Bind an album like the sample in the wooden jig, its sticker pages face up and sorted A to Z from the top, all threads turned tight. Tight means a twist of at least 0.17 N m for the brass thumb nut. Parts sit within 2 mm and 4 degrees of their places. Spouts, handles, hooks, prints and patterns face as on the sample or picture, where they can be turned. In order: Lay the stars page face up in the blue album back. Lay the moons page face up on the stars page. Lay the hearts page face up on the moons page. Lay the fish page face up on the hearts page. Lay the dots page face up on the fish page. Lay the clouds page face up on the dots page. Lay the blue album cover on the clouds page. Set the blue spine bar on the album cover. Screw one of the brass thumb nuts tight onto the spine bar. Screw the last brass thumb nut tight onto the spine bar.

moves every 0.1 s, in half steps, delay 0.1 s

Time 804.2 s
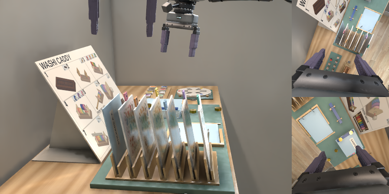C514 R525530529484599496415489552094e599481477 L488505416491596527600508505094e571480371

hold
B500495500
B501482500
B502467500
B503457500
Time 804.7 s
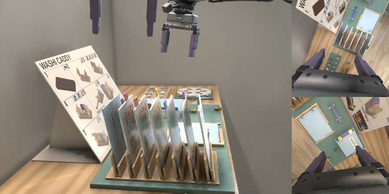C514 R526530536484599496416489552094e600481484 L489505423491596527600508505094e572480379

B503459500
B502470500
B501487500
hold
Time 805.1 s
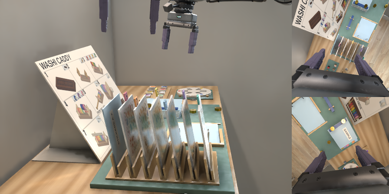C514 R527530551484599496416489552094e601481498 L490505437491596527600508505094e573480392

hold
hold
hold
hold
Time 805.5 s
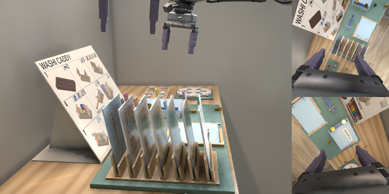C514 R527530549484599496416489552094e601481497 L490505436491596527600508505094e573480391

hold
R499500499504496501460 L496500483500494500500
R497498494509492502460 L496502463500488500500
R497498486517484505460 L493502439500482500500
R494498483526476507500 L491502427500476500500
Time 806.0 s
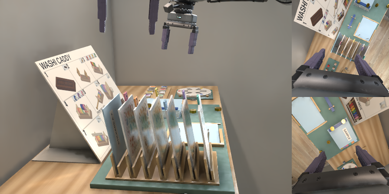C514 R527530549483599500413485548094e604481495 L489505430489596526599508511094e575480389

R489496476534466510500 L491504418500472500500
R486494471543458512460 L489502417500472500500
R484492467549452515460 L490504420500474500500
R483490463555446517464e586480465 L488504418500474500500
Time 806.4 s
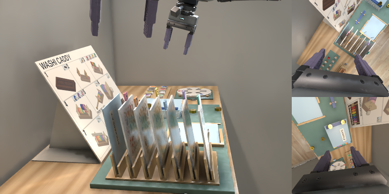C514 R524529543472594521406469516048e617479487 L487506413484596524595508531094e577481384

R478488458555444520500e594476483 L488504418499474499500
R478486456552444523500e594472505 L491502418499474499500
R475484453551442528500 L491502418499472501500
R478486450548440528500 L490504420499472501500
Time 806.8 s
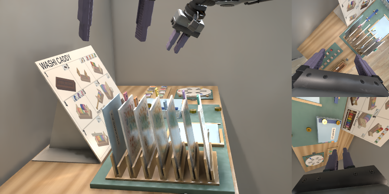C514 R520526534446574539417459462020e636473488 L485506395480596520587508549094e578481382

R479486446545438528500 L490504420500474500500
R476486443544436529500 L488502421500474500500
R478486442540434531500 L492502435500478500500
R482486440535434530500 L494502454497486500500
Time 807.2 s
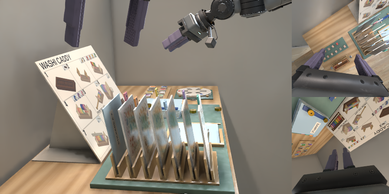C514 R515523523419551530449464422020e646470498 L483507379477596517577508564094e577481380

R482486437532432527500 L496500478497492500500
R483488433529428527500
R484488431525426526500 L500500500500500500500
R486490430521424525500
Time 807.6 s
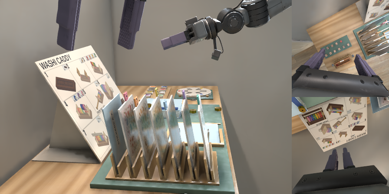C514 R511519506404526487509483402020e644466526 L482507373476596514572508569094e576481379

R487490426515422519500
R490490425509420514500
R492490422503420508500
R492492422497420503500
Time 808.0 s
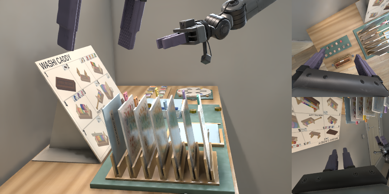C514 R510517489424517437564496423020e624465547 L482507373476596514572508569094e576481379

R494492427491426498500
R494490435490436491500
R496492445490446488500 L500500500
R493492458490458488500
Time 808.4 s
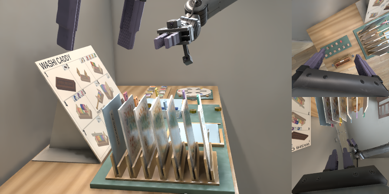C514 R510516474461513409591491460020e601465552 L482507373476596514572508569094e576481379

R493494472493472490500
R495496485497484494500
hold
R499500499
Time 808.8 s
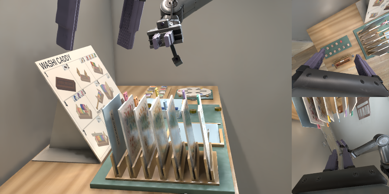C514 R509514467484509402597483483020e582463549 L482507373476596514572508569094e576481379

R499500499500500500500
hold
hold
R499508501e499506501 L500506500e500508503
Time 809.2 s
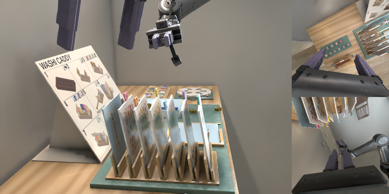C514 R509514467485509402597483483020e582463549 L482507373476596514572508569094e576481379

R500520500e499520501 L500520500e500520503
R501532501e500534500 L500534500e500534500
R501542501e499540499 L500544500e500540503
R500550500e494542497 L500550500e502542507
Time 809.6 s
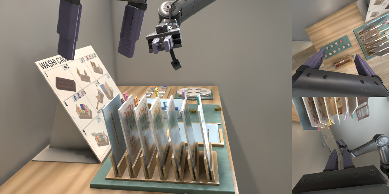C514 R509519467485509402597483483020e582467549 L482511373476596514572508569094e576485379

R499548499e494542497 L500548500e502542507
R500542500e499542499 L500542500e501542501
R500540500e500540500 L500540500e500540497
R500540500e500540500 L500540500e500540500
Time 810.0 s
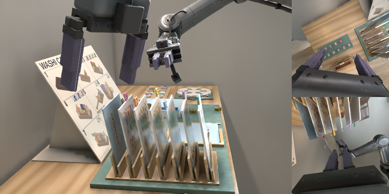C514 R509529467485508402597483483020e581476548 L482522373476596514572508569094e576494381

R500540500e500540500 L500540500e500540500
R500540500e500540500 L500538500e500540500
R500538500e500540500 L500536500e500540497
R500538500e500540500 L500538500e500540497
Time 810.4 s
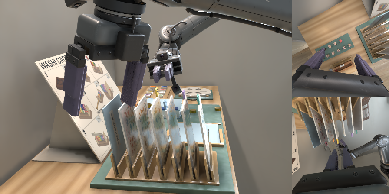C514 R509539467485509402597483483020e581487548 L482532373476596514572508569094e576505381

R500538500e500540500 L500540500e500540500
R500540500e499540501 L500540500e500540500
R500534500e502540504 L500534500e500540494
R500524500e506536505 L500522500e498536487
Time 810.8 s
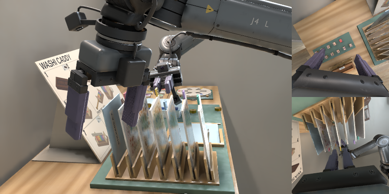C514 R509548467485509402597483483020e581496548 L482540373476596514572508569094e576514380

Le498520493
L500502500
hold
hold
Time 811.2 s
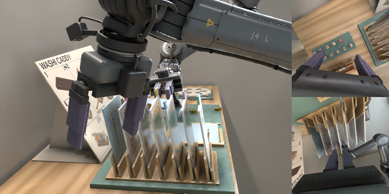C514 R509549467484509402597483483020e582498549 L482542373476596514572508569094e576516379

hold
R500502489
R496502478
R494504462
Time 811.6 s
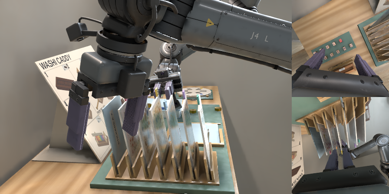C514 R509550465485509402597483483020e581499548 L482542373476596514572508569094e576516379

R492504452
R492504447
R492504449
R494504459
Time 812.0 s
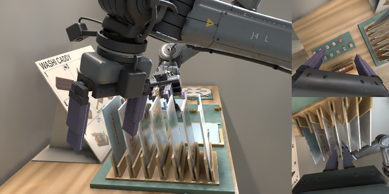C514 R507550455485508402597483483020e579502542 L482542373476596514572508569094e576516379

R497504473501498499500
R498502487
R498500496500500500500
R500500500
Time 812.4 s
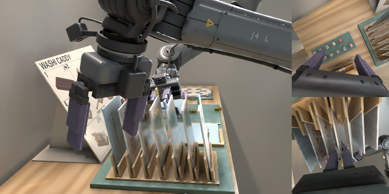C514 R506551450485509401597482484020e578503540 L482542373476596514572508569094e576516379

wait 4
R500500500500500500480
hold
hold
hold
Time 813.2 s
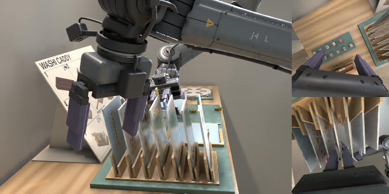C514 R506551450485509401597482484020e578503540 L482542373476596514572508569094e576516379

hold
hold
hold
Re493490513
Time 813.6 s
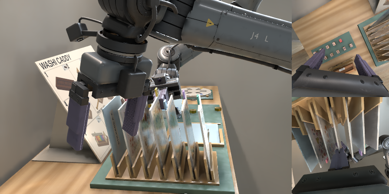C514 R506551450485509401597482484003e578503540 L482542373476596514572508569094e576516379

Re488482525
Re488480525
R500496503e491484522
R499484510e501486523
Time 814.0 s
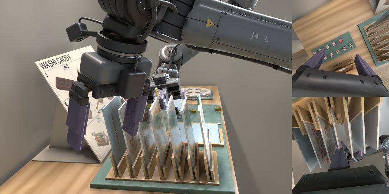C514 R506551450485509401597482484003e576499545 L482542373476596514572508569094e576516379

R498468526
R501454555
R506448585
R510454607
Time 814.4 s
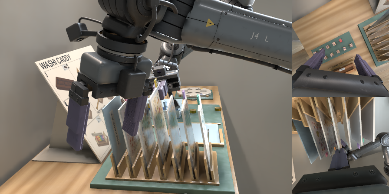C514 R506543458485509402597482484003e580494554 L482542373476596514572508569094e576516379

R513466615
R515480617
R519490610496502499500
R524500587488510492500
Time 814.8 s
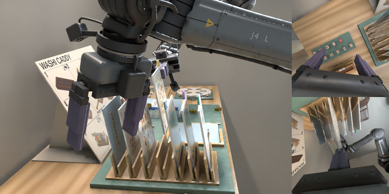C514 R509537484485509402597482483003e586484566 L482542373476596514572508569094e576516379

R529508560481520485500
R534516531471530481500
R536524517465536476500
R539528514462540473500
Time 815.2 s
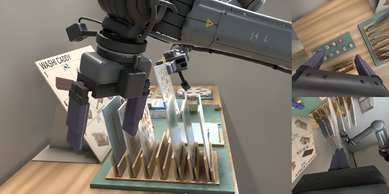C514 R516539495468495405590467472003e603489564 L482542373476596514572508569094e576516379

R542530517461542472500
R542532517458542472500
R542532514458544472500
R541534508459544471500
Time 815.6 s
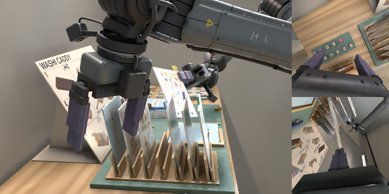C514 R525545499439479424569439461003e627498549 L482542373476596514572508569094e576516379

R543536504459542471500
R540538501459542471500
R541540497459544471500
R542540493459544471500
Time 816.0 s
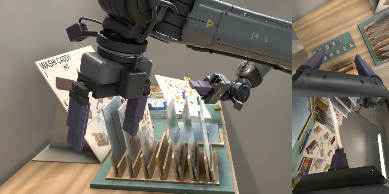C514 R534553500414477455540415465003e646502524 L482542373476596514572508569094e576516379

R543542488458542472500
R542542487459542473500
R539540487462540473500
R535538489469534477500
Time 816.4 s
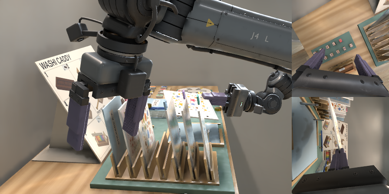C514 R544563498401489491512402486003e656498496 L482542373476596514572508569094e576516379

R527538492477524484500
R514538497487512491500
R504532498496504496500
R500518500499502499500
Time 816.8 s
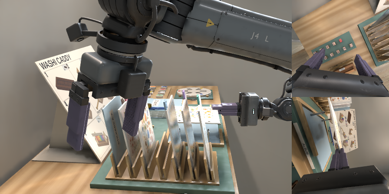C514 R549571496400500507500400500003e655498487 L482542373476596514572508569094e576516379

hold
hold
hold
hold
R499502504500496500500
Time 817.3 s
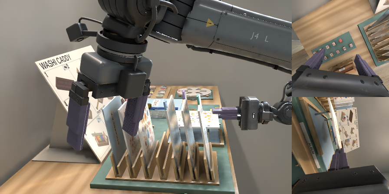C514 R549572496400500508500400500003e654498486 L482542373476596514572508569094e576516379

R499506507500494500500
R499512507
R499518501503498500500
R499522499508500500500
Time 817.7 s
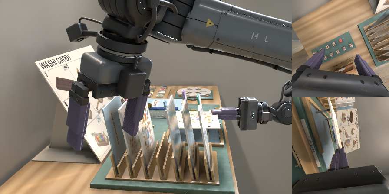C514 R548574497400500505500400500003e653500489 L482542373476596514572508569094e576516379

R500528500517500496500
R501528499522500493500
R501522499521500492500
R503516500517500494500
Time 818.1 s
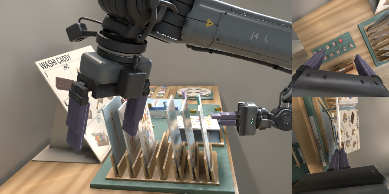C514 R548578497400498504501400494007e650502491 L482542373476596514572508569094e576516379

hold
hold
R504510498510502493500
hold
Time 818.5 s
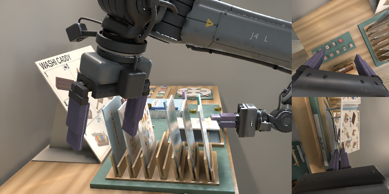C514 R548578497400498504501400492008e649502492 L482542373476596514572508569094e576516379

hold
R499500501504498498509
hold
R501498501500500500500
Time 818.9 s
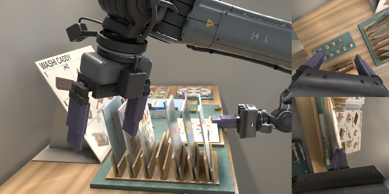C514 R548580497400501505498401488003e650502491 L482542373476596514572508569094e576516379

hold
hold
R500500500
R501500501
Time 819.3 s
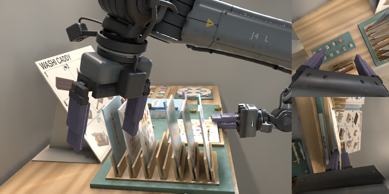C514 R548579497400501505498401488012e650502491 L482542373476596514572508569094e576516379

R509498514
R518496528
R527494541
R532486545500500500508
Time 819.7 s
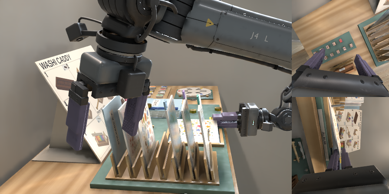C514 R551579501400501505498401488012e653500494 L482542373476596514572508569094e576516379

R524450533
R512416514503496503500
R495418490513486509500
R479438475522476517500
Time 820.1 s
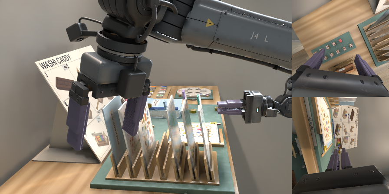C514 R555566506400500502500401486014e662493496 L482542373476596514572508569094e576516379

R467448465528466523500
R461452456535458527500e478512610
R461456451539454528500
R461458448541454529500
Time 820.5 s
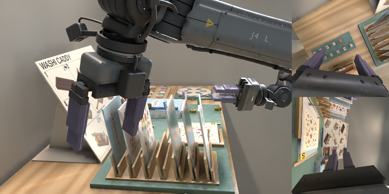C514 R548555498405486474523409466020e658495517 L482542373476596514572508569094e576516379

R459464444538452530500
R461470442538452530500
R462478441541454529500
R465488438539454528500
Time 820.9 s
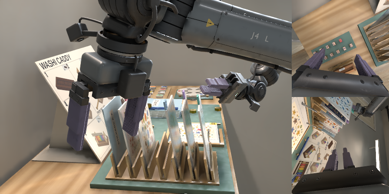C514 R540548487422479441552427456020e646497535 L482542373476596514572508569094e576516379

R465496435539452528500
R463504434539452528500
R463508434541454529500
R465512435539454528500
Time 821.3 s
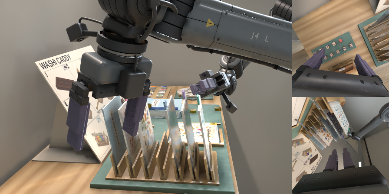C514 R532547471455489411583458464020e615499552 L482542373476596514572508569094e576516379

R469512442535460524500
R471510446529468519500
R479510437519478512500
R483508430510488507500
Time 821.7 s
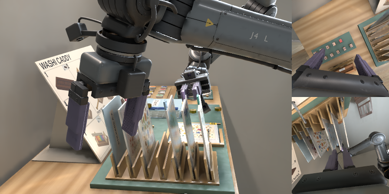C514 R525550459482506402596480481020e595499552 L482542373476596514572508569094e576516379

R489506438
R494502456
R498502479
hold
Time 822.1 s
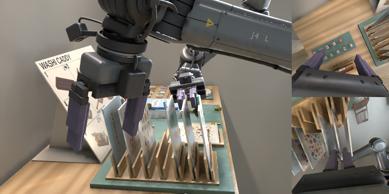C514 R523551447485509402597483484020e591502547 L482542373476596514572508569094e576516379

hold
hold
R500498500500500500480
hold
R500500500
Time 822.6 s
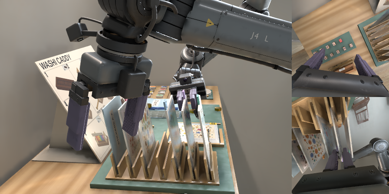C514 R523551447485509402597483483020e591502547 L482542373476596514572508569094e576516379

hold
hold
hold
hold
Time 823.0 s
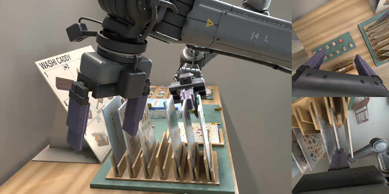C514 R523551447485509402597482483003e591502547 L482542373476596514572508569094e576516379

hold
R499492504
R498480511
R499464534
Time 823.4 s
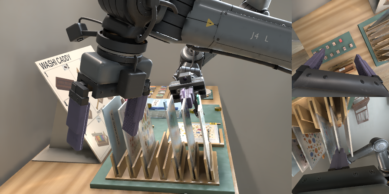C514 R523550447485509402597482483003e591502547 L482542373476596514572508569094e576516379

R501450566
R505450595
R510460610
R515470614
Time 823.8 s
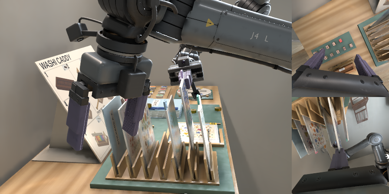C514 R524539467485509402597482483003e597493560 L482542373476596514572508569094e576516379

R516480618
R517492605494504497500
R518502581487512491500
R521512551477522484500
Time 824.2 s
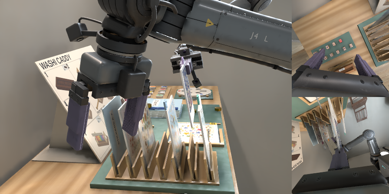C514 R528536489481505402596479480003e604484569 L482542373476596514572508569094e576516379

R522520529469530480500
R521526519465536476500
R519528518461540472500
R522530520459542471500
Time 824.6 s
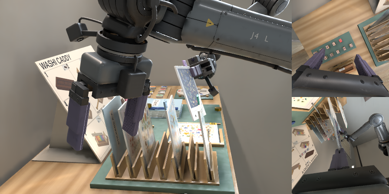C514 R532541495456487411583455466003e620490561 L482542373476596514572508569094e576516379

R523532519459544471500
R522534515459544471500
R523534510459544471500
R523536508459544471500
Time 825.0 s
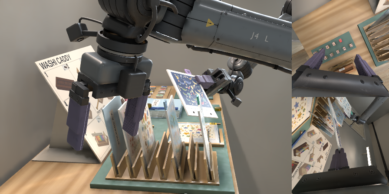C514 R537548498429477433560431460003e635496547 L482542373476596514572508569094e576516379

R521538503459542471500
R521540498459542471500
R521540495459542471500
R524542492459542471500
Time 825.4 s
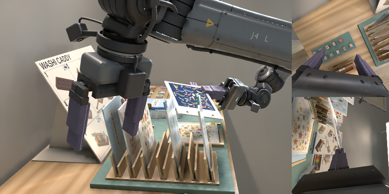C514 R543557499406481471527407473003e652500514 L482542373476596514572508569094e576516379

R525542490461542472500
R522540491465538476500
R518536492469530480500
R513536495478520485500
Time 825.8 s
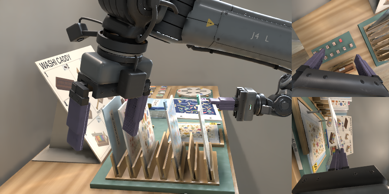C514 R548566497400496502504400496003e656497489 L482542373476596514572508569094e576516379

R506538497491510492500
R501530501497504497500
R499512501
hold
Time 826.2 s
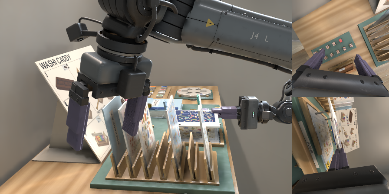C514 R548572497400500507500400500003e654498486 L482542373476596514572508569094e576516379

hold
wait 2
R501504501500502500500
R501510501
R500516500503502500500
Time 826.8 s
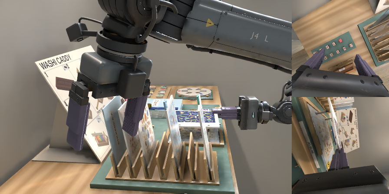C514 R549573497400500507500400500003e653498486 L482542373476596514572508569094e576516379

R499518501
R500518500510500498500
R500518500515500498500
R501518499518500495500
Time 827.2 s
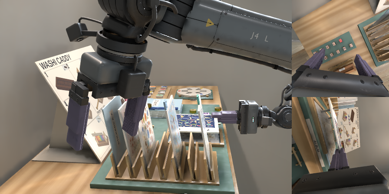C514 R548576497400499508501400497003e650501487 L482542373476596514572508569094e576516379

R501516499518500492500
R501512499514502494500
hold
hold
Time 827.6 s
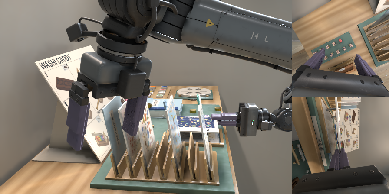C514 R548577497400499508501400492006e650501487 L482542373476596514572508569094e576516379

R501504499503500494500
R501498499498500496500
R501490499493500499500
R501484501490500499500
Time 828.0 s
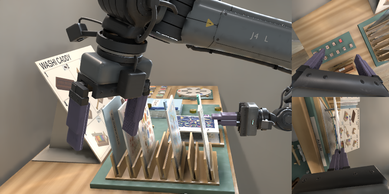C514 R548577497400499508501400495004e650501487 L482542373476596514572508569094e576516379

R501480499494500497500
R501478496
R501486499
R500496500503500500500
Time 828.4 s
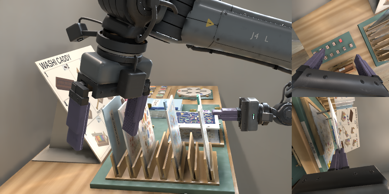C514 R549572496400500508500400500003e654498484 L482542373476596514572508569094e576516379

R500500500
hold
hold
R500500500499500501500
hold
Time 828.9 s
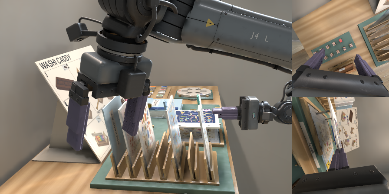C514 R549572496400500508500400499003e654498485 L482542373476596514572508569094e576516379

R500504503
R499510504
R499516504
R499518501503500500500
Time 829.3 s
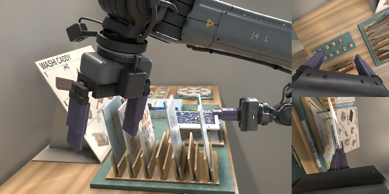C514 R549574497400500508500400500003e652499486 L482542373476596514572508569094e576516379

R500518500510500498500
R501518499515500495500
R501516499517500494500
R501516499515500492500
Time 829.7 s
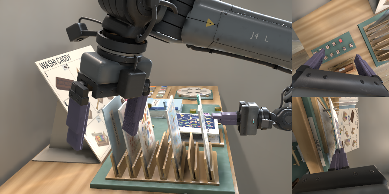C514 R549577497400498508502400494003e650501487 L482542373476596514572508569094e576516379

hold
R500502500503500497500
hold
hold
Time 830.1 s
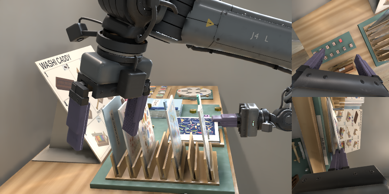C514 R549579497400502508497401488003e650501487 L482542373476596514572508569094e576516379

R500500500501500501510
R500500500501500501509
hold
hold
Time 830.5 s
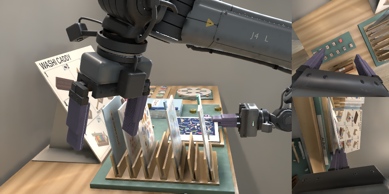C514 R549579497400501508498401487003e650501488 L482542373476596514572508569094e576516379

hold
hold
R500498503
R509498514
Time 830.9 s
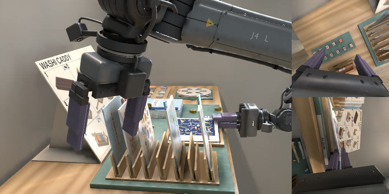C514 R549578497400501508498401487012e650501488 L482542373476596514572508569094e576516379

R520496526
R531494540
R534484545500500500508
R524448533
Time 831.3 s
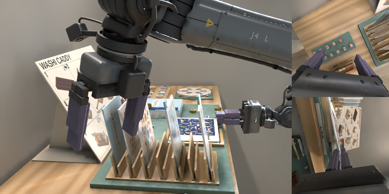C514 R554576504400501508498401488012e654499491 L482542373476596514572508569094e576516379

R506416514503496503500
R481420491512486511500
R457438479522476517500
R434448472531464523500
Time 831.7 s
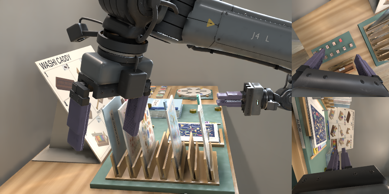C514 R551560504400494498506402479012e661494495 L482542373476596514572508569094e576516379

R423454462536458525500
R419456458538454527500
R419460455539452528500
R420466454541452529500
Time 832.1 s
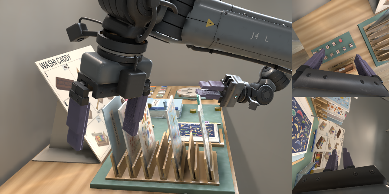C514 R534551495410481461535416460020e649501519 L482542373476596514572508569094e576516379

R421472450541452529500
R421480447541452527500
R421490447541452527500
R423498445539454528500
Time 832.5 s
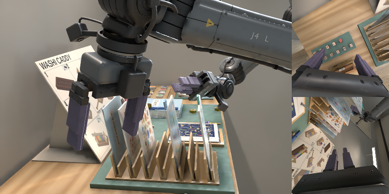C514 R517546483435481427567440456020e622505540 L482542373476596514572508569094e576516379

R424504444538454527500
R425510442539454525500
R425512445541456527500e326476498
R431510448536460525500e338470479
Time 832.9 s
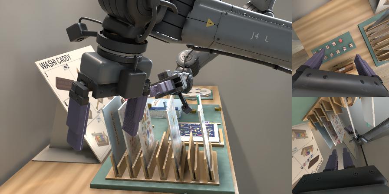C514 R503548473462493408588465467020e595503547 L482542373476596514572508569094e576516379

R441508449531464520500e359462473
R458510445520476513500
R472508436510488507500
R486506438504496501500
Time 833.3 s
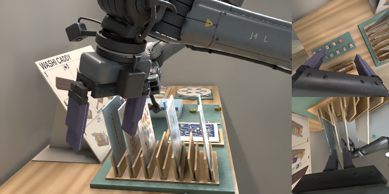C514 R491550459485508402597482483020e563496538 L482542373476596514572508569094e576516379

R491504454
R495502476
hold
hold
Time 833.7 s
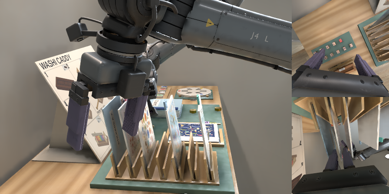C514 R489551453485509402597482483020e561497535 L482542373476596514572508569094e576516379

hold
R500500500500500500480
hold
hold
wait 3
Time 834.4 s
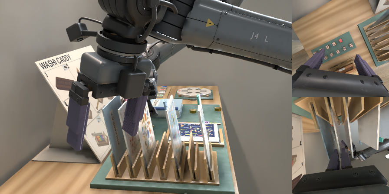C514 R489551453485509402597482483005e561497535 L482542373476596514572508569094e576516379

hold
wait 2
Re499492513
Re498488520
Re498488520
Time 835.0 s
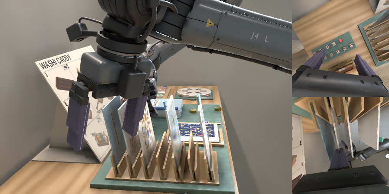C514 R489551452485509402597482484003e561496537 L482542373476596514572508569094e576516379

R499494501
R499482510
R498466528
R503452559e521474557
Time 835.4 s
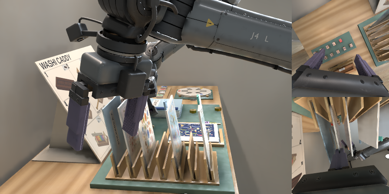C514 R489549453485509402597482483003e561495540 L482542373476596514572508569094e576516379

R507448587
R510456607
R513468613
R516480618
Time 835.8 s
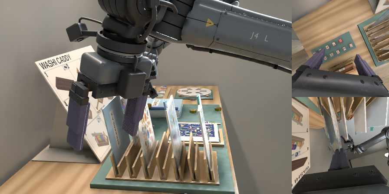C514 R491538474484509402597482483003e568486556 L482542373476596514572508569094e576516380

R522488609496502499500
R531500585488510492500
R538510554480520487500
R546518526472530480500
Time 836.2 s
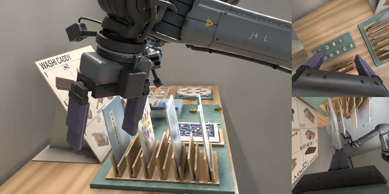C514 R496537495479504402595478479003e578484563 L482542373476596514572508569094e576516380

R552524515465536476500
R557528515462538473500
R557528515461540472500
R559530513459542473500
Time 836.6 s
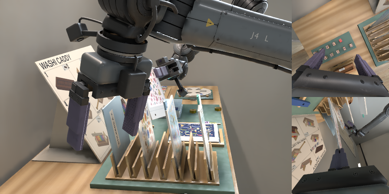C514 R508542499454486412581453464003e605496557 L482542373476596514572508569094e576516379

R561534510458544472500e630538427
R563536506459544471500e624530413
R562538503459542471500
R562538497458542472500
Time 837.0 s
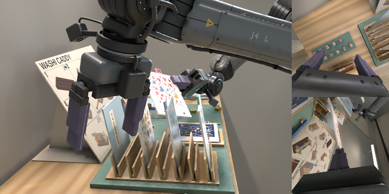C514 R521549501425477439555426461003e632503538 L482542373476596514572508569094e576516380

R561540493459544471500
R562540489459544471500
R563542487459542471500
R560542485461542472500
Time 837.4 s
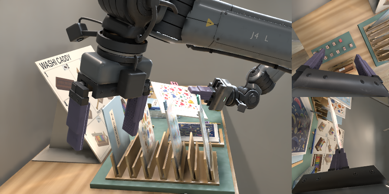C514 R535558500405482474525407474003e650502510 L482542373476596514572508569094e576516380

R557542485464538475500
R549540485468532479500
R536538490477524484500
R520536496487514491500
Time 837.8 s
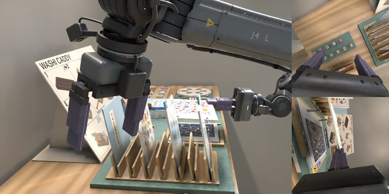C514 R546566497400495501505400494003e656497492 L482542373476596514572508569094e576516380

R507532498494506497500
R500518500
hold
hold
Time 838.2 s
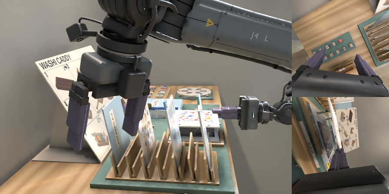C514 R548572496400500508500400500003e654498487 L482542373476596514572508569094e576516380

hold
hold
R501506501
R501512501
R500514503
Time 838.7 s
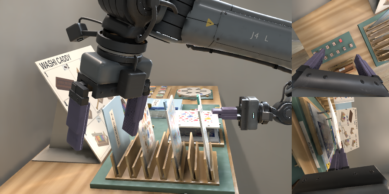C514 R549573497400500508500400500003e653499488 L482542373476596514572508569094e576516380

R499516501504502498500
R500516500511502497500
R501512499517500496500
R501510499515500495500
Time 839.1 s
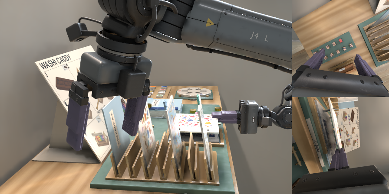C514 R549576497400500508500400496003e652500488 L482542373476596514572508569094e576516380

R500506500510500498500
R500502500506500500500
hold
hold
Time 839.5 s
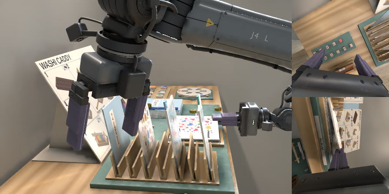C514 R549577496400501508498401488003e651500489 L482542373476596514572508569094e576516380

hold
R500500500500500500510
R500500500500500500509
hold
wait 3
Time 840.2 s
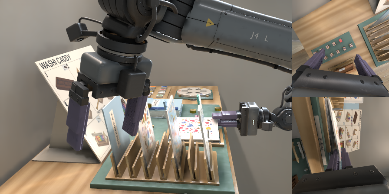C514 R549577496400501508498401488012e651500489 L482542373476596514572508569094e576516380

R506500508
R514498521
R526494534
R533492544
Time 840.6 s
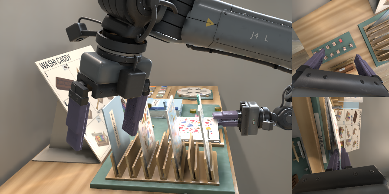C514 R551577499400501508498401488012e653499490 L482542373476596514572508569094e576516380

R531468540501500501508
R519428523501498501500
R504414501506492505500
R491430483516480512500
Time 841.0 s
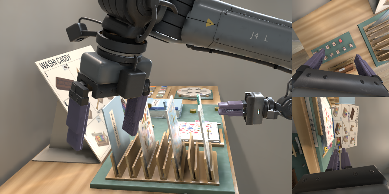C514 R556566506400500507499401487020e663492492 L482542373476596514572508569094e576516380

R477448468526468519500
R473454459534460525500
R470456450538456530500
R469458448539454528500
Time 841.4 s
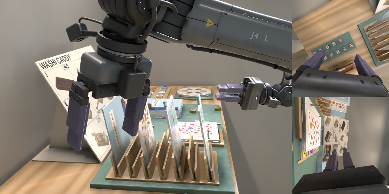C514 R551555498403486480520407468020e661493511 L482542373476596514572508569094e576516380

R469464448539454528500
R471470443539452528500
R471478440541452529500
R473486437541452529500
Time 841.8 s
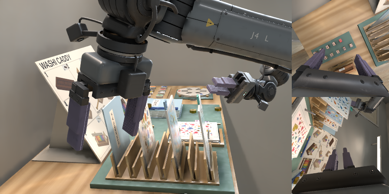C514 R545547486421479443552427455020e647496536 L482542373476596514572508569094e576516379

R473494435539452528500
R472502433541452527500
R472508433541452527500
R473512432541452527500
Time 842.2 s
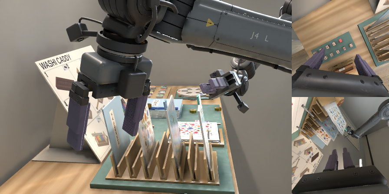C514 R539546472450487414580454461020e624497551 L482542373476596514572508569094e576516379

R476514437538456527500
R478514444534462523500
R481512444523472516500
R483510433513484509500
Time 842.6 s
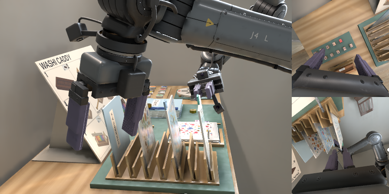C514 R535549460477503403595477477020e607498554 L482542373476596514572508569094e576516379

R487508431507492504500
R492504444
R494502468
hold
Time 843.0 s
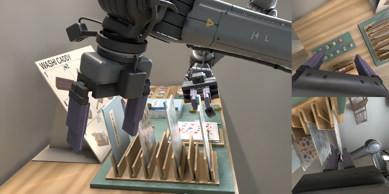C514 R532551446485509401597483484020e598503547 L482542373476596514572508569094e576516379

R500500497
hold
hold
R500498500500500500480
hold
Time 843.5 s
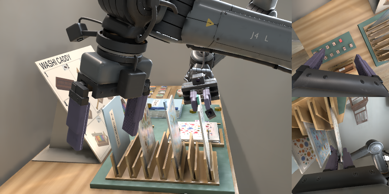C514 R531551445485509402597483484020e598503547 L482542373476596514572508569094e576516380

hold
hold
hold
hold
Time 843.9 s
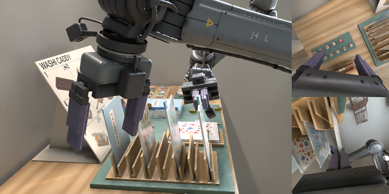C514 R531551445485509402597483484003e598503547 L482542373476596514572508569094e576516380

R500494506
R499480513
R499464534
R500450565
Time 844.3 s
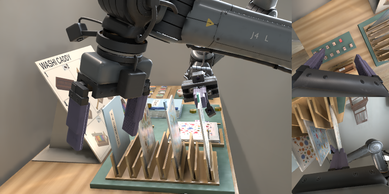C514 R531548447485509402597483484003e600501550 L482542373476596514572508569094e576516380

R507450593
R512458608
R513470615
R516482618
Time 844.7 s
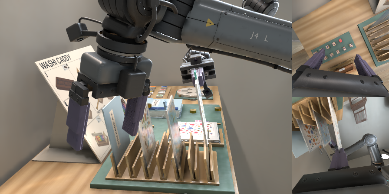C514 R533538468485509402597483483003e606489564 L482542373476596514572508569094e576516380

R517492605494506497500
R516502580487514491500
R515512552477522484500
R513520531469530480500
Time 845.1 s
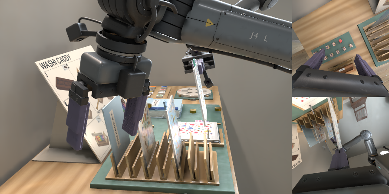C514 R536537488480506402596479480003e611482569 L482542373476596514572508569094e576516380

R512524519464536475500
R512528519461540472500
R514530521459542471500
R514532521459544471500
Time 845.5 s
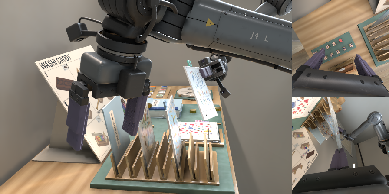C514 R539542494452485414580451464003e629490557 L482542373476596514572508569094e576516380

R513534518459544471500
R513536512459544471500
R512536508459544471500
R513538504459542471500
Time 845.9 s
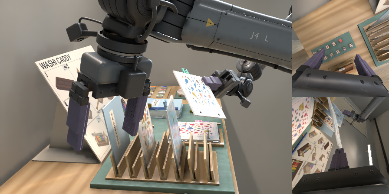C514 R542550498423476441553424461003e646497534 L482542373476596514572508569094e576516380

R513540501459542471500
R511540497459544471500
R512540492461542472500
R515540489461540472500
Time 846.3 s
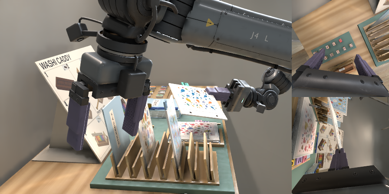C514 R545557498406481472526407473003e654499513 L482542373476596514572508569094e576516380

R514540494464538475500
R513538495469532480500
R508538497480522487500
R503538497491510492500
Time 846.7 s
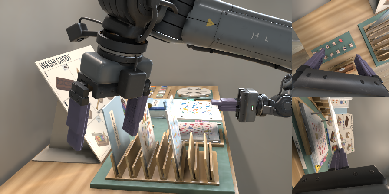C514 R548567496400498505502400498003e655497485 L482542373476596514572508569094e576516380

R500528500497502497500
R499512501
R500502500500500500500
hold
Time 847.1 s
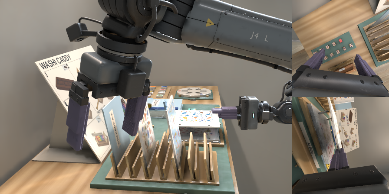C514 R548572496400500507500400500003e653498485 L482542373476596514572508569094e576516380

hold
R500500500
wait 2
R500504503
R500510506
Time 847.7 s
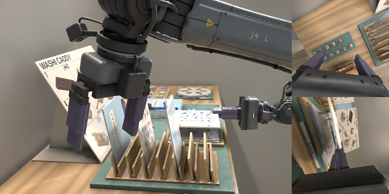C514 R549572496400500508500400500003e653498485 L482542373476596514572508569094e576516380

R499516504
R499516501503502500500
R499514499511502497500
R501510499518500495500
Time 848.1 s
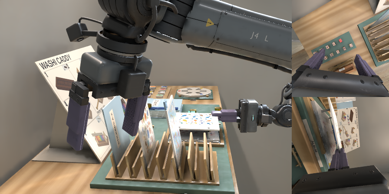C514 R548575497400500508500400498003e651500486 L482542373476596514572508569094e576516380

R501506499517500496500
R500502500510500498500
R500500500504500498500
hold
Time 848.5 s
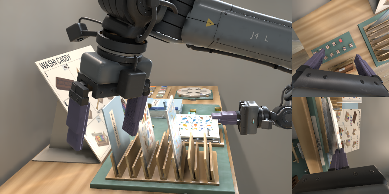C514 R548576497400501508498401488003e651500487 L482542373476596514572508569094e576516380

hold
hold
R501500501500500500510
R501500501500500500509
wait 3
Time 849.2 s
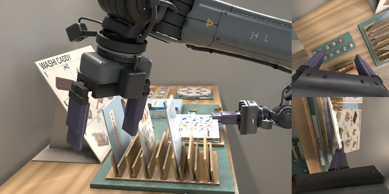C514 R548576497400501508498401488004e652500487 L482542373476596514572508569094e576516380

R500500500
R505500507
R512498519
R526494534
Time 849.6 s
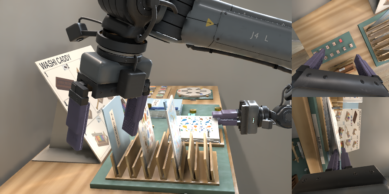C514 R550576498400501508498401488012e652499488 L482542373476596514572508569094e576516380

R534492545
R529468540501500501508
R517428523503498503500
R496414502507492507500e547460511
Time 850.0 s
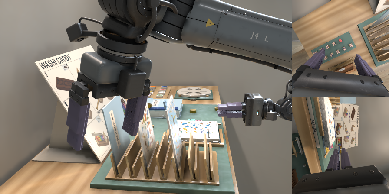C514 R555568506400501507498401487012e660494489 L482542373476596514572508569094e576516380

R474430484516480512500e524486541
R451446474526470519500
R438454464534462525500
R430456458537456528500
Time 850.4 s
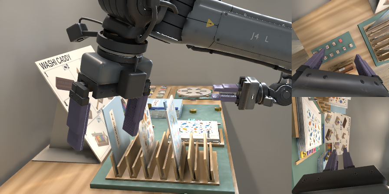C514 R546555501402488485516406471020e660495503 L482542373476596514572508569094e576516379

R429460456539452528500
R430464452539452528500
R430472449541452529500
R430480446542452528500
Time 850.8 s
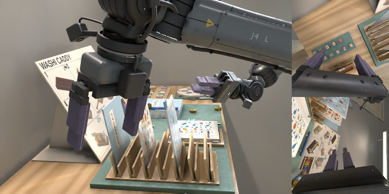C514 R531547490418478447548424456020e644501528 L482542373476596514572508569094e576516379

R431488445541452527500
R432496443539452528500
R432502441539452528500
R432508441541454527500
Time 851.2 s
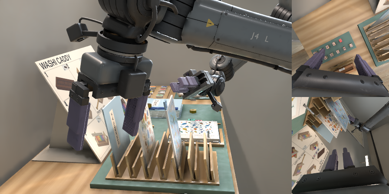C514 R516546478447484417577451460020e614503546 L482542373476596514572508569094e576516379

R432514441541454527500
R438516443538456527500
R444514449534462523500
R458512448526472516500
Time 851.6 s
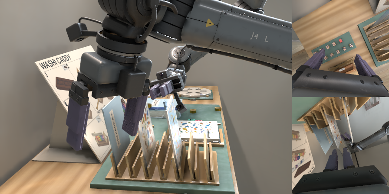C514 R503549466477502403595477477020e580499548 L482542373476596514572508569094e576516379

R472508436514484508500
R482508434506492503500
R491506445
R494502468501500501500
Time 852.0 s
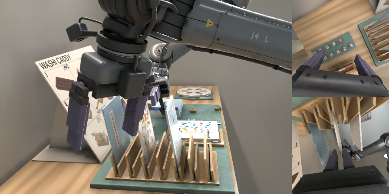C514 R498551453485508401597482484020e569499541 L482542373476596514572508569094e576516379

R498500487
hold
R500500500
hold
R500500500500500500480
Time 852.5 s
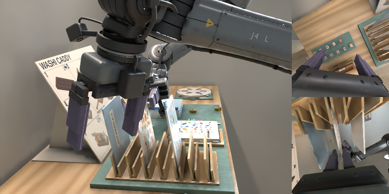C514 R498551451485509402597483484020e569499540 L482542373476596514572508569094e576516379

hold
hold
hold
hold
hold
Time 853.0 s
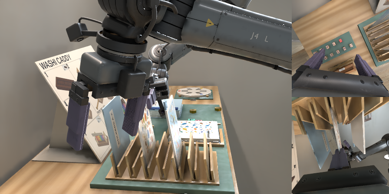C514 R498551451485509402597483484003e569499540 L482542373476596514572508569094e576516379

R499492504
R498480511
R499464534
R501450566
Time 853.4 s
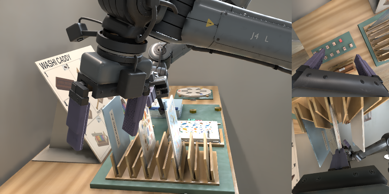C514 R498549452485509402597483484003e570499541 L482542373476596514572508569094e576516379

R507448593
R510458610
R515470617
R516482618
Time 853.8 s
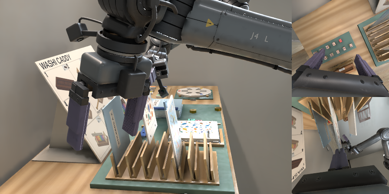C514 R499539471485509402597483484003e576492554 L482542373476596514572508569094e576516379

R521492604494506497500
R527502580487514491500
R537512548477522484500
R542520525468530479500
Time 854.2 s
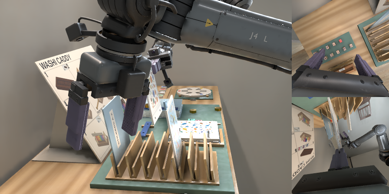C514 R505537495478504402595477478003e587488563 L482542373476596514572508569094e576516379

R546524515464536475500
R549528515461540472500
R550530516461542472500
R553532513459544471500
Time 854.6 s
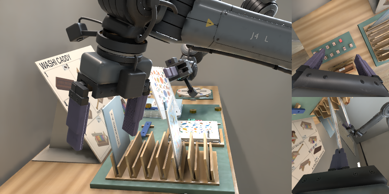C514 R515542498451485414579451464003e612498553 L482542373476596514572508569094e576516379

R553534510459544471500
R553536508458544472500
R551536503458542472500
R551540498459542471500
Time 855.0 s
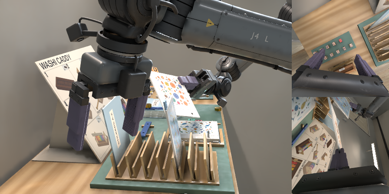C514 R526549501423476441553424461003e636504531 L482542373476596514572508569094e576516379

R552540494459542471500
R553542489459544471500
R553542486459544471500
R552540485459542473500
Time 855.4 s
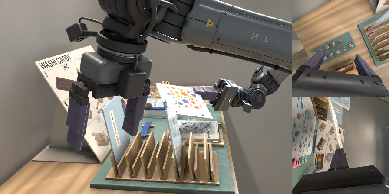C514 R538559499404483477522406476003e651502502 L482542373476596514572508569094e576516379

R548540487465536476500
R541540488471530479500
R527538492480522487500
R511536497490512493500
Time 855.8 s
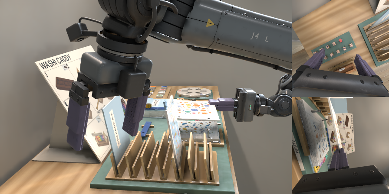C514 R548568497400498505502400497003e654497482 L482542373476596514572508569094e576516379

R503528500
hold
R500502500
hold
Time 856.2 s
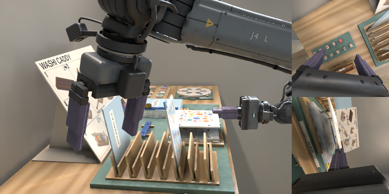C514 R549572497400500508500400500003e652498482 L482542373476596514572508569094e576516379

hold
hold
R499504501
R497510503
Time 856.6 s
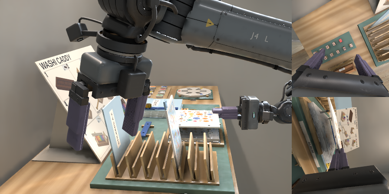C514 R549573497400500508500400500003e652499482 L482542373476596514572508569094e576516379

R497514503
R499516501503500500500
R501512499510500498500
R501504499517500496500
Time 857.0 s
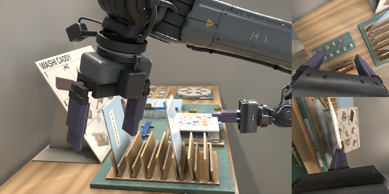C514 R548575497400500508500400497003e650500484 L482542373476596514572508569094e576516379

R500502500515500495500
R500504500514500494500
hold
hold
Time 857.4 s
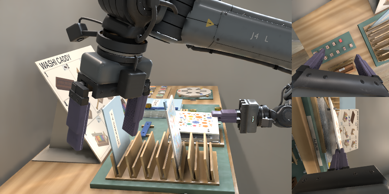C514 R548575497400499508501401490003e651500485 L482542373476596514572508569094e576516379

R500506500500500494500
R500506500494500495500
R500500500489500498500
R501492501483500504500
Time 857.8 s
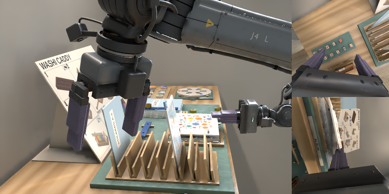C514 R548575497400501508498400493003e651500484 L482542373476596514572508569094e576516379

R501486499489500503500
R501482496
R501486496
R500494500
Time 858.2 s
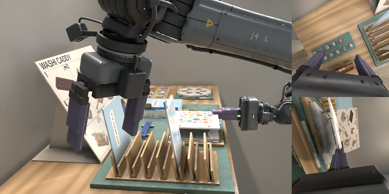C514 R549573496400500508500400500003e652499482 L482542373476596514572508569094e576516379

hold
hold
hold
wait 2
R499506501
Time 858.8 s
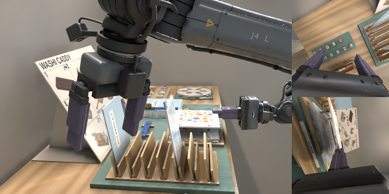C514 R549572496400500507500400499003e652498482 L482542373476596514572508569094e576516379

R500510503
R500514503
R500516500503502500500
R499510499510500498500
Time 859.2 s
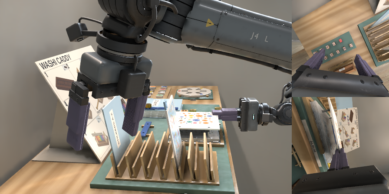C514 R549575497400500508500400500003e650500484 L482542373476596514572508569094e576516379

R499504499515500495500
R500500500514500497500
R501500499510500498500
R501500499506500500500
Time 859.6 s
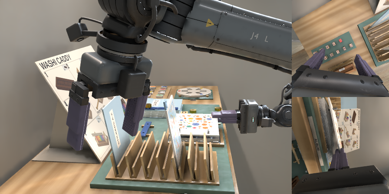C514 R549576497400501508498401490003e651500484 L482542373476596514572508569094e576516379

hold
hold
R500500500500500500510
R500500500500500500509
hold
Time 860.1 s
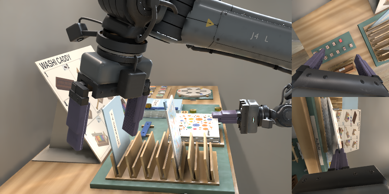C514 R549576496400501508498401488003e651500484 L482542373476596514572508569094e576516379

hold
hold
hold
R500498503
R509498514
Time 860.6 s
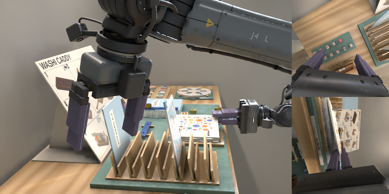C514 R549576496400501508498401488012e651500484 L482542373476596514572508569094e576516379

R521496527
R530494541
R532484545500500500508
R524448533501498501500
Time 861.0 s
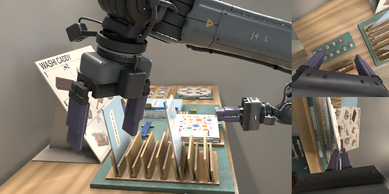C514 R553575502400501508498401488012e654499486 L482542373476596514572508569094e576516379

R510414512504496504500
R491420492512486508500
R473442476521476516500
R459454468531466523500
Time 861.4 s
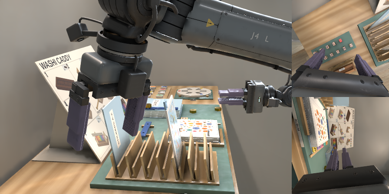C514 R554559504400497500503402482020e662492490 L482542373476596514572508569094e576516379

R452456458535458527500
R448460453539454528500
R448462450539452528500
R451468447539452528500
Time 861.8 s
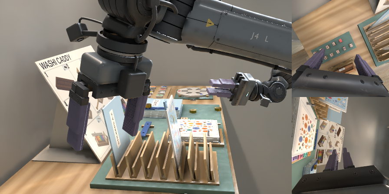C514 R545551496406483471527411463020e658496508 L482542373476596514572508569094e576516379

R452476445541452529500
R452486443541452529500
R451492441539452528500
R453500438539452528500
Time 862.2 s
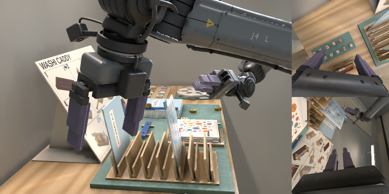C514 R534545484427479434560434455020e641501532 L482542373476596514572508569094e576516379

R453508435541452527500
R453514435541454527500
R453516438539454528500
R458516445535460524500
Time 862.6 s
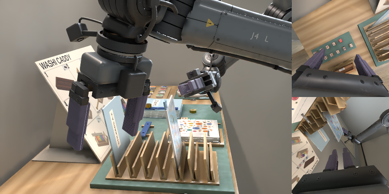C514 R524547470459491409586462465020e613503546 L482542373476596514572508569094e576516379

R465514449529466519500
R476512440519478512500
R482508431510490507500
R490506437504496501500
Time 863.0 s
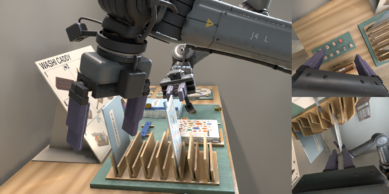C514 R516550456484507402597482483020e588503545 L482542373476596514572508569094e576516379

R492504455
R495502479
hold
hold
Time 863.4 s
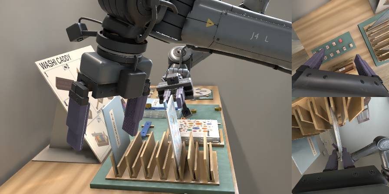C514 R515551448485508402597482484020e586505541 L482542373476596514572508569094e576516379

hold
R500498500500500500480
hold
R500500500
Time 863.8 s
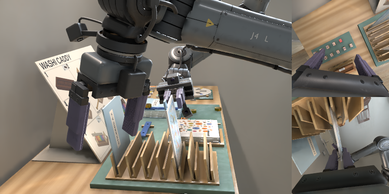C514 R515551448485508402597482484018e587505541 L482542373476596514572508569094e576516379

hold
hold
hold
hold
Re495492509
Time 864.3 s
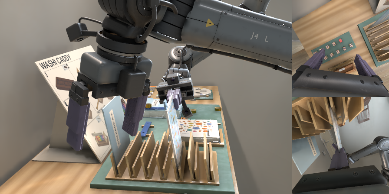C514 R515551448485508402597482483003e587505541 L482542373476596514572508569094e576516379

Re489488515
R499500501e489486517
R499490507e497488519
R498474517
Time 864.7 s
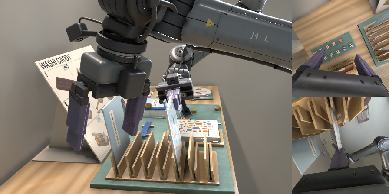C514 R515550448485508401597482484003e585502544 L482542373476596514572508569094e576516380

R500460544
R503448573
R507452599
R510462613
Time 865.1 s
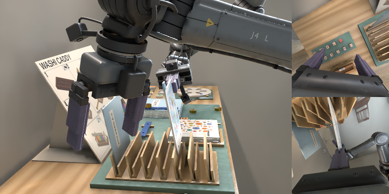C514 R515541460485509402597482483003e588498552 L482542373476596514572508569094e576516380

R515474617
R518484617
R521496598493506496500
R523504573483516489500
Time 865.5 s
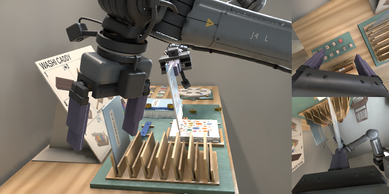C514 R519536488483507402596481482003e596486566 L482542373476596514572508569094e576516380

R526514543474526481500
R528522523468532479500
R529526516464538475500
R530528517461542472500
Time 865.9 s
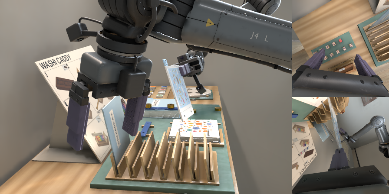C514 R525540495461490409586460467003e612491561 L482542373476596514572508569094e576516380

R533530517459542471500
R532532516459542471500
R532534513459544471500
R532536510459544471500
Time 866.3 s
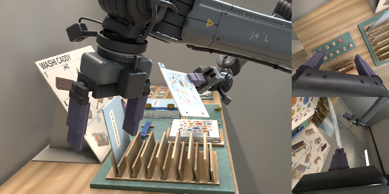C514 R531546499434478428565435460003e628497549 L482542373476596514572508569094e576516380

R531538504458544472500
R533538500458544472500
R532540494459542471500
R532542492459542471500
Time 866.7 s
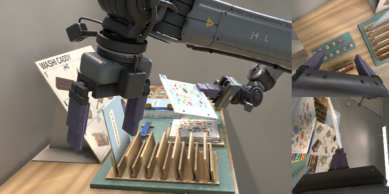C514 R539556499408479466532410470003e649501516 L482542373476596514572508569094e576516380

R531540490461542472500
R532540489461540472500
R531540490465534476500
R525538490474528481500
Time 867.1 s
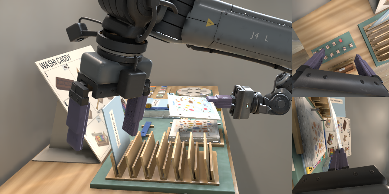C514 R547565497400494499506400493003e655498489 L482542373476596514572508569094e576516380

R514538494484518488500
R504536498491508495500
R501524501
hold
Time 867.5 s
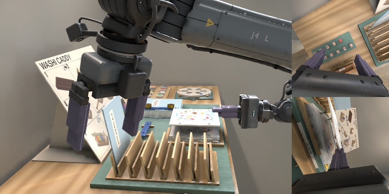C514 R549572496400500508500400500003e653498483 L482542373476596514572508569094e576516380

hold
R499500499
hold
hold
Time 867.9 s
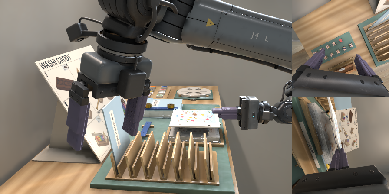C514 R549572496400500507500400500003e653498484 L482542373476596514572508569094e576516380

hold
R503504503500502500500
R503510506
R500514503501502501500
R499514501503502500500
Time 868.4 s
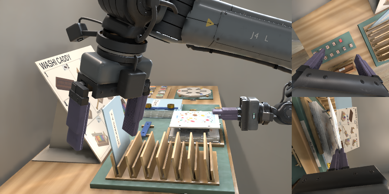C514 R549574497400500508500400500003e652499484 L482542373476596514572508569094e576516380

R500508500510500498500
R501502499517500494500
R501500499518500492500
R503502497515500492500
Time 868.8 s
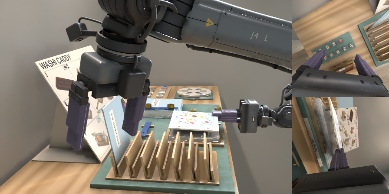C514 R549574497400498509501400495003e651500485 L482542373476596514572508569094e576516380

hold
hold
R501504501504500496500
hold
R500500500500500500500
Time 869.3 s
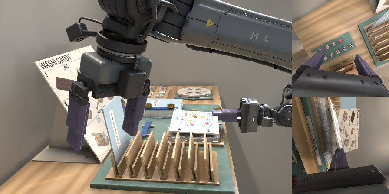C514 R549574497400499509500401490003e652499485 L482542373476596514572508569094e576516380

hold
hold
hold
R500502500501500499510
R500502500501500499509
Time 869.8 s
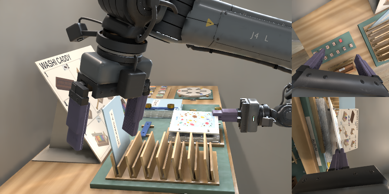C514 R549574497400499509501400490003e652499485 L482542373476596514572508569094e576516380

hold
hold
R501498501
R509498511503500497500
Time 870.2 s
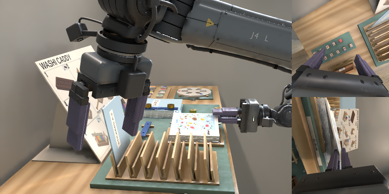C514 R549574497400499509500401490012e652499485 L482542373476596514572508569094e576516380

R518500525504500496500
R527496538
R534490545500500500508
R527456536
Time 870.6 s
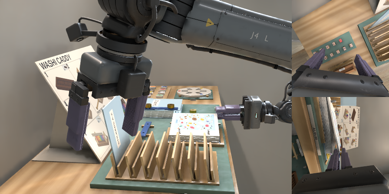C514 R554573504400501509498401488012e656497487 L482542373476596514572508569094e576516380

R511418518503496503500
R484418496512488508500
R455438484520478513500
R430452473529466521500
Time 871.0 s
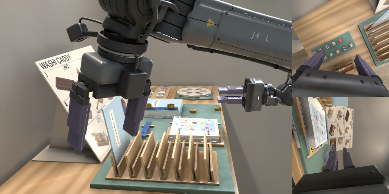C514 R553559505400497502502402482020e662491487 L482542373476596514572508569094e576516380

R416458467535458527500
R409460463538454527500
R408464459539452528500
R409468454539452528500
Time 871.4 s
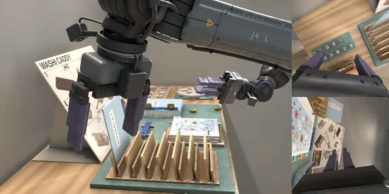C514 R532549496409481463534415460020e650501515 L482542373476596514572508569094e576516379

R410476453539452528500
R410484450542452528500
R410492450541454527500
R416500450539456525500
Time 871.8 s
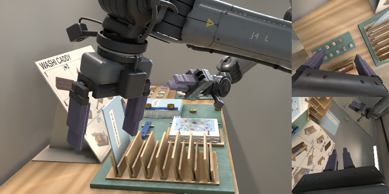C514 R513545485433480429565439455020e621506537 L482542373476596514572508569094e576516379

R420506451536456525500
R424510452535458524500
R423512454535460524500
R429514453534462523500
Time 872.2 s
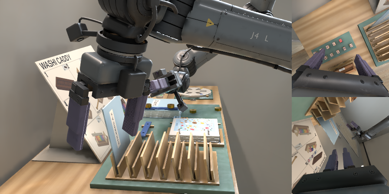C514 R496547475462492408587464467020e585502545 L482542373476596514572508569094e576516379

R433514455531464520500
R440512453528470517500
R454510444519480512500
R473510435512490505500
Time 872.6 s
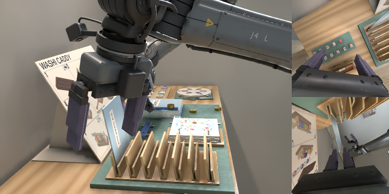C514 R484549466482506402596481481020e560493540 L482542373476596514572508569094e576516379

R488508440504496501500
R494504459
R496502480
hold
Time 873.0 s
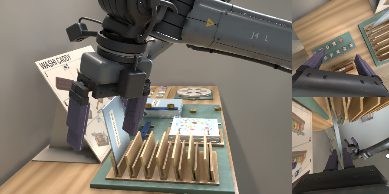C514 R481551455485508402597483483020e552492531 L482542373476596514572508569094e576516379

R500500500
hold
R500498500500500500480
hold
hold
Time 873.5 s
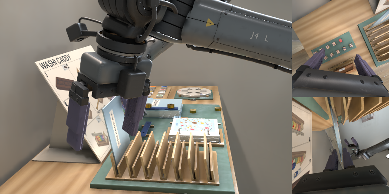C514 R481551455485508402597483483020e552492531 L482542373476596514572508569094e576516380

hold
hold
hold
hold
R499502501
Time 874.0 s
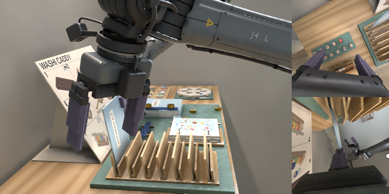C514 R481551455485508402597483483002e552492531 L482542373476596514572508569094e576516380

Re502496513
hold
R501500501e506494520
R499488507e508492527
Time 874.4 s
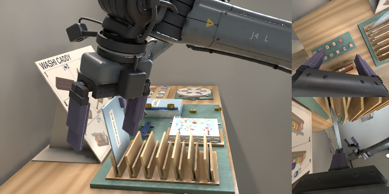C514 R481551455485508402597482483002e553491534 L482542373476596514572508569094e576516380

R499474518e510490534
R499458545
R503448576
R507450602
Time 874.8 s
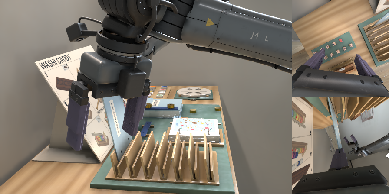C514 R481542465485509402597482483002e557487544 L482542373476596514572508569094e576516380

R512462614
R516474618
R519484615
R528496594491508495500
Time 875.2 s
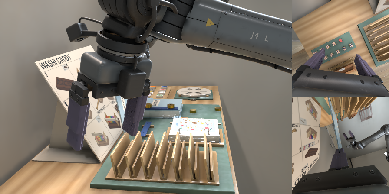C514 R485536490484509402597483483002e561479557 L482542373476596514572508569094e576516380

R538506565483516489500
R552518535474526481500
R559522516466534477500
R563526511464538475500e635564489
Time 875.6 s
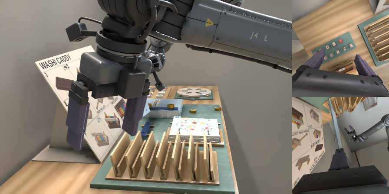C514 R495539500467494406589466470002e581488560 L482542373476596514572508569094e576516380

R564528513464538475500e637550481
R567528513462540473500e639546464
R570530510458542472500e640546442
R572534504456544471500
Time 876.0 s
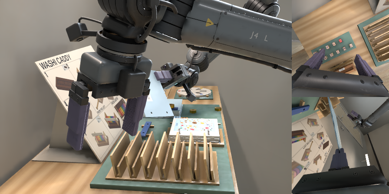C514 R509545502438479424569440460002e611498553 L482542373476596514572508569094e576516380

R572538501458544472500
R573538497458542472500
R573538491458542472500
R572540487459544471500
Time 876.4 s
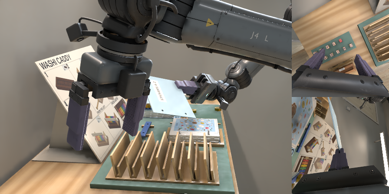C514 R523552502416476452544418464002e632503537 L482542373476596514572508569094e576516380

R573542483459542471500
R573542480458542472500
R573542480459542473500
R564540480465536476500
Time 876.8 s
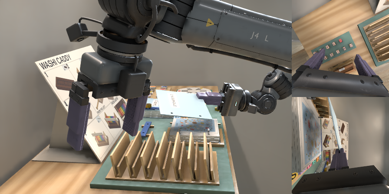C514 R542562498401489492512402486002e655499502 L482542373476596514572508569094e576516380

R553538484472528480500
R532538492482518487500
R514538497491508495500
R501524499
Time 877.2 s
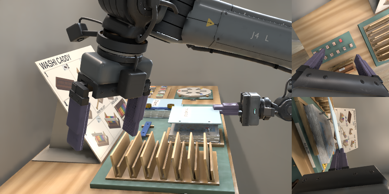C514 R550571496400500508500400500002e656497489 L482542373476596514572508569094e576516380

R499510499500500500500
hold
hold
hold
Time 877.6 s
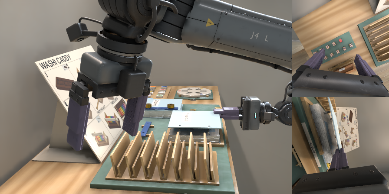C514 R550572496400500508500400500002e655497489 L482542373476596514572508569094e576516380

R499502504
R499506507
R500512506
R500514503503500500500
R500506500510500498500
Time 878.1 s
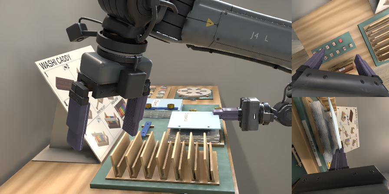C514 R550574497400500508500400500002e654499490 L482542373476596514572508569094e576516380

R500498500517502496500
R501494499515502498500
R500496500511500497500
hold
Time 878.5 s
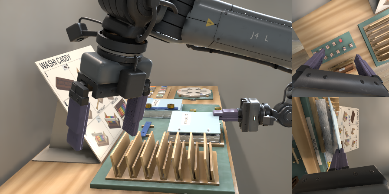C514 R549574496400500508499400490002e655498491 L482542373476596514572508569094e576516380

R501502501504500498500
hold
hold
hold
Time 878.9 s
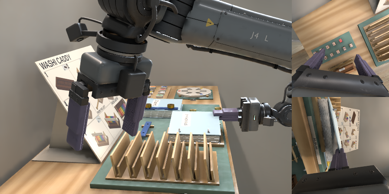C514 R549574496400501508498401488002e655498491 L482542373476596514572508569094e576516380

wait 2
R500498503
hold
R500498503500502500500
hold
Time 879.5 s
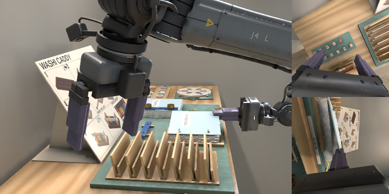C514 R549574497400501508498401488002e655498491 L482542373476596514572508569094e576516380

hold
R500500503500502500510
hold
hold
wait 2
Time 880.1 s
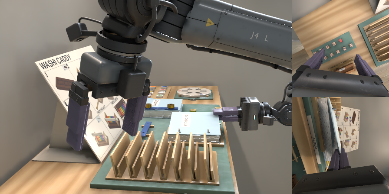C514 R549574497400501508498401488012e655498491 L482542373476596514572508569094e576516380

hold
R506500505
R515498519
R526494534
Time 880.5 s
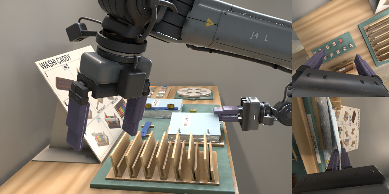C514 R550574498400501509498401488012e655498491 L482542373476596514572508569094e576516380

R533492544
R529468540500498500508
R517430523499498499500
R493422507500496489518
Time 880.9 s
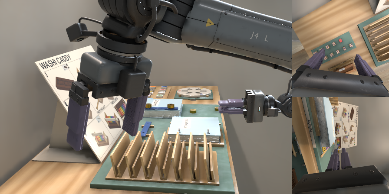C514 R556565507400502508497401488016e664491494 L482542373476596514572508569094e576516380

R467446494500492473500e540458510
R440472488500488459500
R423486483499484448500
R417494481497482441500
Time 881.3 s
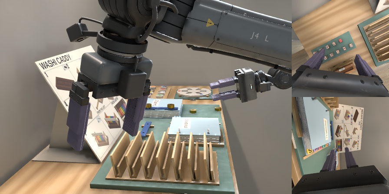C514 R545557504405530499470406487030e669486497 L482542373476596514572508569094e576516380

R420500481497486438500
R423502481499490439500
R423510483497498438500
R422518488496508436500
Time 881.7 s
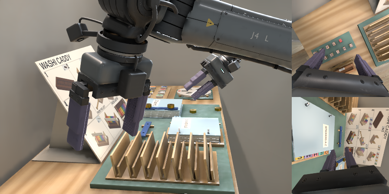C514 R527558500428569492432428485030e654499502 L482542373476596514572508569094e576516379

R420526486496516434500e343588491
R419534485497524429500e316574502
R420536486498530431500e304552510
R427532488497530438500
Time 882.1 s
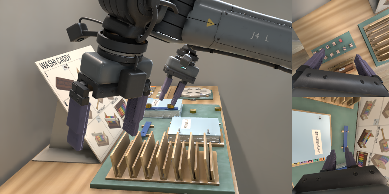C514 R509565498469595498405470502030e616515501 L482542373476596514572508569094e576516379

R440534488498526449500
R453542492500520462500
R467546497500512476500
R482544499
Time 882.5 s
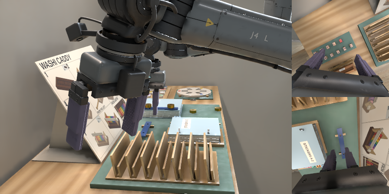C514 R498573496499600500401499517030e589515501 L482542373476596514572508569094e576516379

R493532502
R499516501500500500500
hold
hold
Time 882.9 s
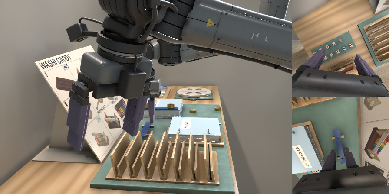C514 R497578496500600500401500517030e587514500 L482542373476596514572508569094e576516380

hold
hold
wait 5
R500500497
hold
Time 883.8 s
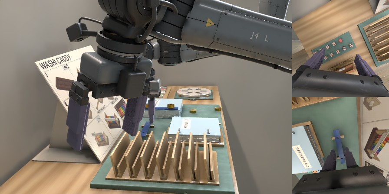C514 R497578496500600500401500517030e587514500 L482542373476596514572508569094e576516380

R500500500
hold
R500502500
R501510499
R500520497
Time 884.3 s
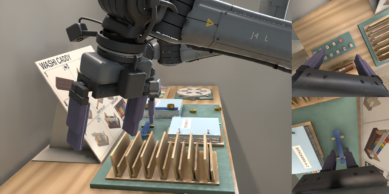C514 R497578496500600500401500517030e587514500 L482542373476596514572508569094e576516380

R500524497
R500524497500500500470
R500516497
hold
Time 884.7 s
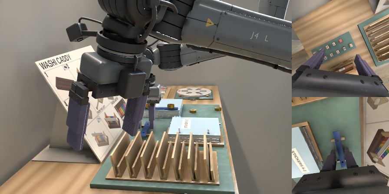C514 R497583495500600500401500517030e586514499 L482542373476596514572508569094e576516379

hold
hold
hold
R500498500
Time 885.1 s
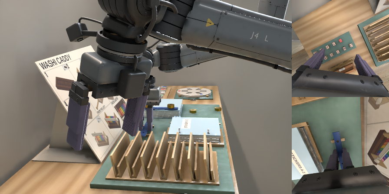C514 R497583495500600500401500517017e586514499 L482542373476596514572508569094e576516379

R500490500500496500500
R503480500500492500500
R510474495500482500500
R515472489501470499500
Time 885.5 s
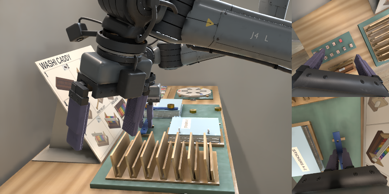C514 R498579494500600500400500510017e588515500 L482542373476596514572508569094e576516380

R526470483501458499500
R537468477500448500500
R550472470500440500500
R558476464500434500500
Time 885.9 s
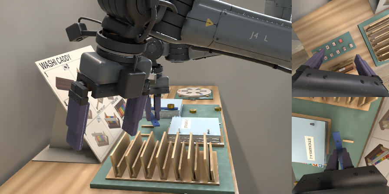C514 R506573489500600501404500472017e596516501 L482542373476596514572508569094e576516380

R562482459499430499500e550502487
R563488460499430499500e550500484
R563496460500430500500e548500489
R562500462501430499500e545498495
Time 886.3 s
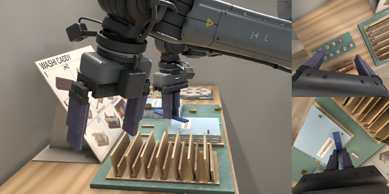C514 R518570482499600500427500432017e605516499 L482542373476596514572508569094e576516380

R555504467500436497500
R544506473499442499500
R530508479500452500500
R521510486500464500500
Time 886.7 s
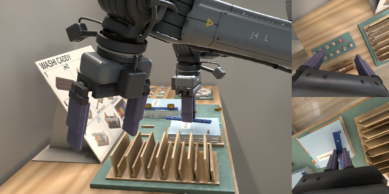C514 R529571474500600501470500405017e614515500 L482542373476596514572508569094e576516380

R512510492499476499500
R507508495499486499500
R503506497500494500500
R500502500
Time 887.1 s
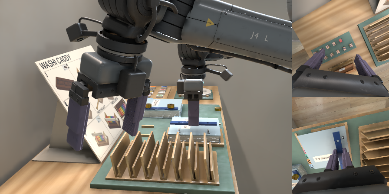C514 R531573473500600500483500401017e615515500 L482542373476596514572508569094e576516380

hold
R500500500500500500500
hold
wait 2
R500500489
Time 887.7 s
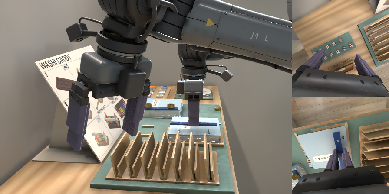C514 R531573473500600500483500401017e615515500 L482542373476596514572508569094e576516380

R499500480
R499502480
R499504486
R500506492500498500500
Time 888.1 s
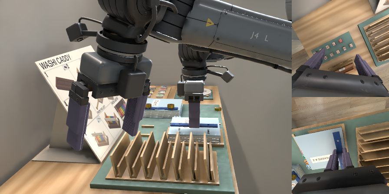C514 R531573470500600500483500401017e613515501 L482542373476596514572508569094e576516380

R500508497
R500512500
R500514500
R500514500
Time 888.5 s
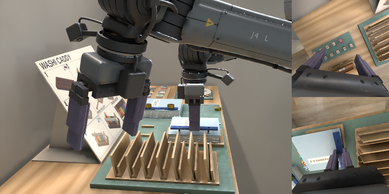C514 R531576469500600500484500401017e612516503 L482542373476596514572508569094e576516380

R500512500
R500508500
hold
hold
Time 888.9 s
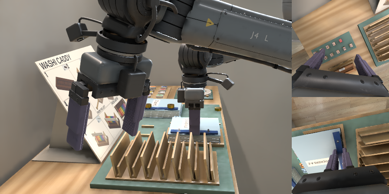C514 R531578469500600500484500401017e612516504 L482542373476596514572508569094e576516380

hold
R500500500500500500511
hold
hold
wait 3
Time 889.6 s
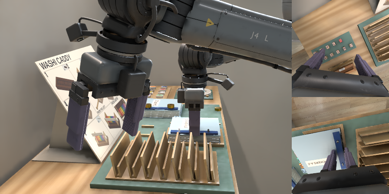C514 R531578469500600500484500401028e612516504 L482542373476596514572508569094e576516380

hold
Re507500504
hold
Re509498511
hold
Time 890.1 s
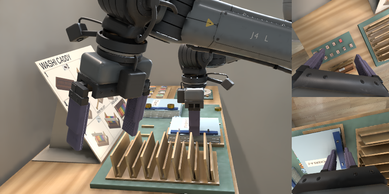C514 R531578469500600500484500401028e613516505 L482542373476596514572508569094e576516379

hold
Re500500508
hold
hold
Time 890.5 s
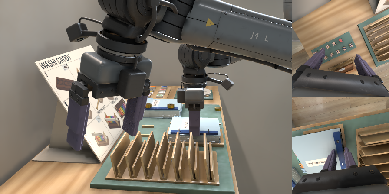C514 R531578469500600500484500401028e613515506 L482542373476596514572508569094e576516380

Re492502506
hold
Re485502502
hold
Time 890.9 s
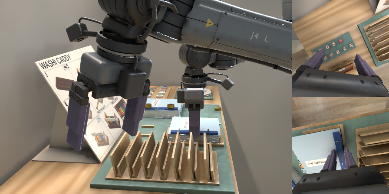C514 R531578469500600500484500401028e613516507 L482542373476596514572508569094e576516379

Re480500498
Re476502497
Re477502495
Re477502492
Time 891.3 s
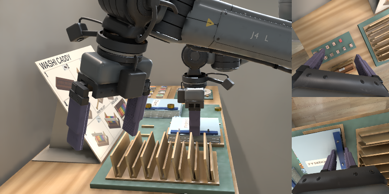C514 R531578469500600500484500401028e608516506 L482542373476596514572508569094e576516380

Re476500491
R500500500500500500510e476500494
R502494507500496500500e482500508
R506486514500490500500e493498529
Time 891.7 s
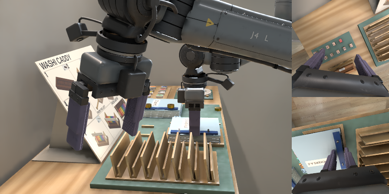C514 R531578469500600500484500401028e604516504 L482542373476596514572508569094e576516379

R516482539501480499500e513496548
R528480564501470499500e539494555
R538484589500462500500e564490548
R547488603500460500500e582488529
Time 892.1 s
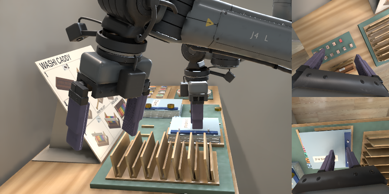C514 R536573479500600500502500400038e611515515 L482542373476596514572508569094e576516380

R550492608500462500500e589484506
R547496608500462500500
R546500610500462500500
R547502611501464499500
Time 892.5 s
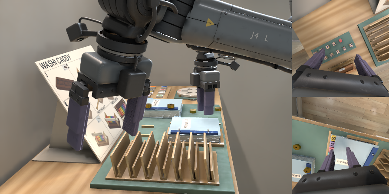C514 R546572503500600499532499405038e630511510 L482542373476596514572508569094e576516380

R547504611503464500500
R546508613501462501500
R546514607501462501500
R544518597503462500500
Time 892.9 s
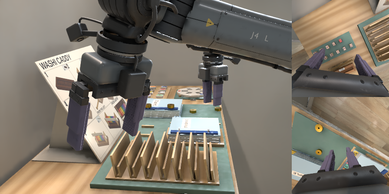C514 R555572525500600499554500416038e635510496 L482542373476596514572508569094e576516380

R536520579501466499500
R525520558501470499500e458510478
R513514531500482500500
R502508510500494500500
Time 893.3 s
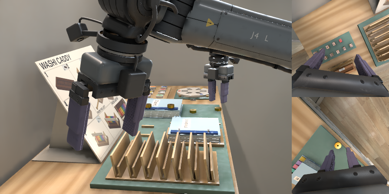C514 R564576544500600500575500434038e625511483 L482542373476596514572508569094e576516380

R500504500
hold
hold
hold
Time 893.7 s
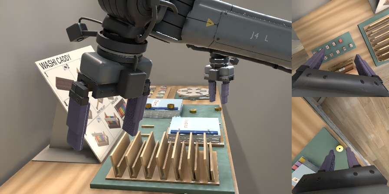C514 R564577544500600500576500435038e625511483 L482542373476596514572508569094e576516380

hold
R500510500e501510501 L500510500e500510503
R500524500e500526500 L500524500e500526503
R500534500e501536501 L501534501e500536500
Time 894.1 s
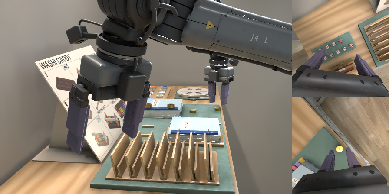C514 R564580544500600500576500435038e625514483 L482545373476596514572508569094e576518380

R500534500e501536501 L500534500e500536497
R500524500e501524501 L500522500e499524499
Re501510501 L500508500e499508499
hold
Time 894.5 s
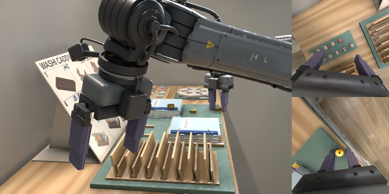C514 R564585544500600500576500435038e625519483 L482550373476596514572508569094e576524380

hold
hold
R500500503
R502500504500498500462
hold
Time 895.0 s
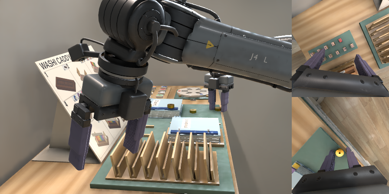C514 R564585544500600500576500435038e625519483 L482550373476596514572508569094e576523380

R501500501
hold
hold
hold
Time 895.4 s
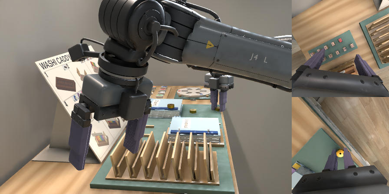C514 R564585545500600500576500435022e625519483 L482550373476596514572508569094e576523380

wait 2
R500494500 L500494500
R500482500e499482501 L500482500e499482501
R500468500e496466499 L500468500e499464504
R497464500e496460499 L499464499e500460506
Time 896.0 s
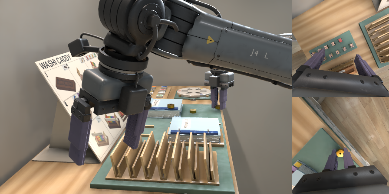C514 R564582545500600500576500435022e625518484 L482547373476596514572508569094e576522379

R500472500e497470500 L500474500e500470503
L501488501
R500498500
L500500500
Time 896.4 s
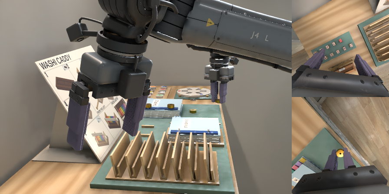C514 R564577545500600500576500435022e624511483 L482542373476596514572508569094e576516380

hold
hold
R498488496501496501500
R497478486501490501500
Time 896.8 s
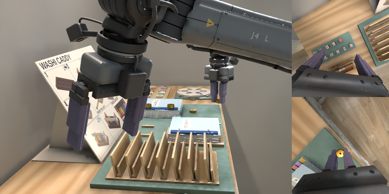C514 R564576544500600500577501436022e625511484 L482542373476596514572508569094e576516380

R490472464500480500500
R479468437500468500500
R472470412500462500500
R467476394500460500500
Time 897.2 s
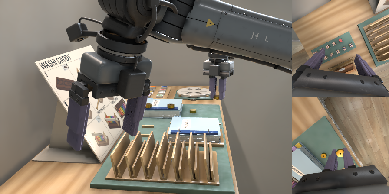C514 R561570534500600501587501451022e634510489 L482542373476596514572508569094e576516380

R465482387499460499500
R464486385497462500500e502498589
R463488384497462500500
R463490384497462500500
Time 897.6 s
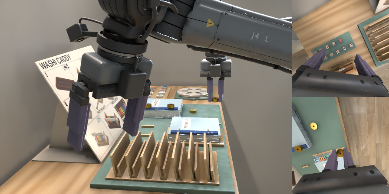C514 R553567507500600501598500482022e639508513 L482542373476596514572508569094e576516380

R463492384499462501500
R463494384499462501500
R464496391499462499500
R465498400499462499500
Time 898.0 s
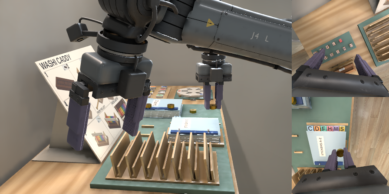C514 R546566482500600501599499510022e625511521 L482542373476596514572508569094e576516380

R470500418499466501500
R478500439499472501500
R486500462499478501500
R491500478499484501500
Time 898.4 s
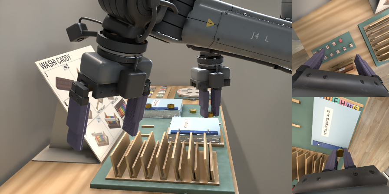C514 R541566468500600501595500532022e616514517 L482542373476596514572508569094e576516380

R495500490
R497500497
hold
hold
hold
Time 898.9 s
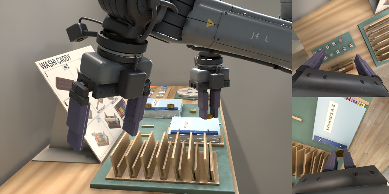C514 R540566467499600500594500535022e615514516 L482542373476596514572508569094e576516380

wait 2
R501494501
R500492503
R500522503
R501552501
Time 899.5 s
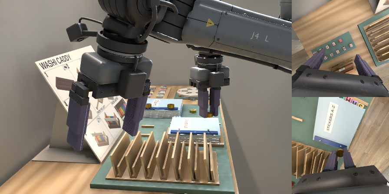C514 R540567468499600501594500535022e616514516 L482542373476596514572508569094e576516380

R503546500
R501524499
R499516501500500500500
R499514501
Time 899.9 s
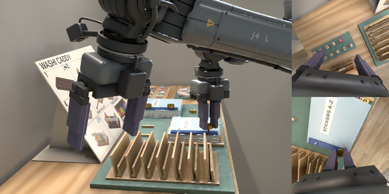C514 R541574467500600500594500535022e618514513 L482542373476596514572508569094e576516380

R500508500
hold
hold
hold
R501502501500528500500
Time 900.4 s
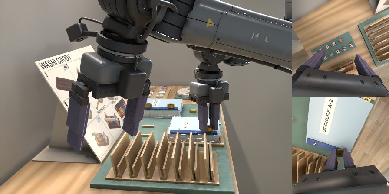C514 R540575467500600500594500535022e618514513 L482542373476596514572508569094e576516380

R500502500500560500500
R500502500500588500500
R500502500500608500500e477502498
R501502501500616500500
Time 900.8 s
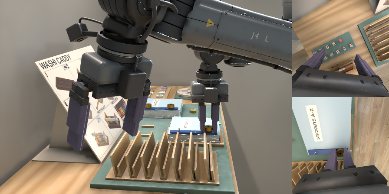C514 R540575467500600500597500475022e614515513 L482542373476596514572508569094e576516380

R501502501500618500500
R501502501500618500500
R501502501500618500500e470504497
R501502501500616500500
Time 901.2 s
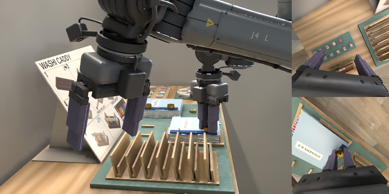C514 R540575467500600500542500409022e609515513 L482542373476596514572508569094e576516380

R501502501500616500500e486502498
R503502500500618500500e500500497
R503502500500618500500e504500498
R503502500500618500500e501500499
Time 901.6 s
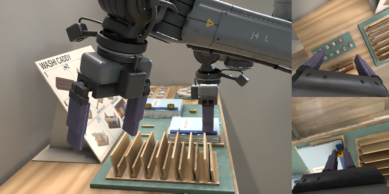C514 R540575468500600500457500410022e607515513 L482542373476596514572508569094e576516380

R501502499501618501500e501500499
R501502499501616501500e501500499
R501502499500616500500e503500497
R501502499500616500500e503500500
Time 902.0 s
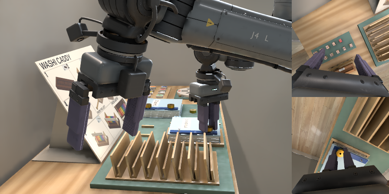C514 R540575468500600500403500476022e607515513 L482542373476596514572508569094e576516380

R501502499500618500500e503500500
R501502499500616500500e501500499
R501502499500616500500e499500499
R500502500500616500500e503500497
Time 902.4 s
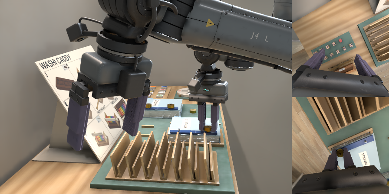C514 R540575468500600500413500550022e607515513 L482542373476596514572508569094e576516380

R500502500500616500500e501500499
R500502500501616501500e496500499
R500502500501612501500e493500499
R500502500500590500500
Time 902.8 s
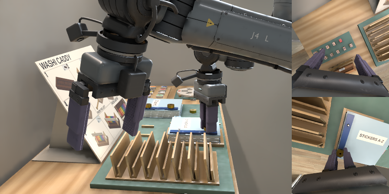C514 R541575467500600500493500600022e606515512 L482542373476596514572508569094e576516380

R500502500500562500510e494500500
R500502500500532500500
hold
hold
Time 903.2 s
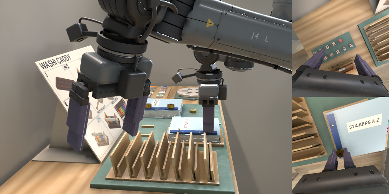C514 R541575468500600500523500597032e605516512 L482542373476596514572508569094e576516380

hold
hold
R500498500500496500500
R500498500500472500500
R499500501500442500500
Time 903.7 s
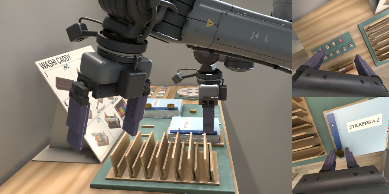C514 R541575467500600500519500598032e606516513 L482542373476596514572508569094e576516380

R500500500500414500500
R500500500500394500500
R500500500500386500500
R501500499500384500500
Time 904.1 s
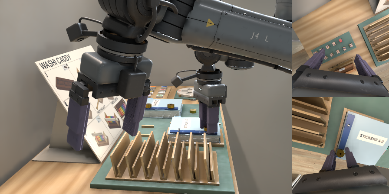C514 R540575468500600500452500588032e611515513 L482542373476596514572508569094e576516380

R500500500500384500500
R500500500500384500500
R500500500497384500500
R500500500499384499500
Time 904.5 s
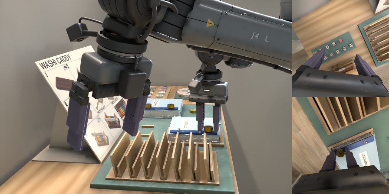C514 R540575467500600501404500529032e614515513 L482542373476596514572508569094e576516380

R500500500500384500500
R500500500500384500500
R500500500499386499500
R500500500499386499500
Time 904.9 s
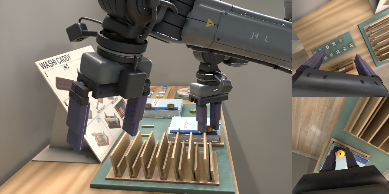C514 R541575468500600501424501435032e619514511 L482542373476596514572508569094e576516380

R500500500500384500500
R500500500500384500500
R500500500500386500500
R501500499499386499500
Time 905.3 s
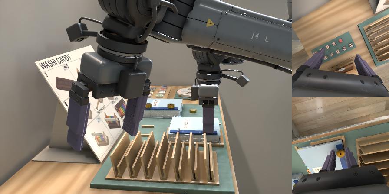C514 R540575468500600500501500400032e620514510 L482542373476596514572508569094e576516380

R500500500499384499500
R500500500500384500500e492502479
R500500500500384500500
R500500500500384500500
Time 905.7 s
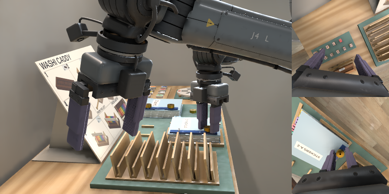C514 R541575467500600500570500429032e620514506 L482542373476596514572508569094e576516380

R501500499500384500500
R500500500500384500500
R499500499500384500500
R499500499501384499500
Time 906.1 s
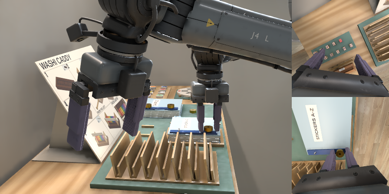C514 R541575468500600500598500520032e616515501 L482542373476596514572508569094e576516380

R500500500501384499500e489502479
R500500500500384500500e497500492
R503500500499384499500e500500497
R500500500500386500500e500498497
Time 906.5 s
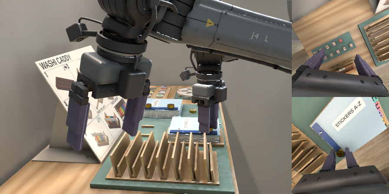C514 R541575467500600500547500588032e615515498 L482542373476596514572508569094e576516380

R500500500500384500500e501500501
R499500501500388500468e500500500
R501500501500410500500e499500499
R500500500500438500500e500500500
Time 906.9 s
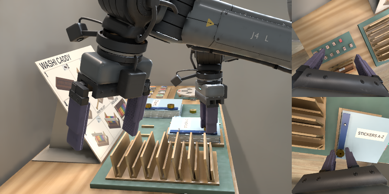C514 R541575467500600500474500596032e614515498 L482542373476596514572508569094e576516380

R500500500500468500500
hold
hold
hold
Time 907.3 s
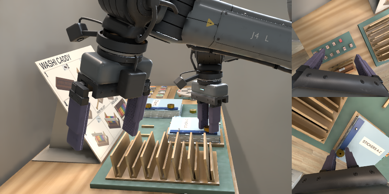C514 R541575468500600500447500585023e614515498 L482542373476596514572508569094e576516380

hold
hold
R500500500500528500500
R500500500500560500500
R500500500500588500500
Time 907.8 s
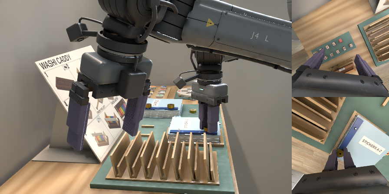C514 R541575468500600500454500589022e615515499 L482542373476596514572508569094e576516380

R500500500500606500500
R500500500500614500500
R500500500500616500500
R500500500500616500500
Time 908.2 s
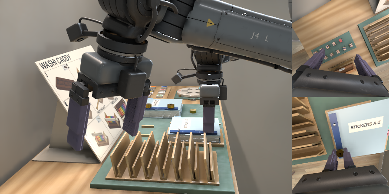C514 R541575467500600500538500592022e619515504 L482542373476596514572508569094e576516380

R499500501500616500500
R499500501500616500500
R499500501500616500500
R501500501500616500500
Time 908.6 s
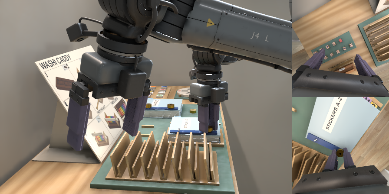C514 R540575467500600500596500529022e620514508 L482542373476596514572508569094e576516380

R501500501500616500500
R501500501500614500500
R501500501500616500500
R501500501500616500500
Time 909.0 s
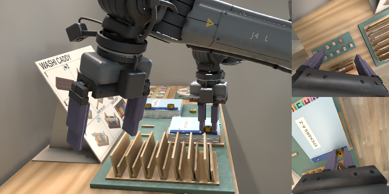C514 R540575467500600500589500455022e620514510 L482542373476596514572508569094e576516380

R501500501500616500500
R501500501500616500500
R501500501500616500500
R501500501500616500500
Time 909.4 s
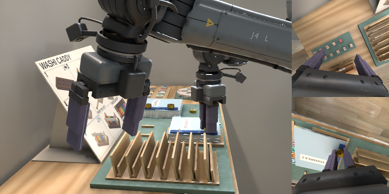C514 R540575467500600500510500401022e618514512 L482542373476596514572508569094e576516380

R500500500500616500500
R500500500500616500500
R500500500500616500500
R500500500500614500500e466504501
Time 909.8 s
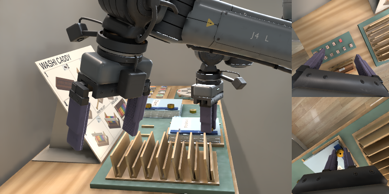C514 R541575468500600500430500429022e614515512 L482542373476596514572508569094e576516380

R500500500500614500500
R500500500500616500500
R499500499500616500500e477500498
R499500499500616500500e489500498
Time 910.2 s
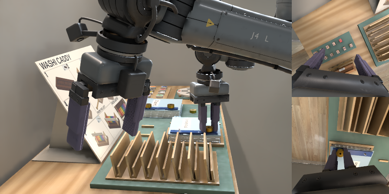C514 R541576468500600500400500497022e608515512 L482542373476596514572508569094e576516380

R499500499500616500500e499500499
R499500499500616500500e501500501
R500500500500616500500e500500500
R500500500500616500500e496500499
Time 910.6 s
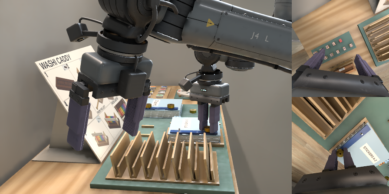C514 R541576467500600500443500582022e607515512 L482542373476596514572508569094e576516380

R499500501500612500500e493500499
R499500501500590500500
R499500501500562500510e492500500
R499500501500532500500
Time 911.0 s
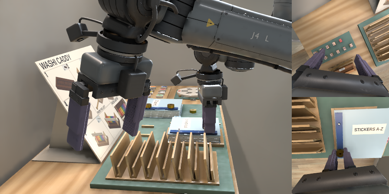C514 R541576467500600500514500599022e605515512 L482542373476596514572508569094e576516380

hold
hold
R500500500500494500500
R501500499500472500500
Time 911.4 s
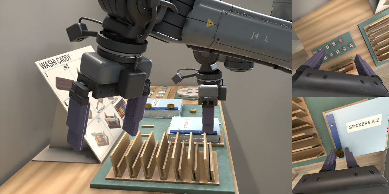C514 R540576468500600500522500598032e605516512 L482542373476596514572508569094e576516380

R501500499500442500500
R500500500500414500500
R500500500500394500500
R500500500500386500500
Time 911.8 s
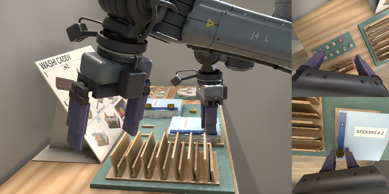C514 R540576467500600500472500596032e609515513 L482542373476596514572508569094e576516380

R500500500500384500500
R500500500499384499500
R500500500499384499500
R500498500499384501500
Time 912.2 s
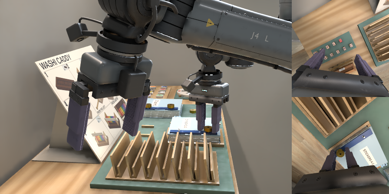C514 R541576468501600500408500539032e615515513 L482542373476596514572508569094e576516380

R500500500499386501500
R500500500500386500500
R500500497500384500500
R500500500500384500500
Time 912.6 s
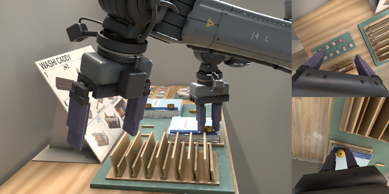C514 R540576467500600500411500454032e618514512 L482542373476596514572508569094e576516380

R500500500499384499500
R500500500500384500500
R500500500500384500500
R501500501501384499500
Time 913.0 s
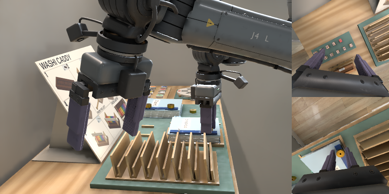C514 R540576467500600500468500405032e620514511 L482542373476596514572508569094e576516380

R501500499501386499500
R499500499500384500500
R499500501499384499500
R500500500499384499500
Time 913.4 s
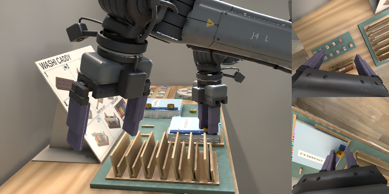C514 R540576467500600501553501415032e620514508 L482542373476596514572508569094e576516380

R501500499500384500500
R500500500500384500500
R499500501500386500500e480504474
R500500500500386500500
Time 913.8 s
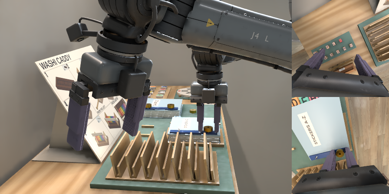C514 R541576468500600500600500498032e617515503 L482542373476596514572508569094e576516380

R500500500500384500500
R500500500501384499500e486502479
R500500500501384499500e494500489
R501500499500384500500e498500496
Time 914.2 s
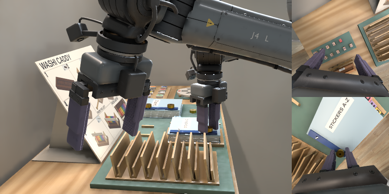C514 R540576468500600500573500568032e614515499 L482542373476596514572508569094e576516380

R500500500500384500500e500500500
R500500500500384500500e501500499
R500500500499388499468e501498499
R500500500500410500500
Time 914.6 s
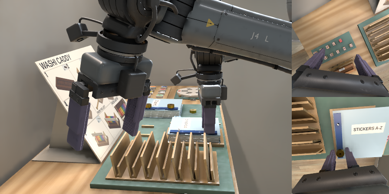C514 R540576467500600500483500599032e614515498 L482542373476596514572508569094e576516380

R500500500500438500500e499500501
R500500500500468500500
hold
hold
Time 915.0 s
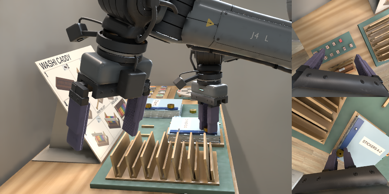C514 R540576467500600500447500585022e614515499 L482542373476596514572508569094e576516380

hold
hold
R500500500500528500500
R500500500500560500500
R500500500500588500500
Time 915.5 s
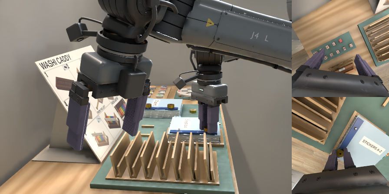C514 R540576467500600500460500592022e615515500 L482542373476596514572508569094e576516380

R500500500500606500500
R500500500500614500500
R501500501500616500500
R501500501500616500500
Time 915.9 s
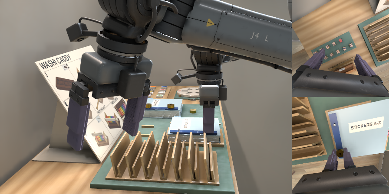C514 R540576467500600500538500593022e618515504 L482542373476596514572508569094e576516380

R501500501500616500500
R501500501500616500500
R500500500500616500500
R500500500500616500500
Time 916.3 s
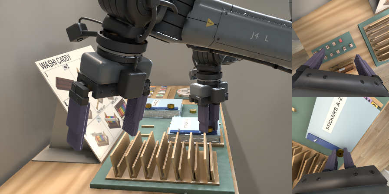C514 R540576467500600500596500529022e620514508 L482542373476596514572508569094e576516380

R501500501500616500500
R501500501500616500500
R501500501500616500500
R500500500500616500500
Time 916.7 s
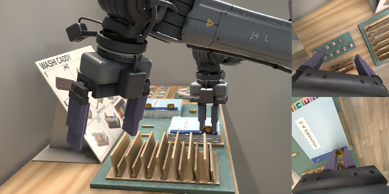C514 R540576467500600500583500445022e620514510 L482542373476596514572508569094e576516380

R500500500500616500500
R500500500500616500500
R500500500500614500500
R500500500500616500500
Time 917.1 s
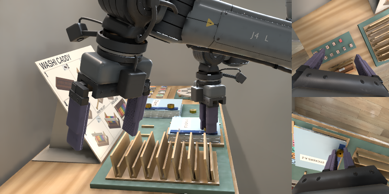C514 R540576467500600500510500401022e618514512 L482542373476596514572508569094e576516380

R500500500500616500500
R500500500500616500500
R500500500500616500500
R500502500500614500500
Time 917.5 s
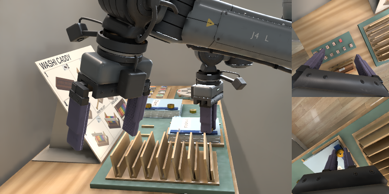C514 R540576468500600500438500422022e615515512 L482542373476596514572508569094e576516380

R500502500500616500500
R500502500500616500500
R500502500500616500500
R500502500500616500500e480502498
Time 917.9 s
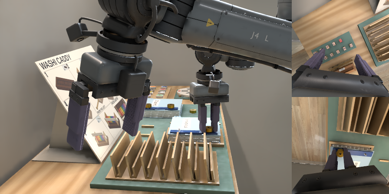C514 R541576468500600500400500509022e608515512 L482542373476596514572508569094e576516380

R500502500500616500500e496500499
R500502500500616500500e501500499
R500502500500616500500e501500499
R500502500500616500500e499500499
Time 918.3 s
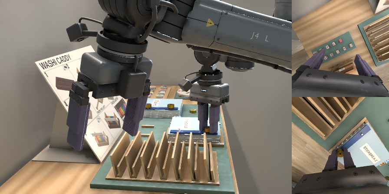C514 R541576468500600500435500576022e607515512 L482542373476596514572508569094e576516380

R500502500500610500500e494500497
R500502500500588500500e494500497
R500502500500562500510
R499502501500532500500
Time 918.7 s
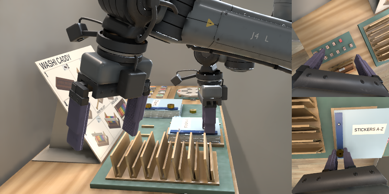C514 R541576467500600500514500599022e605516512 L482542373476596514572508569094e576516380

hold
hold
hold
hold
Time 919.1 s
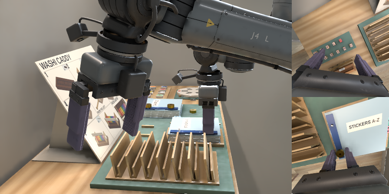C514 R541576468500600500523500597032e605516511 L482542373476596514572508569094e576516380

R499498499500496500500
R499498499500472500500
R500500500500442500500
R501502501500412500500
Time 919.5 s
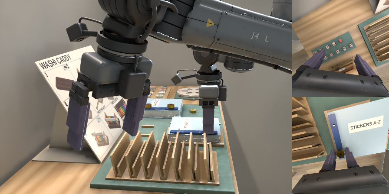C514 R540576467500600500514500599032e605516512 L482542373476596514572508569094e576516380

R501500501500394500500
R500498500500386500500
R500500500500384500500
R500500500500384500500
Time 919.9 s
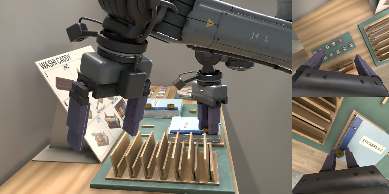C514 R540576468500600501434500575032e612515513 L482542373476596514572508569094e576516380

R501500499499384499500
R500500500499384499500
R499500499497384500500
R500500500499384501500
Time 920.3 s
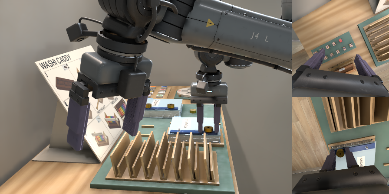C514 R541576468501600501400501507032e615515513 L482542373476596514572508569094e576516380

R501500499500386500500
R500500500500384500500
R500500500500384500500
R500500500500384500500
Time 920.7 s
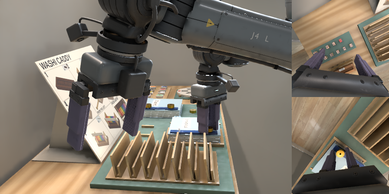C514 R540576467500600500439500420032e619514511 L482542373476596514572508569094e576516380

R500500500500384500500
R500500500499386499500
R500500500499386499500
R500500500500384500500
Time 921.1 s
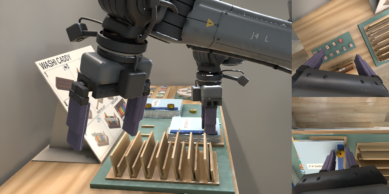C514 R541576468500600500512500401032e620514509 L482542373476596514572508569094e576516380

R500500500500384500500
R499500499500384500500
R499500499500384500500
R500500500500384500500e481502477
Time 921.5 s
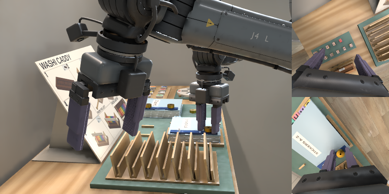C514 R540576467500600500590500456032e619515505 L482542373476596514572508569094e576516380

R500500500501384499500
R500500500501386499500
R500500500500384500500 L500500500
R503500500499384499500e491502483
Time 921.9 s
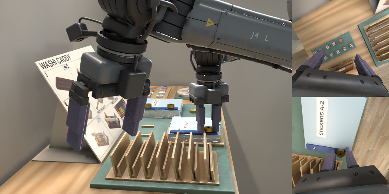C514 R540576467500600500591500541032e614515501 L482542373476596514572508569094e576516380

R501500501500386500500e497502489
R501500499500384500500e500502494
R499500499500384500500e501500499
R500500500500384500500e500498500
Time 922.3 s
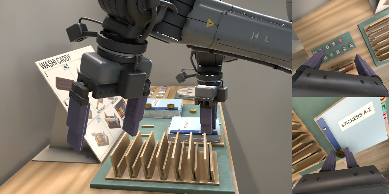C514 R541576467500600500527500596032e614516499 L482542373476596514572508569094e576516380

R500500500500388500468e500500500
R500500500500410500500e500500500
R500500500500438500500e501500501
R500500500500468500500
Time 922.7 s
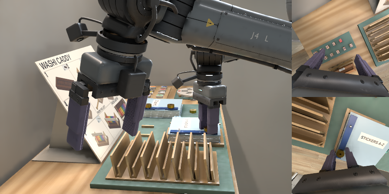C514 R541576467500600500460500592032e614516499 L482542373476596514572508569094e576516380

R500500500500490500500
hold
hold
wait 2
R500500500500528500500
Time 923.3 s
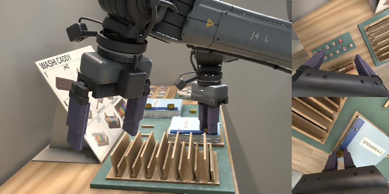C514 R541576467500600500447500585022e614516499 L482542373476596514572508569094e576516380

R500500500500560500500
R500500500500586500500
R500500500500604500500
R500500500500614500500
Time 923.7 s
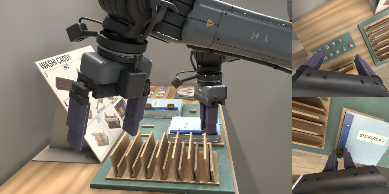C514 R540576467500600500494500600022e617515502 L482542373476596514572508569094e576516380

R500500500500616500500
R500500500500616500500
R500500500500614500500
R500500500500614500500
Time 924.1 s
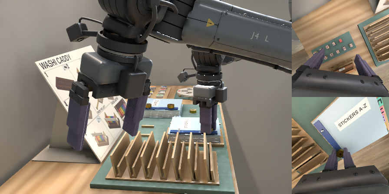C514 R540576467500600500573500568022e619515506 L482542373476596514572508569094e576516380

R500500500500614500500
R500500500500614500500
R500500500500614500500
R500500500500616500500
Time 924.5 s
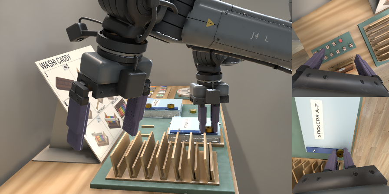C514 R540576467500600500599500488022e620514509 L482542373476596514572508569094e576516380

R500500500500616500500
R500500500500614500500
R500500500500614500500
R500500500500614500500
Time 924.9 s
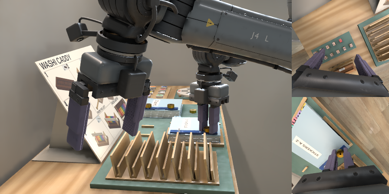C514 R541576467500600500555500416022e619514511 L482542373476596514572508569094e576516380

R500500500500614500500
R500500500500616500500
R500500500500616500500
R500500500500614500500
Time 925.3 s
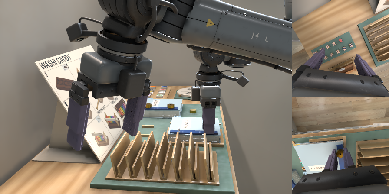C514 R541576467500600500470500404022e616515512 L482542373476596514572508569094e576516380

R500500500500614500500
R500500500500616500500e467502497
R500500500500614500500
R500500500500614500500
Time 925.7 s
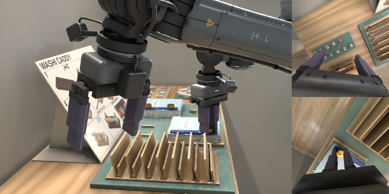C514 R541576467500600500408500461022e610515511 L482542373476596514572508569094e576516380

R500500500500614500500e480502498
R500500500500616500500e492500500
R500500500500614500500e497500500
R500500500500602500500e497500500
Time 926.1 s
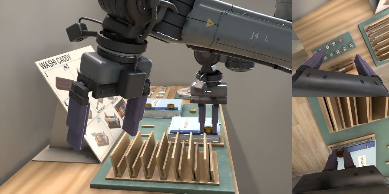C514 R540576467500600500406500535022e608516511 L482542373476596514572508569094e576516380

R500500500500588500500e501500501
R500500500500574500500
R500500500500558500500e500500500
R500500500500534500500
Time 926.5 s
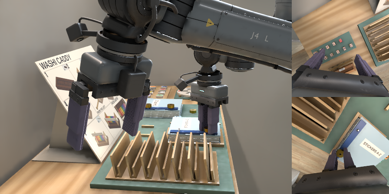C514 R540576467500600500452500588022e607516511 L482542373476596514572508569094e576516380

hold
hold
R501500501500504500512
hold
hold
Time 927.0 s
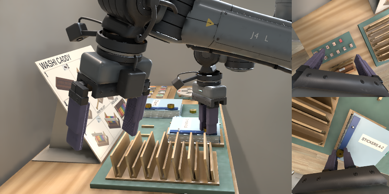C514 R540576467500600500461500592022e608516511 L482542373476596514572508569094e576516380

hold
hold
R500500500
R500498500500500500504
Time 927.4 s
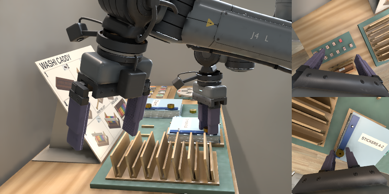C514 R540576467500600500462500592034e608516511 L482542373476596514572508569094e576516380

R500488503500498500500
R500480506500494500500
R499482513500482500500
R499488521500468500500
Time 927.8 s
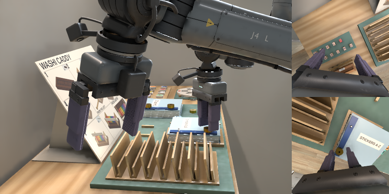C514 R540573469500600500456500590038e606515516 L482542373476596514572508569094e576516380

R500492535500452500500
R501492552501442499500
R502494575501430499500
R500494592500418500500
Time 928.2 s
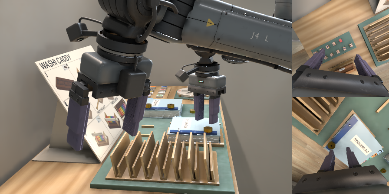C514 R540571480500600501422500563038e613514519 L482542373476596514572508569094e576516380

R500496606500412500500
R499498613500410500500
R498500618500408500500
R498502618500408500500
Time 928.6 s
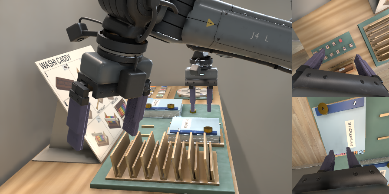C514 R540571505500600500400500500038e627513510 L482542373476596514572508569094e576516380

R499506619500408500500
R501508615501408501500
R499510599501414501500
R496510584501422499500
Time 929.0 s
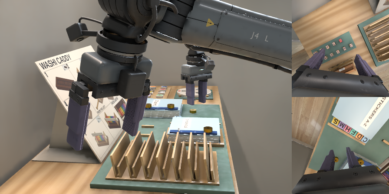C514 R541572527500600500418500443038e626513499 L482542373476596514572508569094e576516380

R496512564501434499500
R496512548501444501500
R500514530501458501500
R499516518500472500500
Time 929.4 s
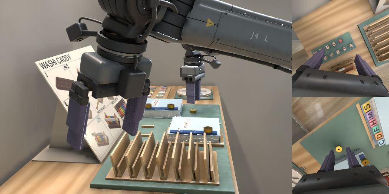C514 R540575539500600500453500412038e619514495 L482542373476596514572508569094e576516380

R499520510500486500500
R499522504
R500516500
hold
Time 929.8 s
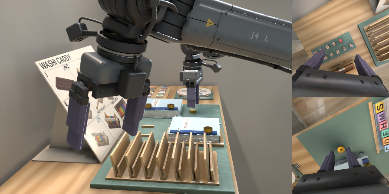C514 R540579541500600500461500408038e617515494 L482542373476596514572508569094e576516380

hold
hold
hold
R499510499
R499522499
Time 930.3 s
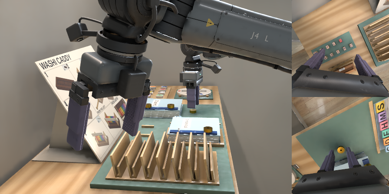C514 R540580541500600500461500408038e617515494 L482542373476596514572508569094e576516380

R497526497
R498524496500500500462
R500514497
R500504500
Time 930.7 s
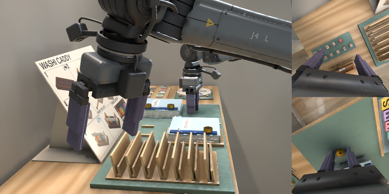C514 R540585541500600500461500408038e616515494 L482542373476596514572508569094e576516380

hold
hold
hold
R500498500
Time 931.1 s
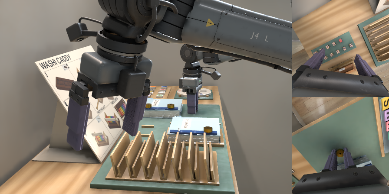C514 R540585541500600500461500408024e616515494 L482542373476596514572508569094e576516380

R500488497500496500500
R498476493500490500500
R497468486500478500500
R493466478500464500500
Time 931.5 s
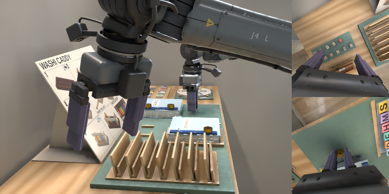C514 R539580539500600500469500405024e617515494 L482542373476596514572508569094e576516380

R488464459500448500500
R483462441500436500500
R478464420500424500500
R473466402499414499500
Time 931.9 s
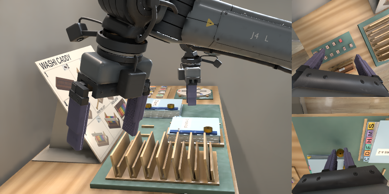C514 R536572527500600501516501401024e621514495 L482542373476596514572508569094e576516380

R470472388499408499500
R468478384499406501500
R467484383497406500500
R465486381499406499500
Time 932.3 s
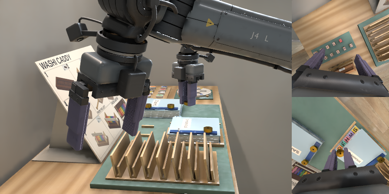C514 R530568505500600501571501429024e621514497 L482542373476596514572508569094e576516380

R465490384500406500500
R469494392499410501500
R476498410499418499500
R480498430499430499500
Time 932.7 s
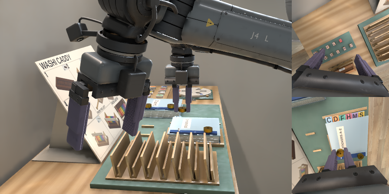C514 R524566481500600501600500491024e612516497 L482542373476596514572508569094e576516380

R485500451499444499500
R492502468500456500500
R495502482499472501500
R497500492499484501500
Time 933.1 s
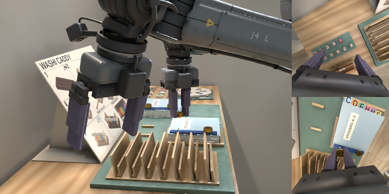C514 R521566471500600501595500531024e606516494 L482542373476596514572508569094e576516380

R498500496500492500500
hold
hold
hold
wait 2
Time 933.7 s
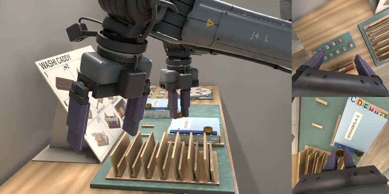C514 R521566470500600500593500536024e605516493 L482542373476596514572508569094e576516380

hold
R500492500
R499492501
R500522503
R500552503
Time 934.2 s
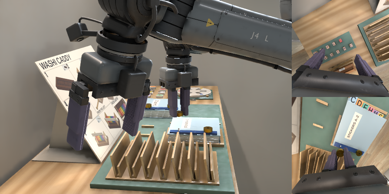C514 R520565470500600500594500535024e605516493 L482542373476596514572508569094e576516380

R500546503
R499526501
R499516499
R501514499
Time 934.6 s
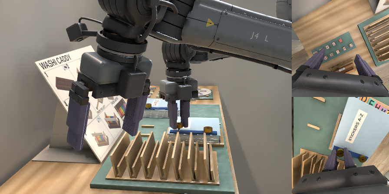C514 R521574471500600500594500535024e603516499 L482542373476596514572508569094e576516380

hold
hold
hold
R499502501500528500500
R499502501499560499500
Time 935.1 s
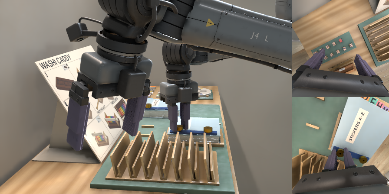C514 R521575471500600500594500533024e603516499 L482542373476596514572508569094e576516380

R499502501500588500500
R499502501500608500500
R501502501500616500500
R501502501500618500500
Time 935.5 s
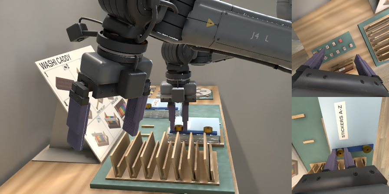C514 R520575471500600500594500465024e605516501 L482542373476596514572508569094e576516380

R501502501500618500500
R501502501500618500500
R501502501500618500500
R501502501500616500500
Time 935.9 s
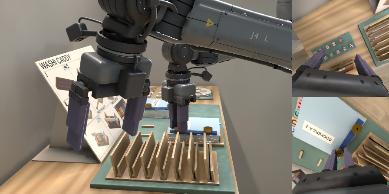C514 R520575471500600500532500405024e605516503 L482542373476596514572508569094e576516380

R503502500500616500500
R503500500500618500500
R501500499500618500500
R501500499500616500500
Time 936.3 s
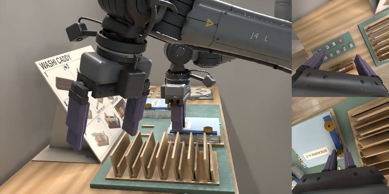C514 R520575471500600500447500415024e603516503 L482542373476596514572508569094e576516380

R501500499500616500500
R501500499500614500500
R501500499500614500500
R500500497500616500500
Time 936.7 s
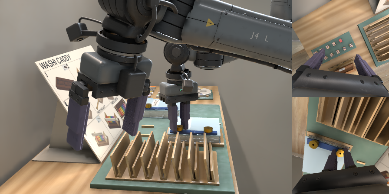C514 R521575471500600500401500487024e598516503 L482542373476596514572508569094e576516380

R499500499500616500500
R499500499500616500500e481498491
R499500499500616500500e494498495
R499500499500614500500e498500496
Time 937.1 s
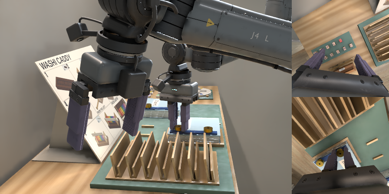C514 R521575471500600500427500568024e595515502 L482542373476596514572508569094e576516380

R499500499500616500500e499502499
R499500499500612500500
R497500500500590500500e494500497
R497500500500562500510
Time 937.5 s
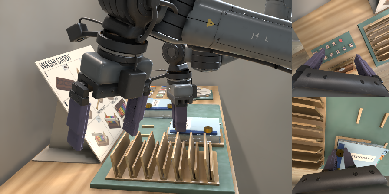C514 R521575471500600500502500600024e594515502 L482542373476596514572508569094e576516380

R499500501500532500508
hold
hold
R501500499500494500500
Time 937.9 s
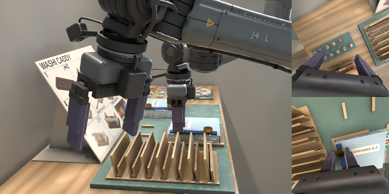C514 R520575471500600500523500597034e593515501 L482542373476596514572508569094e576516380

R501500499500472500500
R500500500500442500500
R499500501500414500500
R500500500499394501500
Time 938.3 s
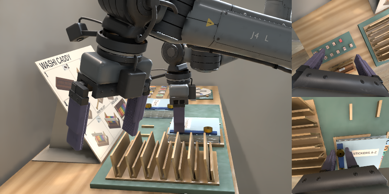C514 R521575471501600500501500600032e594516502 L482542373476596514572508569094e576516380

R501500499499384501500
R500500500500384500500
R499500501500386500500
R500500500500386500500
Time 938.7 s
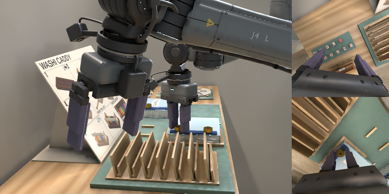C514 R520575471500600500419500559032e601516503 L482542373476596514572508569094e576516380

R501500499500384500500
R500500500499384499500
R499500501499384499500
R500500500499384501500
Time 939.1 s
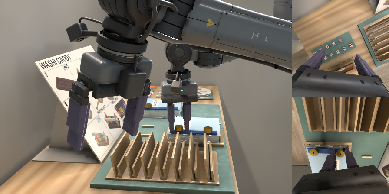C514 R520575471501600500403501475032e604516503 L482542373476596514572508569094e576516380

R501500499499384501500
R500500500500386500500
R499500499500386500500
R499500499500384500500
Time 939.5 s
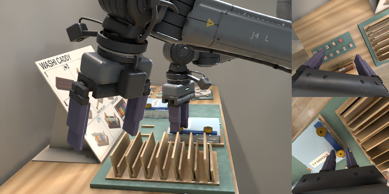C514 R520575471500600500458500409032e605516502 L482542373476596514572508569094e576516380

R500500500499384499500
R501500501500384500500
R500500500500384500500
R500500500500384500500
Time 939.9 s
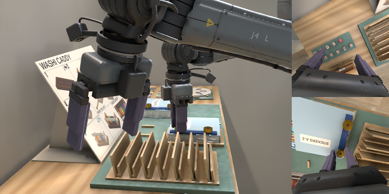C514 R521575471500600500543500410032e605516500 L482542373476596514572508569094e576516380

R499500499500384500500
R500500500500384500500e477500484
R500500500500384500500
R500500500500384500500
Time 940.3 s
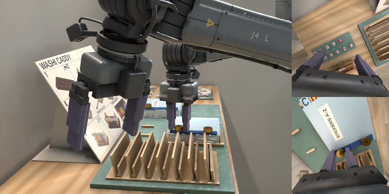C514 R521575471500600500597500476032e600516497 L482542373476596514572508569094e576516380

R501500501501384499500
R500500500501386499500e483498489
R499500499500386500500e493498496
R501500499500384500500e499500499
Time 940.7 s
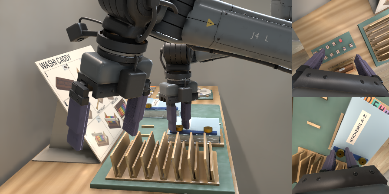C514 R520575471500600500580500559032e597516496 L482542373476596514572508569094e576516380

R500500500500384500500e501500499
R500500500500382500500e501500499
R500500500500384500500e500498500
R500500500500388500468e500498500
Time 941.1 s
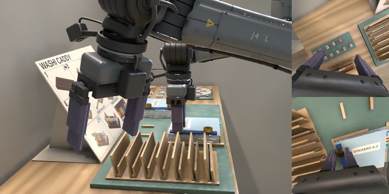C514 R521575471500600500505500600032e597516496 L482542373476596514572508569094e576516379

R500500500500410500500
R500500500500438500500e499500499
R500500500500468500500
R500500500
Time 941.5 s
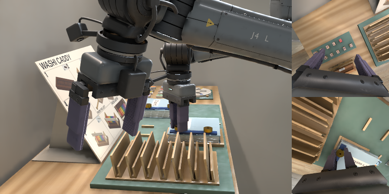C514 R521575471500600500449500586024e596516496 L482542373476596514572508569094e576516380

hold
hold
hold
hold
R500500500500528500500
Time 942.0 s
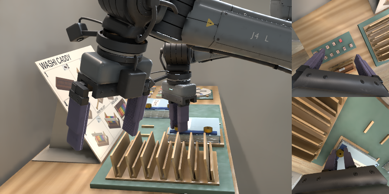C514 R521575471500600500447500585024e596516495 L482542373476596514572508569094e576516380

R500500500500560500500
R500500500500588500500
R500500500500606500500
R500500500500614500500
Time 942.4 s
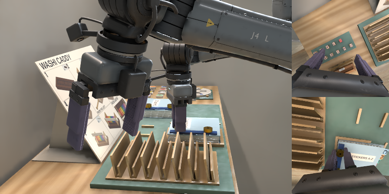C514 R521575471500600500506500600024e600516497 L482542373476596514572508569094e576516380

R500500500500616500500
R500500500500616500500
R500500500500616500500
R500500500500616500500
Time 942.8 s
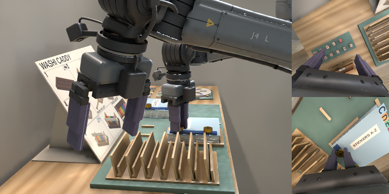C514 R521575471500600500581500558024e604516499 L482542373476596514572508569094e576516380

R500500500500614500500
R500500500500616500500
R500500500500616500500
R500500500500616500500
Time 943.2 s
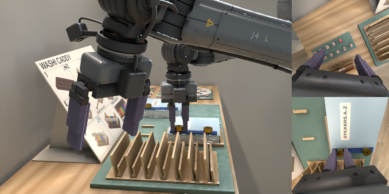C514 R521575471500600500597500475024e605516501 L482542373476596514572508569094e576516380

R500500500500616500500
R500500500500616500500
R500500500500616500500
R500500500500616500500
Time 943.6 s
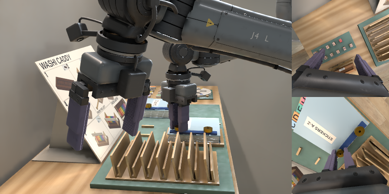C514 R520575471500600500542500409024e605516503 L482542373476596514572508569094e576516380

R500500500500614500500
R500500500500616500500
R500500500500616500500
R500500500500616500500
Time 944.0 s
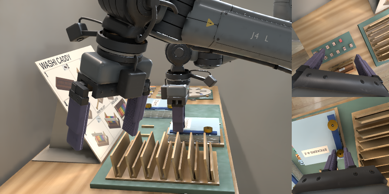C514 R520575471500600500457500410024e602516503 L482542373476596514572508569094e576516380

R500500500500616500500
R500500500500616500500e469498493
R500500500500616500500
R500500500500616500500
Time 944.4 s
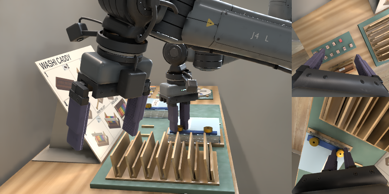C514 R521575471500600500403500476024e596516502 L482542373476596514572508569094e576516380

R500500500500616500500e486498495
R500500500500616500500e499500499
R500500500500616500500e503500500
R500500500500614500500e503500500
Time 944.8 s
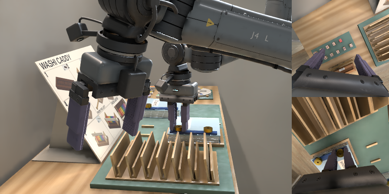C514 R521576471500600500420500560024e595516501 L482542373476596514572508569094e576516380

R500500500500616500500e500500500
R500500500500616500500e499500499
R500500500500612500500e494500497
R500500500500590500500
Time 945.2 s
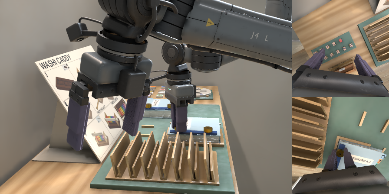C514 R521576471500600500483500599024e595515501 L482542373476596514572508569094e576516380

R500500500500562500510e496500499
R500500500500532500508
R500500500500510500500
hold
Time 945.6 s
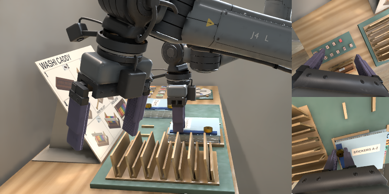C514 R521576471500600500523500597033e593515501 L482542373476596514572508569094e576516380

hold
hold
R500500500500496500500
R500500500500472500500
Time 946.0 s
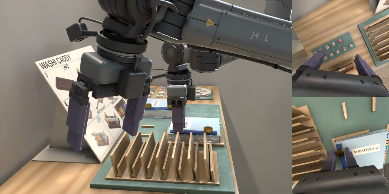C514 R521576471500600500521500598032e593515501 L482542373476596514572508569094e576516380

R500500500500442500500
R500500500500414500500
R500500500500394500500
R500500500500386500500
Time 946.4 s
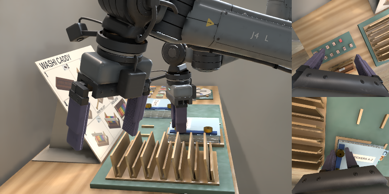C514 R521576471500600500462500592032e597516502 L482542373476596514572508569094e576516380

R500500500499384499500
R500500500497384500500
R500500500499384501500
R501500499500384500500
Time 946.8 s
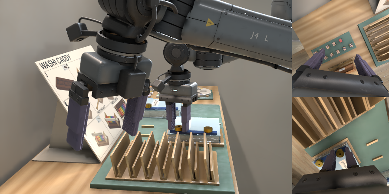C514 R521576471500600500404500529032e602516503 L482542373476596514572508569094e576516380

R500500500500384500500
R500500500500386500500
R500500500500384500500
R499500501499384499500
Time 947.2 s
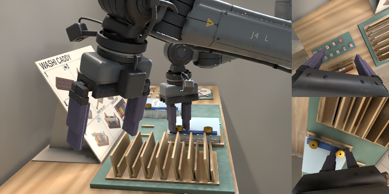C514 R521576471500600501417500445032e604516503 L482542373476596514572508569094e576516380

R500500500499384499500
R501500499500386500500
R501500499500384500500
R500500500499384499500
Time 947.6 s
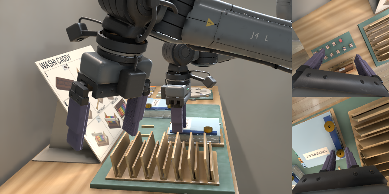C514 R521576471500600500490500401032e605516502 L482542373476596514572508569094e576516380

R500500500499384499500
R500500500500384500500
R500500500500384500500
R499500499500384500500
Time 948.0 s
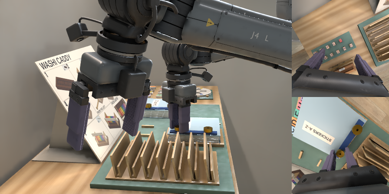C514 R521576471500600500570500429032e604516500 L482542373476596514572508569094e576516380

R500500500500386500500
R499500501500386500500e475500483
R500500500499384499500
R500500500500384500500
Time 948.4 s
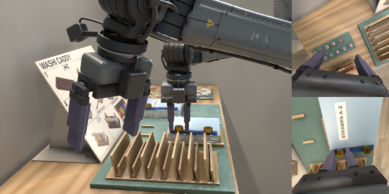C514 R521576471500600500600500509032e599516497 L482542373476596514572508569094e576516379

R500498500500384500500e483496495
R501500501501384499500e490498496
R501500499500384500500e497500497
R499500499500384500500e501500499
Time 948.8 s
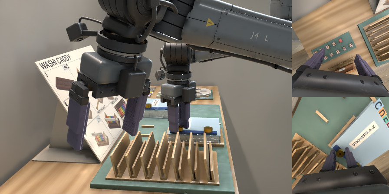C514 R521576471500600500556500583032e596516496 L482542373476596514572508569094e576516380

R500500500500384500500e501500499
R500500500500384500500e500500500
R500500500500388500468e500500500
R500500500500410500500e500498500
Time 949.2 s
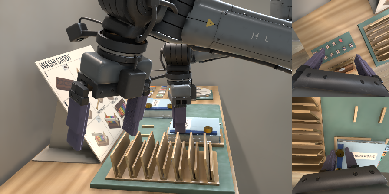C514 R521576471500600500474500596032e597516496 L482542373476596514572508569094e576516380

R500500500500438500500
R500500500500468500500e501500501
hold
hold
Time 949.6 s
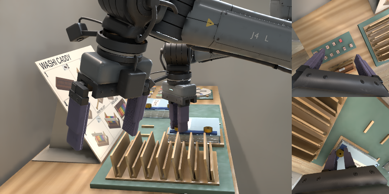C514 R521576471500600500447500585024e597516496 L482542373476596514572508569094e576516380

hold
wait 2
R500500500500528500500
R500500500500560500500
R500500500500588500500
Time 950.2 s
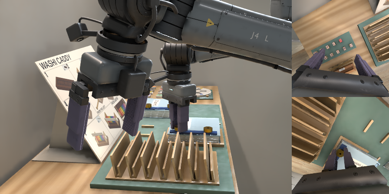C514 R521576471500600500460500592024e598516497 L482542373476596514572508569094e576516380

R500500500500606500500
R500500500500614500500
R500500500500616500500
R500500500500616500500
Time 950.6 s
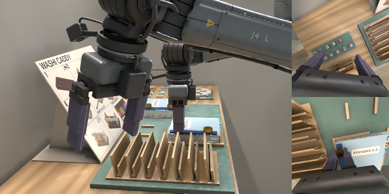C514 R521576471500600500538500592024e602516499 L482542373476596514572508569094e576516380

R500500500500616500500
R500500500500616500500
R500500500500616500500
R500500500500616500500
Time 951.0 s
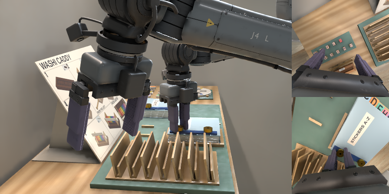C514 R521576471500600500596500529024e605516501 L482542373476596514572508569094e576516380

R500500500500616500500
R500500500500616500500
R500500500500616500500
R500500500500616500500
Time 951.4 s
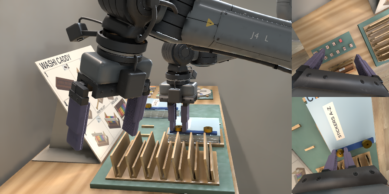C514 R520576471500600500583500445024e605516502 L482542373476596514572508569094e576516380

R500500500500616500500
R500500500500616500500
R500500500500616500500
R500500500500614500500
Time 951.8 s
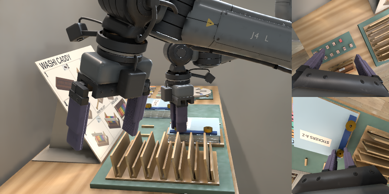C514 R520576471500600500510500401024e604516503 L482542373476596514572508569094e576516380

R500500500500616500500
R500500500500616500500
R500502500500616500500e471498493
R500502500500616500500
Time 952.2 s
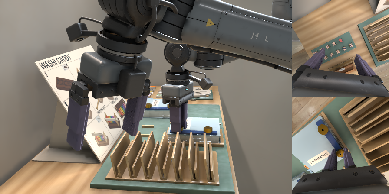C514 R520576471500600500430500429024e599516502 L482542373476596514572508569094e576516380

R500502500500616500500
R501502499500616500500e480498492
R501502499500616500500e491498495
R500502500500616500500e500500497
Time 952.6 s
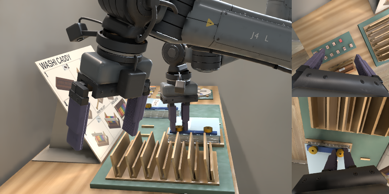C514 R521576471500600500400500509024e595516501 L482542373476596514572508569094e576516380

R500502500500616500500e501500499
R500502500500616500500e501500499
R500502500500616500500e503500497
R500502500500616500500e500500497
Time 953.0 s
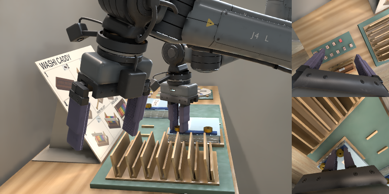C514 R521576471500600500444500583024e595516501 L482542373476596514572508569094e576516380

R500502500500610500500e498500496
R500502500500588500500
R500502500500562500510e498500496
R500502500500532500508
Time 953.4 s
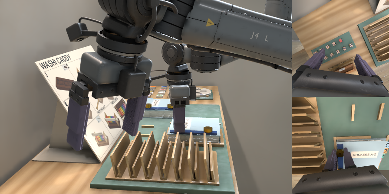C514 R521576471500600500514500599024e594515501 L482542373476596514572508569094e576516380

hold
hold
hold
hold
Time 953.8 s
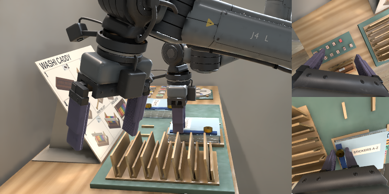C514 R521576471500600500523500597033e594515500 L482542373476596514572508569094e576516380

R499498499500496500500
R499498499500472500500
R499500501500442500500
R501500501500414500500
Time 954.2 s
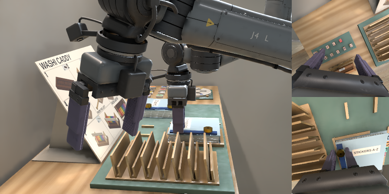C514 R520576471500600500508500600032e595516501 L482542373476596514572508569094e576516380

R501500501500394500500
R500500500500386500500
R500500500499384499500
R500500500497384500500
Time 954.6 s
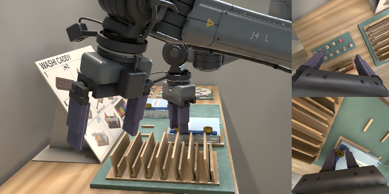C514 R521576471500600501434500575032e600516503 L482542373476596514572508569094e576516380

R500500500499384501500
R501500499500384500500
R500500500500384500500
R499500501500384500500
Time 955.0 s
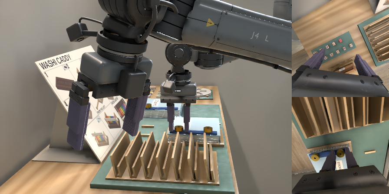C514 R521576471500600500400500496032e604516503 L482542373476596514572508569094e576516380

R500500500500384500500
R500500500499386499500
R500500500499386499500
R501500499500384500500
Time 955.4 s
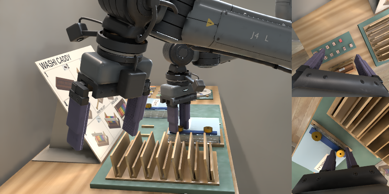C514 R521576471500600500439500421032e605516502 L482542373476596514572508569094e576516380

R500500500500384500500
R500500500499384499500
R499500499499384499500
R500500500500386500500
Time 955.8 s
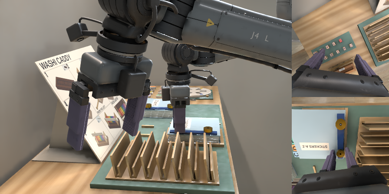C514 R521576471500600500523500403032e605516500 L482542373476596514572508569094e576516380

R500500500500386500500
R500500500500384500500e480500487
R500500500500384500500
R497500500500384500500
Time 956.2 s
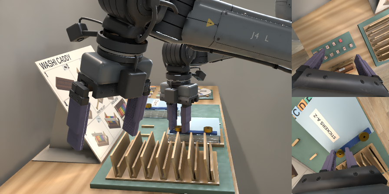C514 R521576471500600500590500455032e601516499 L482542373476596514572508569094e576516380

R500500500499384499500
R500500500499384499500
R501500499500384500500e486498495
R500500500500384500500e496500502
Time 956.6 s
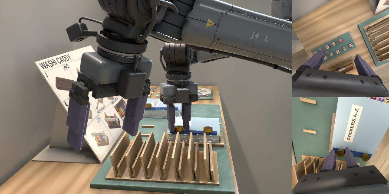C514 R520576471500600500591500541032e597516496 L482542373476596514572508569094e576516380

R501500501500384500500e500500500
R500500500500386500500e500500500
R500500500500384500500e500500500
R500500500500384500500e500500500
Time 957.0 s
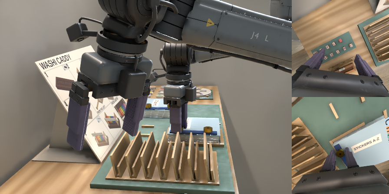C514 R521576471500600500527500596032e596515496 L482542373476596514572508569094e576516380

R500500500500388500468e500502500
R500500500500410500500
R500500500500438500500e499500501
R499500499500468500500
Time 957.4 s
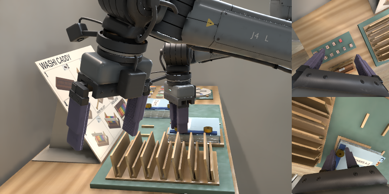C514 R521576471500600500455500589032e596515496 L482542373476596514572508569094e576516380

hold
R500500500
hold
hold
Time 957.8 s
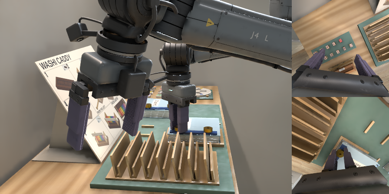C514 R520576471500600500447500585024e596515496 L482542373476596514572508569094e576516380

hold
R500500500500528500500
R500500500500560500500
R500500500500586500500
R500500500500604500500
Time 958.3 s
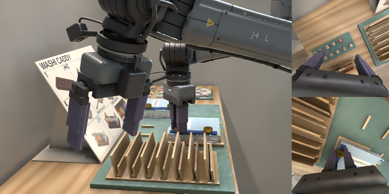C514 R520576471501600500467500594024e597516497 L482542373476596514572508569094e576516380

R500500500500612500500
R500500500500614500500
R500500500501614501500
R500500500501614501500
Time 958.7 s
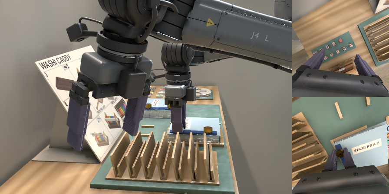C514 R520576471500600500556500583024e603516499 L482542373476596514572508569094e576516380

R500500500500614500500
R500500500500614500500
R500500500500614500500
R500500500500614500500
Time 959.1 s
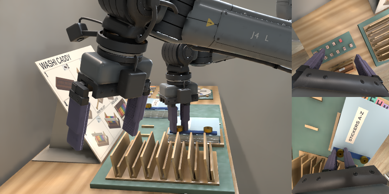C514 R521576471500600500598500522024e605516501 L482542373476596514572508569094e576516380

R500500500500614500500
R500500500500614500500
R500500500500614500500
R500500500500614500500
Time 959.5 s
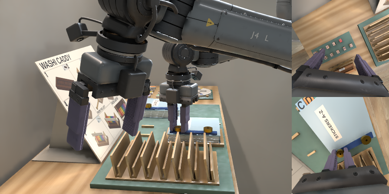C514 R521576471500600500573500431024e605516503 L482542373476596514572508569094e576516380

R500500500500614500500
R500500500500614500500
R500500500500614500500
R500500500500614500500
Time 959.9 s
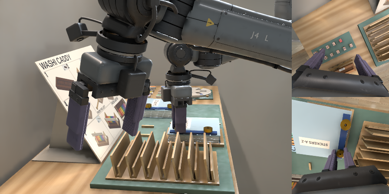C514 R521576471500600500494500400024e603516503 L482542373476596514572508569094e576516380

R500500500500614500500
R500500500500614500500e474500493
R500500500500614500500
R500500500500614500500
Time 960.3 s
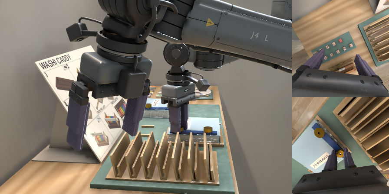C514 R521576471500600500420500440024e598516502 L482542373476596514572508569094e576516380

R500500500500614500500
R500500500500614500500e487500493
R500500500500614500500e497500497
R500500500500614500500e500500500
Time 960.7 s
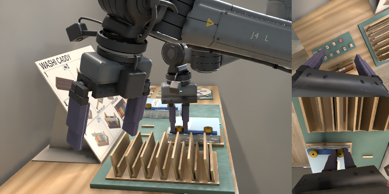C514 R521576471500600500401500511024e595516500 L482542373476596514572508569094e576516380

R500500500500614500500e500500500
R500500500500612500500e500500500
R500500500500602500500e503500500
R500500500500588500500e500500500
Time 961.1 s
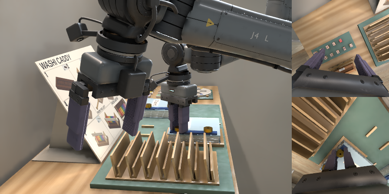C514 R521576471500600500451500587023e595516500 L482542373476596514572508569094e576516380

R500500500500572500500e500500500
R500500500500556500500
R500500500500534500500
R500500500500514500500
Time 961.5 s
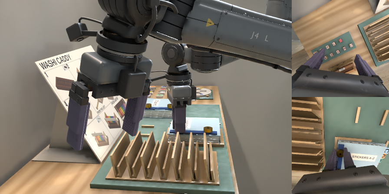C514 R520576471500600500494500600022e595516500 L482542373476596514572508569094e576516380

hold
hold
R500500500500502500512
hold
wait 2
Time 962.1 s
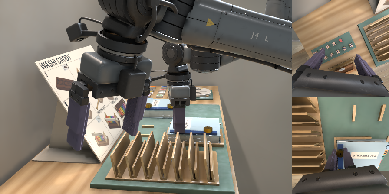C514 R520576471500600500499500600022e594515500 L482542373476596514572508569094e576516380

hold
hold
R500494500500502500506
R500484500
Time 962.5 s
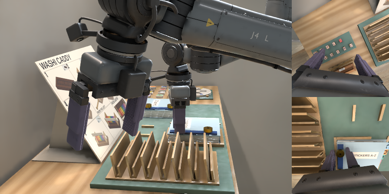C514 R521576471500600500500500600040e594515500 L482542373476596514572508569094e576516380

R500466506500498500500e488498551
R503446514500494500500e485494578
R514438532500488500500e487488588
R525444553500480500500e505484586
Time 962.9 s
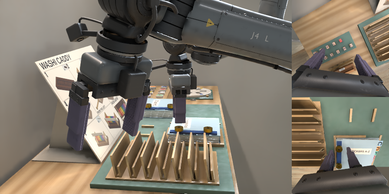C514 R522565474499600500496500600040e591514516 L482542373476596514572508569094e576516380

R528454564499476499500e522486574
R531462564500476497500e530486562
R523468551501480499500e526488548
R514478535500486500500e517490532
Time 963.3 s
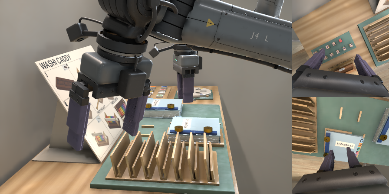C514 R528556487500600500479500598040e596511530 L482542373476596514572508569094e576516380

R508490518500492500500
R502496507
hold
R500500500
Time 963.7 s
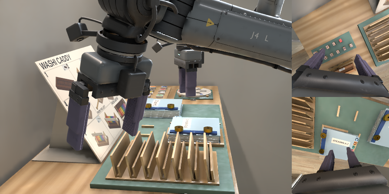C514 R529555490500600500475500597040e597510532 L482542373476596514572508569094e576516380

hold
hold
hold
hold
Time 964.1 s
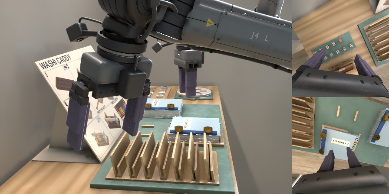C514 R529555490500600500475500597040e597510532 L482542373476596514572508569094e576516380

hold
hold
hold
hold
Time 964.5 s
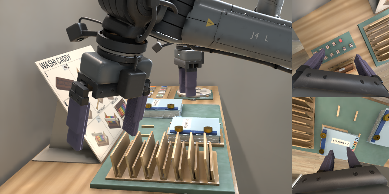C514 R529555490500600500475500597040e597510532 L482542373476596514572508569094e576516380

done
